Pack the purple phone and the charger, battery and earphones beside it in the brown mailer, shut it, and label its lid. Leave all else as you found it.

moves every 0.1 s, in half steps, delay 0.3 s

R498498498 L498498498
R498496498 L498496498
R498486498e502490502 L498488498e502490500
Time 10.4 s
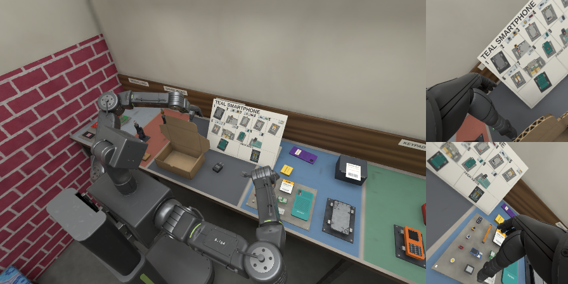C544 R543694384500600500556500583081t513490603i518589604m503590605r489590602l476588586e520645290 L464672476500600500444500417081t513510603i518411604m503410605r489410602l476412586e375625454

R498474498e502476502 L496474501e500476500
R498458498e502460502 L496458501e500460502
R496446499e502448502 L496446501e500448502
R496432499e500440502 L498434498e502440500
R496428499e500440502 L498428498e502438498
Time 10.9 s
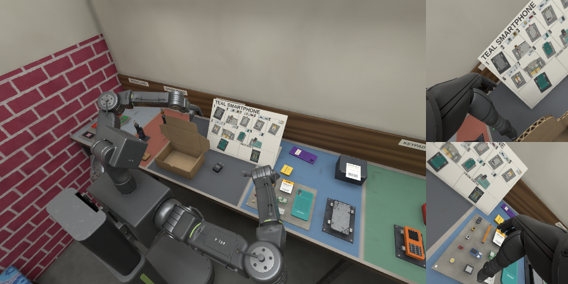C544 R543692384500600500556500583081t513490603i518589604m503590605r489590602l476588586e520642290 L464670476500600500444500417081t513510603i518411604m503410605r489410602l476412586e375622454

R498430498e500442502 L498430498e502440498
R498434498e500444502 L498434498e502442500
R498440498e502444502 L498442498e500444502
R498438498e502442502 L496440499e500442502
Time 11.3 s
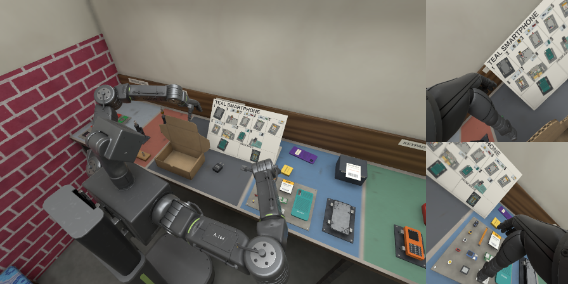C544 R543681384500600500556500583081t513490603i518589604m503590605r489590602l476588586e520633289 L464659476500600500444500417081t513510603i518411604m503410605r489410602l476412586e375613454

R498438498e502440502 L496438501e500440502
R498436498e502438502 L496436501e500438500
R498438498e502438502 L498438500e502438500
R498436498e502438502 L498436498e502438500
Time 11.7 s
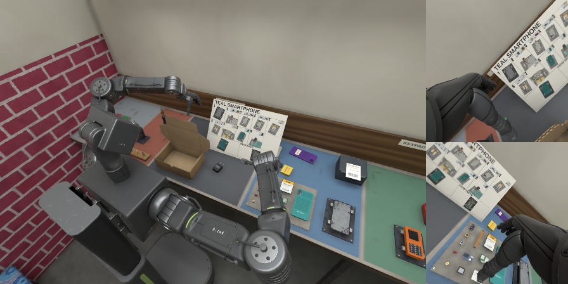C544 R543673384500600500556500583081t513490603i518589604m503590605r489590602l476588586e520623289 L464651475500600500444500417081t513510603i518411604m503410605r489410602l476412586e374604454

R496438499e502440502 L498438498e502440500
R496438499e502442502 L496438499e500442500
R496440499e502444502 L496440499e500442500
R498440498e502442502 L496442499e500442500
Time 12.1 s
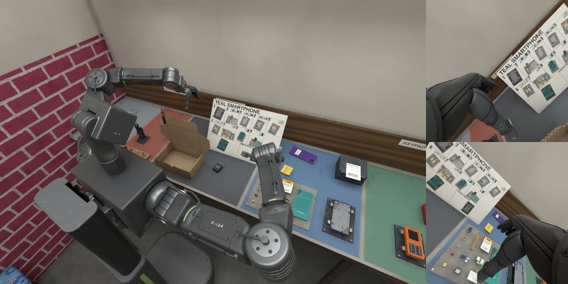C544 R543664384500600500556500583081t513490603i518589604m503590605r489590602l476588586e520614289 L464641476500600500444500417081t513510603i518411604m503410605r489410602l476412586e375594454

R498440500e502442502 L498440498e502442502
R498444498e502442502 L498444498e502442502
R498452498e503446504 L498452500e503446504
R496466499e502460502 L496466501e500458502
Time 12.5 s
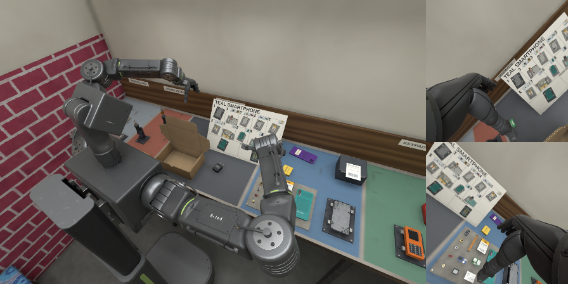C544 R543654384500600500556500583081t513490603i518589604m503590605r489590602l476588586e520605289 L464632476500600500444500417081t513510603i518411604m503410605r489410602l476412586e374585454

R496480499
L496492499
hold
R498496498
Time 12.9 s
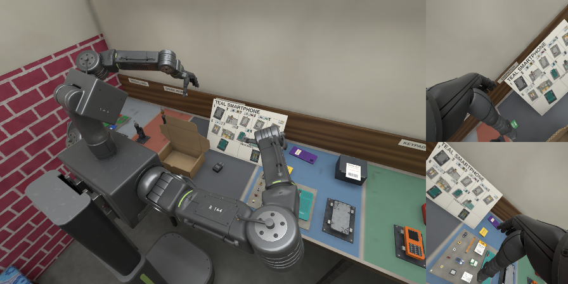C544 R543648384500600500556500583081t513490603i518589604m503590605r489590602l476588586e520597290 L464625476500600500444500417081t513510603i518411604m503410605r489410602l476412586e375578454

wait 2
B500499501
B500495509
B500488521
B501479536
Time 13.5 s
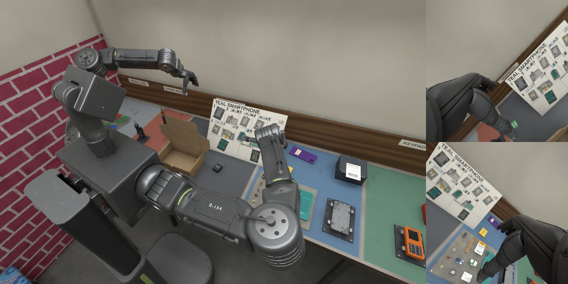C544 R543647384500600500556500583081t513490603i518589604m503590605r489590602l476588586e520597290 L464624475500600500444500417081t513510603i518411604m503410605r489410602l476412586e374578454

B501471548
B502465560
B502460568
B503456575
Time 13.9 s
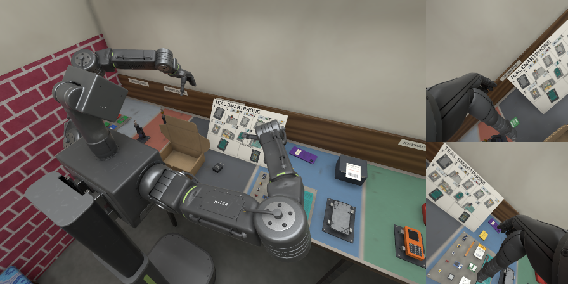C544 R544647391500600500550500587081t513490603i518589604m503590605r489590602l476588586e531597296 L459624477500600500450500413081t513510603i518411604m503410605r489410602l476412586e371578447

B503454579
B503453581
B503454580
B503456576
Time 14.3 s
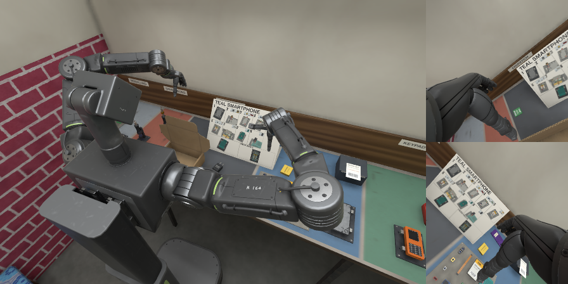C544 R548647408500600500532500595081t513490603i518589604m503590605r489590602l476588586e554597315 L448624476500600500468500405081t513510603i518411604m503410605r489410602l476412586e367578429

B503459569
B502464561
B501470550
B501478538
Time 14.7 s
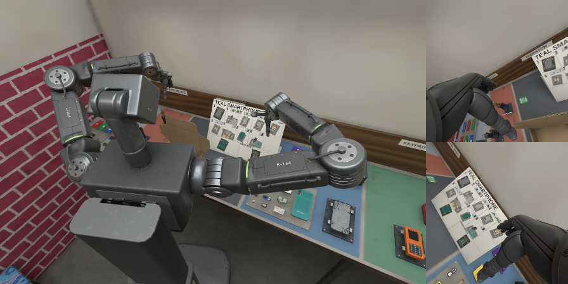C544 R547647429500600500510500599081t513490603i518589604m503590605r489590602l476588586e573597339 L435624473500600500490500401081t513510603i518411604m503410605r489410602l476412586e366578410

B500486524
B500494511
hold
hold
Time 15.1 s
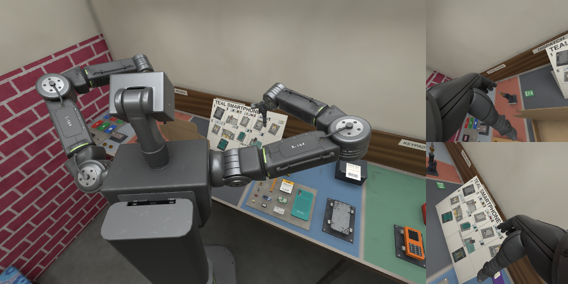C544 R545647442500600500497500600081t513490603i518589604m503590605r489590602l476588586e581597353 L427624471500600500503500400081t513510603i518411604m503410605r489410602l476412586e367578400

hold
hold
hold
hold
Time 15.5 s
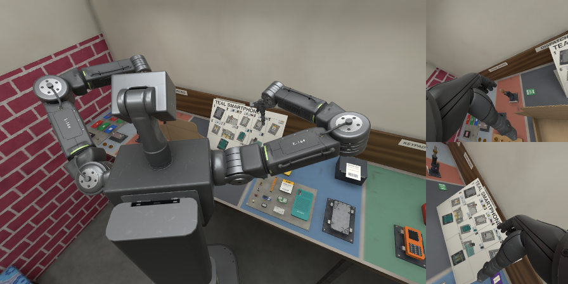C544 R544647443500600500496500600081t513490603i518589604m503590605r489590602l476588586e581597353 L426624470500600500504500400081t513510603i518411604m503410605r489410602l476412586e367578399

hold
hold
hold
Ri501500500r500493501l500499501
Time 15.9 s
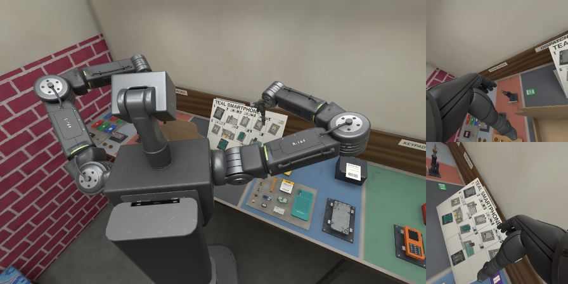C544 R544647443500600500496500600081t513490603i518589604m503590605r489590602l476588586e582597353 L427624470500600500504500400081t513510603i518411604m503410605r489410602l476412586e367578399

Rm501500500r500468497l501483506
Ri502500500m502500500r501447475l505456499
Rr502455458l506448476
Rr501478462l504465460
Rl501489469
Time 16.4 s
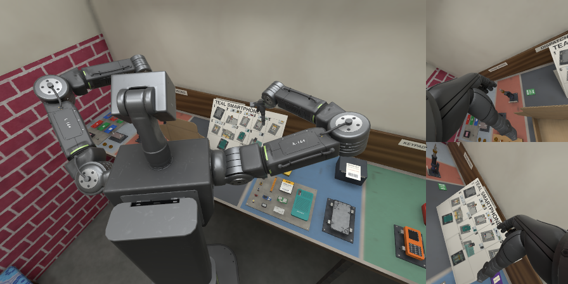C544 R544647443500600500496500600081t513490603i519589604m504590605r490568602l477577590e582597353 L426624470500600500504500400081t513510603i518411604m503410605r489410602l476412586e367578399

Rl500501486
Rr500500498l500500495
R509502494500502500500t500501500i500497501m500499500r500500496l501500497
R530510488500508500500t500511503i500492502m500494501
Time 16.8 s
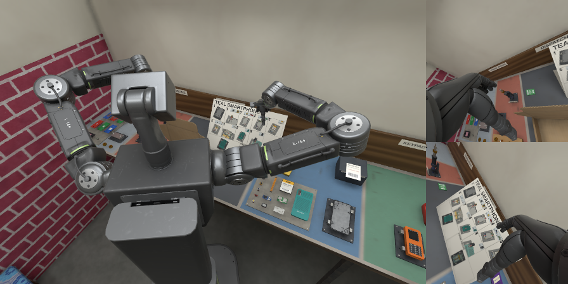C544 R544647443500600500496500600081t513489603i520589604m505590605r491534560l482532554e582597353 L426624470500600500504500400081t513510603i518411604m503410605r489410602l476412586e367578399

R559520480500514500500t500502501i500498501m500498500
R588530470500520500500t500501500m500498500
R608542468500526500500
R619552470500530498500
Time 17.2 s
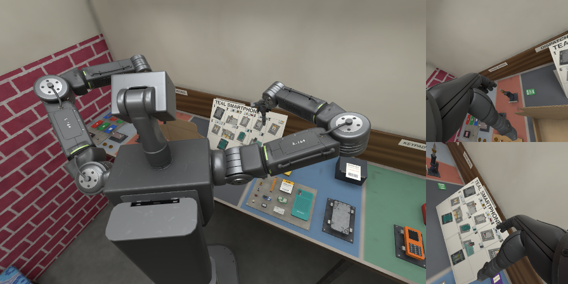C544 R548648442500600500499500600077t513495605i520584606m505586606r491534556l482533550e581596351 L426624470500600500504500400081t513510603i518411604m503410605r489410602l476412586e367578399

R618564479500532498500
R615576492500532498500
R607588503500532498500
R599598515500532498500
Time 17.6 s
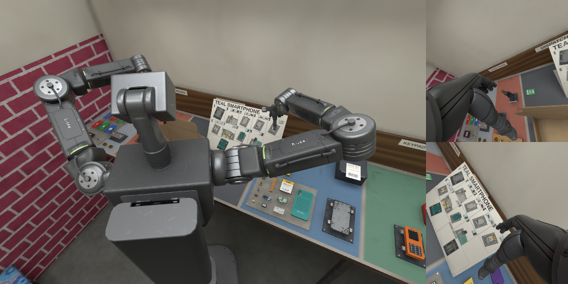C544 R565656438499600500513500599081t513493604i520586605m505586605r491534556l482533550e579592344 L426624470500600500504500400081t513510603i518411604m503410605r489410602l476412586e367578399

R591604525500532498500
R585608530502532498500
R582610535502532498500
R580610535502530498500
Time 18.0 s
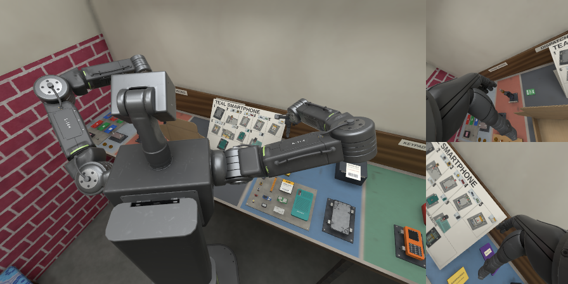C544 R579668439499600499528501596081t513493604i520586605m505586605r491534556l482533550e582598348 L427624470500600500504500400081t513510603i518411604m503410605r489410602l476412586e367578399

R580610535500530498500
R580610535500530498500
R578610535500532498500
R576608534502530498500
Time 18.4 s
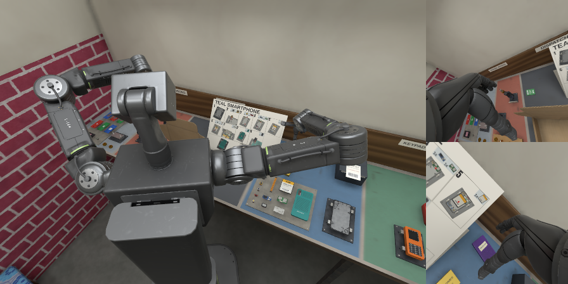C544 R593685445499600500543501590081t513493604i520586605m505586605r491534556l482533550e585612355 L427624470500600500504500400081t513510603i518411604m503410605r489410602l476412586e367578399

R567598531502528498500
R556580526502522498500
R540556517500516498500
R522532510500510498500
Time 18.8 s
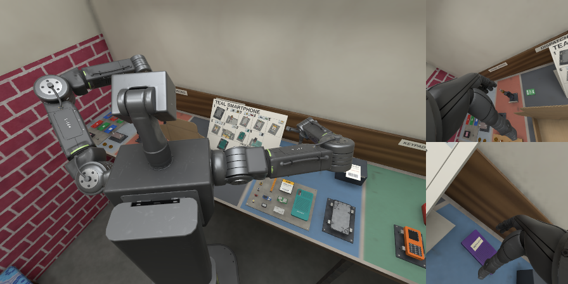C544 R606703451499600500558501581080t513493604i520586605m505586605r491534556l482533550e584630363 L427624470500600500504500400081t513510603i518411604m503410605r489410602l476412586e367578399

hold
hold
Rt500499500
hold
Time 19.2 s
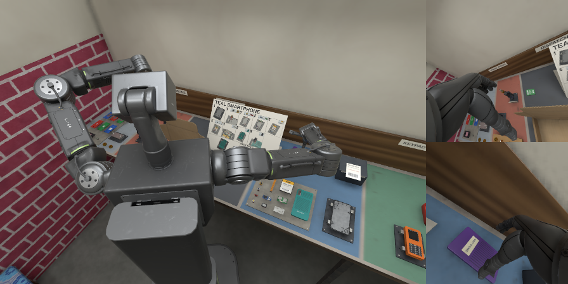C544 R612711453500600499563501577080t513493604i520586605m505586605r491534556l482533550e581638367 L427624470500600500504500400081t513510603i518411604m503410605r489410602l476412586e367578399

hold
hold
R497496496
R495494495
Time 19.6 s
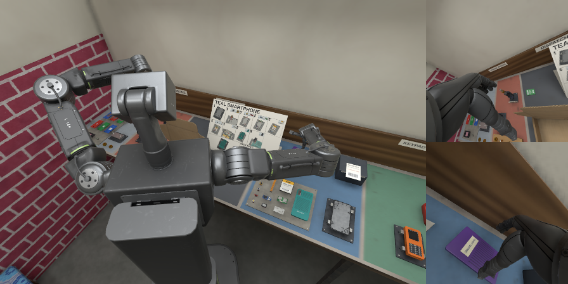C544 R612711453500600499564500577081t513492604i520586605m505586605r491534556l482533550e581638367 L427624470500600500504500400081t513510603i518411604m503410605r489410602l476412586e367578399

hold
hold
hold
hold
R496524493
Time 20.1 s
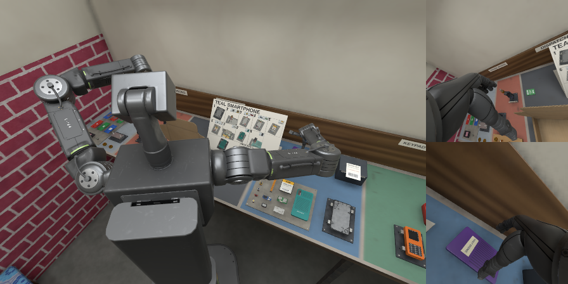C544 R611711453500600500564500577081t513492604i520586605m505586605r491534556l482533550e582638367 L426624470500600500504500400081t513510603i518411604m503410605r489410602l476412586e367578399

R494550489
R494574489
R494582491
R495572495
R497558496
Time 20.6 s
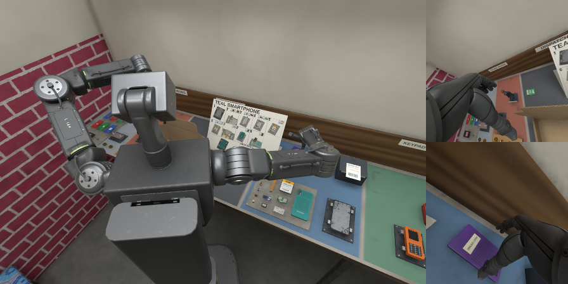C544 R611716452500600499564500577081t513492604i520586605m505586605r491534556l482533550e581641367 L426624470500600500504500400081t513510603i518411604m503410605r489410602l476412586e367578399

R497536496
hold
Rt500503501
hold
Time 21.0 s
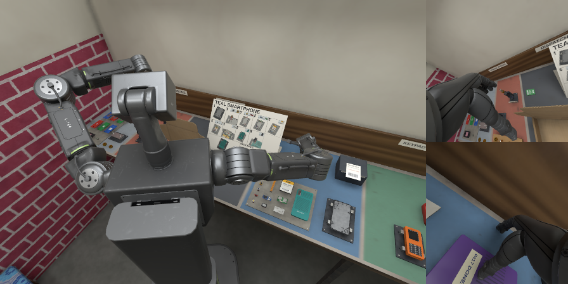C544 R611726452500600500564501577081t512490603i520586605m505586605r491534556l482533550e578647370 L426624470500600500504500400081t513510603i518411604m503410605r489410602l476412586e367578399

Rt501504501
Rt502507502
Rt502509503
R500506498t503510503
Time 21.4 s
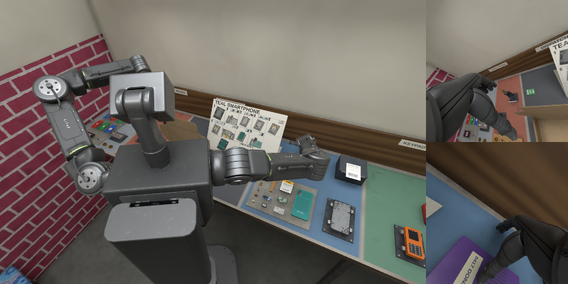C544 R610726452499600498564502577081t511487602i520586605m505586605r491534556l482533550e578647370 L426624470500600500504500400081t513510603i518411604m503410605r489410602l476412586e367578400

R500486498t503511504
R499464494t503512504
R487440478t503512504
R473424454504496497500t502507502
R452416432502494500500t500497499
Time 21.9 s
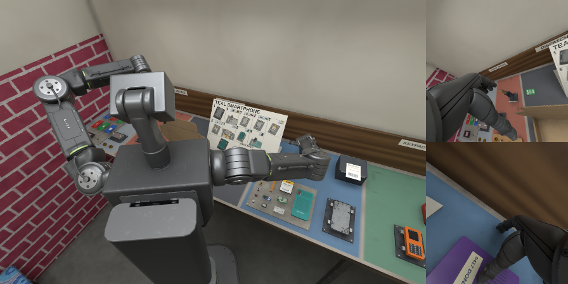C544 R610725451499600498564502577081t512490603i520586605m505586605r491534556l482533550e578646369 L426624470500600500504500400081t513510603i518411604m503410605r489410602l476412586e367578400

R437420427502492500500t499494499
R434444456500492502500t498494498
R443472491498492502500
R462492512
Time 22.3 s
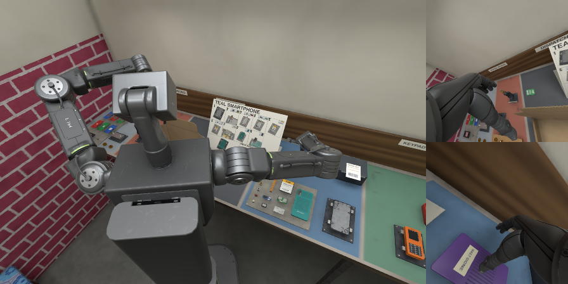C544 R607715445501600500563499578076t514498606i520586605m505586605r491534556l482533550e584630361 L427624470500600500504500400081t513510603i518411604m503410605r489410602l476412586e367578399

hold
hold
hold
hold
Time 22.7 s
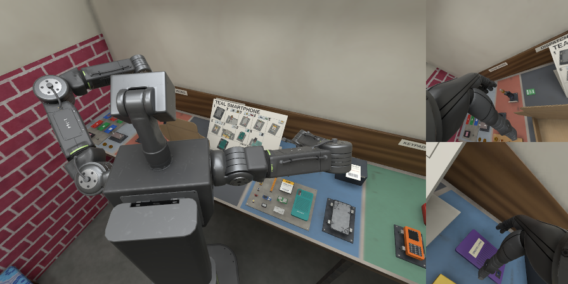C544 R599710443500600500560500580081t512493604i520586605m505586605r491534556l482533550e584627360 L426624470500600500504500400081t513510603i518411604m503410605r489410602l476412586e367578399

hold
hold
hold
hold
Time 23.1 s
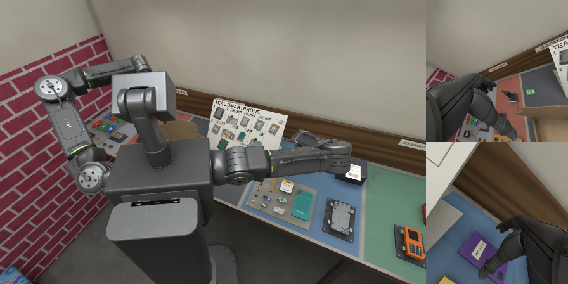C544 R598710444500600500559500580081t512493604i520586605m505586605r491534556l482533550e584627360 L426624470500600500504500400081t513510603i518411604m503410605r489410602l476412586e367578399

R508512490502502500500
R519528482502504500500
R528552476500506500500
R531566473500508500500
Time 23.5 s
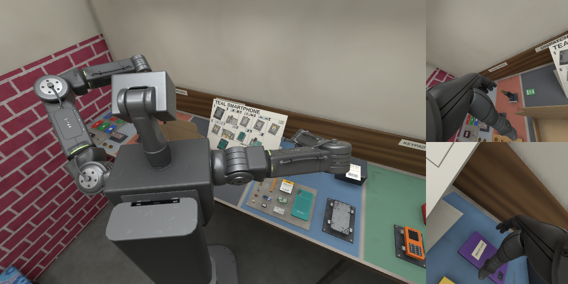C544 R598710444500600500559501580081t512493604i520586605m505586605r491534556l482533550e584627360 L427624470500600500504500400081t513510603i518411604m503410605r489410602l476412586e367578399

R524570479
R514562487
R503550493
R499540496500500498500
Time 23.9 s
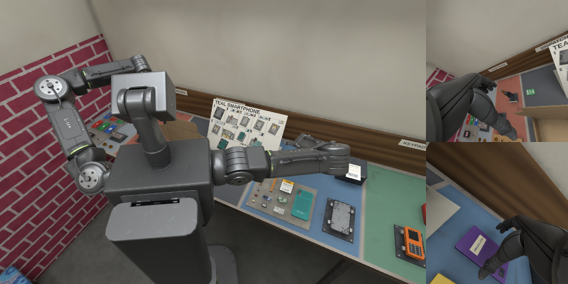C544 R603718441499600500562501578081t512493604i520586605m505586605r491534556l482533550e584632360 L426624470500600500504500400081t513510603i518411604m503410605r489410602l476412586e367578399

R497526496
hold
hold
hold
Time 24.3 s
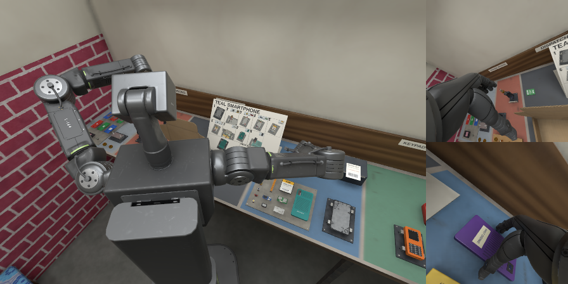C544 R604726440500600500563500578081t512493604i520586605m505586605r491534556l482533550e583637361 L426624470500600500504500400081t513510603i518411604m503410605r489410602l476412586e367578399

hold
R500500498t500503500i500496500m500494500
R500498498
Ri500496500
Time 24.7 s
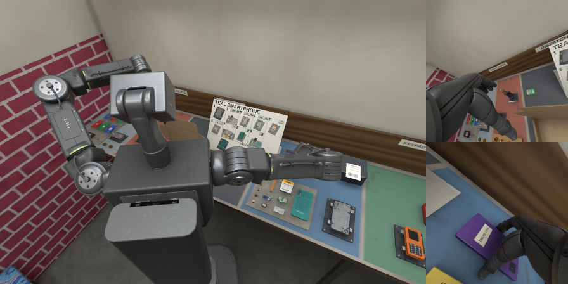C544 R604727440501600500563499578081t512493604i520586605m505586605r491534556l482533550e582638361 L426624470500600500504500400081t513510603i518411604m503410605r489410602l476412586e367578400

Ri500496500m500493501
Rt501501501i500495500m500493501
Rt501499500i500501500
Rt500495499i500502500m500494500
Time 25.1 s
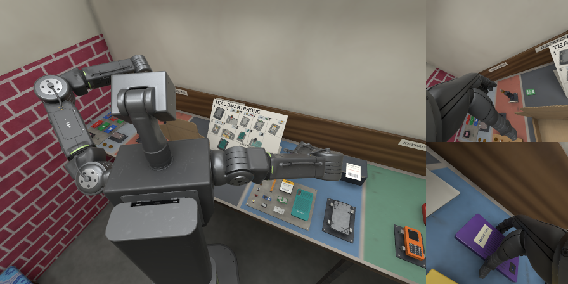C544 R604727440500600500563500578075t512495604i520582605m505584604r491534556l482533550e582638361 L427624470500600500504500400081t513510603i518411604m503410605r489410602l476412586e367578399

R497498496
Rm500495500
Rt500507501i500498500m500497500
Rt501518503i500493501m500493500r500500498l500500498
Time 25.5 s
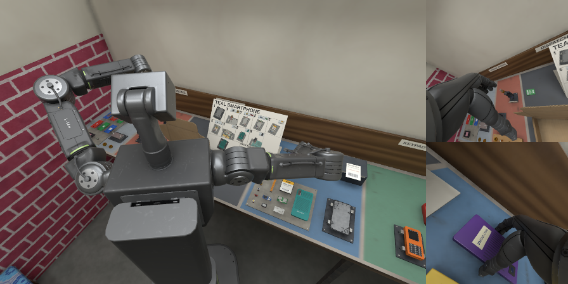C544 R604727440500600500563500578074t513493604i520582605m505579605r491534556l482533550e583638361 L426624470500600500504500400081t513510603i518411604m503410605r489410602l476412586e367578399

Rt501528502i499487501m500489499r500500497
Rt501526500i499488501m500487499l501500498
Ri499489500m500485498r500500497l501500498
hold
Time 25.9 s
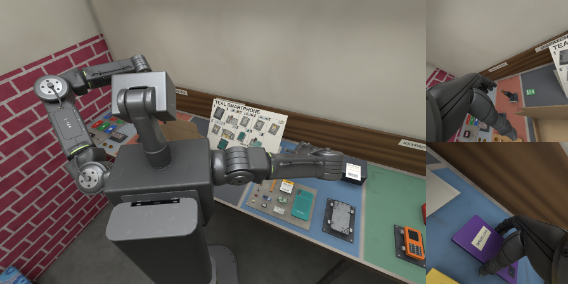C544 R604727440500600500563500578065t513500606i520578606m505577605r491534555l482533549e583637361 L426624470500600500504500400081t513510603i518411604m503410605r489410602l476412586e367578399

Rt500522499r500500498l500500498
Rr500500498l500500498
hold
R497496496r500500498l500501498
R497484496
R497466496r500501498
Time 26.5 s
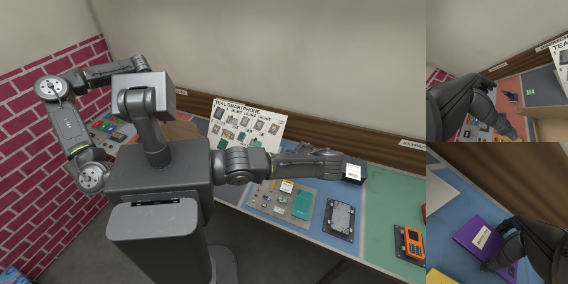C544 R604727440500600500563500578063t513501605i520576606m505576605r492533551l482533545e583637361 L427624470500600500504500400081t513510603i518411604m503410605r489410602l476412586e367578399

R498442498
R496422493502498500500
R493404467504492499500t499524500m500487499r500501499l500501499
R490394437506482499500
R480392410508474498500e496334460
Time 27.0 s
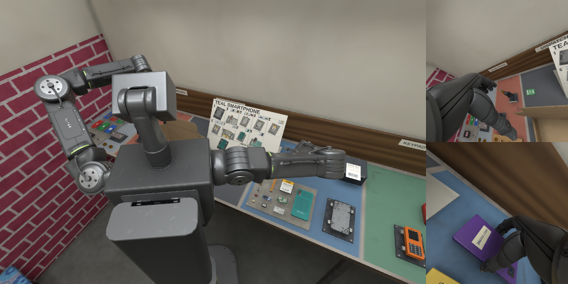C544 R604722440500600500563500578063t513501605i519576606m505576605r492534549l482534544e584632360 L427624470500600500504500400081t513510603i518411604m503410605r489410602l476412586e367578399

R465396397508466498500e486348440
R434404415510462500500e482384428
R404416446510460500500i500491500m500486498r500501499
R377432488510460500500
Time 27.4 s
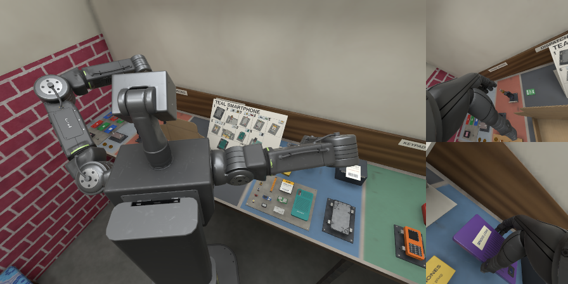C544 R603706432502600504555496583063t512501606i519576606m505576605r492535548l482535543e584609355 L427624470500600500504500400081t513510603i518411604m503410605r489410602l476412586e367578399

R363444519510462498500
R357452541510464498500t502523500
R355456549510464498500
R355456551510464498500
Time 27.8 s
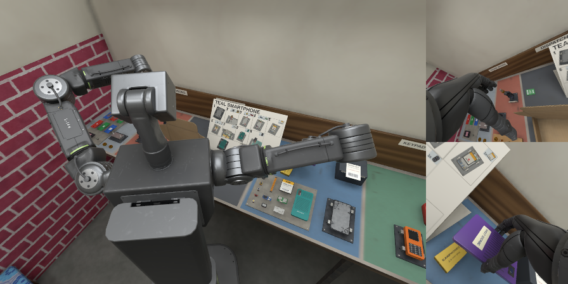C544 R586693425501599510535490593063t511501606i520576606m505576605r492536547l482535543e582598346 L426624470500600500504500400081t513510603i518411604m503410605r489410602l476412586e367578399

R355456551510464500500
R355456551510464500500
R357456551512466500500
R358456553512466498500
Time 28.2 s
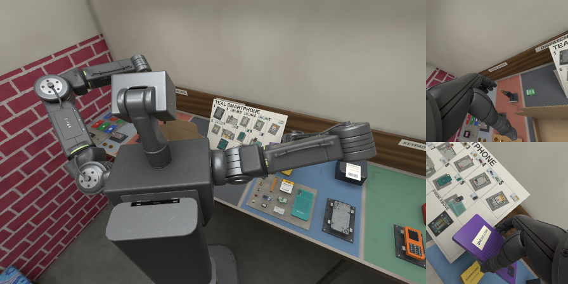C544 R567687432501599514519486597063t512501606i520576606m505576605r492536547l482535543e582599349 L427624470500600500504500400081t513510603i518411604m503410605r489410602l476412586e367577399

R358456553512466498500
R359456550510466498500
R365458547510466500500
R384462541510472500500
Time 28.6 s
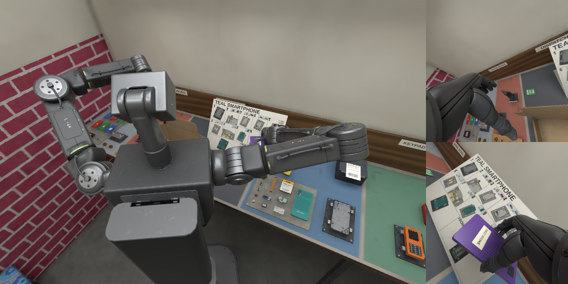C544 R545681441499598520501480598063t513501606i520576606m505576605r492536547l482535543e584609356 L426624470500600500504500400081t513510603i518411604m503410605r489410602l476412586e367577399

R407470533508476500500
R439480520e480592534
hold
hold
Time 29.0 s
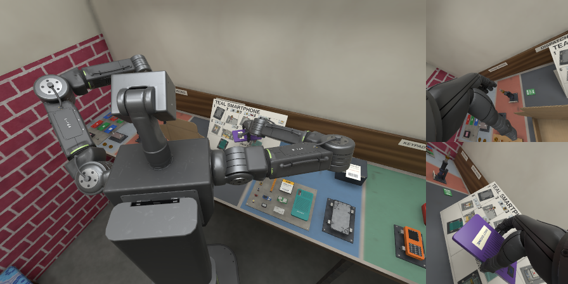C544 R525675449496597524485476596063t513501606i520576606m505576605r492536547l482535543e583631363 L427624470500600500504500400081t513510603i518411604m503410605r489410602l476412586e367577399

hold
hold
hold
hold
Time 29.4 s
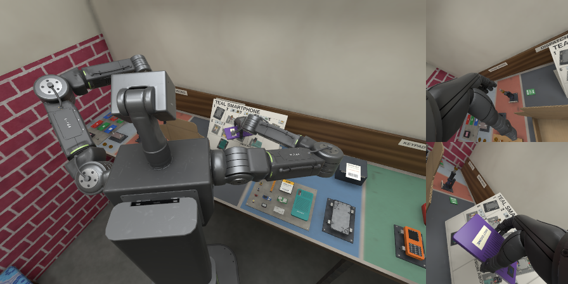C544 R520673451495597525480474595063t513501606i520576606m505576605r492536547l482535543e582637366 L426624470500600500504500400081t513510603i518411604m503410605r489410602l476412586e367577399

hold
hold
R499498496
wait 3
B498503500
B491511500
B480523500
B470534499
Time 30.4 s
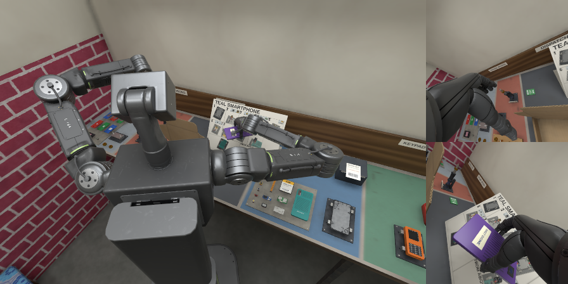C544 R520674451494597525480474595063t513501606i520576606m505576605r492536547l482535543e582637365 L426624470500600500504500400081t513510603i518411604m503410605r489410602l476412586e367577399

B463542499
B460546499
B460546500
B464541500
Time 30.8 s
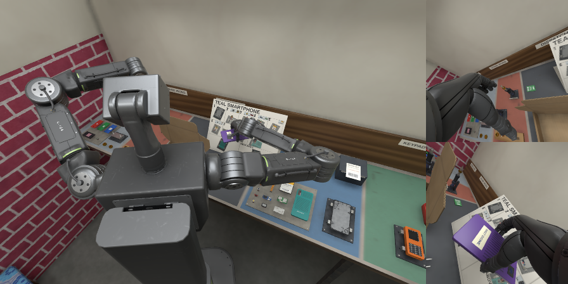C544 R508673439494597525480474595063t513501606i520576606m505576605r492536547l482535543e570637354 L415624459500600500504500400081t513510603i518411604m503410605r489410602l476412586e354577388

R505504505500500500500 B470534500
R505502503 B479524499
B490512499
hold
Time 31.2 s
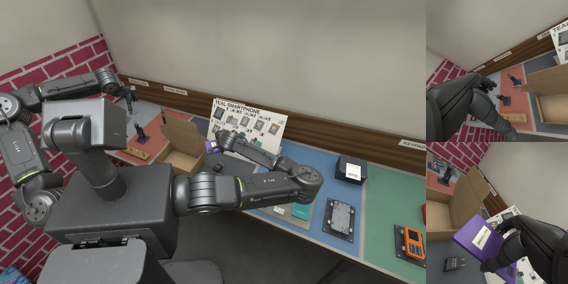C544 R491673423495597525480474595063t513501606i520576606m505576605r492536547l482535543e553637339 L397624443500600500504500400081t513510603i518411604m503410605r489410602l476412586e339578373

hold
hold
hold
hold
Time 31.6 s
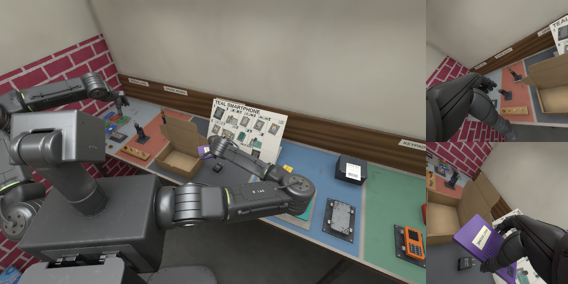C544 R489674421495597525480474595063t513501606i520576606m505576605r492536547l482535543e550637336 L395625441500600500503500400081t513510603i518411604m503410605r489410602l476412586e336578371

hold
hold
hold
hold
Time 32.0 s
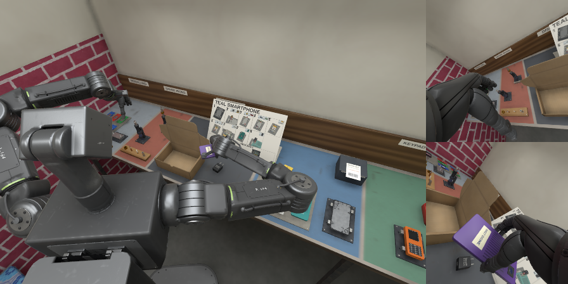C544 R489673421495597526480474594063t513501606i520576606m505576605r492536547l482535543e551637336 L395624441500600500504500400081t513510603i518411604m503410605r489410602l476412586e336577370

hold
hold
hold
hold
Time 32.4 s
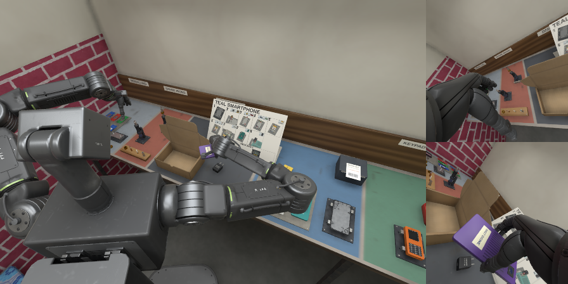C544 R489674421495597525480474595063t513501606i520576606m505576605r492536547l482535543e551637336 L396625441500600500503500400081t513510603i518411604m503410605r489410602l476412586e336577370

R481508508498508500500
R459520518494516501500
R429534530490526502500
R406544541486532503500e401636605
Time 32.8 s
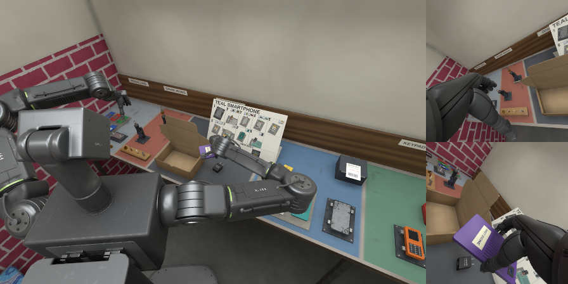C544 R489674421495597525481474595063t513501606i520576606m505576605r492536547l482535543e550638336 L396624441500600500503500400081t513510603i518411604m503410605r489410602l476412586e336577370

R396546543486534501500e399600618
R396542541488534500500e420522630
R399538536488532500500e445438643
R407538537490532500500e447376655
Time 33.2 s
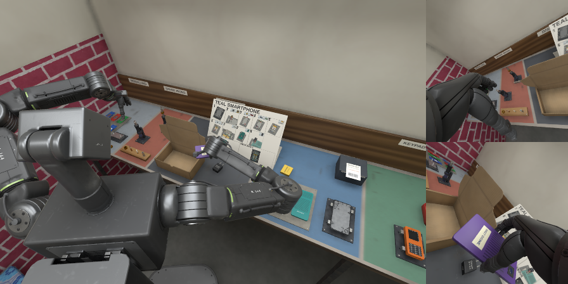C544 R479679426496598521493479598063t513501606i520576606m505576605r492536547l482535543e538657349 L396624441500600500504500400081t513510603i518411604m503410605r489410602l476412586e336577370

R416540537488532500500e431352654
R417546543488536500500e404362643
R410548548486540501500e371390630
R402550552485542499500e347420612
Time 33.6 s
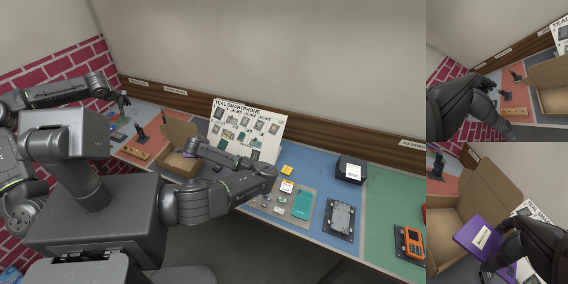C544 R463686432498599514510486599063t513501606i520576606m505576605r492536547l482535543e529646372 L395624441500600500504500400081t513510603i518411604m503410605r489410602l476412586e336577370

R396550553485544499500e334454590
R401544546488540500500e342472566
R416536537490532502500e360482546
R440524524492522502500e401490526
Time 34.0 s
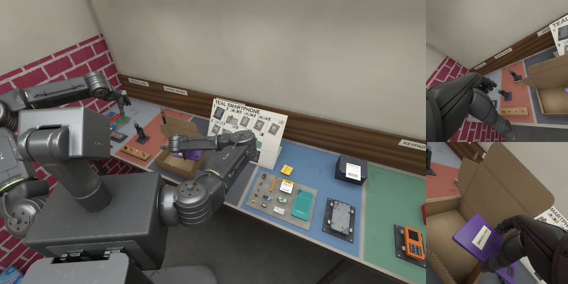C544 R449695439500600506530494595063t513501606i520576606m505576605r492536547l482535543e508631391 L395624441500600500504500400081t513510603i518411604m503410605r489410602l476412586e336577370

R466512513e438494514
hold
hold
hold
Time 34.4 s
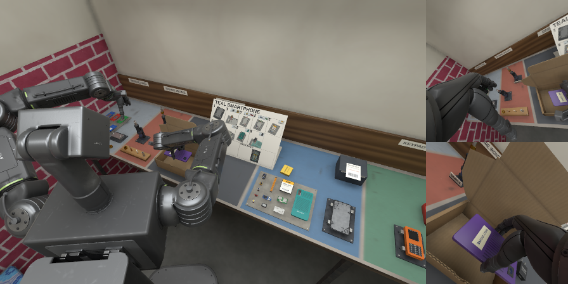C544 R436701446501600500546500589063t513501606i520576606m505576605r492536547l482535543e490629396 L395624441500600500504500400081t513510603i518411604m503410605r489410602l476412586e336577370

hold
hold
hold
Rt502523500i499490501
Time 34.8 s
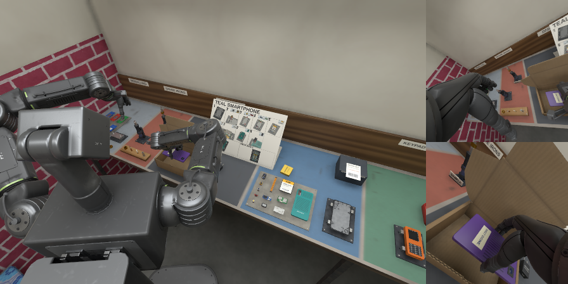C544 R435701446500600500547500588063t513501606i520576606m505576605r492536547l482535543e489629397 L395624441500600500504500400081t513510603i518411604m503410605r489410602l476412586e336577370

R504498497
hold
hold
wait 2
R506516509t499523500m499487498e488502502
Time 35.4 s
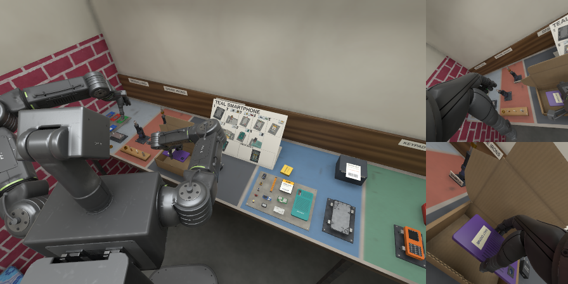C544 R435701446500600500547500588063t514500606i520576606m505576605r492536547l482535543e489629397 L395624441500600500503500400081t513510603i518411604m503410605r489410602l476412586e336577370

R512538518e484506501
R514570520e472526502
R511594516
R507602507
R504594501
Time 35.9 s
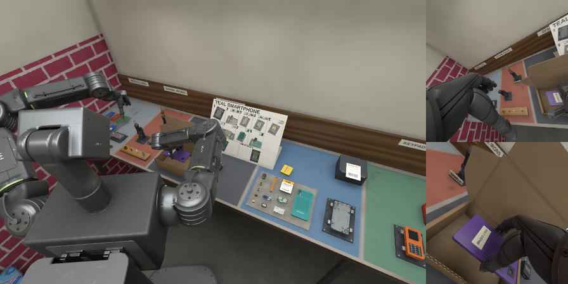C544 R436705448500600500547500588063t513500606i520576606m505576605r492536547l482535543e487630397 L395624441500600500503500400081t513510603i518411604m503410605r489410602l476412586e336577370

R502574498
R501554496
R501532496
hold
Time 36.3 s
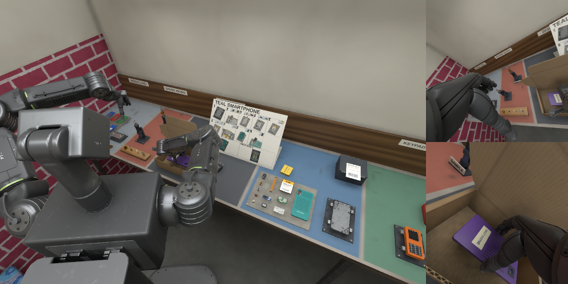C544 R437720449500600499547501588063t513500606i520576606m504576605r492536547l482535543e483639396 L395624441500600500503500400081t513510603i518411604m503410605r489410602l476412586e336577370

hold
hold
Rt499523500i500490500
hold
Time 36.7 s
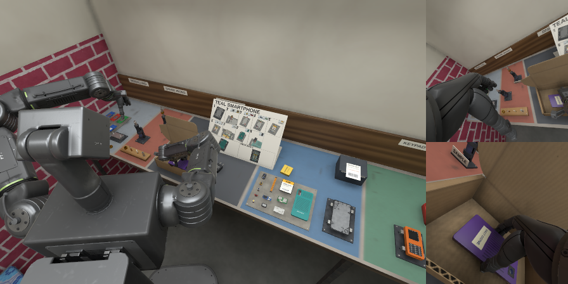C544 R437725449500600500547500588063t513500606i520576606m504576605r492536547l482535543e482642395 L395624441500600500503500400081t513510603i518411604m503410605r489410602l476412586e336577370

R502500498t499517500i500492500m500490499
Rt500506501i500498501m500497500
Rt501500500i500501500m500501500
Rt501499500i500502500
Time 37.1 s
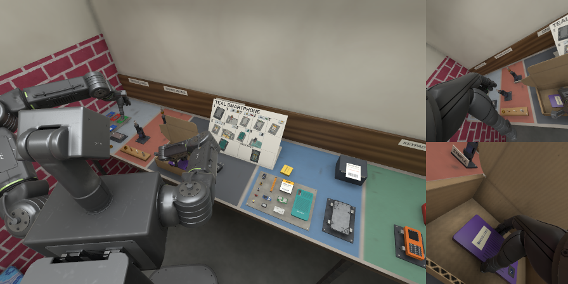C544 R437725449500600500547500588063t512500606i520576606m505576605r492536547l482535543e482642395 L395624441500600500503500400081t513510603i518411604m503410605r489410602l476412586e336577370

R500498498t501499500i500502500m500502500
Rt500498500i500503500m500502500
Rt500498500m500503500
Rt500499500
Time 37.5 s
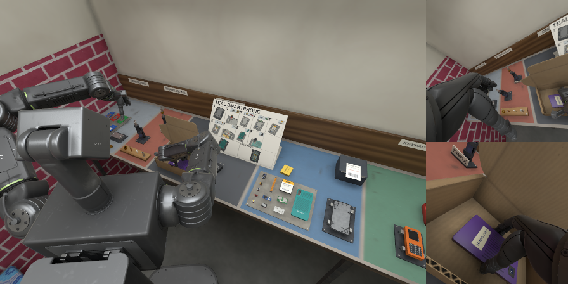C544 R437726449500600500547500588068t513498605i520578606m505578605r492536547l482535543e482642395 L395624441500600500503500400081t513510603i518411604m503410605r489410602l476412586e336577370

R502498498i500503500m500506500r500500502l500500501
Rt500499500i500504500r500499503l500498505
Rt500498499i500503499r500498504l500499503
Ri500502499r500499505
R502496498m501501500l501499502
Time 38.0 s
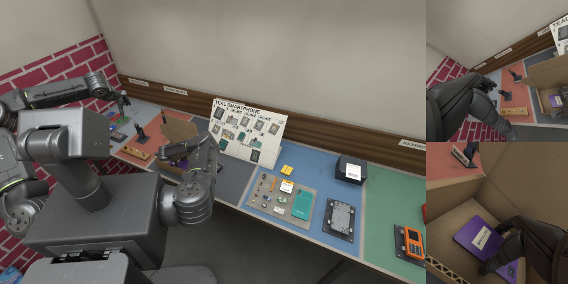C544 R437726449500600500547500588075t513496605i520583606m505584605r492535549l482534544e482642395 L395624441500600500503500400081t513510603i518411604m503410605r489410602l476412586e336577370

R502480498t500498500r500500503l501499503
R502458498
R500424498r500500502
R499398496l500500501e527438511
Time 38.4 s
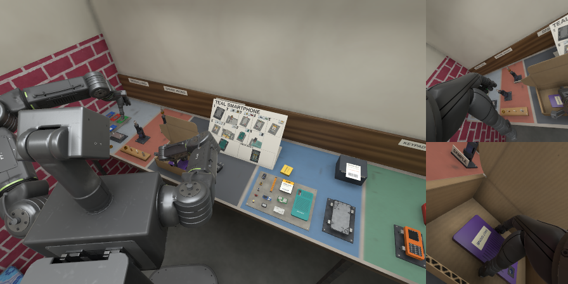C544 R437724449500600500547500588077t513493604i520582607m505585605r492534554l482533549e482642395 L395624441500600500503500400081t513510603i518411604m503410605r489410602l476412586e336577370

R499378484500498500500e525406513
R502376469500494500500e523386512
R529404453500482500500e553392502
R562440441500468500500
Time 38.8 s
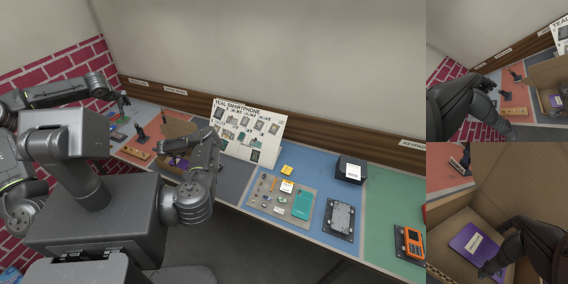C544 R437712449500600500547500588078t513493604i520582607m506585605r492534556l482533550e486633396 L395624441500600500503500400081t513510603i518411604m503410605r489410602l476412586e336577370

R591472435498456500500
R605488432498448500500
R609494432498446500500e650492436
R609496432498446500500e650502421
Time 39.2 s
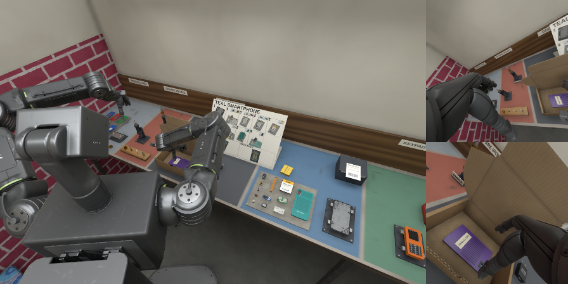C544 R443700442500600501535499594078t513493604i520582607m506585605r492534556l482533550e497619395 L395624441500600500503500400081t513510603i518411604m503410605r489410602l476412586e336577370

R608498430498446500500e652516403
R609496432500446500500e645522388
R609496432500446500500e634522375
R609496433500446500500e620520364
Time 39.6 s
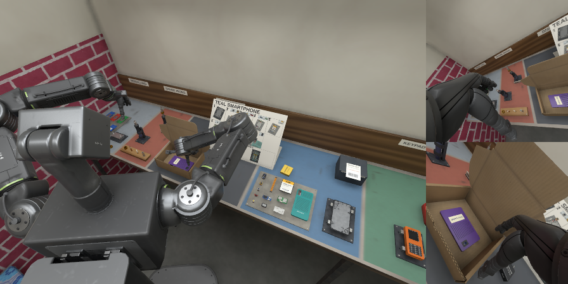C544 R460699432500600500507500600078t513493604i520582606m506585605r492534556l482533550e521618384 L395624441500600500503500400081t513510603i518411604m503410605r489410602l476412586e336577370

R606498436500446500500e603520359
R601500443500446500500e582516368
R590506460500446500500e559514388
R577512479500446500500e537508421
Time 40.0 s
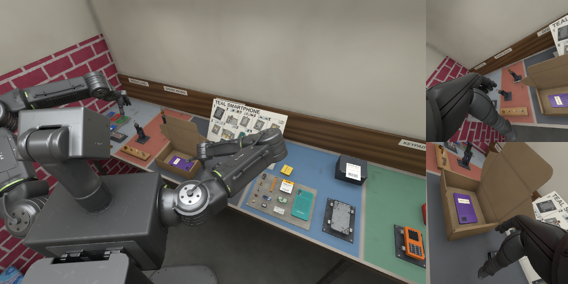C544 R477699422500600500478500598078t513493604i520582606m506585605r492534556l482533550e541621364 L396624441500600500503500400081t513510603i518411604m503410605r489410602l476412586e336577370

R560522504500446500500e515508464
R546528528502446500500e498508502
R529538553502448500500e480508545
R514542571502450500500e467518568
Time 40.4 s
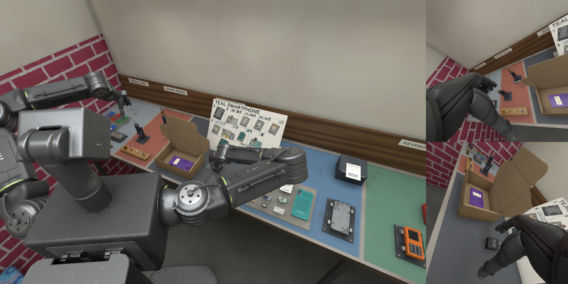C544 R490701417500600499451501587078t513493604i520582606m506585605r492534556l482533550e548623349 L396624441500600500503500400081t513510603i518411604m503410605r489410602l476412586e336578370

R502540573502458500500e461524573
R494532564502466500500e463530562
R492520540502478502500e474522542
hold
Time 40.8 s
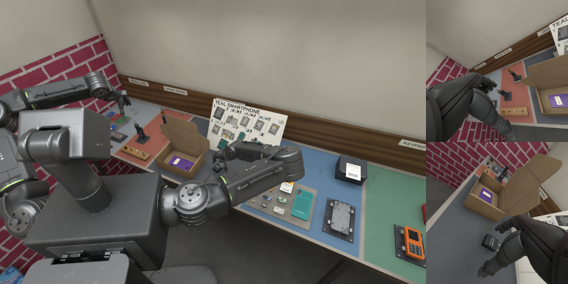C544 R494707426500600499430501571078t513493604i520582606m506585605r492534556l482533550e545625357 L396624441500600500504500400081t513510603i518411604m503410605r489410602l476412586e336577370

hold
R498498500502498500500
hold
hold
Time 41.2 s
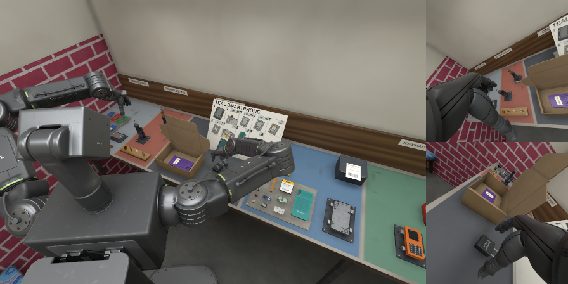C544 R493710431499600500423500564078t513493604i520582606m506585605r492534556l482533550e542628362 L396624441500600500503500400081t513510603i518411604m503410605r489410602l476412586e336577370

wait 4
R497498496
R495498497
hold
hold
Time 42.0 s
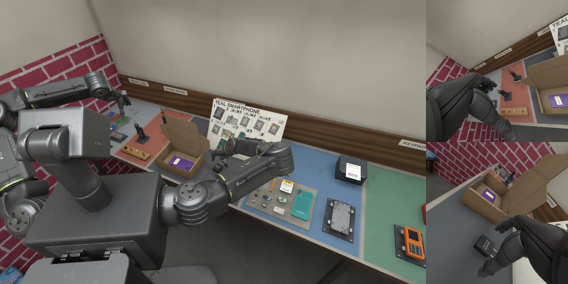C544 R493710432500600500423500564078t513493604i520582606m506585605r492534556l482533550e542628362 L396624441500600500503500400081t513510603i518411604m503410605r489410602l476412586e336577370

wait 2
Ri500504499
Rt500499500i499505499m499501500r500497509l501499503
Rt500497499i498506498m498503500r498509534l501501522
Rt500497499m498504500r496537545l497520539
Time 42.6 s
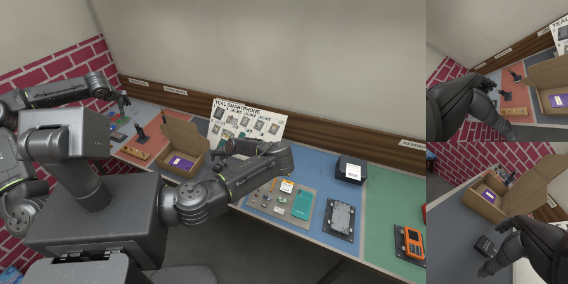C544 R493710431500600500423500564078t513493604i520582606m506585605r492534556l482533550e542628362 L396624441500600500503500400081t513510603i518411604m503410605r489410602l476412586e336577370

Ri499504499r496557534l493549533
Rr499541514l492550515
Rr502520500l498533498
Rr501509498l501513495
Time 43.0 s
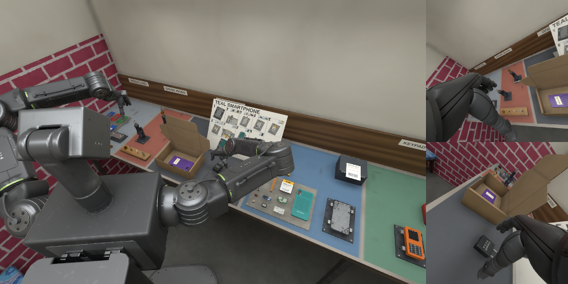C544 R493710431500600500423500564081t513490604i518587605m504589605r489553598l481540583e542628362 L396624441500600500503500400081t513510603i518411604m503410605r489410602l476412586e336577370

Rl501507496
Rl500504498
hold
hold
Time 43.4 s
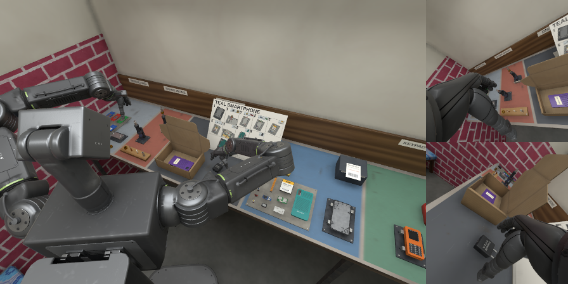C544 R493710431500600500423500564081t513490603i518589604m504589605r489588602l477586587e542628362 L396624441500600500504500400081t513510603i518411604m503410605r489410602l476412586e336577370

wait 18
R496506499500502500500t500509501i500493501m500496500r500495500l500497502
R492514502i500492501m500490500r500490500l500493504
R491526506500504500500t500508501i500493501m500489500r500490500l500492504
R489532508t500504500i500495500m500495500r500495500l500496502
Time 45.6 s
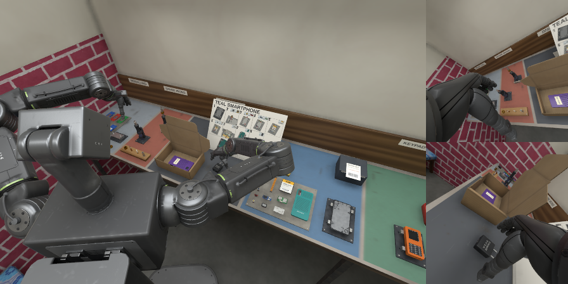C544 R493710432500600500423500564079t513495604i518585605m504587605r489587602l477586587e542628362 L396624441500600500503500400081t513510603i518411604m503410605r489410602l476412586e336577370

R487534509t500503500i500498500m500501500r500497500l500497501
R487534507t500511501i500494501m500499500
R489530506t500503500i500499500m500499500l500499500
R489524504t500510500i500495500m500496500
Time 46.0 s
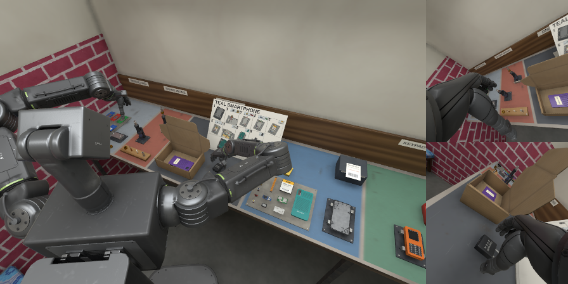C544 R491715433500600500424500565066t513500604i518579605m504580605r489579602l477580590e540630364 L396624441500600500504500400081t513510603i518411604m503410605r489410602l476412586e336577370

R493516504t500495499i500501499m500498500l501499501
Rm500499500
R498502498
Rt500497500l500501500
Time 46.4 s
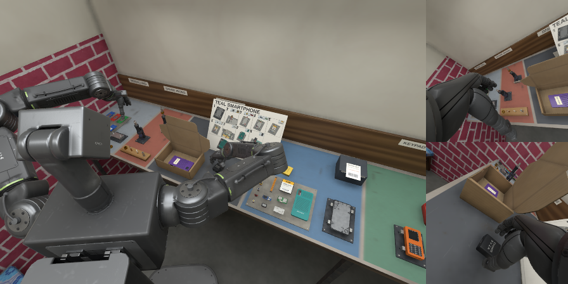C544 R490719434500600500424500565056t513508605i518575606m504577605r489578602l477579590e538633367 L396624441500600500503500400081t513510603i518411604m503410605r489410602l476412586e336577370

hold
hold
R496510501t500504500i500496500m500497500r500497500l500497501
R494520501t500505500i500494500m500495500r500495500l500495501
R492530502t500505500i500494500m500495500r500495500l500495501
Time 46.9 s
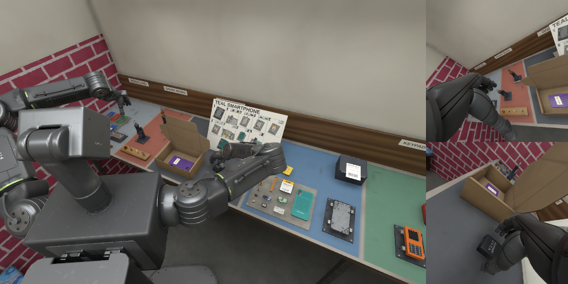C544 R490719434500600500424500565064t513501604i518577605m504577605r489578602l477579590e538633367 L396624441500600500503500400081t513510603i518411604m503410605r489410602l476412586e336577370

R494532501t500505500i500494500m500495500r500495500l499496500
R496524499t500505500i500494500m500495500r500495500l499499499
R498512498t500505500i500494500m500495500r500495500l499501499
Rt500505500i500495500m500495500r500495500l499502498
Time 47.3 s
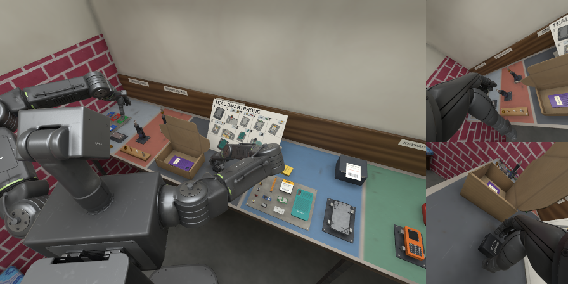C544 R489723435500600500424500565052t513506604i518570605m504572605r489572602l478570593e536636368 L395624441500600500504500400081t513510603i518411604m503410605r489410602l476412586e336577370

Rt500504500i500495500m500495500r500495500
Rt500504500i500496500m500495500r500495500
Rt500504500i500496500m500495500r500495500l500498499
Rt500504500i500496500m500495500r500495500l500495500
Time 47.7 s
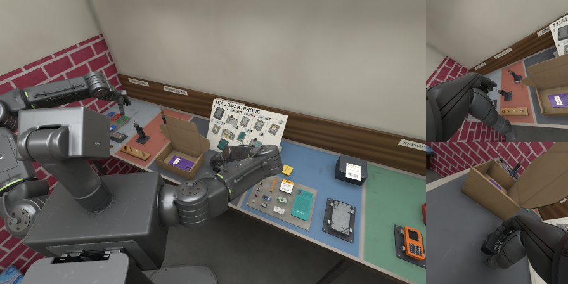C544 R489725435500600500424500565040t513512604i518564605m504566605r489566602l477569592e535637368 L396624441500600500503500400081t513510603i518411604m503410605r489410602l476412586e336577370

Rt500499500i500501500m500495500r500495500l500494500
Rt500504500i500499500m500499500r500495500l500492500
Rt500511498i500496499m500499499r500499500l500493500
Rt500518497i500493499m500498499r500499500
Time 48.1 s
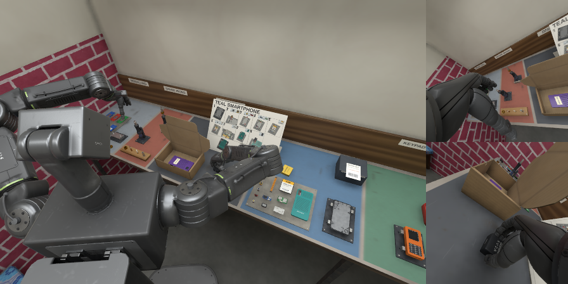C544 R489725435500600500424500565036t513512605i518561605m504560606r489560602l477564592e535637368 L395624441500600500504500400081t513510603i518411604m503410605r489410602l476412586e336577370

Ri500493499r501498499
Rt500516497i500491499m500495499l500498500
hold
R500494498i499491498r500498499
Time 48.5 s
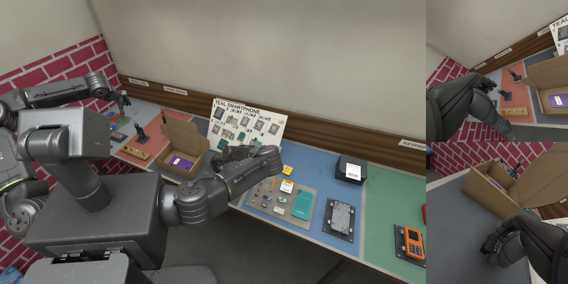C544 R489725435500600500424500565033t513515604i518561605m504561606r490561602l476558592e535637368 L396624441500600500503500400081t513510603i518411604m503410605r489410602l476412586e336577370

R501474496
R505450493500502500500e513462495
R507422482500506500500e527440480
R504408471500510500500e531430473
R490414459500524498500e532440465
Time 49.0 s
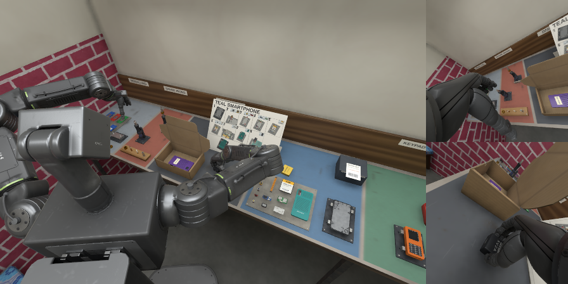C544 R490723434500600500425500566033t513515605i517561605m503561606r489561602l476557592e536635367 L396624441500600500503500400081t513510603i518411604m503410605r489410602l476412586e336577370

R470428453498536498500
R454442452498546500500
R443450458500550500500
R438458467502552502500
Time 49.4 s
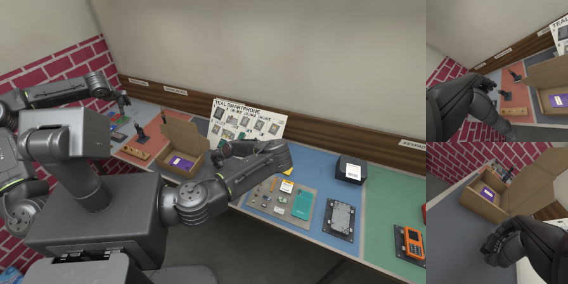C544 R489710429501600500431501572033t513515605i517561605m503561606r489561602l476557592e541625363 L396624441500600500504500400081t513510603i518411604m503410605r489410602l476412586e336577370

R438462478504554501500
R437468490504554501500t499516496i500492498r500499500
R433474503502554502500
R432484516502554502500
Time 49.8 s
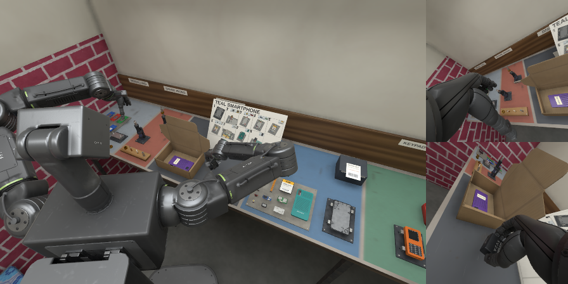C544 R481703424501600499453501588033t513515605i517561605m503561606r489561602l476557592e543626360 L396624441500600500504500400081t513510603i518411604m503410605r489410602l476412586e336577370

R428490527500554500500e440522577
R427496533500552500500e427522584
R426498537500552500500e416514588
R427500541502552500500e409512585
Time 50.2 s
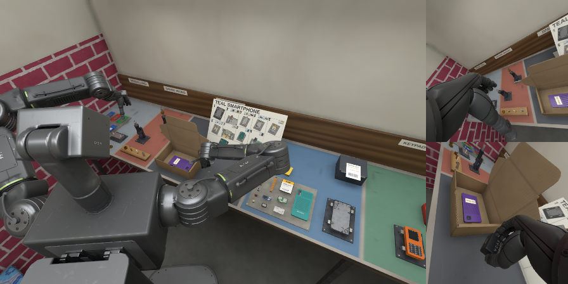C544 R471700425500600500479500598033t512515604i517561605m503561606r489561602l476557592e538630367 L396624441500600500504500400081t513510603i518411604m503410605r489410602l476412586e336577370

R425500541502552500500e402512581
R425500541502552500500e393502578
R425500541500552500500e388490573
R429500541500552500500e379482569
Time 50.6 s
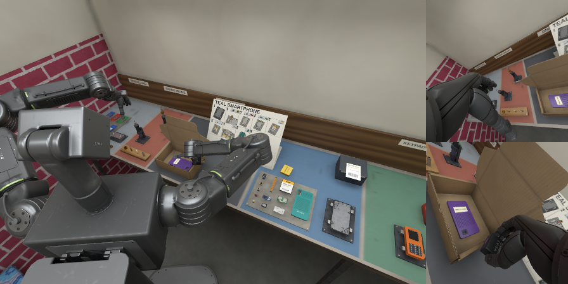C544 R458701433500600500511500599033t512515604i517561605m503561606r489561602l476557592e525632380 L395624441500600500504500400081t513510603i518411604m503410605r489410602l476412586e336577370

R432500540500548500500e383480558
R443498534502540500500e397484545
R456498525502532500500e418492530
R472498514
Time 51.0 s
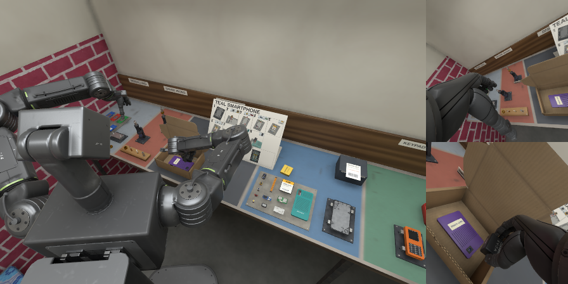C544 R448701438500600499534501594033t512515604i517561605m503561606r489561602l476557592e507630391 L395624441500600500504500400081t513510603i518411604m503410605r489410602l476412586e336577370

hold
R496498501500504500500
hold
hold
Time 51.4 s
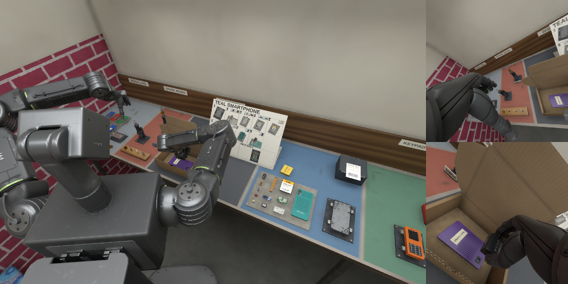C544 R442701442500600500547500588033t512515604i517561605m503561606r489561602l476557592e498629395 L395624441500600500503500400081t513510603i518411604m503410605r489410602l476412586e336577370

R500498498
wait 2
R505516507e492500502
R509534516e479496506
R512564520500502500500e465502509
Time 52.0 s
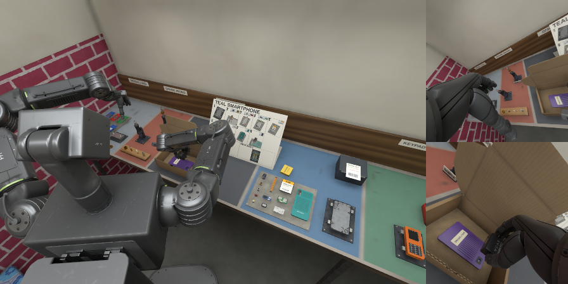C544 R442701442500600500548500588033t512515604i517561605m503561606r489561602l476557592e497629395 L395624441500600500504500400081t513510603i518411604m503410605r489410602l476412586e336577370

R509582516e459518508
R508586511e466532503
R503578504
R502562500
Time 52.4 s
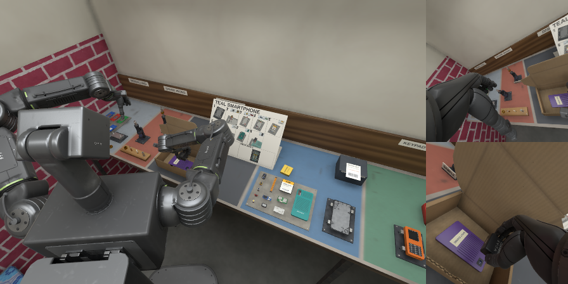C544 R443707444500600500548500588033t512515604i517561605m503561606r489561602l476557592e493629396 L395624441500600500504500400081t513510603i518411604m503410605r489410602l476412586e336577370

R502546498
R501530496
hold
hold
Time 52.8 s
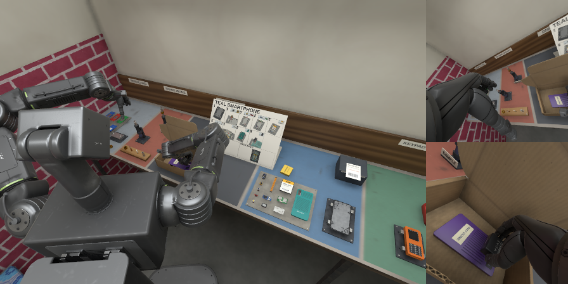C544 R444719446500600499548500588033t512515604i517561605m503561606r489561602l476557592e490635395 L395624441500600500504500400081t513510603i518411604m503410605r489410602l476412586e336577370

hold
hold
hold
hold
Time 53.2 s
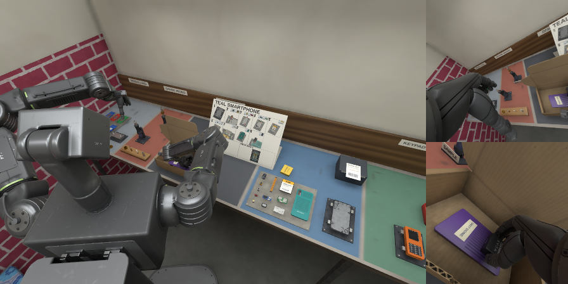C544 R444722445500600500548500588033t512515604i517561605m503561606r489561602l476557592e489637395 L395624441500600500504500400081t513510603i518411604m503410605r489410602l476412586e336577370

R502498500
Rt500515497m500495498
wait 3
Rt500508499i500496499m500497499r500499500
Rt501500500i500499500m500500501r500499500
Rt500499500i500501500m500501500r500501500l500501500
Rt500499500i500502500m500502500r500502500l500502500
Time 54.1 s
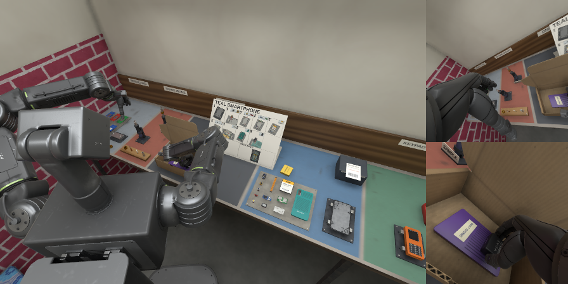C544 R444722445500600500548500588035t513514604i517561605m503561605r489561602l476557592e489637395 L395624441500600500503500400081t513510603i518411604m503410605r489410602l476412586e336577370

Rt500499500i500502500m500503500r500503500l500503500
Rt500498500i500503500m500503500r500504500l500504500
Rt500493500i500509500m500509500r500509500l500513500
Rt500488500i500514500m500513500r500514500l499519499
Rt500484500i500517500m500517499r500517500l500520497
Rt500484499i500515499m500516499r501513500l501515495
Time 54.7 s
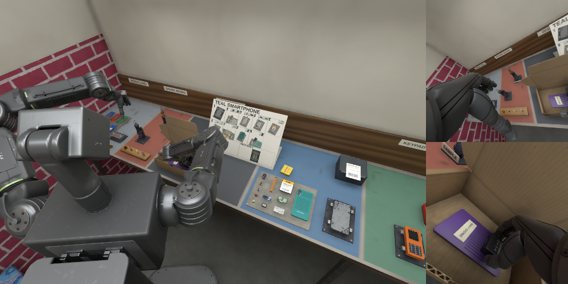C544 R444722446500600500548500588040t513512604i518564605m503565606r489565602l476561592e489637395 L395624441500600500504500400081t513510603i518411604m503410605r489410602l476412586e336577370

Rt500490499r501509500l501508496
Ri500505499r500506500
Ri500502500m500502500
hold
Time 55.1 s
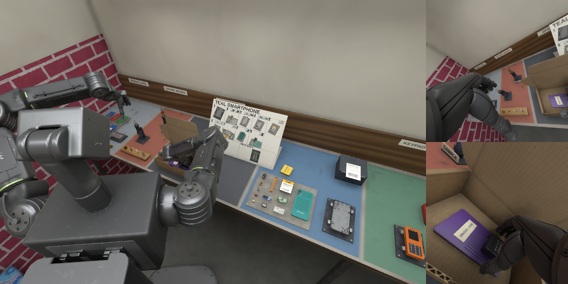C544 R444722445500600500548500588078t513493604i518584605m503584605r489583603l477583588e489637395 L395624441500600500503500400081t513510603i518411604m503410605r489410602l476412586e336577370

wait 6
R502488498
R502470498
R502442498
R500412498e521444504
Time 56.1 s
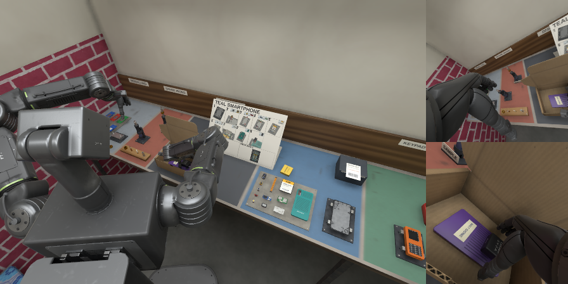C544 R444722445500600500548500588081t513491604i518587605m503588605r489588603l477585587e490637395 L395624441500600500503500400081t513510603i518411604m503410605r489410602l476412586e336577370

R505394485e522418506
R515392462e531402502
R543416438e542400494
R579450423500502498500e567420480 Le503504504
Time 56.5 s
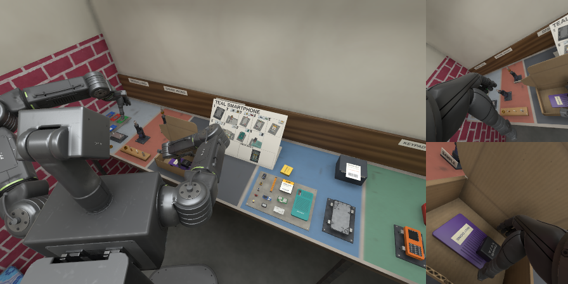C544 R444713446500600500548500588081t513491604i518587605m503588605r489588603l477585587e493629396 L395624441500600500503500400081t513510603i518411604m503410605r489410602l476412586e336577370

R610480415500504498500e589446468
R625500412e606470457
R633506410498506500500e615486444
R633510410e625502430
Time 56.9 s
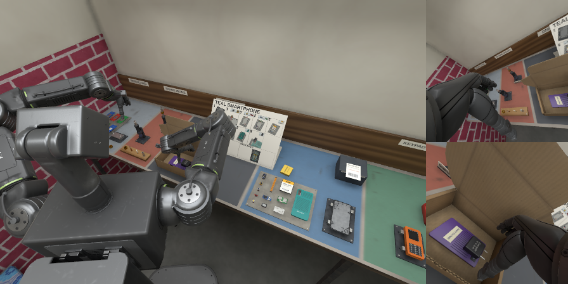C544 R453701436500600501549499587081t513491604i518587605m503588605r489588603l477585587e502616394 L395625441500600500503500400081t513510603i518411604m503410605r489410602l476412586e336577370

R633510408498504500500e624508418
R633510408498504500500e626510404
R631510409e623518388
R631510409498504500500e624536363
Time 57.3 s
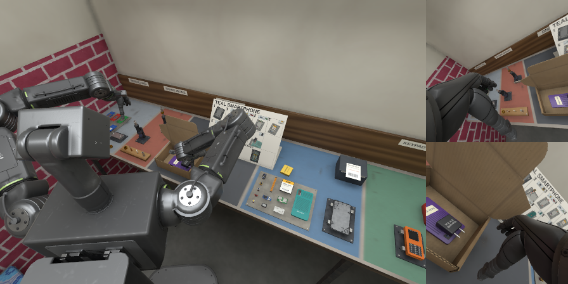C544 R471702424500600501550499586081t513491604i518587605m503588605r489588603l477585587e521614384 L395625441500600500503500400081t513510603i518411604m503410605r489410602l476412586e336577370

R630510413500504500500e621552337 Le502500502
R635510418500506498500e608554315
R640510434e583550310
R648508454500506498500e560532321
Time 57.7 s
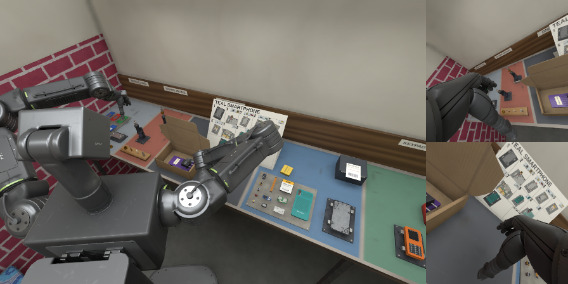C544 R491703411499600500552500586081t513491604i518587605m503588605r489588603l477585587e541619364 L395624441500600500503500400081t513510603i518411604m503410605r489410602l476412586e336577370

R651508482
R653508508500506498500
R651508531
R648508548502504498500
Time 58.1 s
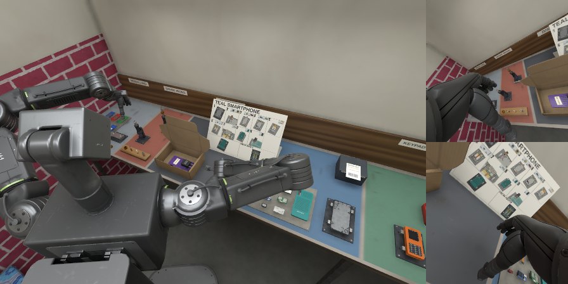C544 R513705401499600500554500584081t513491604i518587605m503588605r489588603l477585587e552625336 L396624441500600500503500400081t513510603i518411604m503410605r489410602l476412586e336577370

R646508557502504500500
R642508559502504500500
R643506561502504500500
R641506564502504498500
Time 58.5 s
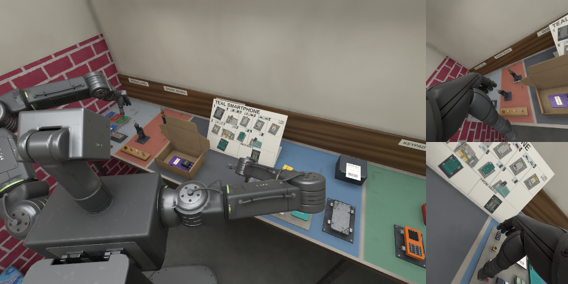C544 R536707406500600499556501583081t513491604i518587605m503588605r489588603l477585587e553625328 L396624441500600500503500400081t513510603i518411604m503410605r489410602l476412586e336577370

R639506564502506498500
R637508563
R623506557
R603504549502504500500
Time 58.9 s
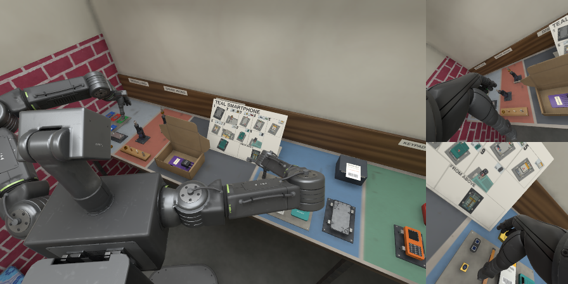C544 R558709415500600499557501582081t513491604i518587605m503588605r489588603l477585587e553625333 L396624441500600500503500400081t513510603i518411604m503410605r489410602l476412586e336577370

R574500536
hold
hold
R503496504502500498500
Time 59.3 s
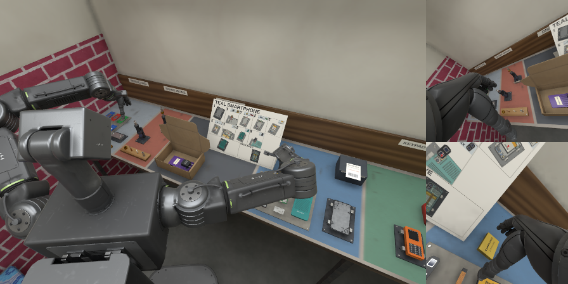C544 R577710424499600499559501581081t513491604i518587605m503588605r489588603l477585587e550626343 L396624441500600500503500400081t513510603i518411604m503410605r489410602l476412586e336577370

hold
hold
hold
hold
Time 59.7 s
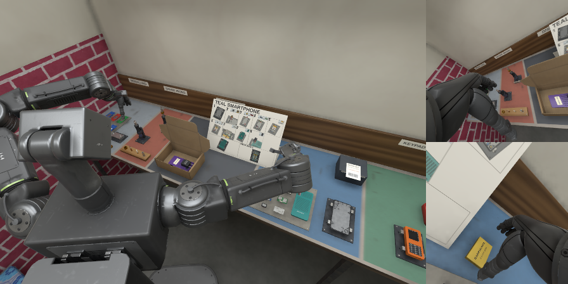C544 R581710426500600500559501580081t513491604i518587605m503588605r489588603l477585587e550627345 L396624441500600500503500400081t513510603i518411604m503410605r489410602l476412586e336577370

R498498498
R498510498
R500532498
R500554498
R500564498
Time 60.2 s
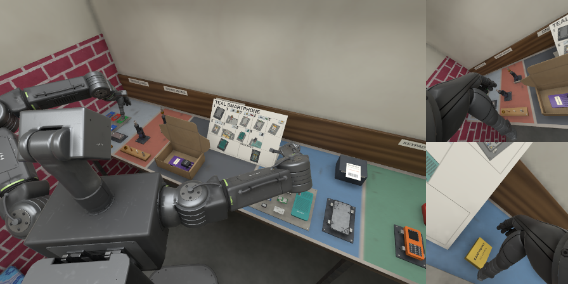C544 R581710426500600500559500581081t513491604i518587605m503588605r489588603l477585587e550627346 L396624441500600500503500400081t513510603i518411604m503410605r489410602l476412586e336577370

R498556498
R497536496
hold
hold
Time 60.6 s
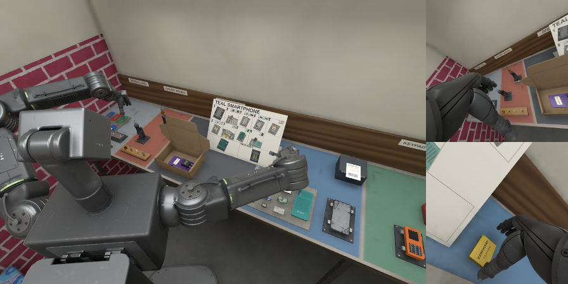C544 R581718426500600500559500581081t513491604i518587605m503588605r489588603l477585587e547630350 L396624441500600500504500400081t513510603i518411604m503410605r489410602l476412586e336577370

hold
hold
hold
hold
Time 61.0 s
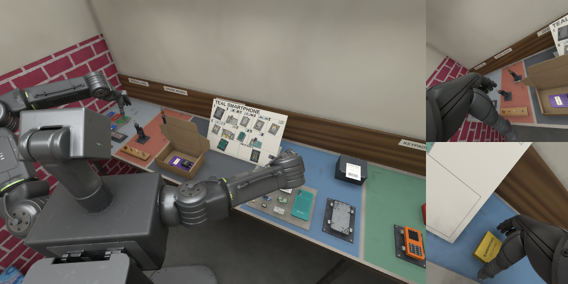C544 R581721426500600500559500581081t513491604i518587605m503588605r489588603l477585587e547632351 L396624441500600500503500400081t513510603i518411604m503410605r489410602l476412586e336577370

hold
R496496499
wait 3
R495506497t500506501i500495501m500496501r500498500l500497501
R495516497t500508501i500493501m500494501r500496500l500496502
R497524496m500495500l500495502
R498524498t500505500i500496500m500496500r500496500l500495502
R497518496t500504500i500497500m500496500r500496500l500495502
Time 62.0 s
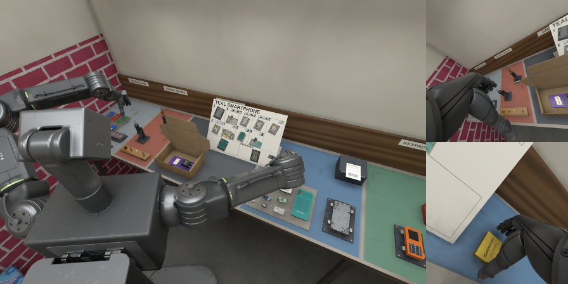C544 R581722426500600500559500581075t513496604i518583606m503584606r489586603l477581589e546632352 L396624441500600500503500400081t513510603i518411604m503410605r489410602l476412586e336577370

Rt500504500i500497500m500495500r500496500l500495501
Rt500505500i500497500m500496500r500496500l500495500
Rt500505500i500497500m500495500r500496500
Rt500504500i500497500m500495500r500496500l499497500
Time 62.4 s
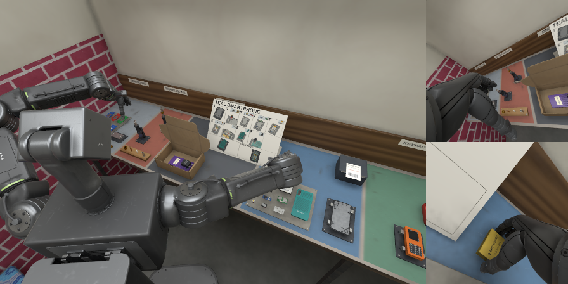C544 R581726426500600500559500581065t513501605i518578606m503580606r489582603l477575592e545634353 L396624441500600500503500400081t513510603i518411604m503410605r489410602l476412586e336577370

Rt500504500i500497500m500495500r500496500l500496500
Rt500499500i500497500m500500499r500496500l500495500
Ri500497500m500501500r500496500l500496500
Rt500504500i500501500m500499500r500495500l500505500
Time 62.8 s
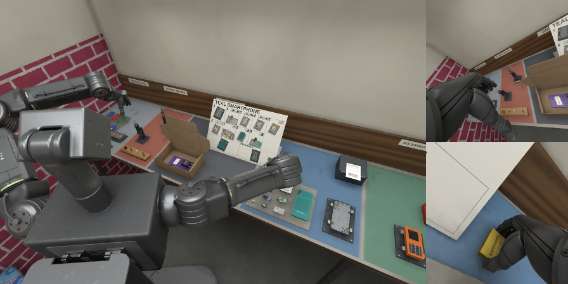C544 R581726426500600500559500581056t513506605i517575606m503574606r489577602l477569592e545634353 L396624441500600500503500400081t513510603i518411604m503410605r489410602l476412586e336577370

Rt500511500i500499500m500497500
Rt500514499i500496500m500496499r500499500
Ri500495500r500498500
R498494498t500512499i500494500m500495500l500499500
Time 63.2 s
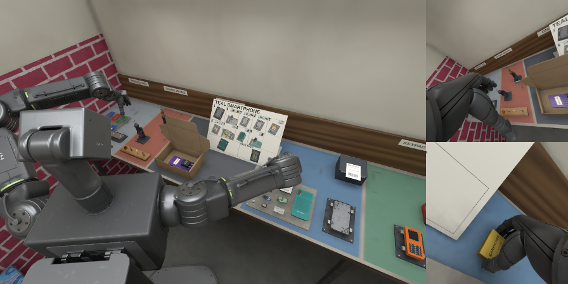C544 R581726426500600500559500581055t513506605i517574606m503574605r489573603l477570592e545634353 L396624441500600500503500400081t513510603i518411604m503410605r489410602l476412586e336577370

R498474498i500493500
R495448497
R484420489t499512499
R465404476
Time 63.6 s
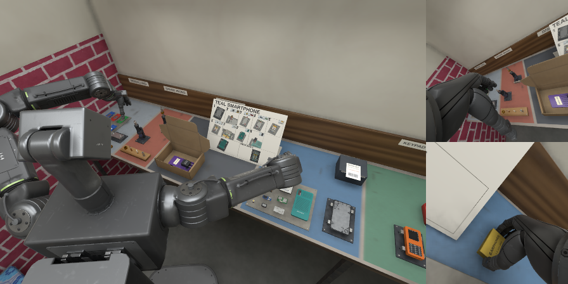C544 R581725426500600500559500581053t514508605i517574606m503573605r489573603l477570592e546634353 L396624441500600500503500400081t513510603i518411604m503410605r489410602l476412586e336577370

R435412458
R406430439500498500500
R386446429
R377456424500496500500
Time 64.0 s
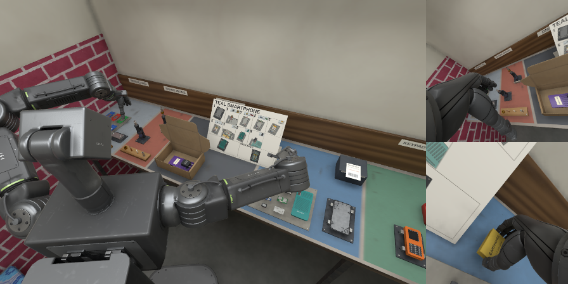C544 R577713424500600500559500580053t513508604i517573606m503573606r489573603l477570592e550627343 L396624441500600500503500400081t513510603i518411604m503410605r489410602l476412586e336577370

R371460426
R368462430500496502500
R362466444500496502500
R356472463500496502500
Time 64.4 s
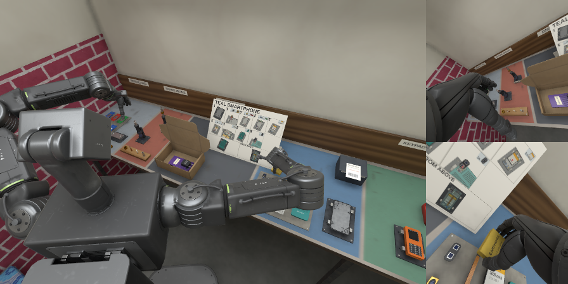C544 R560706413501600500558500581053t513508604i517573606m503573606r489573603l477570592e553624328 L396624441500600500503500400081t513510603i518411604m503410605r489410602l476412586e336577370

R353480488
R351488511498496502500
R354494533498496500500
R354496545498494500500e477512623
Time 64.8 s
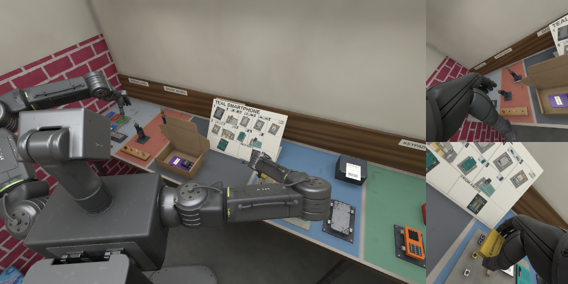C544 R539701406501600501557499582053t513508604i517573606m503573606r489573603l477570592e554624325 L396624441500600500504500400081t513510603i518411604m503410605r489410602l476412586e336577370

R356498553e466512635
R358498555500496502500e452510640
R358498557500496502500
R360498556500496500500
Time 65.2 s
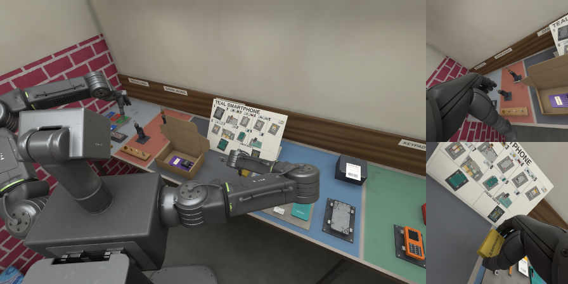C544 R517701413500600500555500583053t513508604i517573606m503573606r489573603l477570592e551626342 L396624441500600500504500400081t513510603i518411604m503410605r489410602l476412586e336577370

R358498557500496500500e420508632
R358498555500496500500e404492633
R358498555500496502500e388472632
R360498556502496500500e372456627
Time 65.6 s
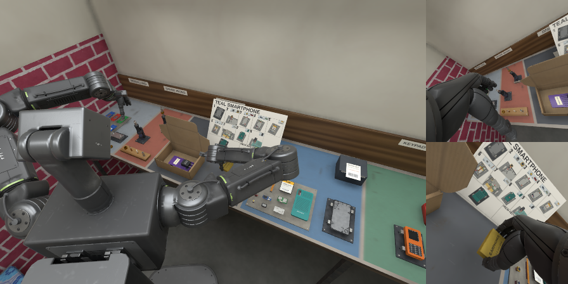C544 R495701422500600499554500584053t513508604i517573606m503573606r489573603l477570592e541628363 L396624441500600500504500400081t513510603i518411604m503410605r489410602l476412586e336577370

R360496556502496500500e364454615
R363496558e356458598
R362496556500496500500e357472581
R362498556t498512499i500494500r501498500e352482568
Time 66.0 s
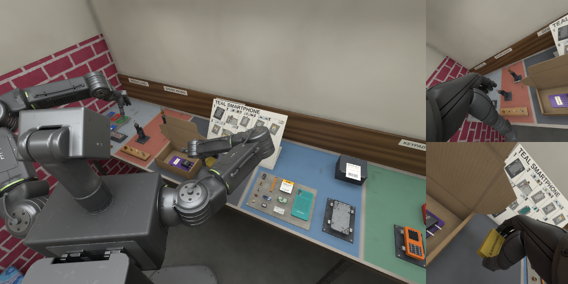C544 R474701431500600500552500586053t513508604i517573606m503573606r489573603l477570592e523623382 L395624441500600500504500400081t513510603i518411604m503410605r489410602l476412586e336577370

R360498556500496502500e356490553
R360498556502496502500e355502541 Le500506502
R362498556502496502500e361514532
R370496552
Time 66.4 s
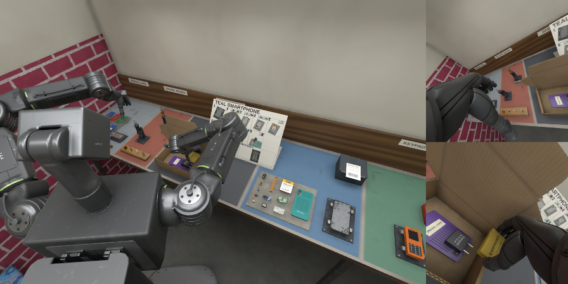C544 R453701440500600499551501586053t512508604i517573606m503573606r490573603l477570592e501619394 L395624441500600500504500400081t513510603i518411604m503410605r489410602l476412586e336577370

R389498545
R413498534500498502500
R445498521
hold
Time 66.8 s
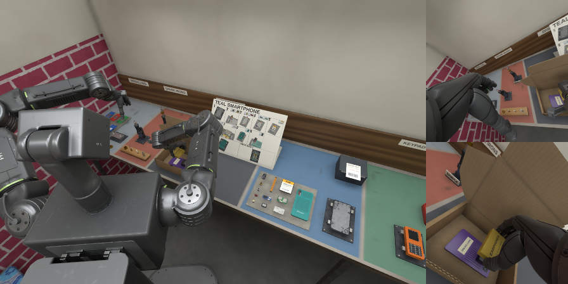C544 R432701448500600500549500587053t512508604i517573606m503573606r490573603l477570592e481621398 L395624441500600500504500400081t513510603i518411604m503410605r489410602l476412586e336577370

R492498502502498500500t501512499
hold
R502500498
hold
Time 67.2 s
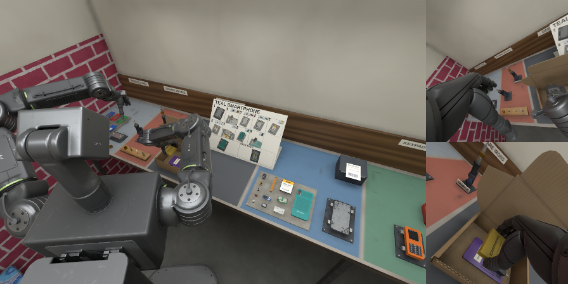C544 R425701451500600500549501587053t512508604i517573606m503573606r490573603l477570592e474623398 L395624441500600500503500400081t513510603i518411604m503410605r489410602l476412586e336577370

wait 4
R504498497
R506500499
hold
hold
R504498497
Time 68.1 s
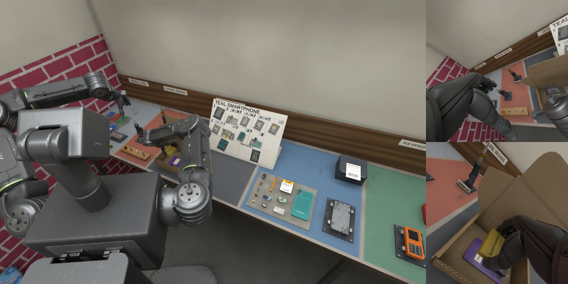C544 R425701451500600500548500588053t513508604i517573606m503573606r490573603l477570592e474623398 L395624441500600500503500400081t513510603i518411604m503410605r489410602l476412586e336577370

hold
hold
hold
R505516507
R511536516
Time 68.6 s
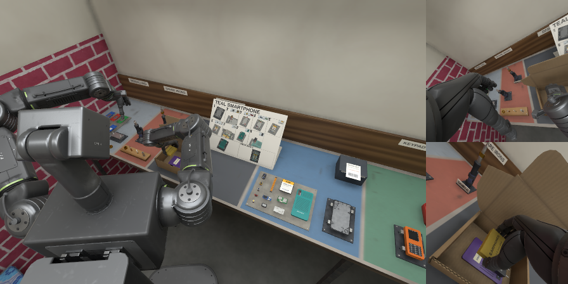C544 R426701451500600500548500588053t513508604i517573606m503573606r490573603l477570592e475623398 L395624441500600500503500400081t513510603i518411604m503410605r489410602l476412586e336577370

R512566518
R511586514
R505590507
R504582501
R502566498
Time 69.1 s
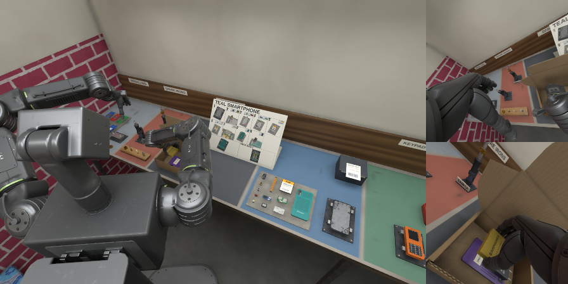C544 R427707454500600500548500588053t513508604i517573606m503573606r490573603l477570592e473630397 L395624441500600500504500400081t513510603i518411604m503410605r489410602l476412586e336577370

R504550497
R501530496
R502514498
R502504498
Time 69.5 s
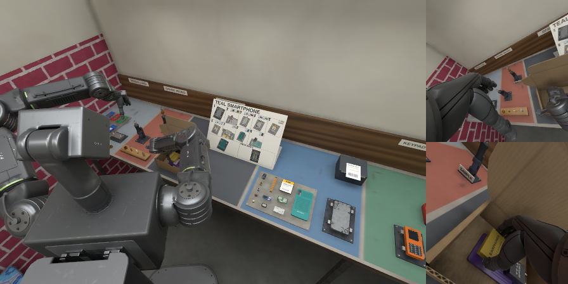C544 R427720455500600500548500588053t513508604i517573606m503573606r490573603l477570592e470638396 L395624441500600500504500400081t513510603i518411604m503410605r489410602l476412586e336577370

hold
hold
Rt500509500i500496500m501496499r500498500 L502498479
Rt500503500i500499500m500499500r500499500 L502498459
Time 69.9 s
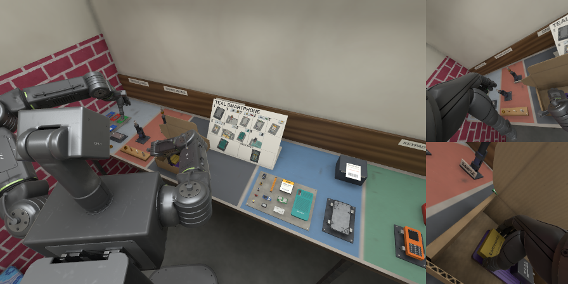C544 R427723455500600500548500588053t513508604i517573606m503573606r490573603l477570592e469640395 L395624441500600500503500400081t513510603i518411604m503410605r489410602l476412586e336577370

Rt500499500i500501500m500501500r500501500 L504498430
R502494498t500499500i500502500m500502500r500502500l500502500 L504498407
R502478498t500499500i500502500m500502500r500503500 L504498397e470484461
R502458498t500498500i500502500m500503500r500503500 L504498397e477474454
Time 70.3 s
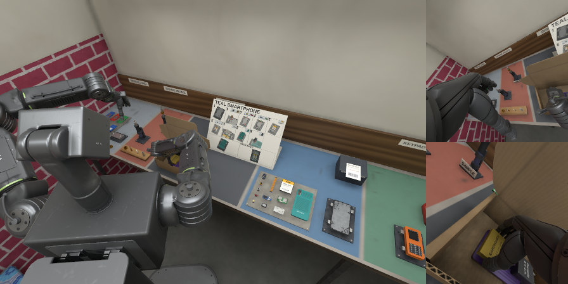C544 R427723455500600500548500588055t513506605i518574605m503574606r490573603l477570592e469640395 L395624437500600500504500400081t513510603i518411604m503410605r489410602l476412586e334577368

R502428498t500493500i500505500m500505500r500506500l500507498 L504498409e487466454
R501404496i500505500l500509497 L504500428e493472463
R499382484i500503500 L503500453e497482476
R498370472
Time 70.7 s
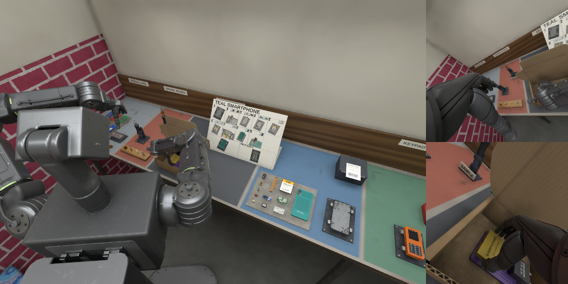C544 R427716455500600500548500588064t513501605i518579606m503579606r490579603l477576591e471637396 L396624420500600501503501400081t513510603i518411604m503410605r489410602l476412586e330573361

R511364465e548398505 Le502498498
R532360465e557390499
R551360468e559370488
R559360468e552354475
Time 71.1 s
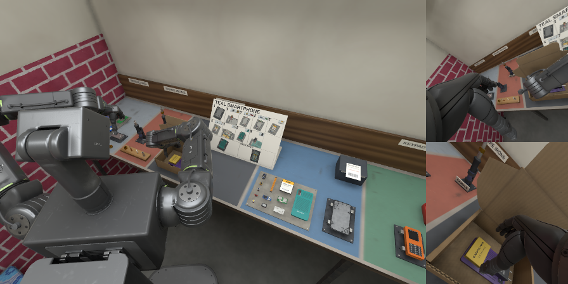C544 R427700452500600501548500588069t513498605i518580606m503580605r490581603l477581589e477624398 L396624416500600500503500400081t513510603i518411604m503410605r489410602l476412586e329571358

R563360469e544346463
R563362469e548364456
R562362471e555386450
R561362478e552396445
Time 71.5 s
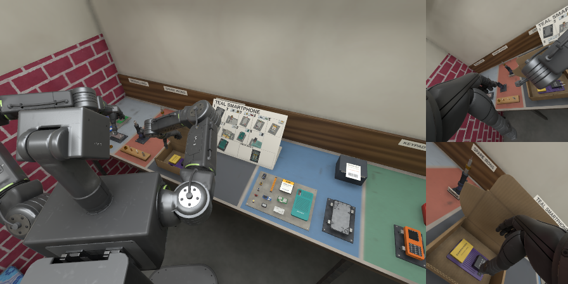C544 R435678447500600501548499588069t513498605i518580606m503580605r490581603l477581589e486602395 L396624416500600500503500400081t513510603i518411604m503410605r489410602l476412586e329571358

R559368500e545416448
R556378526e532438457
R545402544
R534428548
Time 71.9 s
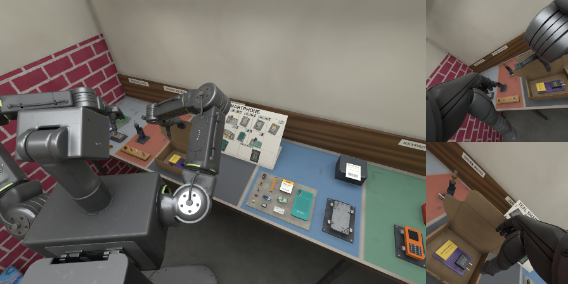C544 R444658444500600501548499588069t513498605i518580606m503580605r490581603l477581589e494585387 L396624416500600500503500400081t513510603i518411604m503410605r489410602l476412586e329571358

R522456537
hold
hold
L501498496
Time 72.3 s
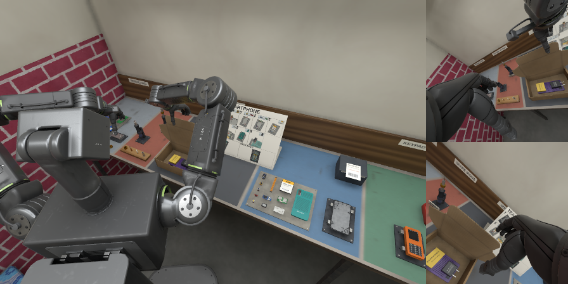C544 R450645451500600500548500588069t513498605i518580606m503580605r490581603l477581589e497581384 L396625416500600500503500400081t513510603i518411604m503410605r489410602l476412586e329571358

hold
hold
hold
hold
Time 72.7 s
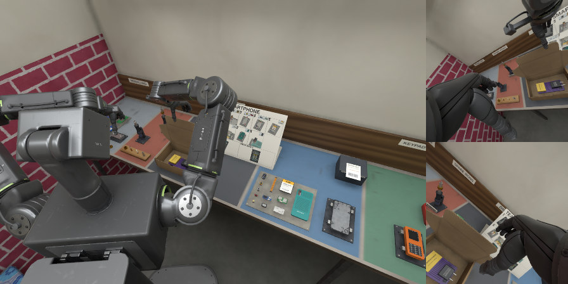C544 R451644452500600500548500588069t513498605i518580606m503580605r490581603l477581589e497581384 L396624416500600500503500400081t513510603i518411604m503410605r489410602l476412586e329571358

R500500498 L501498496
R498500498
hold
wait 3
B502499501
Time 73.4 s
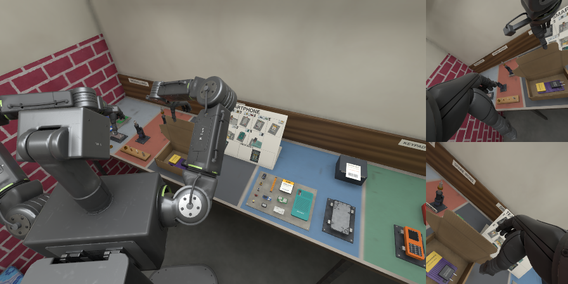C544 R450644452500600500548500588069t513498605i518580606m503580605r490581603l477581589e496581384 L396624416500600500503500400081t513510603i518411604m503410605r489410602l476412586e329571358

B508498505
B517496510
B527493516
B536491520
B543489525
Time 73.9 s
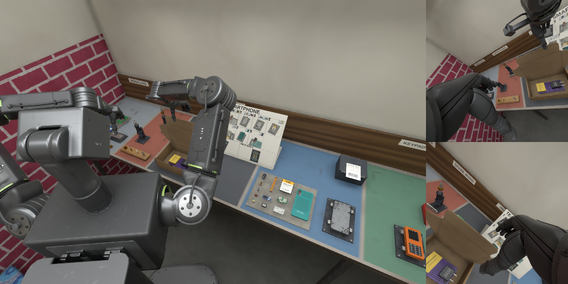C544 R449643453500600500547500588069t513498605i518580606m503580605r490581603l477581589e496581388 L396624416500600500504500400081t513510603i518411604m503410605r489410602l476412586e329571360

B549488528
B553487531
B555487532
B555487533
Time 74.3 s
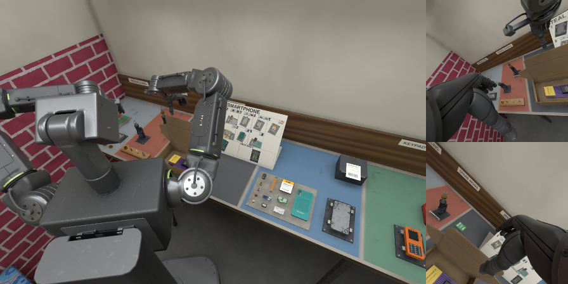C544 R443644471500600500542500591069t513498605i518580606m503580605r490581603l477581589e493581410 L392624431500600500510500401081t513510603i518411604m503410605r489410602l476412586e329571370

B555487532
B552487530
B548488527
B541489524
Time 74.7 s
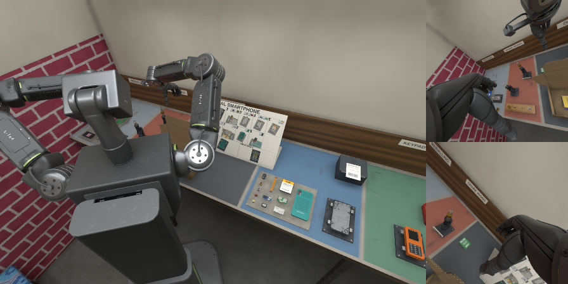C544 R430644497500600500532500595069t513498605i518580606m503580605r490581603l477581589e488581438 L383624452500600500521500402081t513510603i518411604m503410605r489410602l476412586e327571384

B534491520
B525493515
B517496510
hold
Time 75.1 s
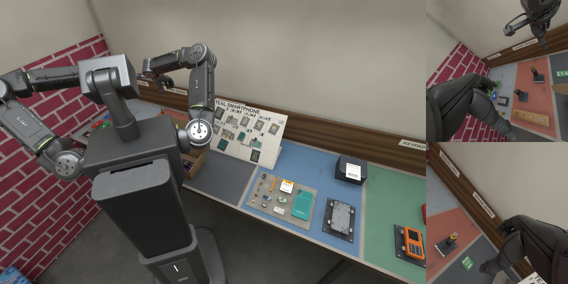C544 R420644516500600500526500597069t513498605i518580606m503580605r490581603l477581589e482581460 L377625467500600500527500404081t513510603i518411604m503410605r489410602l476412586e325571394

hold
hold
hold
hold
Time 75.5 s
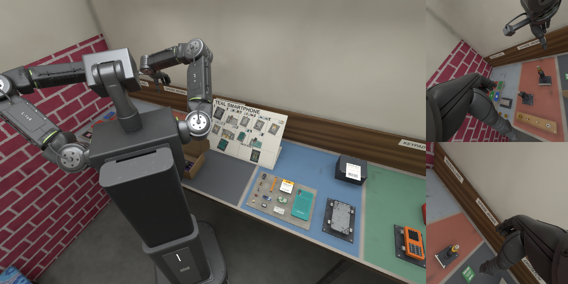C544 R417644520500600500524500597069t513498605i518580606m503580605r490581603l477581589e480581465 L375624470500600500529500404081t513510603i518411604m503410605r489410602l476412586e325571396

hold
hold
hold
hold
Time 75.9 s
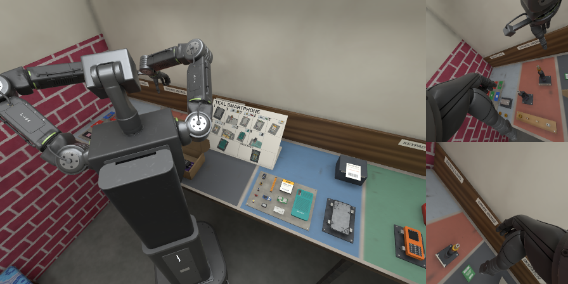C544 R418644519500600500524500597069t513498605i518580606m503580605r490581603l477581589e480581465 L375624470500600500529500404081t513510603i518411604m503410605r489410602l476412586e325571397

Rl501497501
Rt499499500i499501500m500495499r500499500
Rt500496500i498504500m500480493r500484498l501493503
Rt500493499i497507499m501462477r501463485l503473500
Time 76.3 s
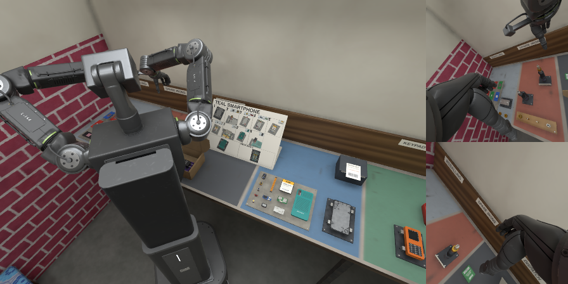C544 R418644519500600500524500597069t513498605i518580606m503580605r490581603l477581589e480581465 L375624470500600500529500404081t513510603i518411604m503410605r489410602l476412586e325571397

Rt500493499i496507498m502464464r502457465l505456484
Rt500495499m502479467r502472459l504462463
Rm501493483r501489472l502483462
Rm500498494
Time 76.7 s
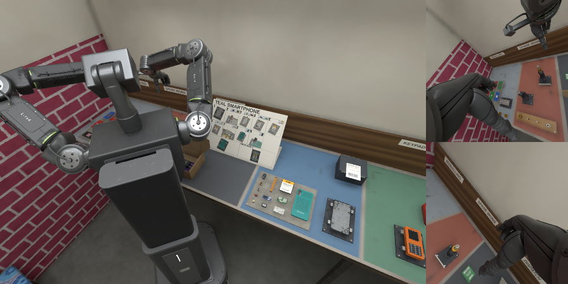C544 R418644519500600500524500597061t513492604i514588604m504543583r490544587l480550589e480581465 L375624470500600500529500404081t513510603i518411604m503410605r489410602l476412586e325571397

Rm500500496r500500498l500501494
R502504498t500502501i500497501r500501496l500500497
R510524498500502500500t500508501i500492499
R522550498500506500500t500510498i500488493r500500497
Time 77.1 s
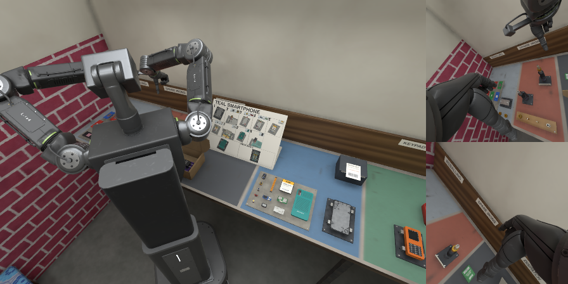C544 R418644519500600500524500597060t513490603i513588604m505536565r491533559l482533552e480581465 L375624470500600500529500404081t513510603i518411604m503410605r489410602l476412586e325571397

R535584499500510500500t500511494i500488489
R545612499500514500500i500496493e509544523
R553630500500516500500i500497494e507552525
R555638499500516500500e505558526
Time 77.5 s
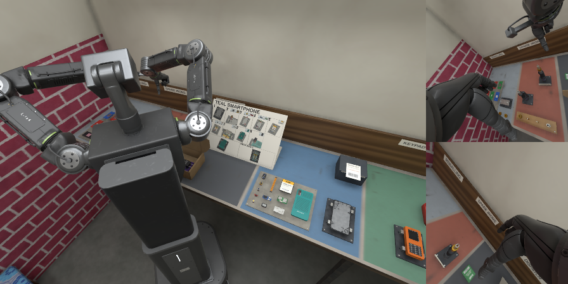C544 R419648519500600500526500597047t512497603i513575601m505537562r492534556l482533550e481583466 L375624470500600500529500404081t513510603i518411604m503410605r489410602l476412586e325571397

R557640499500516500500t499496490
R557642499500516500500t499498491e516590531
R557642499500518500500t500503493e516596529
R557642499500518500500t500502500i500498499e522606526
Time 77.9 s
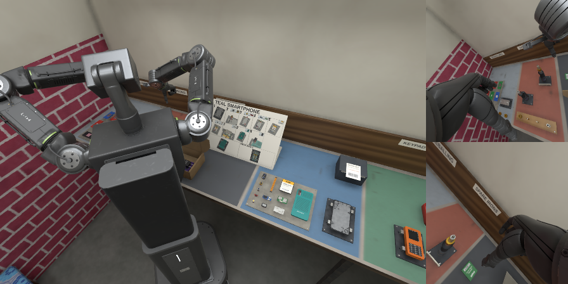C544 R427668520500600500533500594035t514506602i513571593m505537562r492534555l482533550e482592470 L375624470500600500529500404081t513510603i518411604m503410605r489410602l476412586e325571397

R557640499500518502500t500505501i500495499m500500498r500500498l500500498e518608521
R555634499502516500500t500500499i499500500m500499500r501500500l501500500
R547616499502514500500t500502498i500499500m500499500r500500499e514590507
R536592497502510500500t500499496i500503500m500500501r500500501l500500501e513578504
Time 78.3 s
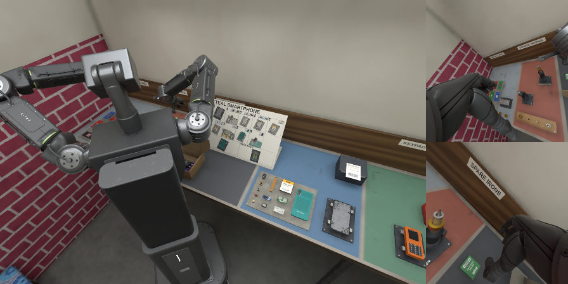C544 R435690520500600499542500591033t513507595i513569592m505537562r492534555l482533550e485607474 L375624470500600500529500404081t513510603i518411604m503410605r489410602l476412586e325571397

R524558497i500502500e513554502
Re508532498
hold
hold
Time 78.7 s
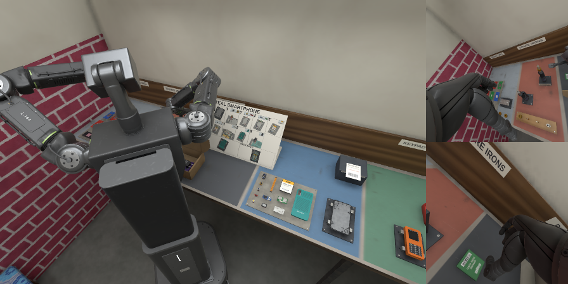C544 R442708520500600500548500588031t513509593i513569592m505536562r492534555l482533550e487619475 L375624470500600500529500404081t513510603i518411604m503410605r489410602l476412586e325571397

hold
hold
R496518491
R491538484
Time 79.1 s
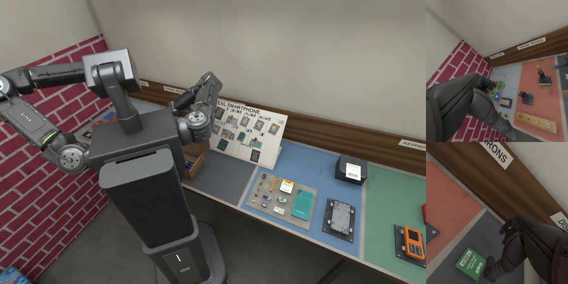C544 R443710520500600500549500587033t513508592i513570592m505536562r492534555l482533550e488621475 L375624470500600500529500404081t513510603i518411604m503410605r489410602l476412586e325571397

R485566474
R482580469
R484580471
R487572474
R493556483
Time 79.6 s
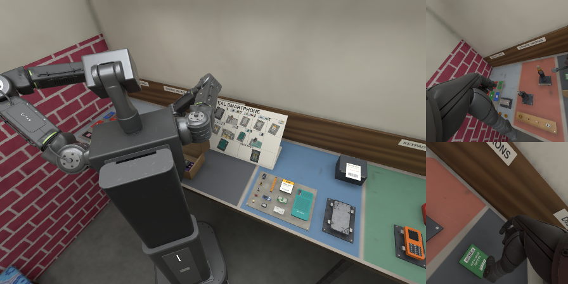C544 R442716518500600500549500587033t513508592i513570592m505536562r492534555l482533550e485626475 L375624470500600500529500404081t513510603i518411604m503410605r489410602l476412586e325571397

R496544489e489544494
R499528494e495532495
Re501522496
hold
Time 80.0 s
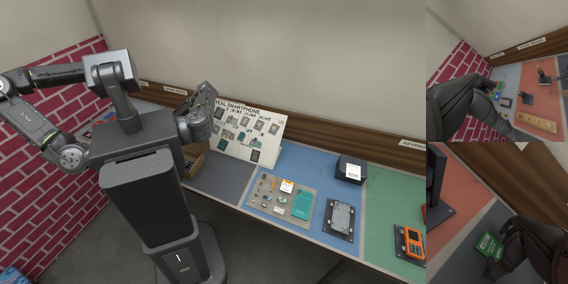C544 R440727514500600500549500587033t513508592i513570592m505536562r492534555l482533550e482634475 L375624470500600500529500404081t513510603i518411604m503410605r489410602l476412586e325571397

hold
hold
Rt499500501
Rt500503499i500497499
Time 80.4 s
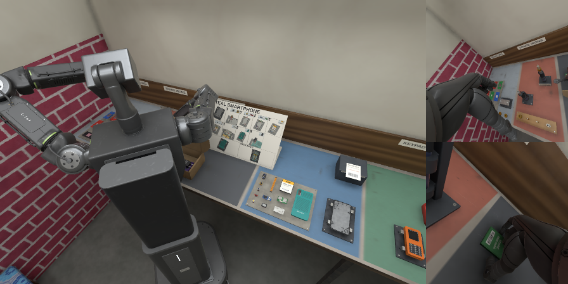C544 R439730514500600500549500587033t513508591i513570592m505536562r492534555l482533550e482636474 L375624470500600500529500404081t513510603i518411604m503410605r489410602l476412586e325571397

R502502498t500505499i500495499
R502504498t500505499
Rt501505500i501495500
Ri501495500
Rt500502500i500498500
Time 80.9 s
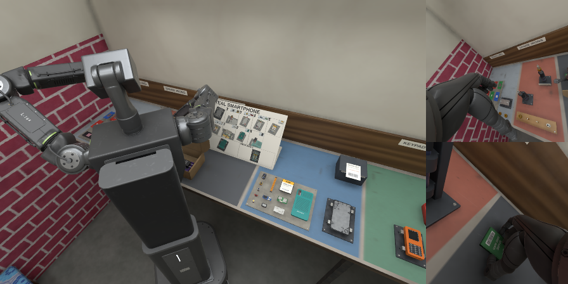C544 R439730514500600500549500587027t513512591i513567591m505536562r492534555l482533550e482637474 L375624470500600500529500404081t513510603i518411604m503410605r489410602l476412586e325571397

Rt500505499i500496499m500500498r500500498l500500499
Rt500508499i501493498m500500497l501500498
Rr500500497
Rt501508499i501492499m500500497l501501498
Rr500500498l501500498
Rm500500497r500500498l500500498
hold
Ri501492498m500500497r500500498l500500498
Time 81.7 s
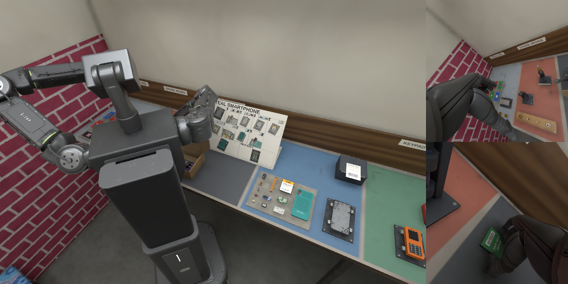C544 R439730514500600500549500587025t513514591i513565591m505537558r492534552l483533547e482637474 L375624470500600500529500404081t513510603i518411604m503410605r489410602l476412586e325571397

hold
Rm500500498r500500498l500501498
hold
Rm500501498r500501498 L498500498
R502492498 L484500493
R502484498 L465500487
R500476500 L438498478
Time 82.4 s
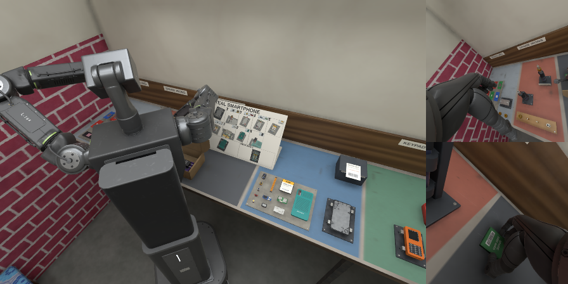C544 R439730514500600500549500587025t513513591i513565591m505537554r492534548l482534544e482637474 L375624470500600500529500404081t513510603i518411604m503410605r489410602l476412586e325571397

R500468500r499501499l500501499 L417498472
R504454507 L404498468e442542434
R509438515 L404498468
R511408524500496500500e527438505 L417498472
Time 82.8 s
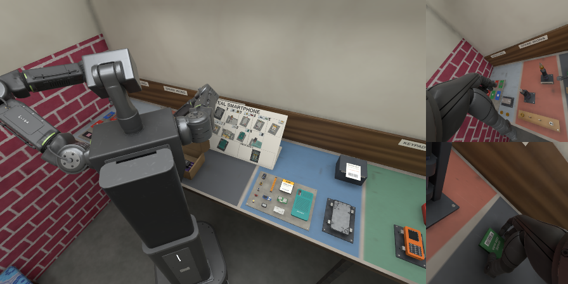C544 R440728514500600500549500587025t513514591i513565591m505538553r492534547l482534543e483635474 L367624468500600500529500404081t513510603i518411604m503410605r489410602l476412586e319574392

R512382528500488500500e537426503 L436500478
R508362529500480500500e546410497 L460500485e481524477
R503350528500474500500e549408492 Le491510487
R501346524500472500500e550408486
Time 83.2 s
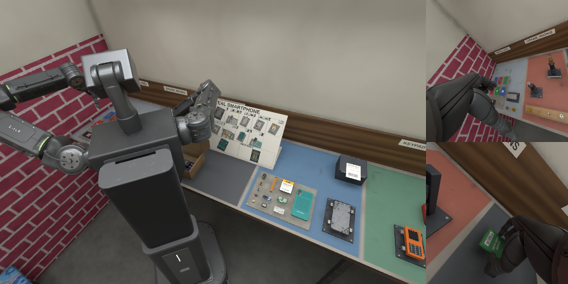C544 R441713518500600500546500589025t514514591i513565591m505538553r491535547l482535543e487627475 L352624463501600500529500404081t513510603i518411604m503410605r489410602l476412586e311581382

R496344521500470500500e544416483
R484348509500466500500e535418481
R464356495500462500500
R436386466500460500500
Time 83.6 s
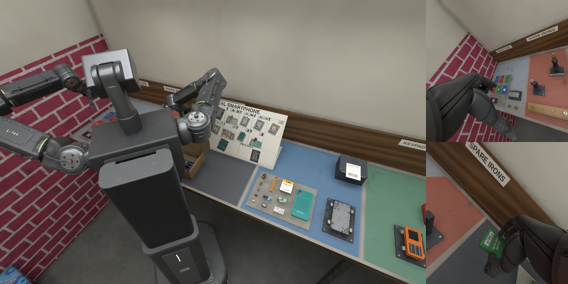C544 R441693522500600501534500594025t514514591i513565591m505538553r491535547l482535543e495613473 L351624463500600500529500404081t513510603i518411604m503410605r489410602l476412586e310583380

R411418440500460500500
R392456417500462500500e452472505
R384482407498466500500e435484511
R380498399498468500500e421488512
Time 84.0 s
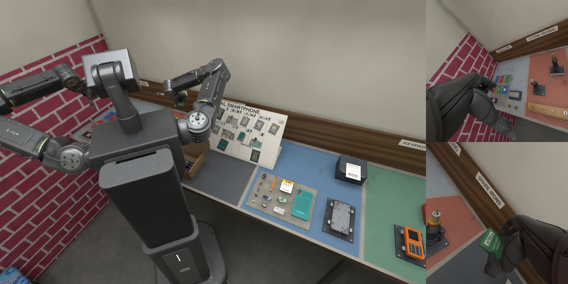C544 R433674519500600501515499599025t514514591i513565591m505538553r491535547l482535543e497603471 L351624463500600500529500404081t513510603i518411604m503410605r489410602l476412586e310582380

R380506397498470500500e413496511
R380508397500468500500e401486505
R382508397500468500500e396478498
R384506399500470502500e393480493
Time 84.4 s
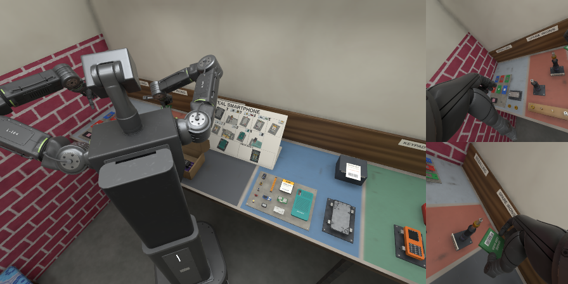C544 R415672504500600500497500600025t514514591i513565591m505538553r491535547l482535543e486600473 L351625463500600500529500404081t513510603i518411604m503410605r489410602l476412586e310582380

R389506402498472502500e396492490
R404506415498474502500e410500489
R423504432498480500500e429508492
R453504456500486500500e456506494
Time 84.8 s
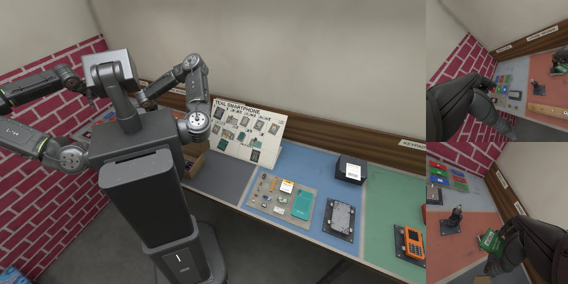C544 R394673487500600500479500598025t514514591i513565591m505538553r491535547l482535543e470598472 L351624463500600500529500404081t513510603i518411604m503410605r489410602l476412586e310582380

hold
hold
hold
hold
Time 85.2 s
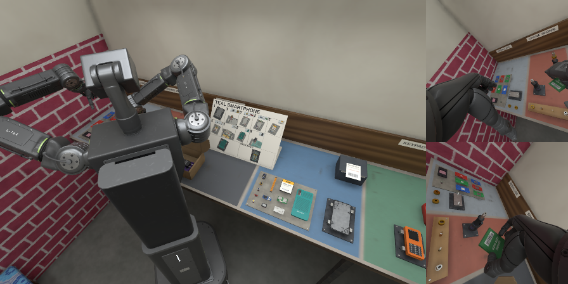C544 R386674481500600500472500596025t514514591i513565591m505538553r491535547l482535543e461598471 L350624463500600500529500404081t513510603i518411604m503410605r489410602l476412586e310582380

Rt499508498r500501500
hold
B497503494
B492509484
B485517471
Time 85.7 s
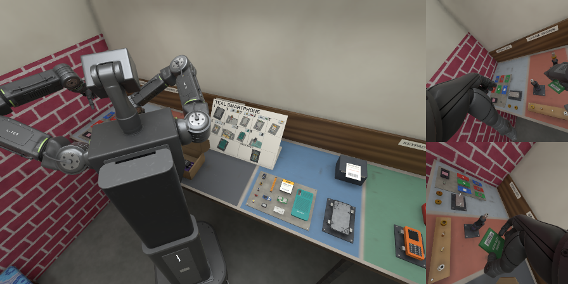C544 R386674480500600500471500596025t513514591i513565591m505538553r491535547l482535543e461598471 L351624463500600500529500404081t513510603i518411604m503410605r489410602l476412586e310582380

B480523460
B475530449
B471535440
B467540431
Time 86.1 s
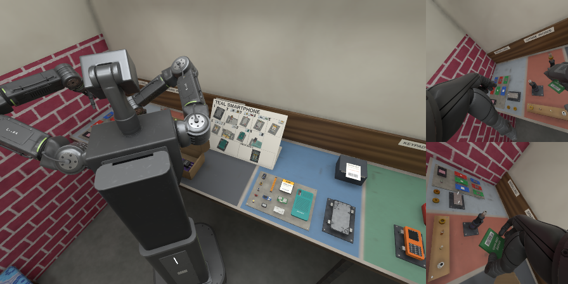C544 R390674478500600500477500597025t513514591i513565591m505538553r491536547l482535543e464598462 L353625463500600500524500403081t513510603i518411604m503410605r489410602l476412586e307582382

B464544425
B462547420
B461549418
B461549417
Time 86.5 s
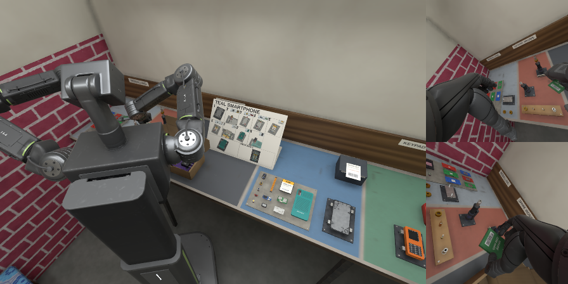C544 R398674468500600500494500600025t513514591i513565591m505538553r491536547l482535543e469598438 L360624459500600500506500400081t513510603i518411604m503410605r489410602l476412586e301582388

B461549418
B462547420
B464544425
B468540431
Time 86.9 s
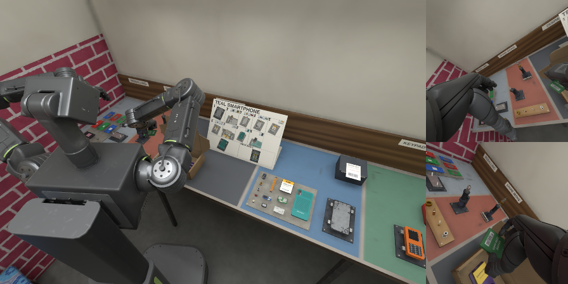C544 R407674452500600500517500598025t513514591i513565591m505538553r491536547l482535543e470598407 L368624452500600500483500401081t513510603i518411604m503410605r489410602l476412586e294582398

B471536439
B475530448
B480523459
B486517471
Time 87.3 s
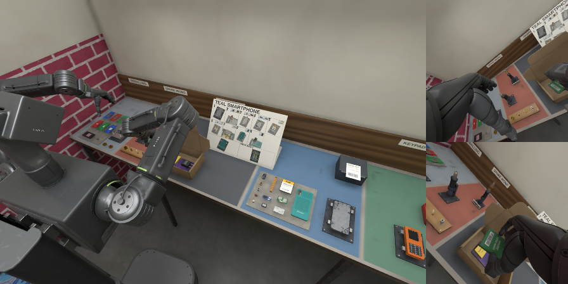C544 R412674437500600500537500593025t513514591i513565591m505538553r491536547l482535543e464598381 L373624446500600500463500407081t513510603i518411604m503410605r489410602l476412586e290582408

R504498497 B491510483
hold
hold
hold
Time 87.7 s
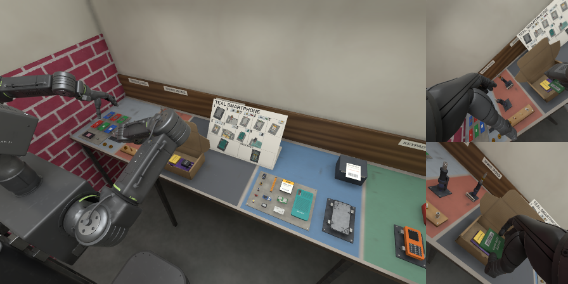C544 R413674429500600500548500588025t513514591i513565591m505538553r491536547l482535543e460598370 L375624442500600500453500412081t513510603i518411604m503410605r489410602l476412586e289582412

hold
hold
R504512507
R514530522
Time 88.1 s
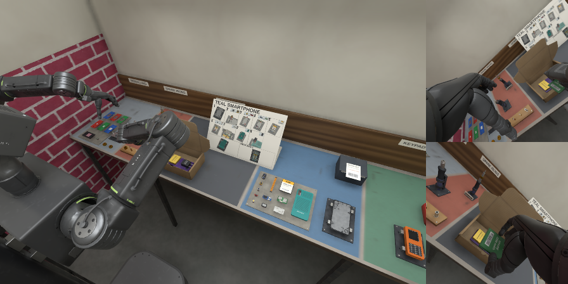C544 R414674429500600500548500588025t513514591i513565591m505538553r491536547l482535543e459598369 L376625442500600500453500412081t513510603i518411604m503410605r489410602l476412586e289582412

R526554540
R533570555
R537582564e500584518
R540588569e496596519
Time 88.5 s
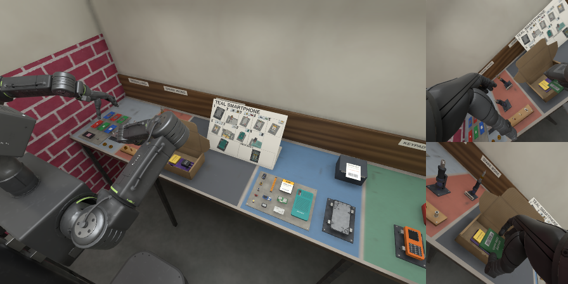C544 R414676431500600500548500588025t513514591i513565591m505538553r491536547l482535543e459601371 L375624442500600500453500412081t513510603i518411604m503410605r489410602l476412586e289582412

R540588568e497608515
R539586564e488598513
R533574553e485580509
R527558542
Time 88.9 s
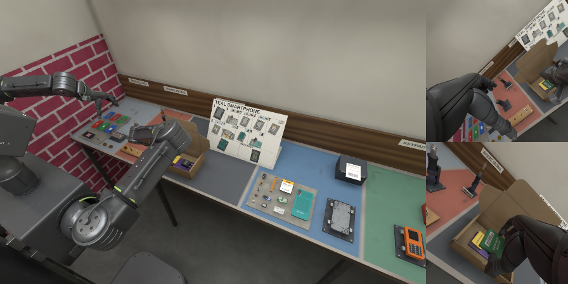C544 R419688441500600499548501588025t513514591i513565591m505538553r491536547l482535543e459614374 L376624442500600500453500412081t513510603i518411604m503410605r489410602l476412586e289582412

R517534525
R509516513
hold
hold
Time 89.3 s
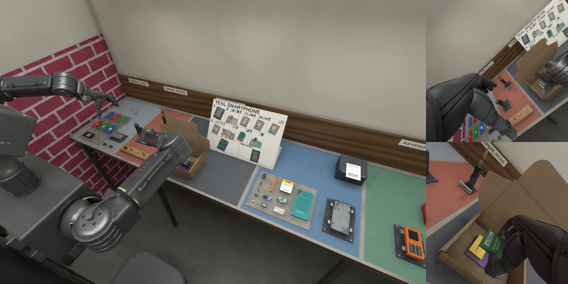C544 R424700450500600499548501588025t513514591i513565591m505538553r491536547l482535543e456625375 L376625442500600500453500412081t513510603i518411604m503410605r489410602l476412586e289582412

hold
hold
hold
hold
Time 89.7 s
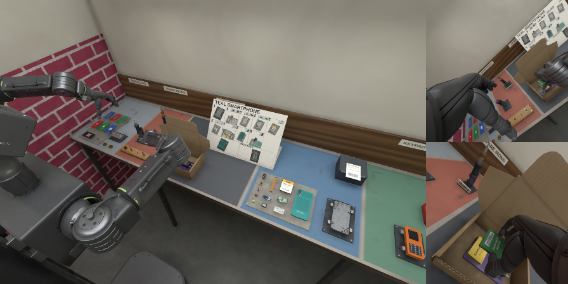C544 R425701451500600500548500588025t513514591i513565591m505538553r491536547l482535543e456625375 L376624442500600500453500412081t513510603i518411604m503410605r489410602l476412586e289582412

R503498495
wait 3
R500498498
hold
hold
R505514507
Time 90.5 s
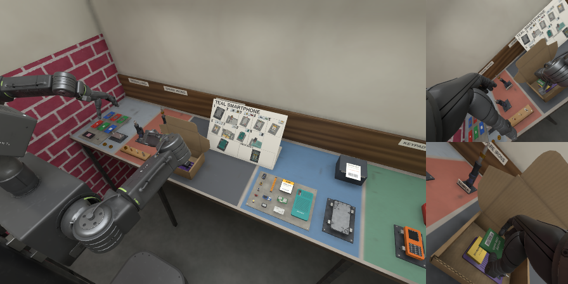C544 R425701451500600500548500588025t513514591i513565591m505538553r491536547l482535543e456625375 L376624442500600500453500412081t513510603i518411604m503410605r489410602l476412586e289582412

R511534516
R512562518
R509582515
R505586505
R502580500t501507498
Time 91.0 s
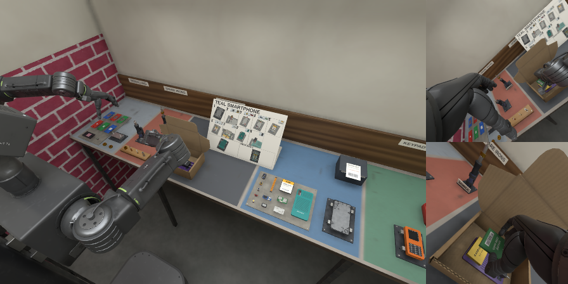C544 R426704453500600500548500588025t513514591i513565591m505538553r491536547l482535543e454629376 L376624442500600500453500412081t513510603i518411604m503410605r489410602l476412586e289582412

R502564498
R501548496
R501530496e491532494
hold
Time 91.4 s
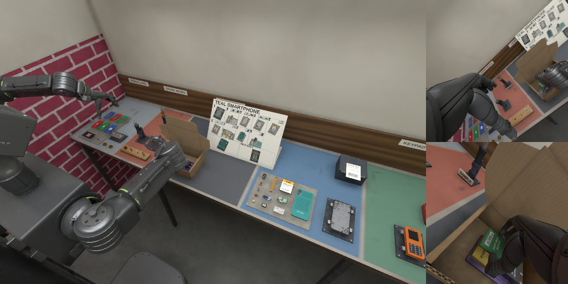C544 R427718454500600500548500588025t513514591i513565591m505538553r491536547l482535543e450638376 L376624442500600500453500412081t513510603i518411604m503410605r489410602l476412586e289582412

hold
hold
hold
Rt500505499i501494498 L506510501503496493500
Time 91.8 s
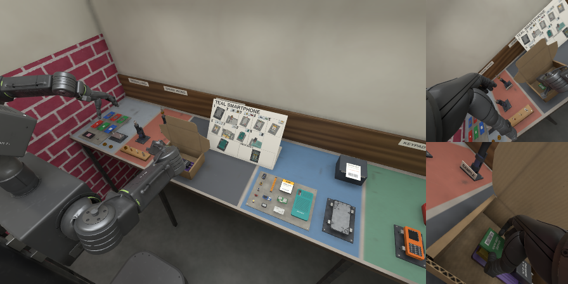C544 R427722454500600500548500588025t514514591i513565592m505538553r491536547l482535543e449642375 L376624442500600500453500412081t513510603i518411604m503410605r489410602l476412586e289582412

Rt500502500i500498500 L512524508503490485500
Rt500499500i500501500 L520544517507484474500
R500494498t499499500i500502500 L523560524510478467500
R500480498t499498500i500503500 L528570527511476461500
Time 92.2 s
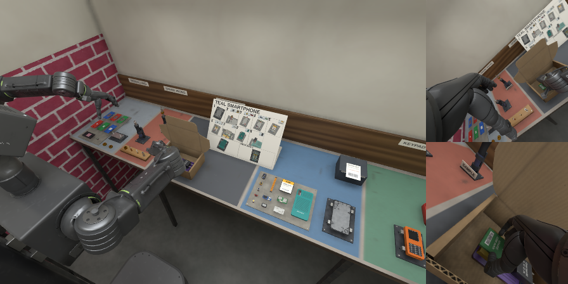C544 R427722454500600500548500588025t514514591i513565592m505538553r491536547l482535543e449642375 L376625442501600500453501412081t513510603i518411604m503410605r489410602l476412586e289583412

R502458498t499494502i499506503m500499504r500500502l500500502 L530574529512474459500e503558534
R502428498t500489508i500511509m500500505r500499503l500499503 L532576528512474457500
R503404495t500487512i500515513m500500505r500498506l500498505 L532576528512472457500
R500394482504502501500t502483510i500515508m500500505 L532578528512472457500
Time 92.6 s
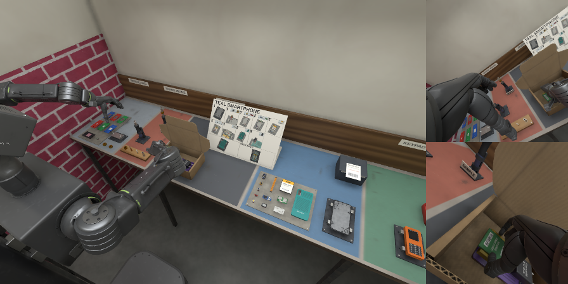C544 R427721454500600500548500588027t513513591i513568592m505538553r491536547l482535543e450641375 L380634446518598506465512407081t513510603i518411604m503410605r489410602l476412586e288589416

R504396469509506504500t502487505i500509502m500500504r500500503l500500502e554434483 L532578526512472457500
R517424460520512506500t500493501m500500504r500500502l501500501 L532578526514472456500
R533452463531520510500t498497499i500502500m500500502r500500502l501500501 L532578528513472455500
R546478464537524513500l501500502 L534578528513474455500e546568538
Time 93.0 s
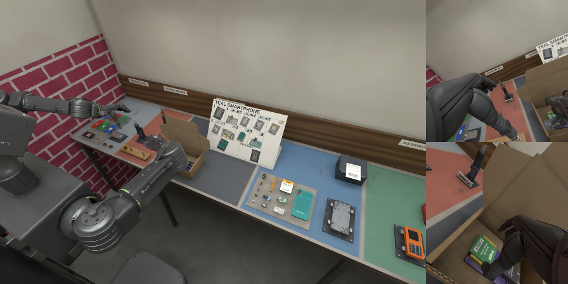C544 R427707453500600501548499588054t514495604i512586604m505537559r492534553l481533548e457632374 L385646452537592516483524404081t513510603i518411604m503410605r489410602l476412586e291598422

R553488469542526514500 L534578528513474455500e554580536
R555494469542528514500r500500501l500500501 L534578528512474457500e553596532
R557496470542528514500e535518469 L534578528512472457500e550618525
R557498470542528514500e547536448 L534580528512472457500e550630517
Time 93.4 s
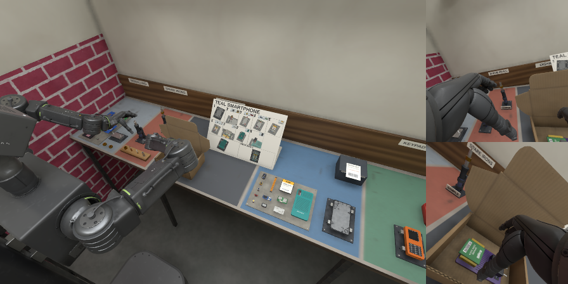C544 R431699449496598517557488582060t513490603i512589604m505537562r492534555l482533549e467630368 L391658457554579528503532405081t513510603i518411604m503410605r489410602l476412586e298609427

R555496471544528514500e544544446 L532580528514472456500e550636504
R557498468544528516500e540552443 L534580528514472456500e552638496
R555496471544528516500 L534580528514472456500e554638485
R555498471544528514500 L534580528511472455500e558638474
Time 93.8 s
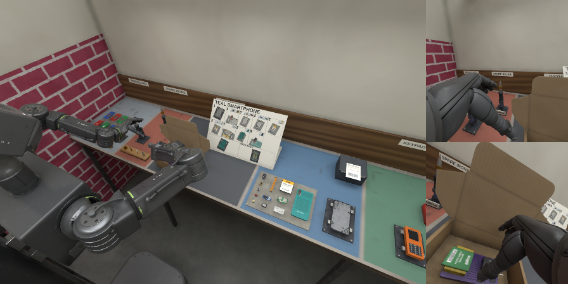C544 R441699445493591542571475566060t513489603i512588604m505537562r492534556l482533550e474634360 L397671463566562543527534410081t513510603i518411604m503410605r489410602l476412586e305627431

R555498471544528514500 L534580530511472455500e560638462
R553498471544528514500e516558446 L534576530512472457500e563642447
R554498473544528514500e512572438 L535568532513474461500e561648427
R556500473544528514500e505584434 L534554538509480472500e557622429
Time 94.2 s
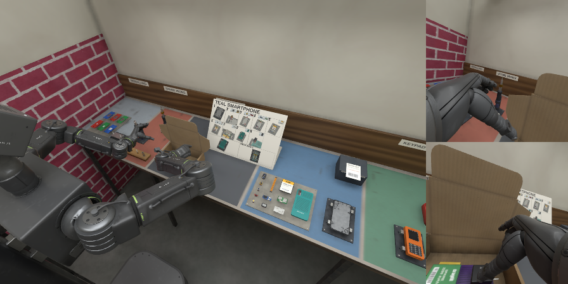C544 R449698442493580560580469551060t513489603i512588604m505537562r492534556l482533550e479641352 L402682468571545555545532416081t513510603i518411604m503410605r489410602l476412586e313648428

R556500473544528514500e497586433 L529536543e550586445
R556500473544528514500e490584437 L519518535
R553498477543528512500e480580443
R552494486543528512500e472578452 L504500509
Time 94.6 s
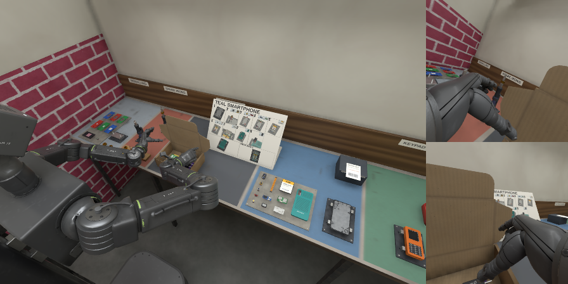C544 R457697439498564577589466530060t513489603i512588604m505537562r492534556l482533550e481652342 L408691474570527565560526424081t513510603i518411604m503410605r489410602l476412586e322667418

R550490494543528512500e463572467
R546488505542528514500e456566482
R542486514539528513500e453558499
R538488529531520510500e454546513
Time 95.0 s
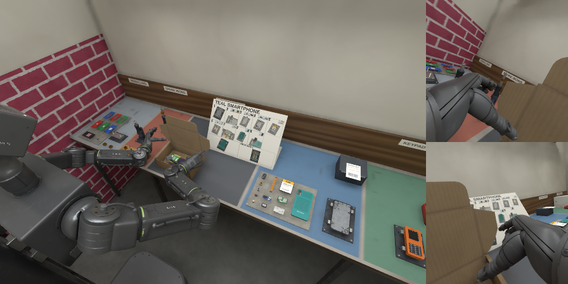C544 R466696436506545589594468510060t513489603i512588604m505537562r492534556l482533550e478664334 L410693477570526567562525426081t513510603i518411604m503410605r489410602l476412586e324670416

R534490540e460532522
R523494534509506502500e471518520
R512496520
hold
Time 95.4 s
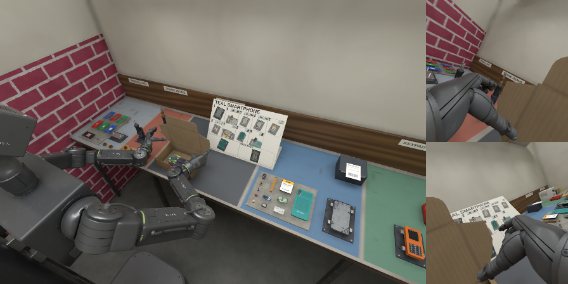C544 R473694439516528595596474491060t513489603i512588604m505537562r492534556l482533550e471671334 L410693477570526567562525426081t513510603i518411604m503410605r489410602l476412586e324670416

hold
hold
hold
hold
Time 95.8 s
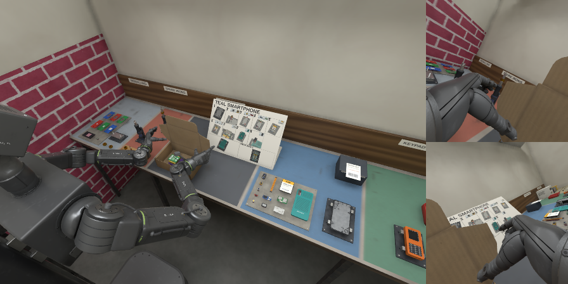C544 R475693443517526595596475489060t513489603i512588604m505537562r492534556l482533550e469672336 L410693477570526567562525426081t513510603i518411604m503410605r489410602l476412586e324670416

hold
R498498500
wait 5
Ri501501500m500500505r500500501
Ri503501500m499503519r500499513l501498506
Ri504501500m498522536r499510535l501501524
Ri504501500m499542536r497540544l497523539
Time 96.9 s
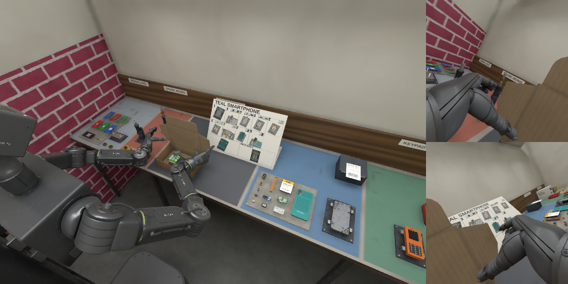C544 R475693443517526595596475489060t513489603i513588604m505537563r492534556l482533550e469672336 L410693477570526567562525426081t513510603i518411604m503410605r489410602l476412586e324670416

Rm499548522r498552531l493552530
Rm500527507r499545511l493547513
Rm500516500r500520500l497530497
Rr500509499l500513495
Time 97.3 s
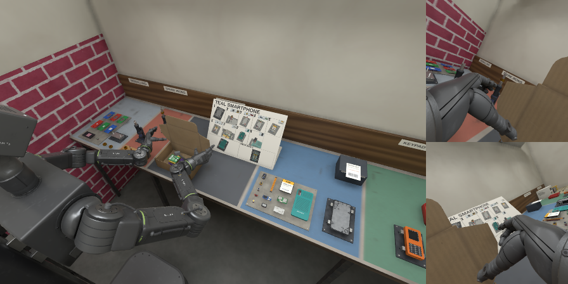C544 R475693443517526595596475489075t513489603i517589604m504565603r490555599l480542585e469672336 L410693477570526567562525426081t513510603i518411604m503410605r489410602l476412586e324670416

Rl501507496
hold
hold
R501498516e484506513 L512498510e519508494
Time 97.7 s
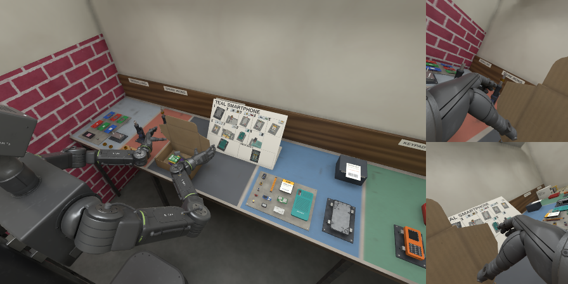C544 R475693443517526595596475489081t512489603i518589604m503589605r489588603l476585587e469672336 L410693477570526567562525426081t513510603i518411604m503410605r489410602l476412586e324670416

R500498531e472512522 L526498519e534514487
R488500533500498500500e462520522 L535498509e537522480
R472500522500496500500e463526509 L533500489500504500500e527528474
R461500498500490500500e473532485 L520500466500508500500e502532471
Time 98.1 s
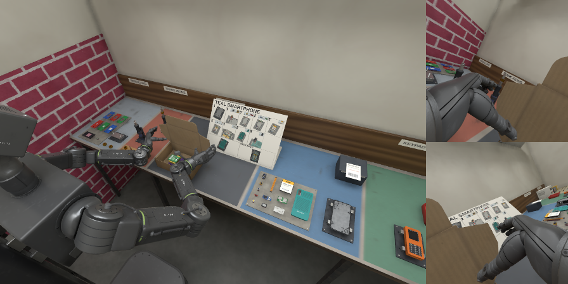C544 R475693445517526595596475489081t512489603i518589604m503590605r489590602l477585587e468673337 L412693479570526567562525426081t513510603i518411604m503410605r489410602l476412586e326671416

R455498478500486500500e481532465 L505498452500514498500e479532467
R455496466500482500500e488532451 L495498444500518498500e465532466
R452496463502480500500e490530449 L494496440502520500500e460530465
R450498465502478500500i502494502e495522454 L500498439502522500500i501506503e464530464
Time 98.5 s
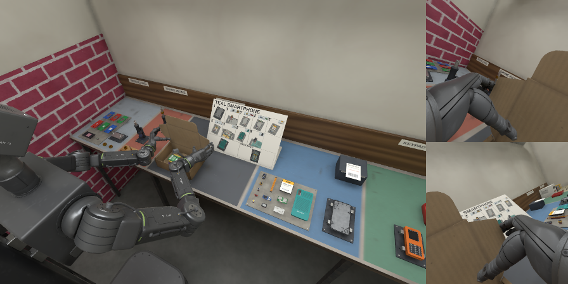C544 R470693446513526596597475494081t512489603i517593603m503590605r489590602l477585587e463677336 L415693475573526564559525423081t513510603i517407603m503410605r489410602l476412586e327675412

R445498470502478498500i502490504 L506498438502522500500i502509504e470528463
R444498476500476498500i503488505e499512464 L511498441502524500500i503512505e472526463
R445498480500474498500i502489504e495514466 L513498442500528500500i502511504e475524466
R444500487500470500500i502491503e498512470 L520498447500530500500i501509503
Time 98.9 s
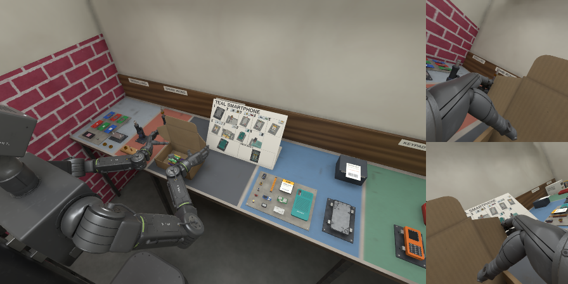C544 R464693441504526597597476503081t512489603i517595602m503590605r489590602l477586587e462681328 L415693467578526557552525418081t513510603i516406602m503410605r489410602l476412586e321680406

R446500494500468500500i501492502e497510474 L525500452500532500500e482510481
R452498503500468500500i500495502e497506484 L527500462500530500500e489508488
R460498506500474500500e494506491 L527498472500526500500e496506489
R474498505500482500500i500497501e495504497 L519498482500518500500i500503501
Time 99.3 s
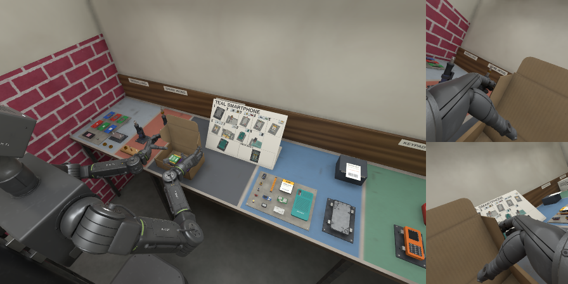C544 R454693439488526596595475518081t512490603i519586605m503590605r489590602l477586587e462683323 L419693458586526543537525411081t513510603i518413605m503410605r489410602l476412586e317683402

hold
Ri500498500 Li500502501
hold
Ri500502499 Li500502501
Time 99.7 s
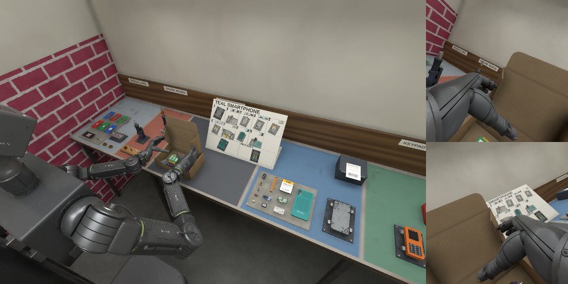C544 R450693440480526594593475527081t512490603i518585606m503590605r489590602l477586587e461684322 L421693455590526535529525408081t513510603i518413605m503410605r489410602l476412586e317683400

hold
Ri501504499 Li501501500
R502498498500498500500t500509501i500499500m500496500r500497500l500497502 L498498500502502500500t500497501i500504501m500504500r500503500l500502501
R513498491500492498500t500514501i500493500m500491500r500492500l500493504e509496486 L487498505502508502500t500491501i500509501m500509500r500509500l500506503e484498499
R527498484497482495500t500509501i500489500m500488500r500489500l500490505e521492471 L472498514503518505500t500489501i500514501m500512500r500512500l500508504e464492501
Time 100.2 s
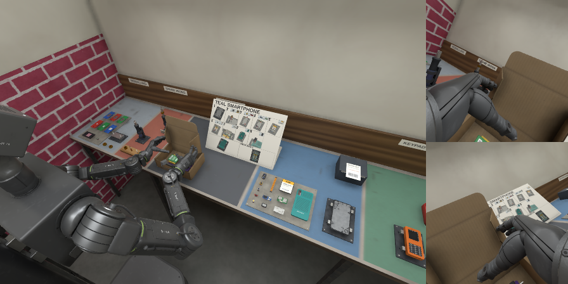C544 R450693440479526594593475528081t512490603i518584606m503590605r489590602l477587586e461684322 L422693455590526535529525407081t513511603i517413605m503410605r489410602l476412586e317683400

R544498477494470491500t500507500i500489500m500488500r500489500l500495502e538482456 L454498523502528510500t500488500m500512500r500512500e440482508
R559496470492462489500t500506500i500499500m500499500r500494500l500497501e553468451 L441496532503538514500t500494501i500503500m500501500r500505500l501505502e428468516
R568492470489456488500t500512500i500497501m500499500r500496500l500499500e564454455 L437492541505544515500t501480499i500510500m500505500r500504500l501505502e424454527
R570488474489454486500t501515500i500494501m500498500e571442466 L440488547505548517500t502465494i500519499m500510499e432444536
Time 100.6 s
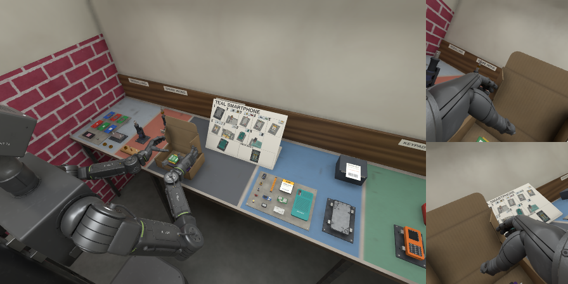C544 R452693439475527593591475532066t512501604i518579605m503580605r489580602l477578591e464683319 L420693456591527530524526406067t513501605i517421605m503421605r490420602l476419589e312683401

R568482482489452486500r500497500l499500500e574430483 L448484547505548517500r500505500l500506501e444432548
R566476491489452486500t500493500i500498499m500497500r500499500l499502499e573422500 L456478547505548517500t499514500i500495500m500499500r500501500l500501500
R563474498487452486500m500498500 L463474548505548517500i500487500r500499500
R562472502487452486500 L469470551505548517500i500488500
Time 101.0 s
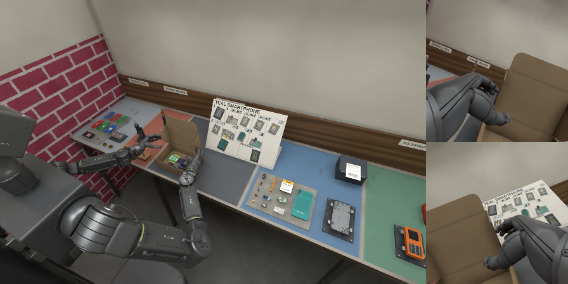C544 R461693435457535583579471553048t513514604i517574606m503576605r489575602l478573592e474675312 L411693462593535510499529404028t514474603i517436605m503430605r490426602l477424591e302675405

R560470506487452488500 L474470554504548518500r500499500
R555470511487452488500 L480470553504548518500
R547472519487452486500 L490474551504548518500
R538476529487452486500 L503476548504548518500
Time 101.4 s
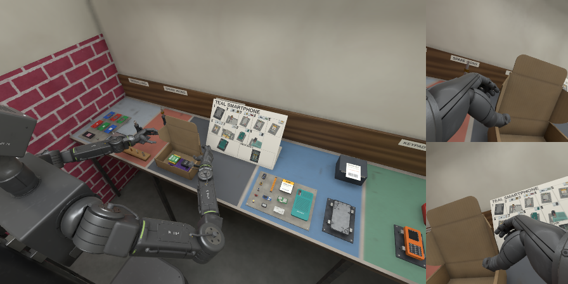C544 R470689434440543567561470573055t513506604i518573605m504574605r489574602l477572592e484663316 L405689469589543487473530409054t513493604i517427605m503427605r490426602l477425591e299663415

R525482542489454486500 L521482545505546517500
R512488549489456488500 L534486538505544517500
R503492546490464490500 L536492529505536513500
R497492537492472491500 L532494518502528512500
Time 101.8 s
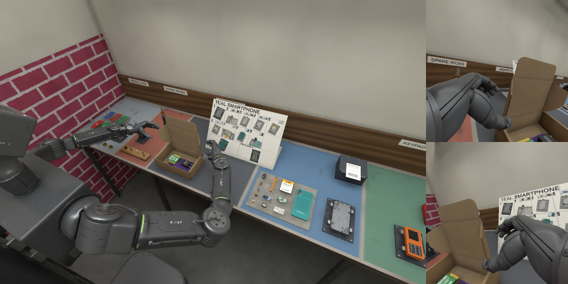C544 R477686437428551547538472588056t512505604i518573605m504574605r489574602l477572592e486655327 L404686476579551466448528419056t512495604i517426605m503426605r490426602l477425591e307655423

R496494521 L520494508
hold
hold
L501498496
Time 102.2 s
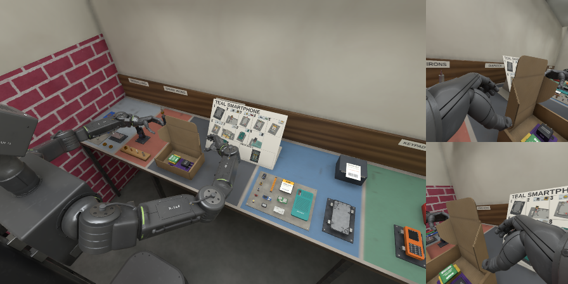C544 R478685444424557530519475595056t512505604i518573605m504574605r489574602l477572592e481651342 L409685481568557453431525432056t513495604i517426605m503426605r490426602l477425591e321651428

hold
hold
hold
hold
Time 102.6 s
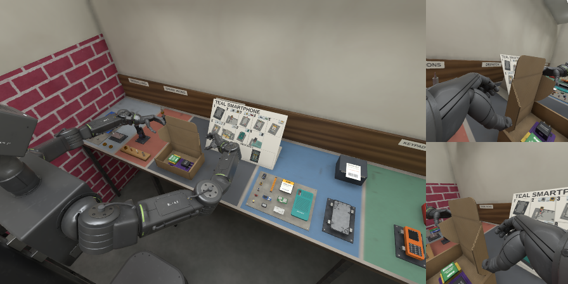C544 R478685445424558528517475595056t512505604i518573605m504574605r489574602l477572592e481651343 L410685481566558452430524433056t513495604i517426605m503426605r490426602l477425591e323651428

hold
hold
R497498496 L497496496
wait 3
R482498502 L512498487500502500500
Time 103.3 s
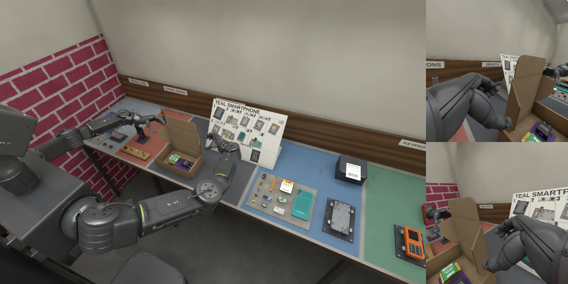C544 R478685445424558528517475595056t512505604i518573605m504574605r489574602l477572592e481651343 L410685481566558452430524433056t513495604i517426605m503426605r490426602l477425591e323651428

R467498509 L527498480
R454498515 L542500473
R451498520 L547498470
R449498522 L549498470
R449498522 L549498470
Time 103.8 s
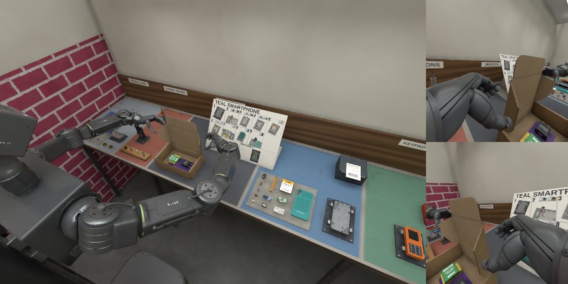C544 R475685446424558528517475595056t512505604i518573605m504574605r489574602l477572592e481651343 L412685480565558451429524434056t513495604i517426605m503426605r490426602l477425591e324651428

R450498524 L549498470
R451498522t500502500 L546500473
R465500517 L533498479
Lt500498501
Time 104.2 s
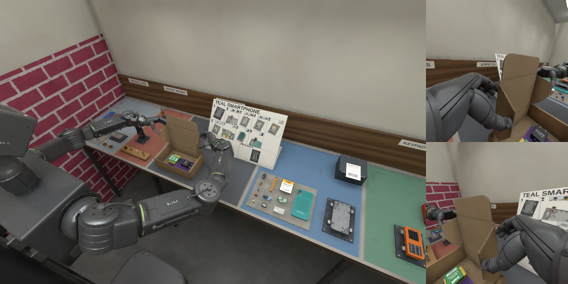C544 R467685450424558528517475595057t513504604i518573605m504574605r489574602l477572592e480651345 L421685475565558451429524434057t513496604i517426605m503426605r490426602l477425591e326652428

R490498502t500502500
hold
hold
Rt500502501
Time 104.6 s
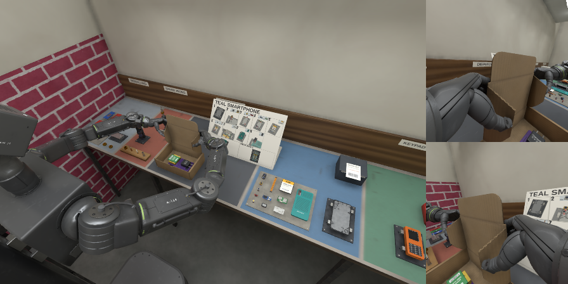C544 R463685452424558528517475595057t513504604i518573605m504574605r489574602l477572592e479652346 L425685473565558451429524434057t512496604i517426605m503426605r490426602l477425591e328652428

Rt501502501 Lt501499500
hold
hold
Rt501502500
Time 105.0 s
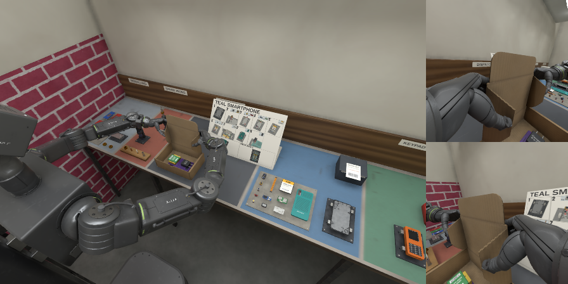C544 R463685452424558528517475595056t512505605i518573605m504574605r489574602l477573592e479652346 L425685473565558451429524434056t512495605i517426605m503426605r490426602l477425591e328652428

Rt501498500i500496500m500497500r500497500l500500499 L499500496t501501500i500504500m500503500r500503500l500505501
R495500497504504499500i500494500m500495500r500495500l500498499 L501502494504498497500i500505500m500505500r500505500l500507501
R491502496506506499500i500494500m500495500 L500502490505494495500t501501500i500505500m500505500r500505500l500506500
R489504494508508498500t500499499i500495500m500495500r500495500 L502504487507492493500t500501500i500505500m500505500r500505500l500504500
R489506494508508498500t500499500i500495500m500495500r500495500l499497500 L502504487507492493500i500505500m500505500r500505500l500503500
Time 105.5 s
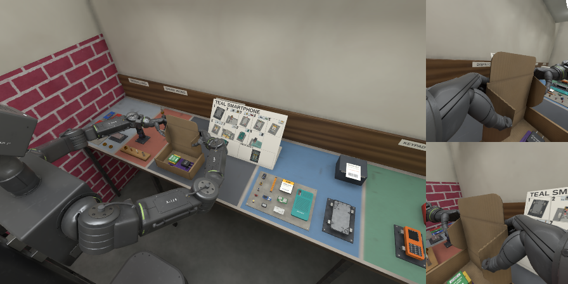C544 R463685452424558529517475595054t512503605i517570605m504571605r489571602l478571593e479652346 L425685473565558451429525434054t512496605i517429605m503429605r490428602l477429592e328652428

R489506494508508498500i500495500m500495500r500495500l499495500 L502506487507492493500i500505500m500505500r500505500l500504500
R487508494510508498500i500495500m500495500r500495500l500495500 L502506487507492493500i500505500m500505500r500505500l500504500
R487506494510508498500i500501500m500495500r500495500l500496500 L501508485507492495500i500505500m500505500r500505500l500504500
R486508491511508496500t501500500m500495500r500494500l500495500 L498506482507492495500t500499500i500499500m500505500r500505500l500504500
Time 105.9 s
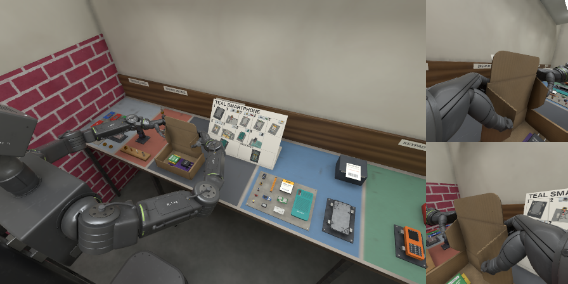C544 R461686452425557534521471594051t512501604i517564605m504565605r489565602l477567592e479654343 L425686471569557456433529432050t512498605i517435605m503435605r490435602l477434592e325654426

R487506486511506496500m500495500r500494500l500495500 L494506479509494494500m500505500r500505500l500504500
R486506480513504493500m500495500r500494500l500495500 L491506475511498492500m500505500r500505500l500504500
R485506476513502493500m500495500r500494500l500495500 L489506476513500491500t501498500i500501500m500500499r500503500
R485506474513500493500t500502500m499500500r500499500l500498500 L489508474513500491500t501489500i500506499m500502499
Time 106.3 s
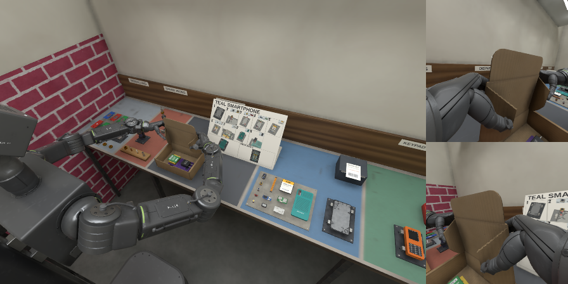C544 R460687451428557540524466591049t512500604i517565605m504559605r489558602l477561592e479657340 L425687469573557461436534431047t512498604i517435605m503441605r490441602l477439592e322657425

R485508474513500493500t501510501i500496500m500499499 L487508474513500493500t502480499i500510498m500503498
R485508474511500496500t501511501 L487510474513500493500t502478498i500511498m500506498
R485510476511500496500t501509501i500496500m500496499l500499500 L487510474511500494500t501484498i500511498m500507498
R487510476511500494500i500496500m500494499r500499500 L487512474511500494500t500486498i500517497m500513498r500506500l500506500
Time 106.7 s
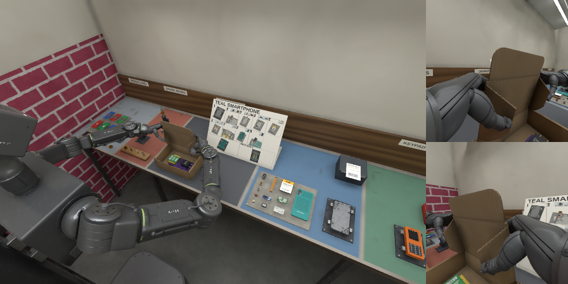C544 R458688448430556544523459588047t512501604i517564605m503558605r489555602l477558592e480660335 L424688466575556465438541433039t512491605i517438605m503441605r490444602l477442592e318661422

R487512476513500493500t500506499i500496499m500493498l500498500 L487514476511500494500t500489498i499517497m500513498r500508500l500508500
R487514478513500493500m500495499r500498500 L487516478513500493500t500489498i499516497m501512498r500508500l500508500
R487514478513500493500t501508499i500497499m500495499r500497500l500497500 L487518478513500493500t501489497i499514497m501511498r500507500l500507500
R488514480513500493500t502509500i500495500m500494500r500495500l500495500 L486518478511500494500t501489497i500512497m501510498r500507500l500507500
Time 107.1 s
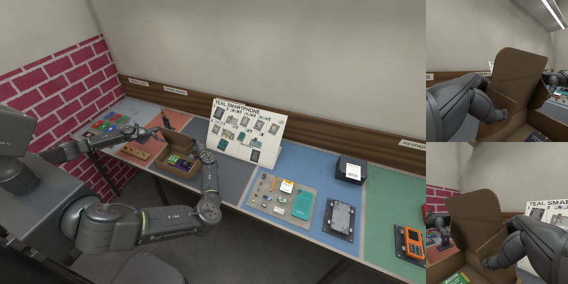C544 R456690444432556548521453586037t512507605i517559605m503554605r489555602l476557592e479664331 L422690463577556469440547436016t513477604i518447604m503450604r490448602l477447592e315664419

R488514480513500493500t502507500i500496500r500495500l500495500 L486520478511500494500t500489497i500511497m500509498r500506500l500506500
R486516480513500493500t501507499i500496500m500495499r500495500l501495500 L487520478511500494500t500490497i500509497m500509498r500506500l500506500
R488516480511500494500t501508499i500496500m500494499r500495500l501495500 L488522480511500494500t500488496i499509497m500510497r500505499
R488518482511500494500t501510499i500496500m500494499 L488522482511500494500t501486495r501504498l501503499
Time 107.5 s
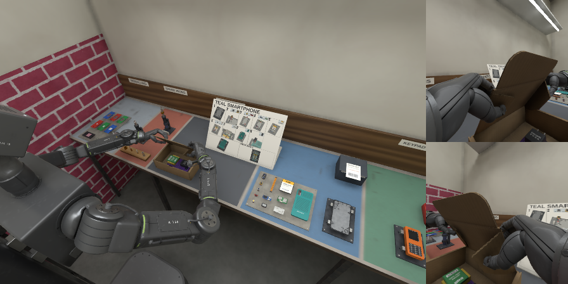C544 R455693441434555552520446582029t512511605i517554604m503550605r489550603l476552592e476669327 L420692460579555472442554439004t513473603i518456604m504457604r489457603l476455592e313669416

R488518482511500494500t502511499i500496500m501494499r501496499l500497500 L488524482511500494500t501485495r501505498
R489518484511500494500t502513498i500495499m501493498r501496498l500497500 L491522484511500494500i499505498
R491512487t502513498i500494499m501492498r501495498l500496500 L491516487t501483494r501504498
Rt502513498i500494499m500491497l500496500 L495510493
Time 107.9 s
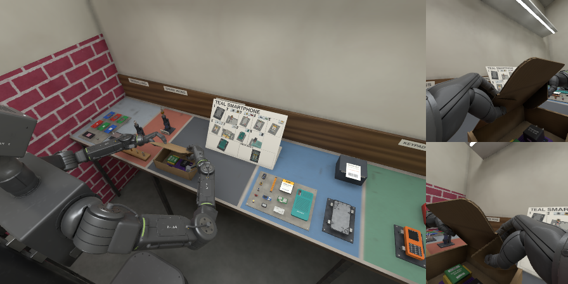C544 R453695438436554555517440578019t512516604i517549604m503547606r489547603l477546592e473673324 L419695457581553477444560443004t513475604i517459603m505459605r489458603l477460591e312673411

Rt501512498i500495499m500490497r500496498 Li500503499r501505497
Rt501513497i500495499m500489496r500496498l500496500
R500502498t501514496i499494498m501488495l501498499
Rt500513496i499494498m502487494l501498499
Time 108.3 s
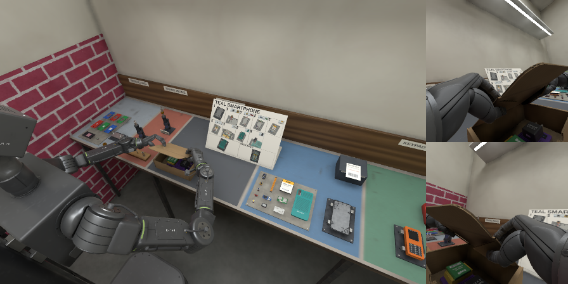C544 R452697437437553557516438576008t514523604i517543603m503544606r490545602l477543592e471676323 L418696455582553478445563445004t512476604i517460603m505459605r489458603l477460591e312676409

Rt501515495m503486493l502498499
Rt501516495m503485493r501498499l501499500 Li500501500
Rt501511497i500497499m502490495
Rt500503499i500499499m500497498r500499500l499500500
Rt500499500i500501500m499501500r499501500l499502500
Rt500499500i500502500m500502500r499502500
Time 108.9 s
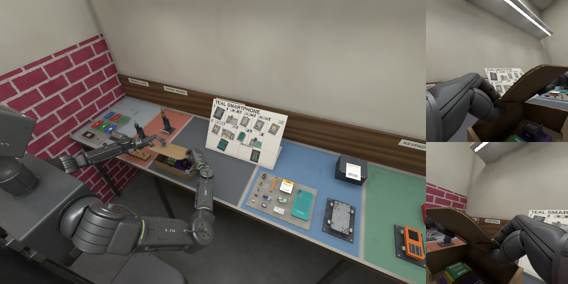C544 R452696437437553557516437576004t513524604i517540603m502542607r490543601l478541592e471676323 L418697455582553478445563445004t512476604i517460604m505459605r489458603l477460591e312676409

Rt500498500i500502500m500502500r500503500l500502500
Rt500499499i500502500m500502499r500503500l500502500
Rt500496500i500509501m499509500r500505500l500508500
Rt501491500i500519502m500514498r500515500l500519500
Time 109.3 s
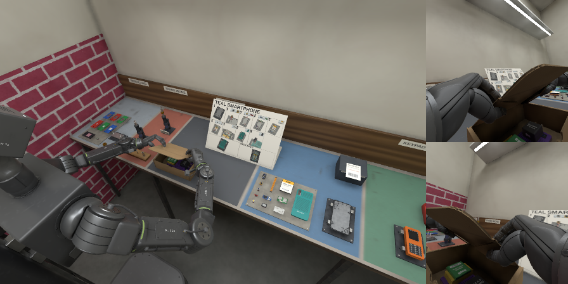C544 R452697437437553557516437576011t512520604i517542603m501545607r489545601l477543592e471676323 L418697455582553478445563445004t512476604i517460604m505459605r489458603l477460591e312676409

Rt501485500i501525501m501525498r500520501l500524499
Rt501479499i501522501m502520499r500522501l499522500
Rt501477498i501516501m502517500l500518499
Rt502482497i500509500r500511500
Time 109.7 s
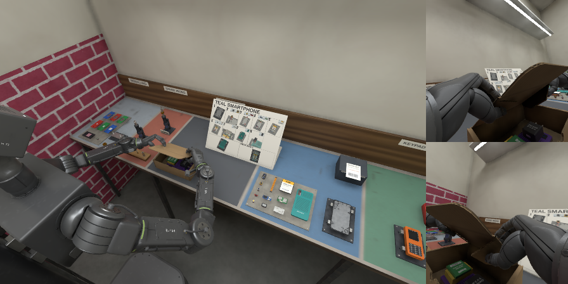C544 R452697437437553557516438577045t512507604i517564605m501565605r489563602l477564592e471676323 L418696456582553478445563445004t512476604i517460604m505459605r489458603l477460591e312676409

Ri500504500
Rt501497499
Rt500501501
Rt500504502
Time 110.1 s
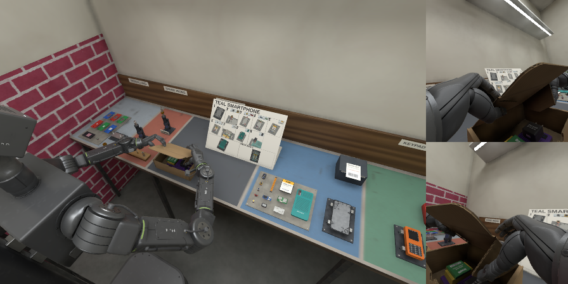C544 R452697437437553557516438577077t513486602i518576605m503576605r489576602l477578591e471676323 L418696456582553478445563445004t512476604i517460604m505459605r489458603l477460591e312676409

Rt500506502 Lt503482494i501500499m500508495r502506497
Rt500508502
Rt500508502
Rt500508501 Li500500501m498511494r501505497
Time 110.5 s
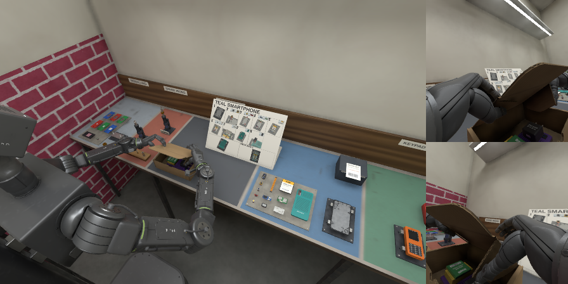C544 R452697437437553557516438577076t513488603i518577605m503577605r489577602l477578591e471676323 L418696456582553478445563445004t512476604i517459604m505459605r489458603l477460591e312676409

Rt500507501
hold
Rt500504501 Li500501499m501507496r500505497
Lm502506497
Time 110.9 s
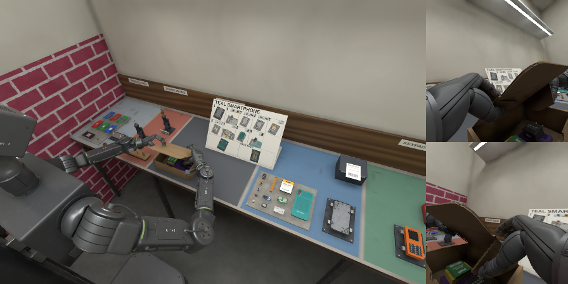C544 R452697437437553557516438577068t513496604i518577605m503577605r489577602l477578591e471676323 L418696456582553478445563445005t512475604i518459604m502458605r490458602l477460591e312676409

Lm502508496
Lm502510495
Rt500502500 Lt502481494i499505500m502513495
hold
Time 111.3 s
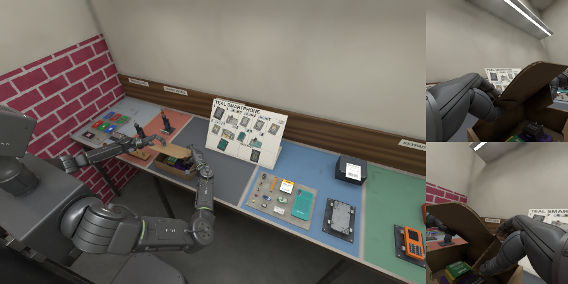C544 R452697437437553557516438577066t513498605i518577605m503577605r489577602l477578591e471676323 L418696456582553478445563445005t513475604i518458604m503457605r489458602l477460591e312676409

Rt500501500 Lm501514493
Li500505498m502513493
Rt500501500
Rt500501500 Lt503479493i500503499r501504498
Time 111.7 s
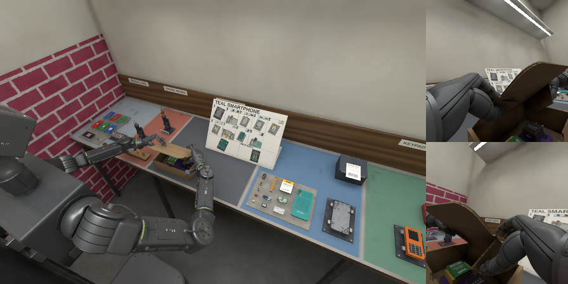C544 R452697437437553557516438577066t513498605i518577605m503577605r489577602l477578591e471676323 L418696456582553478445563445004t512475604i517460605m502458606r489458602l477460591e312676409

hold
Rt500501500
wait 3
Rt500500501 Li499502499r500503499
hold
hold
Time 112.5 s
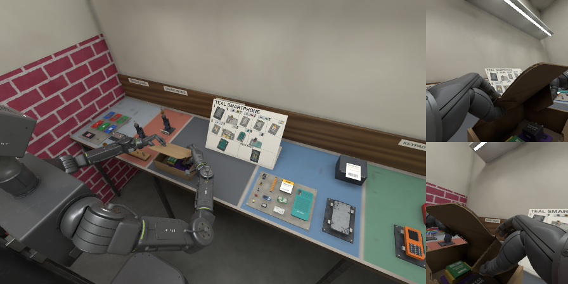C544 R452697437437553557516438577067t512497604i518577605m503577605r489577602l477578591e471676323 L418696456582552478445563445004t512476604i518460605m502458606r490459602l477460591e312676409

R504498497t501501500 Lm503514492
R524498487
R549492478
R575478477 L500504498
R583456486
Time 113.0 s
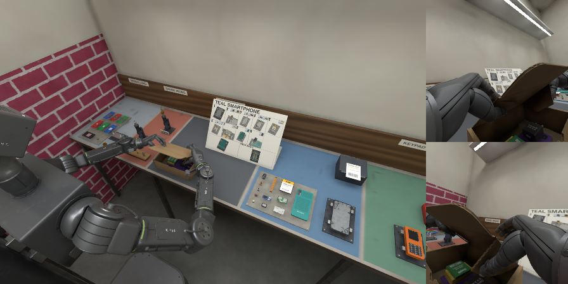C544 R453697437437553557516438577068t512497605i518577605m503577605r489577602l477578591e472675323 L418696456582552478445563445004t512476604i517460605m502458606r489459602l477460591e312676409

R560428506496502499500t500501500
R517408525489504498500t500502500e548438515 Lt502479493m502515491
R457408529481506496500t500503500
R409418522475510495500t500504500
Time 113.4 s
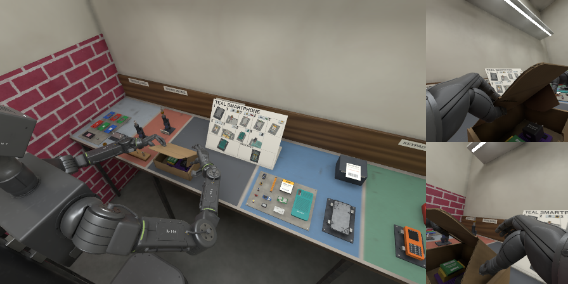C544 R464692435437553557516438577067t513497605i518577605m503577605r489577602l477578591e476671321 L418696456582552478445563445004t512476604i517460605m502458606r489459602l477460591e312676409

R387434508473510495500
R387446498473510497500
R397458494475510497500e539308574
R394474499477510496500e507340588 Lt501479492m501515490
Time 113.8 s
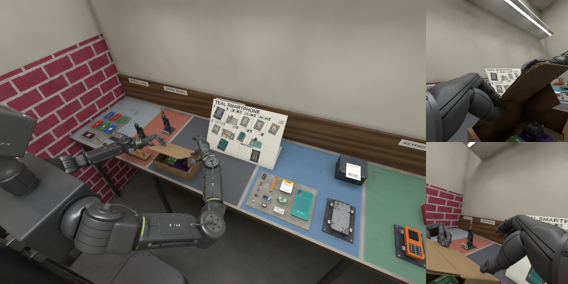C544 R457680439440560553517446582063t513501605i518577605m503577605r489577602l477578591e486655325 L418696456582553478445563445004t513476604i517460605m504459606r489459602l477460591e312676409

R387492506478510494500e480388596
R381514515e463438599
R385528519e457478590
R406536510e462510567
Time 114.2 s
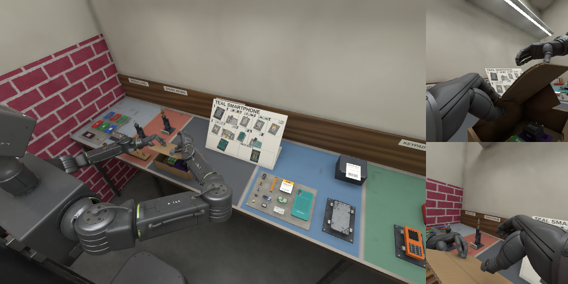C544 R439673439443566548522456587062t513502605i518577605m503577605r489577602l477578591e490629337 L418696456582553478445563445004t512476604i517461605m504459606r489459602l477460591e312676409

R433536501500500498500e473528540
R459538490502500498500e483540518
R476542482504500497500e492544502
R487548484505500497500e495548495 Lt501478493i501500500
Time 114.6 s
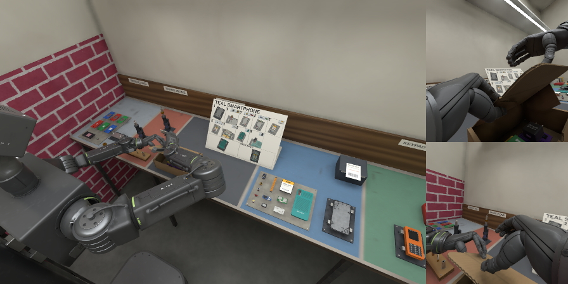C544 R422678441446570546523460589061t513503605i518577605m503577605r489577602l477578591e485628348 L418696456582552478445563445004t512476604i517461604m504459606r489459602l477460591e312676409

R492552489507500496500t499496499
R497554496507500496500
R501554504507500496500t496494499 Lt504477493i500498501
R506552511t495494499
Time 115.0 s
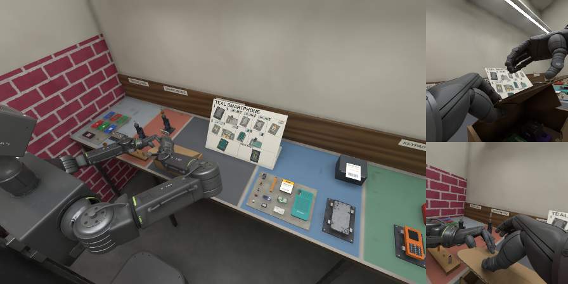C544 R419684440446570547522458588058t515506605i518577605m503577605r489577602l477578591e484634348 L418697456582553478445563445005t510478604i517462604m504460606r489458602l477460591e313676408

R512548520t494494499
R516542527t494495499e481558496 Lt506477493i499508496m501513492r501503499
R518536531t493495500e480552500
R519528533t492497500
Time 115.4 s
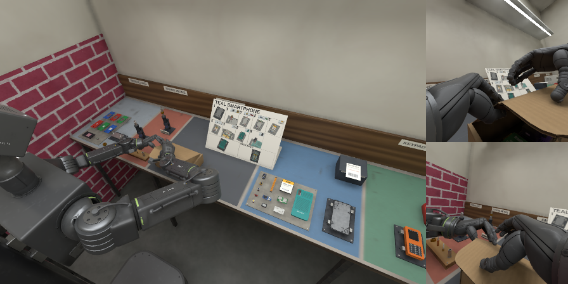C544 R420691441447570549521455587061t516503604i518577605m503577605r489577602l477578591e482642347 L418697456582552478445563445006t510478604i518460605m504460606r489458602l477459591e313677408

R518520529500500500500t492500500 Li499504498
R514512520t492502500
Rt491504500
Rt492505500
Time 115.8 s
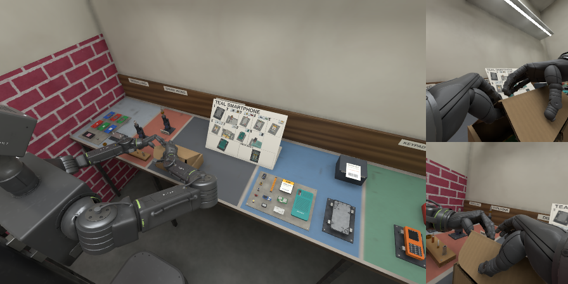C544 R422696446447569549521455587067t515497604i518577605m503577605r489577602l477578591e479648348 L418697456582552478445563445004t511478604i517463603m504460605r489459602l477460591e313676408

Rt492506500
Rt493507500
Rt493507500
Rt494507500
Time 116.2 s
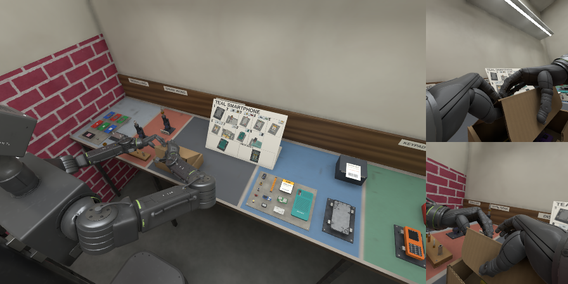C544 R423697447447570548521456587067t513497604i518577605m503577605r489577602l477578591e479648348 L418697456582552478445563445004t511477604i516462604m504460606r489459602l477460591e312676409

hold
Rt495506500
Rt495506500
R504500501502502500500 L499502496502500500500
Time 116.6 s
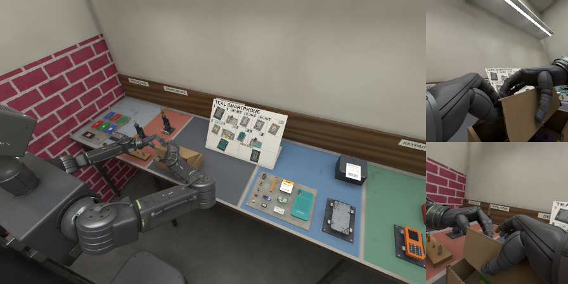C544 R423697447447570548521456587064t511500604i518577605m503577605r489577602l477578591e479649348 L418697456582552478445563445004t511477604i516462604m504460606r489459602l477460591e312676409

R505502505504506499500t496506500 L498504492506500499500t506477492m501514491r500502499
R503504505505506497500t496506500 L496508491509500496500
R502510502507506496500 L495514487513502493500
R499514494511504494500t497506500 L493518485516502491500
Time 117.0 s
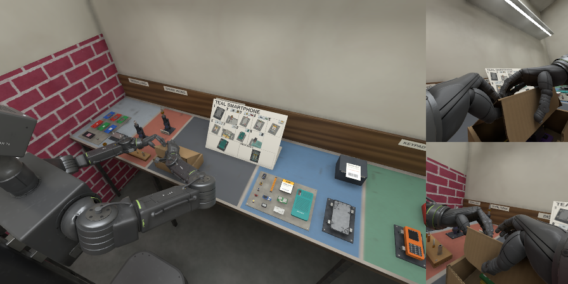C544 R423697448447570549522456587063t511501604i518577605m503577605r489577602l477578591e478649349 L418697456583552478445563445004t511477604i516462604m504460606r489459602l477460591e313677408

R496516489515502493500t498506500 L493520485518500490500
R495516485516500491500t499506500 L493522485520500490500
R495516483516500491500t500506500 L493524485520500490500
R492516481515500493500 L493526485522500489500
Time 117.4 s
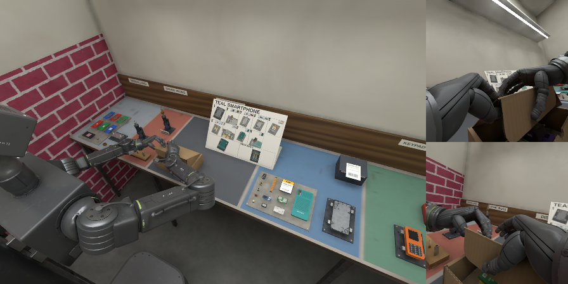C544 R423699448450569552523452585063t510502604i518577605m503577605r489577602l477578591e477652347 L417698455585550482448570451004t512477604i516461604m504459606r489459602l477460591e314680404

R493512483511500494500t501506501 L493526485520498490500
R493508483507500496500 L493526487520498490500t504479493i500507496m501514491
R495502485t502506501e501504494 L496524489516498491500
R494500481 L496522491515500493500
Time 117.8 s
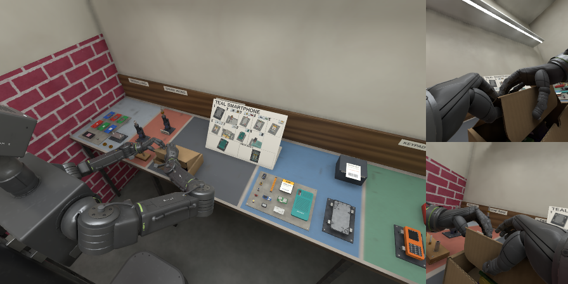C544 R422702445453567558521445581062t510502604i518577605m503577605r489577602l477578591e476658344 L417701454588546487453578459004t512476604i516461604m504459606r489458602l477460591e317684400

R495500473498500500500 L496518493509500496500
R495504466496500503500 L497514495508500498500
R494510458493500504500t500505500
R494514460493500504500t500498500
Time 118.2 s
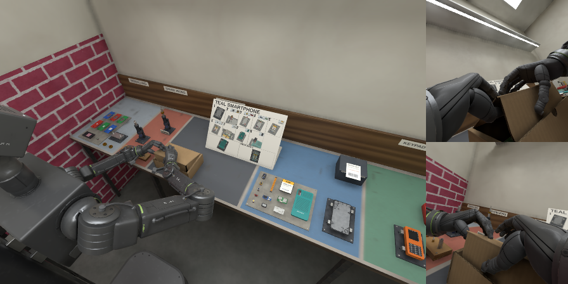C544 R420703443454566559520443580062t512502605i518577605m503577605r489577602l477578591e477659343 L416703452590542492457584467004t512476604i516461604m504459606r489458602l477460591e320686397

Rt500495500
hold
hold
hold
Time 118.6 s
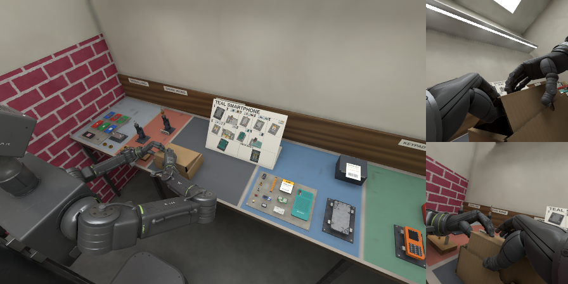C544 R419704437453567557521446582059t512505605i518577605m503577605r489577602l477578591e478659340 L416704452591542493458586469004t512476604i516461604m504459606r489458602l477460591e320686397

hold
hold
hold
R500500500
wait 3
L499504496t502487497i500504499m501509495r501501500
L499502496t500498500i500501500m500502500r500501500
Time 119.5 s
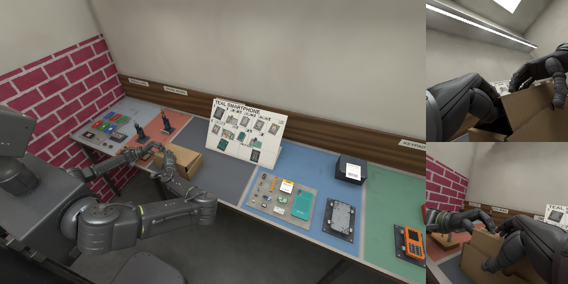C544 R419705436452567556521447582062t512502605i518577605m503577605r489577602l477578591e478659339 L416704452591542493458586469004t512476604i516461604m504459606r489458602l477460591e320686397

Lt500501500i500499500m500499500r500499500l500499500
L496500501t501501500i500498500m501499500r500498500l500498500
L479498508t501501499i500498499m500498499r500497500l500497500
L461494518t501501499i500497499m500497499r500497500l500497500
R500498498 L442490528t501504499i500489500m501490499r500493499l499491500
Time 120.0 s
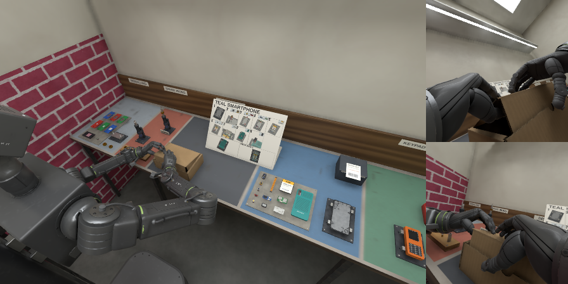C544 R419705437452567556521447582062t512502605i518577605m503577605r489577602l477578591e478659339 L416704452590542493458585469008t511479605i516459604m503458606r489457603l477459591e320686396

L435484533498500502500t501503500i500488502m501487500r500489500l499489500e467488511
R497506495496500503500 L445478529492494510500t501501500i501490502m501491500r500492500e453484511
R496514491491500506500 L460472522484490522500t500498500m500496500r500494500l500492500e437476512
R495524487487500509500 L474464513477484529500t500496500
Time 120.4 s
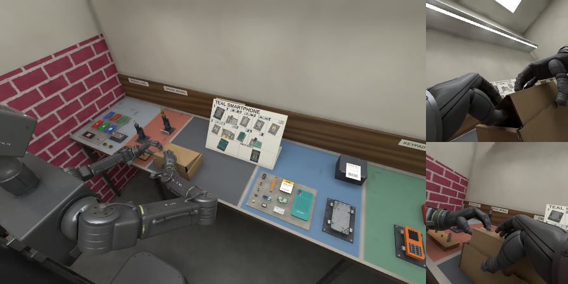C544 R419705436452567556521447582062t512502605i518577605m503577605r489577602l477578591e478659339 L409703456590543493458585469021t512483604i516450604m503449605r489450602l477450591e316685398

R495528487487500507500r500498500 L481458508476482533500t500495500
R496522489491500506500 L483454507474482536500t500495500
Rr500496500 L485454505474482536500
L487456505474482536500
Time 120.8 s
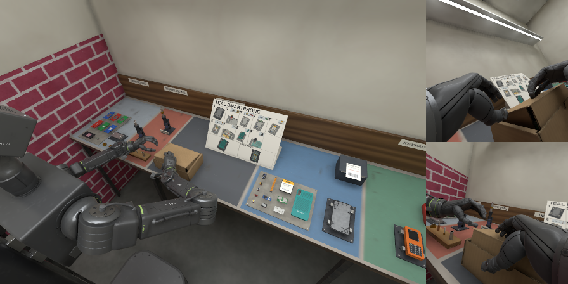C544 R419708435450569553523451584062t512502605i518577605m503577605r489580602l477578591e478659339 L404699459584553494449575458023t513480604i517445605m503445605r489444602l477443591e305680400

R499502496498500500500r500495501 L487458505476482533500
Rr500495501 L487466505481484526500
R500500498r500494501 L483476505485486519500
L486488503490492512500
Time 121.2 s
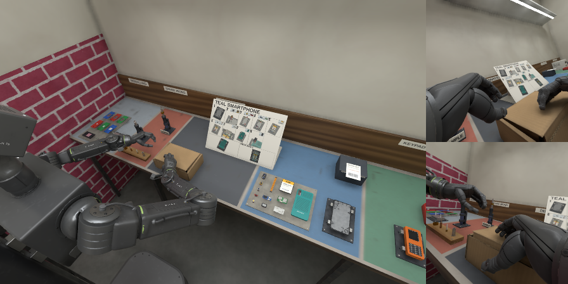C544 R418709434449569552524454585062t512502605i518577605m503577605r490579602l477578591e478660339 L402692460572569493441556443019t513477604i517445605m503445605r489444602l477443591e294663413

hold
Rr500495500
Rr500495500 L500498498
hold
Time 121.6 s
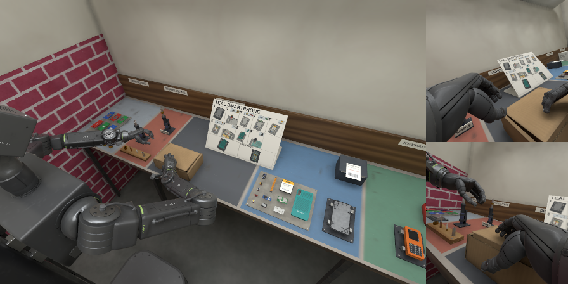C544 R419709435449569551523454586062t512502605i518577605m503577605r490578602l477578591e478659339 L400690461568573493440549437019t513477604i517445605m503445605r489444602l477443591e292648420

Rr500495500 L500498498
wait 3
L502498498
Rr499495500
hold
hold
R500504498
R500508498
R500512498e495504503
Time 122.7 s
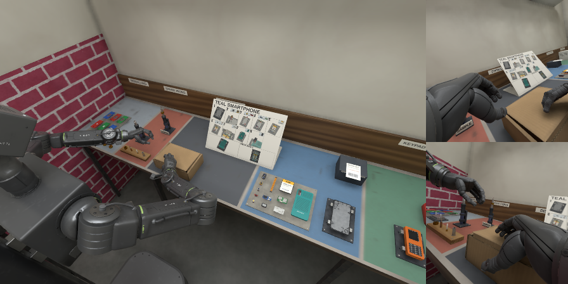C544 R418709435449569551523454586062t512502605i518577605m503577605r490577602l477578591e478659339 L400690461567573492440549437019t513477604i517445605m503445605r489444602l477443591e292647420

R500514498r500497500
hold
hold
Rr499498500
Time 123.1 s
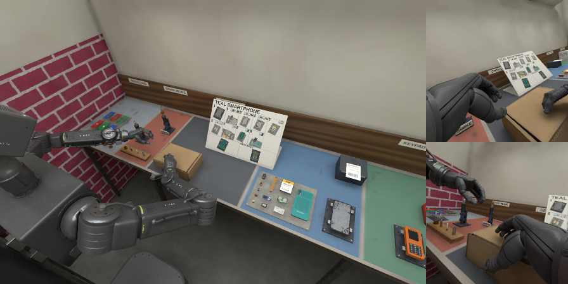C544 R418711435449569551523454586062t512502605i518577605m503577605r489576602l477578591e478660339 L400690461567573492440549437019t513477604i517445605m503445605r489444602l477443591e292647420

hold
hold
R500474498
R504448497r500499501
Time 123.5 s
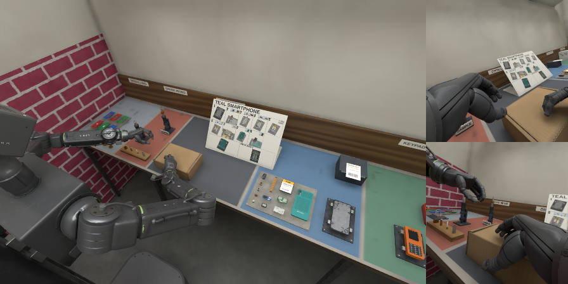C544 R418712435449569551523454586062t512502605i518577605m503577605r489576602l477578591e477660339 L400690461567573492440549437019t513477604i517445605m503445605r489444602l477443591e292647420

R522422489499504496500r500501500e539436500
R549414480498506492500e551418488
R582430470497512486500r500502500e555418469
R608454460496516482500e553430449
R626474455494518481500e548440435
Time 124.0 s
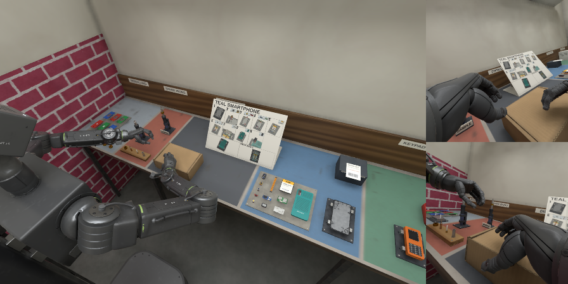C544 R420704434450570552524454585062t512502605i518577605m503577605r489575602l477578591e482653339 L400690461567573492440549437019t513477604i517445605m503445605r489444602l477443591e292647420

R635486453494520481500e543448428
R637490452494520479500e537452427
R637490452496520478500e530458427
R635492451496520478500e525460430
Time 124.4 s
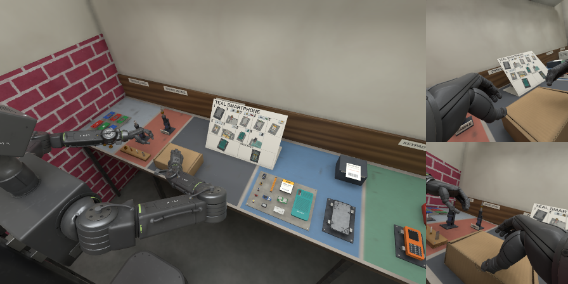C544 R436697429461575554527453584062t512502605i518577605m503577605r489577602l477578591e490643331 L400690461567573492440549437019t513477604i517445605m503445605r489444602l477443591e292647420

R635490451496520478500
R635492451494520479500
R635492453493520477500
R635492453493522477500
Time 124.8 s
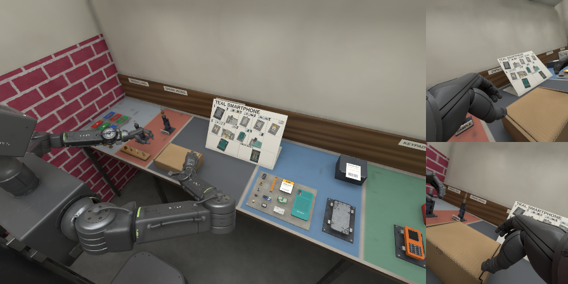C544 R458696422475580555530452583062t512502605i518577605m503577605r489577602l477578591e494636319 L400690461567573492440549437019t513477604i517445605m503445605r489444602l477443591e292647420

R637492452495522476500e506474448
R637492452496522478500
R635492453496520478500
R635492453494520479500
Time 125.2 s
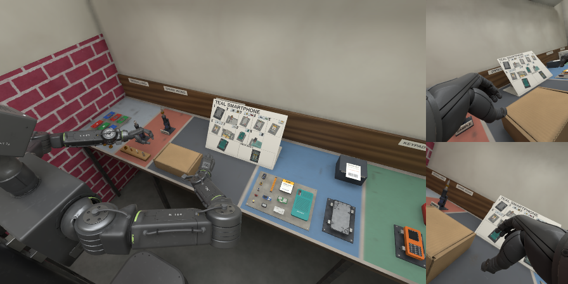C544 R479695415491584554534451581062t512502605i518577605m503577605r489577602l477578591e496632309 L400690461567573492440549437019t513477604i517445605m503445605r489444602l477443591e292647420

R635492453493520477500
R633490453493520477500
R626492457496520478500e500488480
R609492462496518482500e500492488
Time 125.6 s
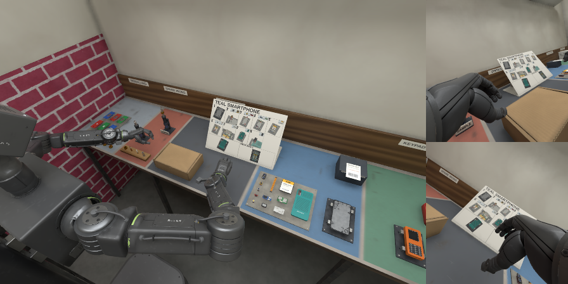C544 R501694407506585552536450578062t512502605i518577605m503577605r489577602l477578591e496630302 L400690461567573492440549437019t513477604i517445605m503445605r489444602l477443591e292647420

R584494469497514486500
R553496479
hold
hold
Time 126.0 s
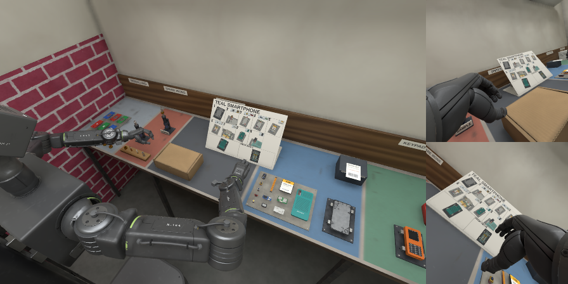C544 R521693401520585549539447576062t512502605i518577605m503577605r489577602l477578591e496628299 L400690461567573492440549437019t513477604i517445605m503445605r489444602l477443591e292647420

R502498498500502498500
hold
hold
hold
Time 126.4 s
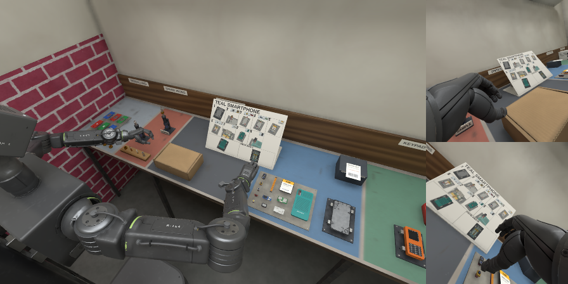C544 R526693399524585547539447575062t512502605i518577605m503577605r489577602l477578591e496628298 L400690461567573492440549437019t513477604i517445605m503445605r489444602l477443591e292647420

hold
B502496500
B505489500
B508479500
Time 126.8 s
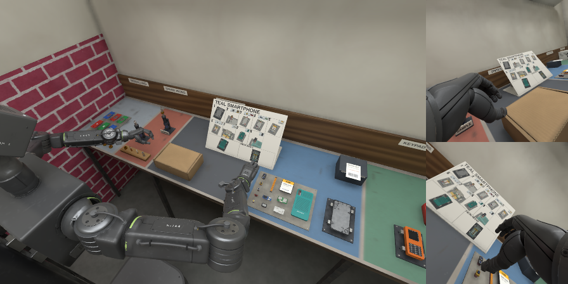C544 R526693399525585547539447575062t512502605i518577605m503577605r489577602l477578591e496628298 L400690461567573492440549437019t513477604i517445605m503445605r489444602l477443591e292647420

B511471500
B515463500
B518456500
B521449501
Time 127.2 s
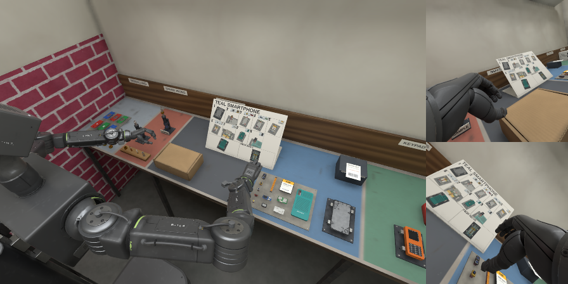C544 R535693398525585547539447575062t512502605i518577605m503577605r489577602l477578591e504628297 L409690460568573492440549437019t513477604i517445605m503445605r489444602l477443591e300647419

B523444501
B525439501
B526436500
B527433500
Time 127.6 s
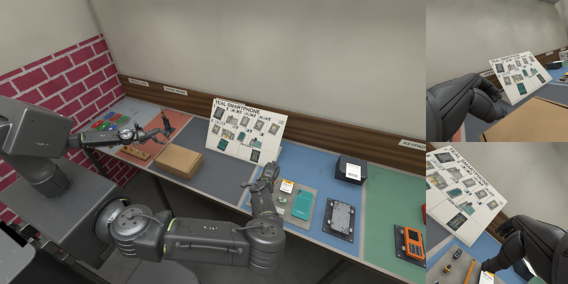C544 R555693396525585547539447575062t512502605i518577605m503577605r489577602l477578591e525628296 L428690458568573493440549437019t513477604i517445605m503445605r489444602l477443591e321647417

B528431500
B528430500
B528431500
B527433501
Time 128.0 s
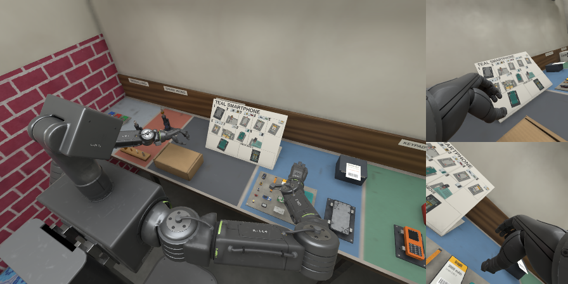C544 R584693393525585547539447575062t512502605i518577605m503577605r489577602l477578591e554628292 L458690455567573493440549437019t513477604i517445605m503445605r489444602l477443591e350647414

B526436501
B524440501
B522445500
B520451500
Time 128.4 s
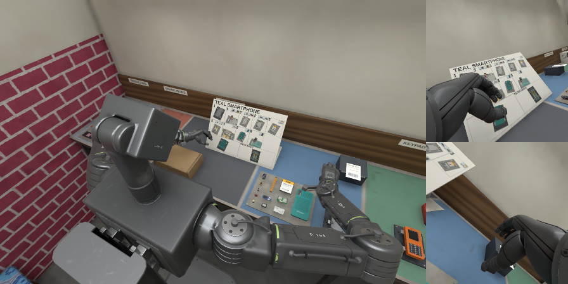C544 R614693390524585547539447575062t512502605i518577605m503577605r489577602l477578591e584628289 L487690452567574493440549437019t513477604i517445605m503445605r489444602l477443591e379647410

B517457500
B514464500
B511472500
B508481500
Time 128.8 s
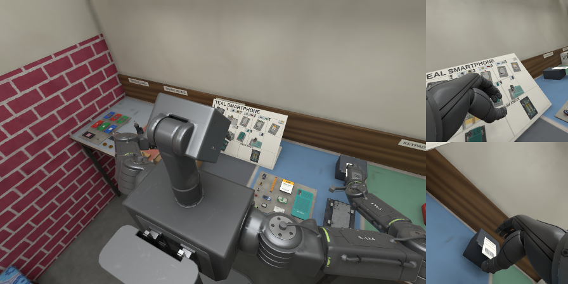C544 R636693388524585547539447575062t512502605i518577605m503577605r489577602l477578591e606628287 L510690449567574493440549437019t513477604i517445605m503445605r489444602l477443591e401647408

B504490500
hold
hold
hold
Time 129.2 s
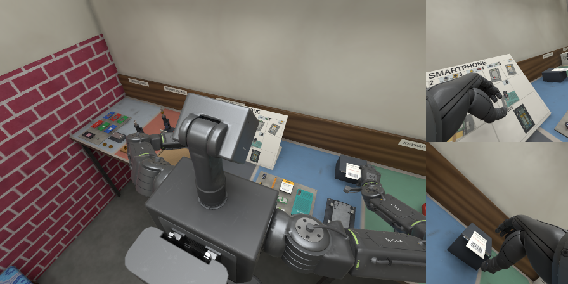C544 R645693387524585547539447575062t512502605i518577605m503577605r489577602l477578591e615628286 L519690448567574493440549437019t513477604i517445605m503445605r489444602l477443591e410647407

hold
hold
hold
hold
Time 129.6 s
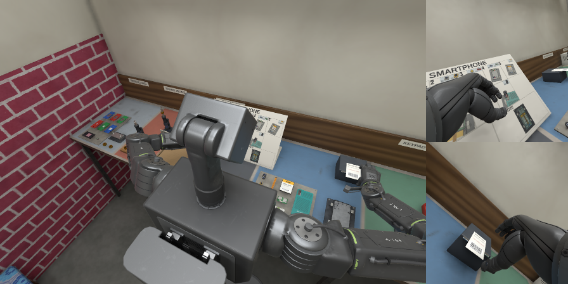C544 R644693387525585547539447575062t512502605i518577605m503577605r489577602l477578591e615628286 L518690448568573493440549437019t513477604i517445605m503445605r489444602l477443591e410647407

hold
R498510502507500496500i500498500m500497500r500498500l500494501
R501524506515500491500t501505500i500492500m500492500r500492500l500488501
R502546512526500487500t501509500i500488500m500488500r500489500l500486501
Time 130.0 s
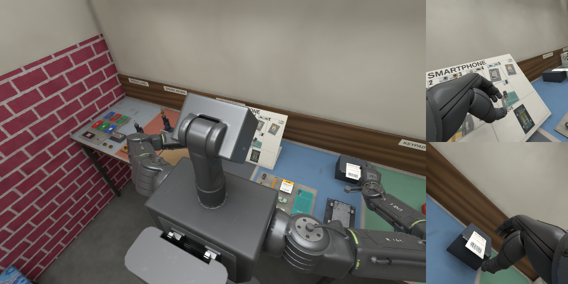C544 R645693387524585547539447575062t512502605i518577605m503577605r489577602l477578591e615628286 L518690448567573493440549437019t513477604i517445605m503445605r489444602l477443591e410647407

R503560514535498481500t500509500i500489500m500488500r500488500l500489500
R502568518541498480500t500509500i500489500m500489500r500489500l500495500
R500570518545496479500t500509500i500495500m500495500r500494500l500498500
R498562523539496482500t500499500m500499500r500496500l500499500
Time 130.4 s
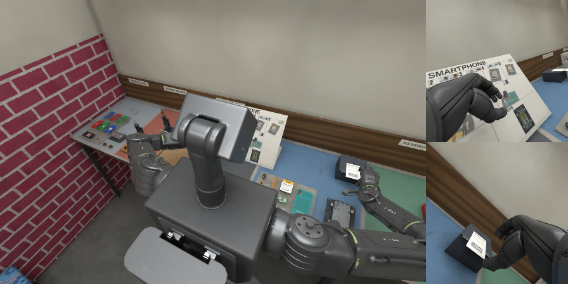C544 R646698389529578555536437569043t513510605i518566605m503565605r489566602l477563592e614635289 L518690448567573493440549437019t513477604i517445605m503445605r489444602l477443591e410647407

R501550526532496486500t500506498i500495499m500497499
R507534533t500503499i500498500m500498500
R511520536509498494500t500506499i500498500m500499500
R512508528504500497500t501512498i500495499m500497499
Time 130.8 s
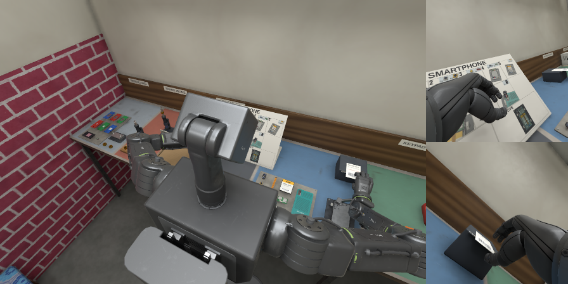C544 R647708393535561571528421555032t513515605i517559605m503560605r489559602l477561592e611647298 L518690448567574493440549437019t513477604i517445605m503445605r489444602l477443591e410647407

R507502517t500500501i500500499m500499500
Rt500498501i500502500m500501500
hold
hold
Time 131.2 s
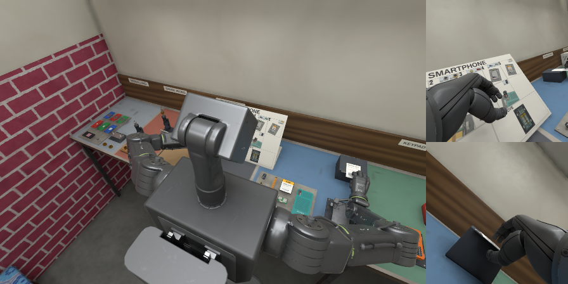C544 R648710398536557574525418552019t513525603i517555604m503557605r489559602l477561592e609652304 L518690448567573493440549437019t513477604i517445605m503445605r489444602l477443591e410647407

hold
Rt500506500i500496500m500496500r500494500l500495500
hold
Ri500496500m500496500r500494500l500495500
Rt500505500i500496500m500495500r500494500l500495500
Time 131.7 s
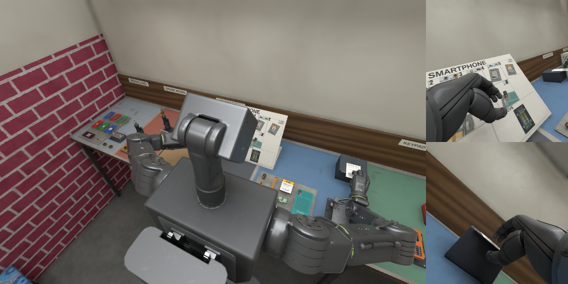C544 R649710398536557574525418551024t513521605i517558605m503558605r489558603l477560592e608652305 L518690448567573493440549437019t513477604i517445605m503445605r489444602l477443591e410647407

Rt500505500i500496500r500494500l500495500
Rt500505500i500496500m500495500r500494500l500495500
Rt500505500i500496500m500495500r501494499l500495500
Rt500505500i500496500m500495500r501494499l500495500
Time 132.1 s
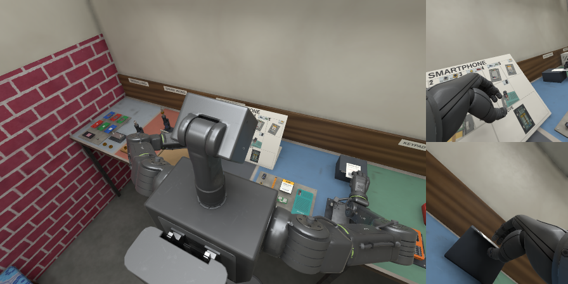C544 R649710398536557574525418551010t513529605i517551605m503552605r489549603l477552592e608652305 L518690448567573493440549437019t513477604i517445605m503445605r489444602l477443591e410647407

Rt500505500i500495500m500495500l500494500
Rt500506499i500495500m501500500r500499500
Rt500504499i500498500m500498499r500499499l500497500
Rt500509497i500497498m500497498r500498499
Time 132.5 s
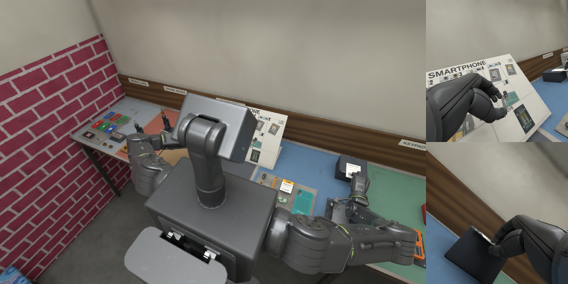C544 R649710398536557574525418551004t513531605i518548605m503548606r490545603l477546592e608652305 L518690448567573493440549437019t513477604i517445605m503445605r489444602l477443591e410647407

Rt501510497i500496498
Rm500496499
Rt501509497
Rt501509497i499494498m501495498r501497499
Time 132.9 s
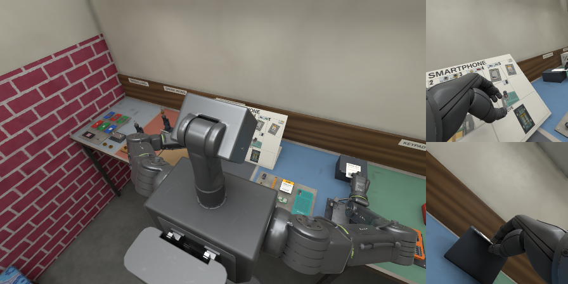C544 R649710398536557574525418551002t513533605i518547605m503548606r489545603l477544592e608652305 L518690448567573493440549437019t513477604i517445605m503445605r489444602l477443591e410647407

Rt501510496r501496498
Rt501511496i499493497
hold
Rt501511496i500492497m500494498
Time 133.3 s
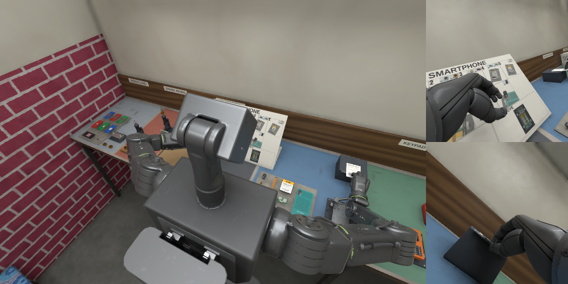C544 R649710398536557574525418551000t513535604i517547605m504548606r490545603l477543592e608652305 L518690448567573493440549437019t513477604i517445605m503445605r489444602l477443591e411647407

hold
R501496504
R504482509
R507468517
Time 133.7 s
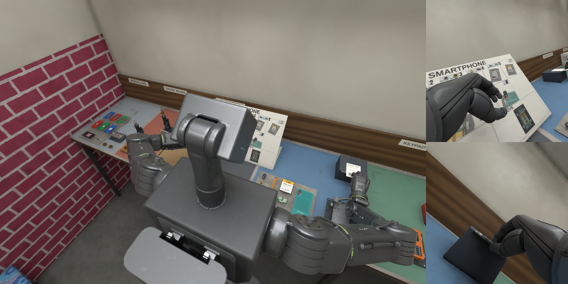C544 R649710398537557574525418551000t513536604i518546605m504548606r490545602l477543592e608652305 L518690448568573493440549437019t513477604i517445605m503445605r489444602l477443591e411647407

R511456524e510474508
R514450528
R512448528
R511446526m500496498r500501500l500499500
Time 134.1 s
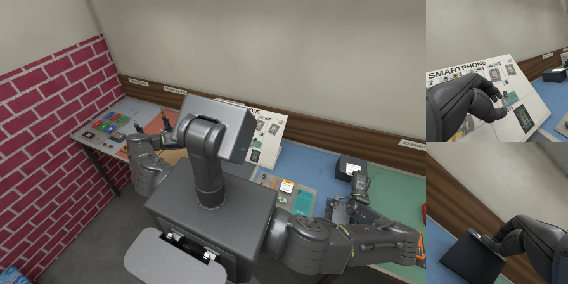C544 R650705400536557573525418552000t513536604i518545605m503545605r490544602l477543592e609650305 L518690448567573493440549437019t513477604i517445605m503445605r489444602l477443591e411647407

R511446526
R510444520
R507440513
R500436502
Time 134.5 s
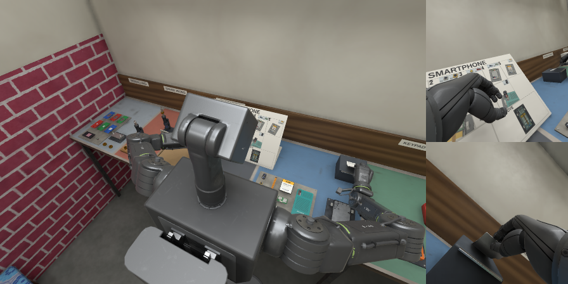C544 R652699404536557573525418552000t513537604i518546605m503546605r490543601l477543592e611646305 L518690448567573493440549437019t513477604i517445605m503445605r489444602l477443591e410647407

R495436493
R494444489
R494464491
hold
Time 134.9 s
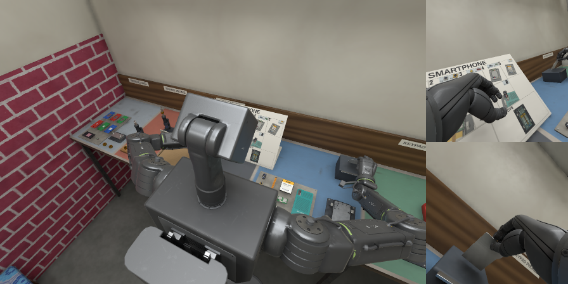C544 R653690406536558573526418552000t513537604i518546605m503546605r490544601l477543592e613642303 L518690448567573493440549437019t513477604i517445605m503445605r489444602l477443591e410647407

hold
hold
hold
hold
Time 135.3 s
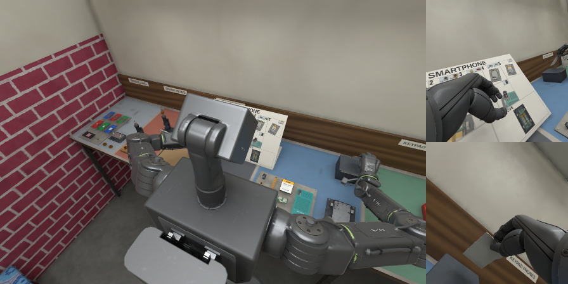C544 R652685405536557573525418552000t513537604i518546605m503546605r490544601l477543592e613640300 L518690448567573493440549437019t513477604i517445605m503445605r489444602l477443591e410647407

hold
hold
R497498496
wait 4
B499502499
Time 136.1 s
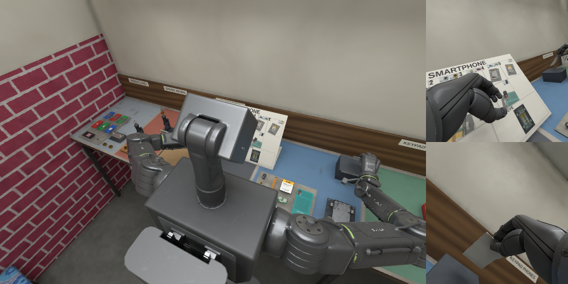C544 R652685404536557573525418551000t513537604i518546605m503546605r490544601l477543592e613640300 L518690448567573493440549437019t513477604i517445605m503445605r489444602l477443591e410647407

Rt502509497i499492497m500495497 B497506498
B493513496
B490520494
B486527492
B483534491
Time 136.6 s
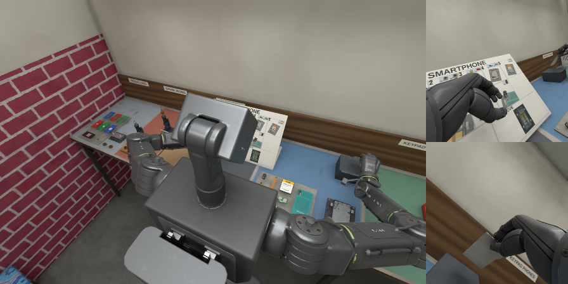C544 R651686404536557573526418551000t513537604i518546605m503545605r490544601l477543592e611640299 L518690448567574492440549437019t513477604i517445605m503445605r489444602l477443591e408647407

B479540489
B477546486
B474551485
B472556484
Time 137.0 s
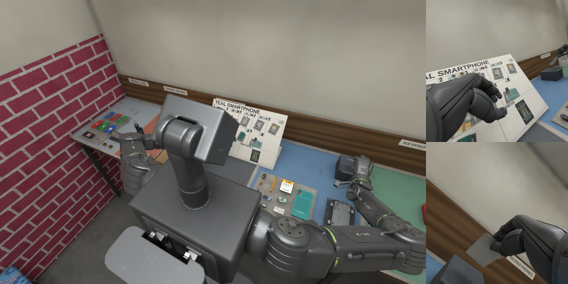C544 R640685400538557573527418551000t513537604i517546605m503545605r490544601l477543592e596639296 L508690447567574491438549438019t513477604i517445605m503445605r489444602l477443591e396647409

B470559483
B469563481
B468565481
B467567480
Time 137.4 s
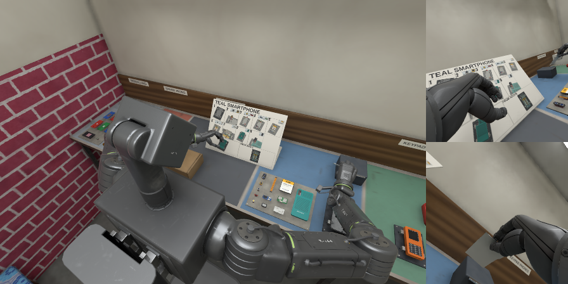C544 R620686394541557571529418550000t513537604i517546605m503545605r490544601l477543592e571640292 L490690447567574488436549441019t513477604i517445605m503445605r489444602l477443591e376647414

B466568480
B466569480
B466569480
B466567480
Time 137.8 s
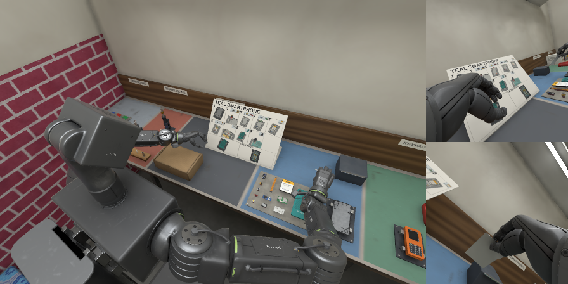C544 R595685388545557568532418548000t513537604i517546605m503545605r490544601l477543592e540640288 L468690448566573484433549445019t513477604i517445605m503445605r489444602l477443591e353647421

B467565481
Rm501497498 B469562482
B471559483
B473554484
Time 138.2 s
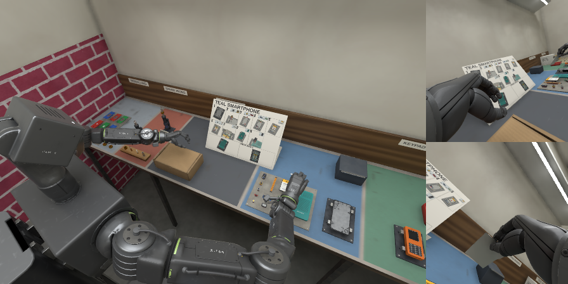C544 R568685382549557566534418546000t513537604i517546605m503545605r490544601l477543592e508640286 L445690450565573481430549449019t513477604i517445605m503445605r489444602l477443591e329647430

B475549485
B478544487
B480539489
B484532491
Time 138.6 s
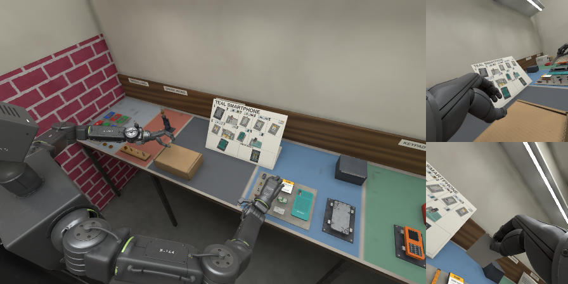C544 R546685380552557563536418544000t513537604i517546605m503545605r490544601l477543592e482640286 L426690453564573477427549452019t513477604i517445605m503445605r489444602l477443591e309647438

B487525492
R502500498 B491519494
Rt501508497i500491496 B494512496
hold
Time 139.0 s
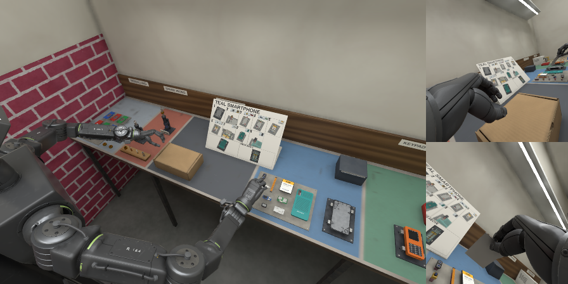C544 R531685378554557562538418543000t513537604i517546605m503545605r490544601l477543592e466640287 L413690455563573475426549454019t513477604i517445605m503445605r489444602l477443591e298647443

hold
hold
hold
hold
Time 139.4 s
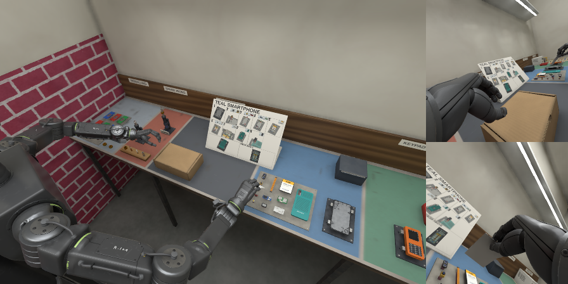C544 R527685378555557561538418543000t513536604i518545605m503545605r490544601l477543592e462640287 L410690455563573475425549455019t513477604i517445605m503445605r489444602l477443591e296647444

hold
hold
hold
hold
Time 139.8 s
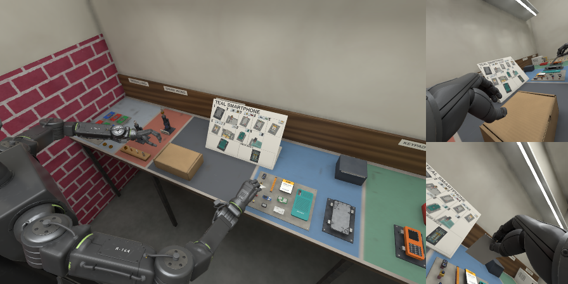C544 R527685377555557561538418543000t513536604i518544605m503545605r490544601l477543592e462640287 L410690455563573475425549455019t513477604i517445605m503445605r489444602l477443591e295647444

R478498514500498500500 L506502499505504503500t500498500i501503500m500503500r500503500l500503500
R455498531 L515504501512506508500i500502500m500501500r500504500l500504500
R425500556498494500500 L527508503521512512500t501492498i500505498m500502499
R404500572496494503500 L536512505528516517500t500498500i500501500m500502500
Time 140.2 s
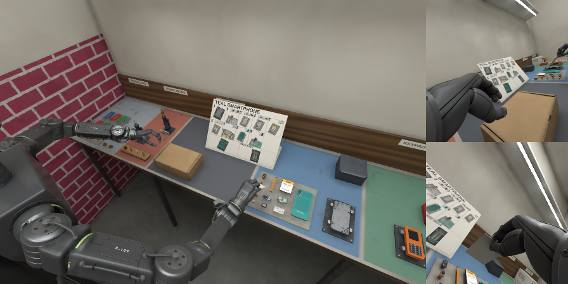C544 R527685378554557561538418543000t513536604i518544605m503545605r490544601l477543592e462640287 L411690455563574475425549455018t513476604i517446605m503445605r489444602l477443591e296647444

R388502583496492503500e504506532 L542516508533518520500t500495499i500503499m500502499
R381502587496492503500e504506540 L546516507535520524500t501490497i500506499m500503499
R377502590496490503500e504510550 L548516507537522523500t500501500i500499500m500500501
R377500590496490503500e503510556 L549516509538522525500t500496499i500502500m500501500
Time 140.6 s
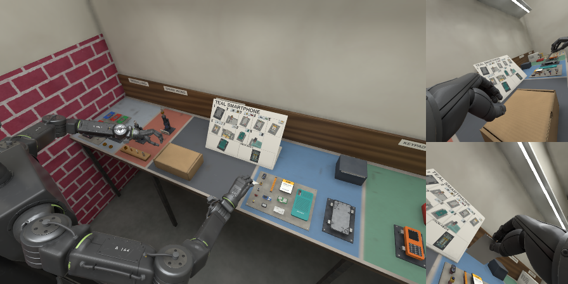C544 R517686386553558562538419544000t513536604i518544605m503545605r490544601l477543592e463641289 L415691456557580479420548465011t513472603i517449605m503447605r489448602l477446591e303642448

R377502590496490503500 L546516507535520524500t499507503i500496502m500499501
R377502590495490503500 L542514508533518522500t500499500i500501500m500501500
R377502590495490503500 L534510506528516517500t499505501i500497500m500500501
R377500590496490503500e490520584 L525508503523512514500t500503501i500498500
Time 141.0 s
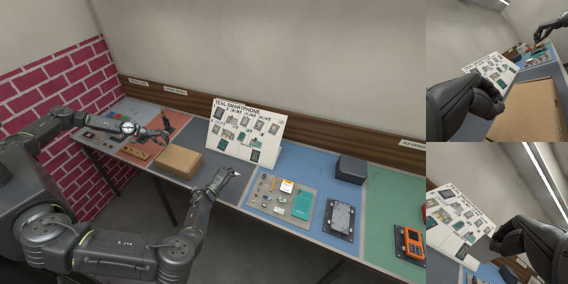C544 R498686400549560563537420548000t513536604i518544605m503545605r490544601l477542592e463642296 L422695457544589489411542483005t513468602i517451605m503449605r489448602l477447591e317633450

R377500590496492503500e487518588 L516504501
R377500590496492503500e482520593
R377502590496492503500e476522594
R377500590496490503500t502510497m500497499e469522600
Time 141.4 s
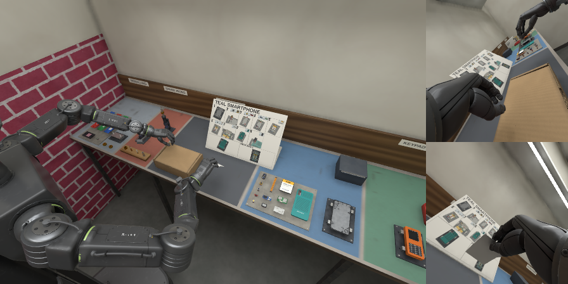C544 R480687414545562564536422551000t513536604i518544605m503545605r490544601l477543592e462645308 L427697459535594499407535496011t513472604i518449605m503449606r489448602l477447591e326628450

R377500590496490503500e463522601
R377502590496492503500e455520603
R379502589496492503500e449520602
R384500584496492503500e444518597
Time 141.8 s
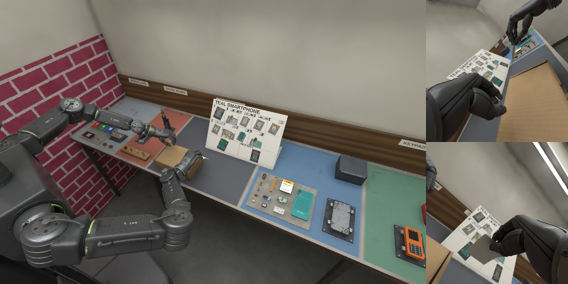C544 R461687428541564564534423554000t513536604i518545605m503546605r490544601l477542592e458649323 L428697459534594501406534498012t513473605i518448605m503449606r489448602l477447591e327627450

R400500571e449514582
R421498554498494502500
R450498534
L499496496
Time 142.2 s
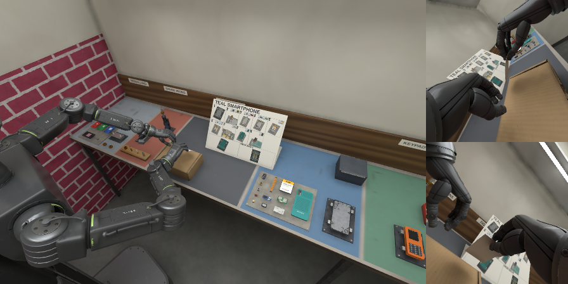C544 R443688442538566565533425557000t513536605i518545605m503546605r490544601l477542592e450651337 L428697459534594501406534498012t513473605i518448605m503449606r489448602l477447591e327627450

R489498504500498500500
hold
hold
hold
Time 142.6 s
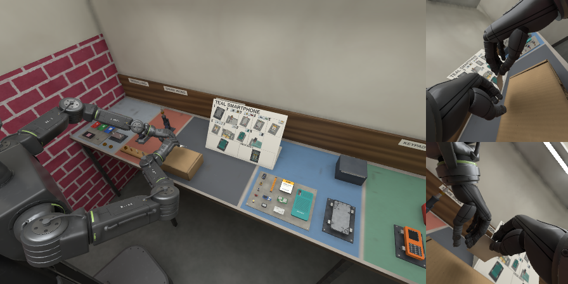C544 R435688448536567565533426558000t513536605i518545605m503546605r490544601l477542592e447652342 L428697459534594501406534498012t513473605i518448605m503449606r489448602l477447591e327627450

hold
R502500498
R504500497
hold
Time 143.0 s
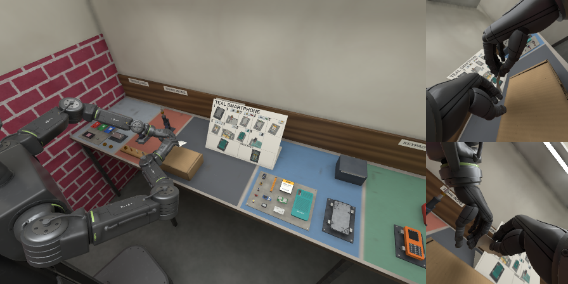C544 R434688448536567565532426559000t513536605i518545605m503546605r490544601l477542592e447652342 L428697459534594501406534498012t513473605i518448605m503449606r489448602l477447591e327627450

Rt502509496m501495497
hold
hold
Rm500497498
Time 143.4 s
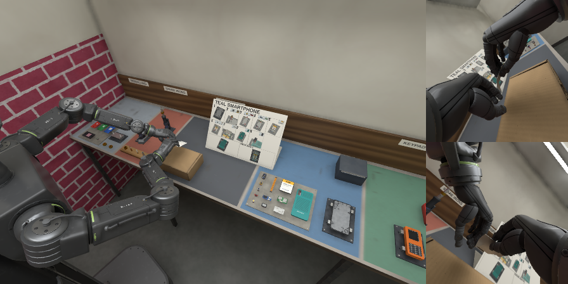C544 R435688448536567565532426559000t513536605i518545605m503546605r490544601l477542592e447652342 L428697459534594501406534498012t513473605i518448605m503449606r489448602l477447591e327627450

hold
R499498496 L494498499
L487498505
L477498509
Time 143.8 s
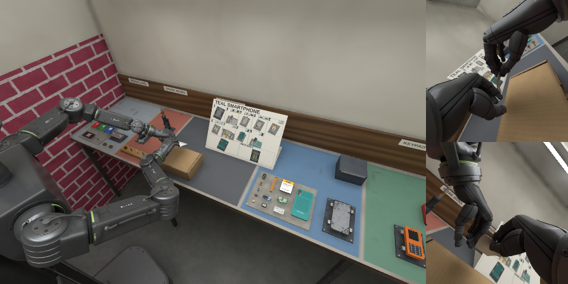C544 R435688448536567565532426559000t514536604i518544604m504545604r490544601l477542592e447652342 L428697459534594501406534498012t513473605i518448605m503449606r489448602l477447591e327627450

L474498511
L475498509
hold
L492498502
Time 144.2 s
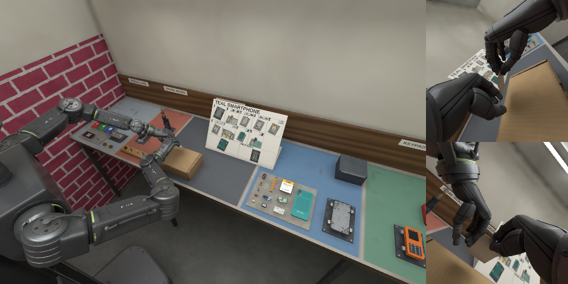C544 R435688448536567565532426559000t514536604i518544604m504545604r490544601l477542592e447652342 L426697460534594501406534498012t513473605i518448605m503449606r489448602l477447591e325627450

hold
hold
hold
R500518498
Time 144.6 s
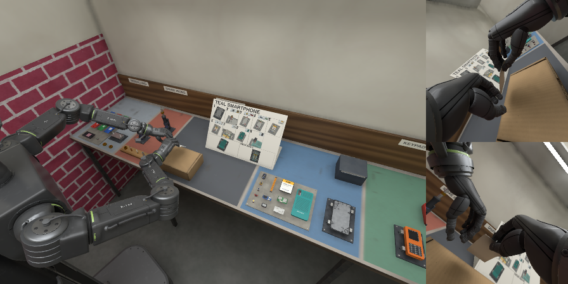C544 R435688448536567565532426559000t514536604i518544604m504545604r490544601l477542592e447652342 L424697461534594501406534498012t513473605i518448605m503449606r489448602l477447591e323628450

R498536500 L499498496
R497548496
R494548491
R490542482e489518496
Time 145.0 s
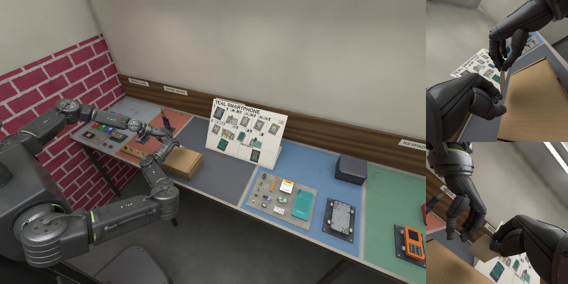C544 R435690448536567565532426559000t514536604i518544604m504545604r490544601l477542592e446654342 L423697461534594501406534498012t513473605i518448605m503449606r489448602l477447591e322628450

R487538476
R486536472
R486536472 L503498495
R487538474 L524500485
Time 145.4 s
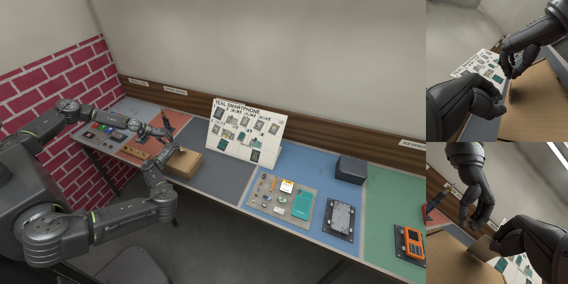C544 R434697446536567565532426559000t514536604i518544604m504545604r490544601l477542592e444657342 L423697461534594501406534498012t513473605i518448605m503449606r489448602l477447591e322628450

R487538478 L546502473
R493526483 L569506458
L578512450
R499504494 L562524453
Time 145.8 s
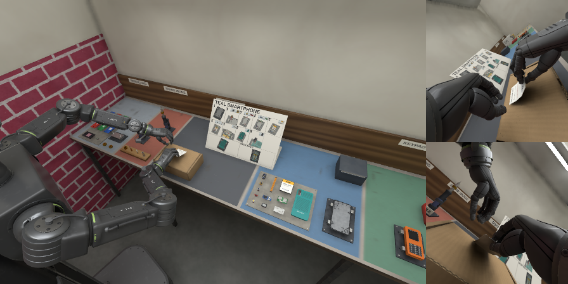C544 R431704443536567565532426559000t514536604i518544604m504545604r490544601l477542592e443661340 L427698460534594501406534498012t513473605i518448605m503449606r489448602l477447591e325628450

L537536460
L512544469
L498546478
L493542487
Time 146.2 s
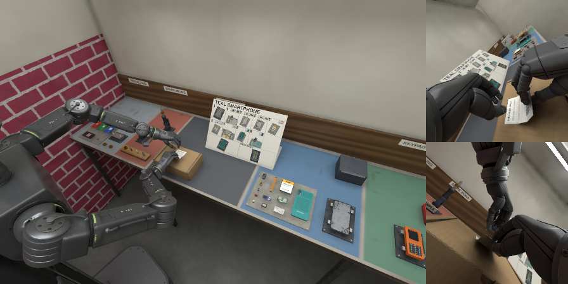C544 R431705442536567565532426558000t514536604i518544604m504545604r490544601l477542592e442662339 L436701454534594501406534498012t513473605i518448605m503449606r489448602l477447591e337628447

L496534493
L499522494
hold
Rt502510496m500498499 Lt500505501
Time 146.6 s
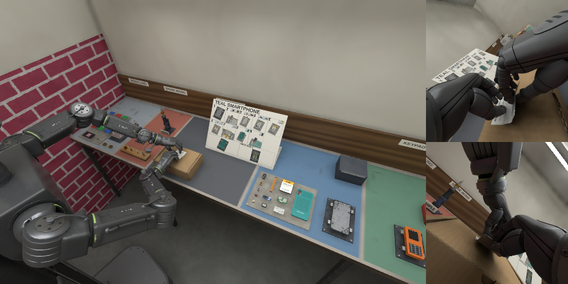C544 R431705442536567565532426559000t514536604i518544604m504545604r490544601l477542592e442662339 L436707451534594501406534498010t513471604i518448605m503449606r489448602l477447591e338633446

Lt501508502
L499506496t501509502
Lt501510502
Rt502508497i499494497m500499500 Lt501511503
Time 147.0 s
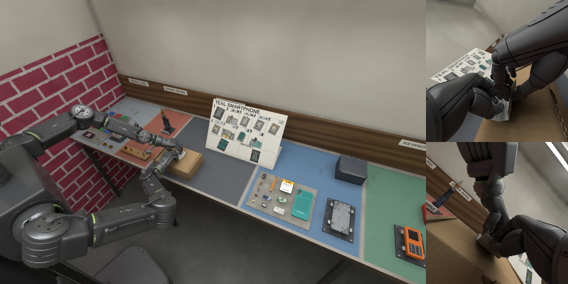C544 R431705442536567565532426559000t514536604i518544604m504545604r490544601l477542592e442662339 L436708451535594501406535498006t512467603i518448605m503449606r489448602l477447591e338634446

R500496498t501503499i499498499 Lt501512503
R500494498t500499500i500501500m500501500l500501500 Lt501513503
R499492496t500499500i500501500r500502500l500502500 Lt501514503
R497490495t500499500i501502500m500503500r500503500l500503500 Lt501515503
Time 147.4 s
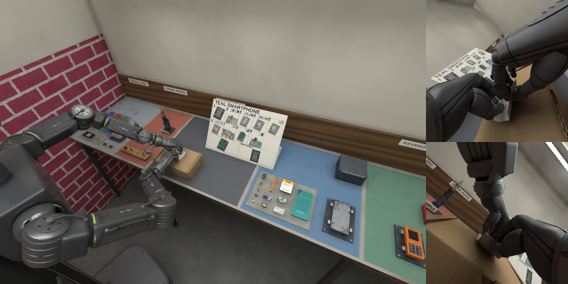C544 R431705442536567565532426559000t514535604i518545604m504545605r490544601l477542592e442662339 L436708451535594501406535498007t512468603i518448605m503449606r489448602l477447591e338634446

R496490489t500499499i501503500m500503500r500504500l500503500 Lt501516503
R493490483t499495499i500506500m500506500r500507500l500507500
R489490478t499489499i500512501m500512501r500512501l500515500 Lt501517503
R487492474t498484499i499514501m500514501l500514500e511494492 Lt500516503
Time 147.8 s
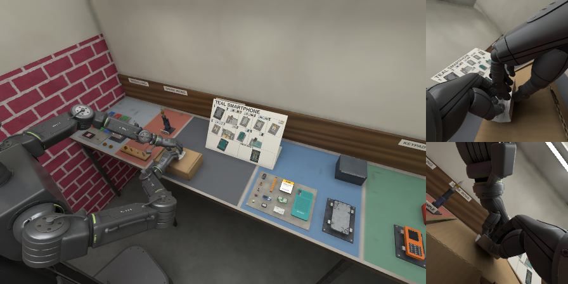C544 R431704441536567565532426559006t514529605i519547604m504548604r490547601l477546592e443662339 L436708451535594501406535498008t513469603i518448605m503449606r489448602l477447591e338634446

R487492474t498484498r500510501e511494492 Lt500516503
R487494476t499494500r500507500l500507500
R487494478t500500501 Lt499515503
R487496478t500503501
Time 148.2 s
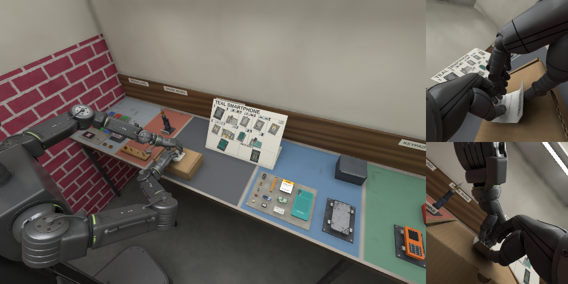C544 R429703438536567565532426558033t513515604i518561605m504561605r490559602l477560592e444661337 L436708451535594501406535498011t514472604i518448605m503449606r489448602l477447591e338634446

R489496478
R490496480 Lt499516502
R493498485
hold
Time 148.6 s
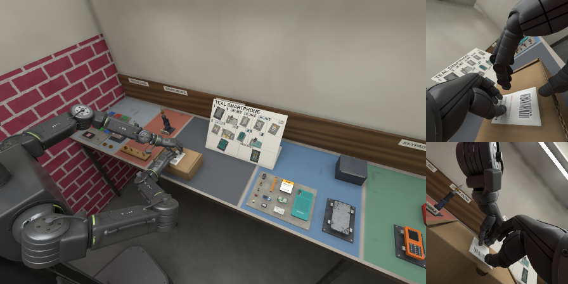C544 R427702435536567565532426558035t512515605i518562605m504563605r490563602l477564592e445661336 L436708451535594501406535498011t513472605i518448605m503449606r489448602l477447591e338634446

R497500496 Lt498516501
hold
hold
Lt498516502
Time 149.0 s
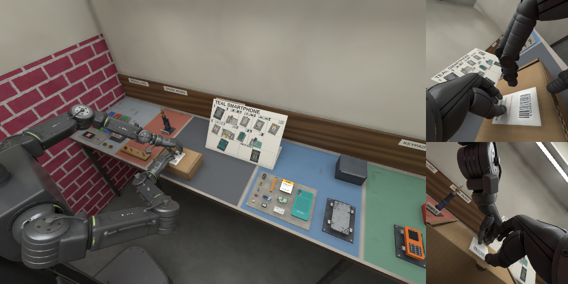C544 R427702433536567565532426558035t512515605i518562605m504563605r490563602l477564592e446662335 L436708451535594501406535498011t513472605i518448605m503449606r489448602l477447591e338634446

hold
hold
hold
hold
R498500500
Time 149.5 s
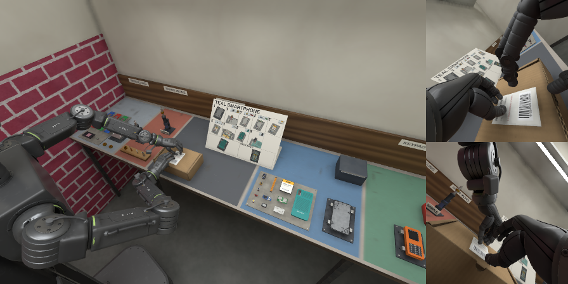C544 R426702433536567565532426558035t512515605i518562605m504563605r490563602l477564592e446662335 L436708451535594501406535497012t513473604i518448605m503449606r489448602l477447591e338634446

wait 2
R518486490 L494494489t497516501
R542470477498500500500 L488482480
R574452461493500504500e559448448 L477480458
R597440446485500507500e572426431 L468486441t499509501
R612436437478500513500e575410418 L466498440t501496500
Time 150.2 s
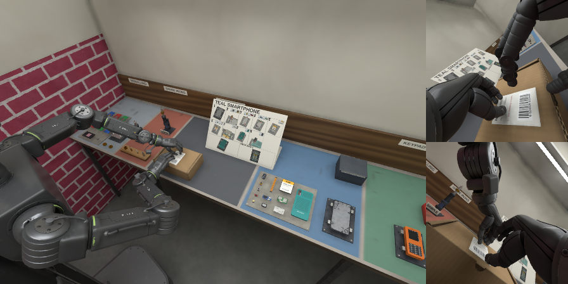C544 R428701432536567565532426559035t512515605i518562605m504563605r490563602l477564592e447661333 L436707450534594501406534498018t511479605i518448605m503449606r489448602l477447591e338632446

R616438436473500516500e568406413 L472508451t502488499e498486502
R601446445474500515500e552414424 L485516474t502487499
R581458457478500513500e537430440 L497518496
R551472471 L508512519
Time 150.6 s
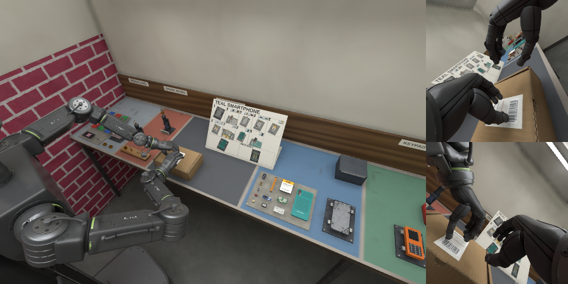C544 R444692424532575558536434566035t512515605i518562605m504563605r490563602l477564592e458649322 L432706442535594501406535498021t511482606i518448605m503449606r489448602l477447591e339624447

L517506533
L521502543
L524502548t499501500
L526502550
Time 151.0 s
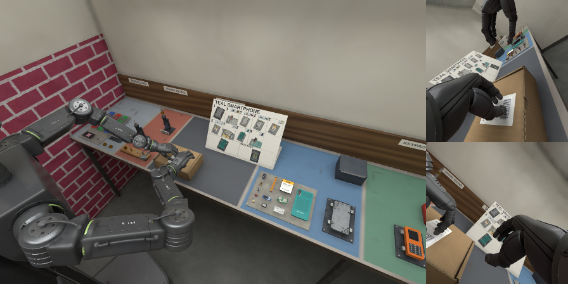C544 R455687418528582551539442572035t512515605i518562605m504563605r490563602l477564592e463640314 L433708444534594501406534498011t513472604i518448605m503449606r489448602l477447591e338628447

L526500550
L524500548
L521500545t497504501
L514500532
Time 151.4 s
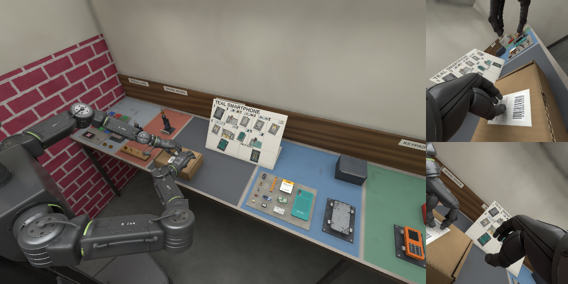C544 R455687418528582550539442572035t512515605i518562605m504563605r490563602l477564592e463640313 L436708450534594500406534498010t514471604i518448605m503449606r489448602l477447591e338634446

L508502519t497504501
Lt497505501
hold
Lt496505501
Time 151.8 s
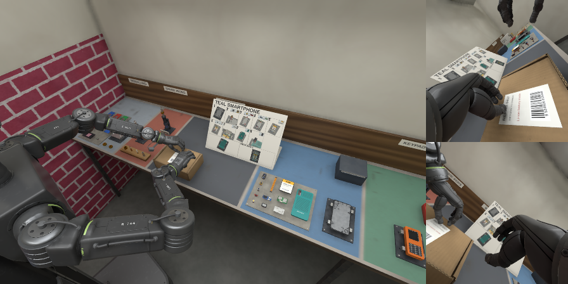C544 R455687418528582550539442572035t512515605i518562605m504563605r490563602l477564592e463640313 L439708456534594500406534498010t514471604i518448605m503449606r489448602l477447591e339639445

Lt496506501
L498500500t496509501i500498500m500497499r500498500l500497500
L498482500t495516500i500492500m500491499r500492500l500492500
L494460501t495524500i500487500m500486500r501490500l500489500
L474436503t496524499i500489500r500490500l500490500
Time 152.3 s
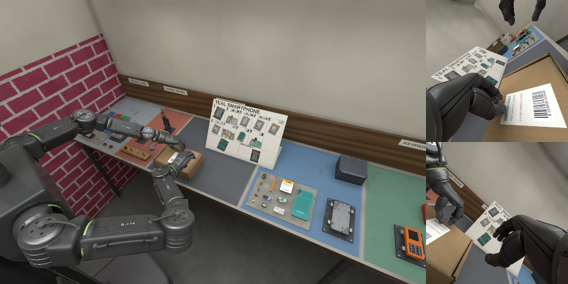C544 R455687418528582551539442572035t512515605i518562605m504563605r490563602l477564592e463640313 L439708456534594501406534498013t514472604i518447605m503447605r489447602l477445591e339639444

L452420503t501508500r500493500
L424422505t503497500l500496500
L402432509t503493501i500499500r500498500
L392442511t502494500
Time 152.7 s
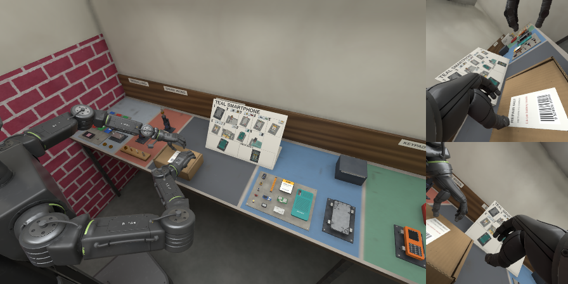C544 R455687418528582550539442572035t512515605i518562605m504563605r490563602l477564592e463640313 L437701457534594501406534498047t509495604i518435605m503435605r489436602l477434591e336631447

L392450511
L408460508
L427468504
R500498498 L453480501
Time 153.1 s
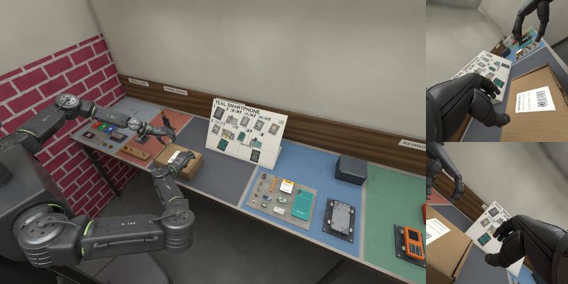C544 R455687418528582551539442572035t512515605i518562605m504563605r490563602l477564592e463640313 L422691459535594501406535498041t512487604i518435605m503434605r489434602l477432591e322620451

hold
hold
hold
hold
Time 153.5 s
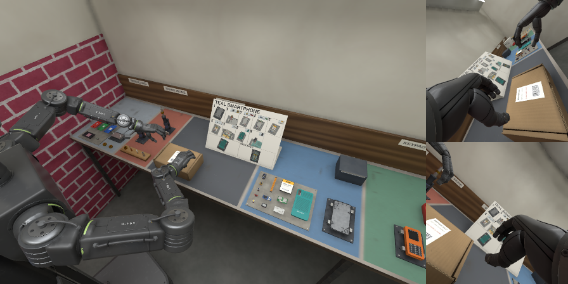C544 R455687418528582550539442572035t512515605i518562605m504563605r490563602l477564592e463640313 L413687460535594501406535498040t512487604i518435605m503434605r489434602l477432591e313616451

hold
hold
hold
hold
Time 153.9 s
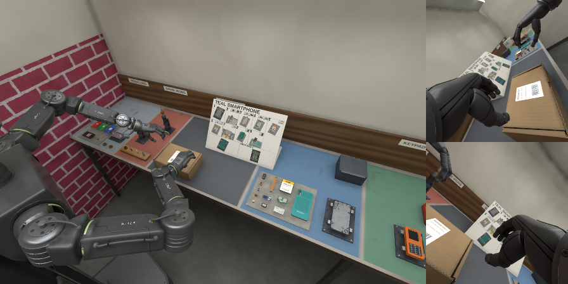C544 R455687418528582550539442572035t512515605i518562605m504563605r490563602l477564592e463640313 L413687460534594501406534498040t512487604i518435605m503434605r489434602l477432591e312616451

hold
hold
hold
hold
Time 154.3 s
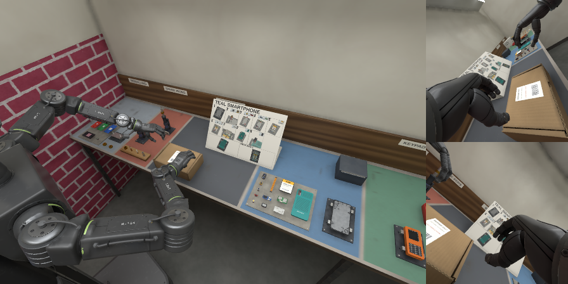C544 R455687418528582550539442572035t512515605i518562605m504563605r490563602l477564592e463640313 L413687460534594501406534498040t512487604i518435605m503434605r489434602l477432591e312616451

done
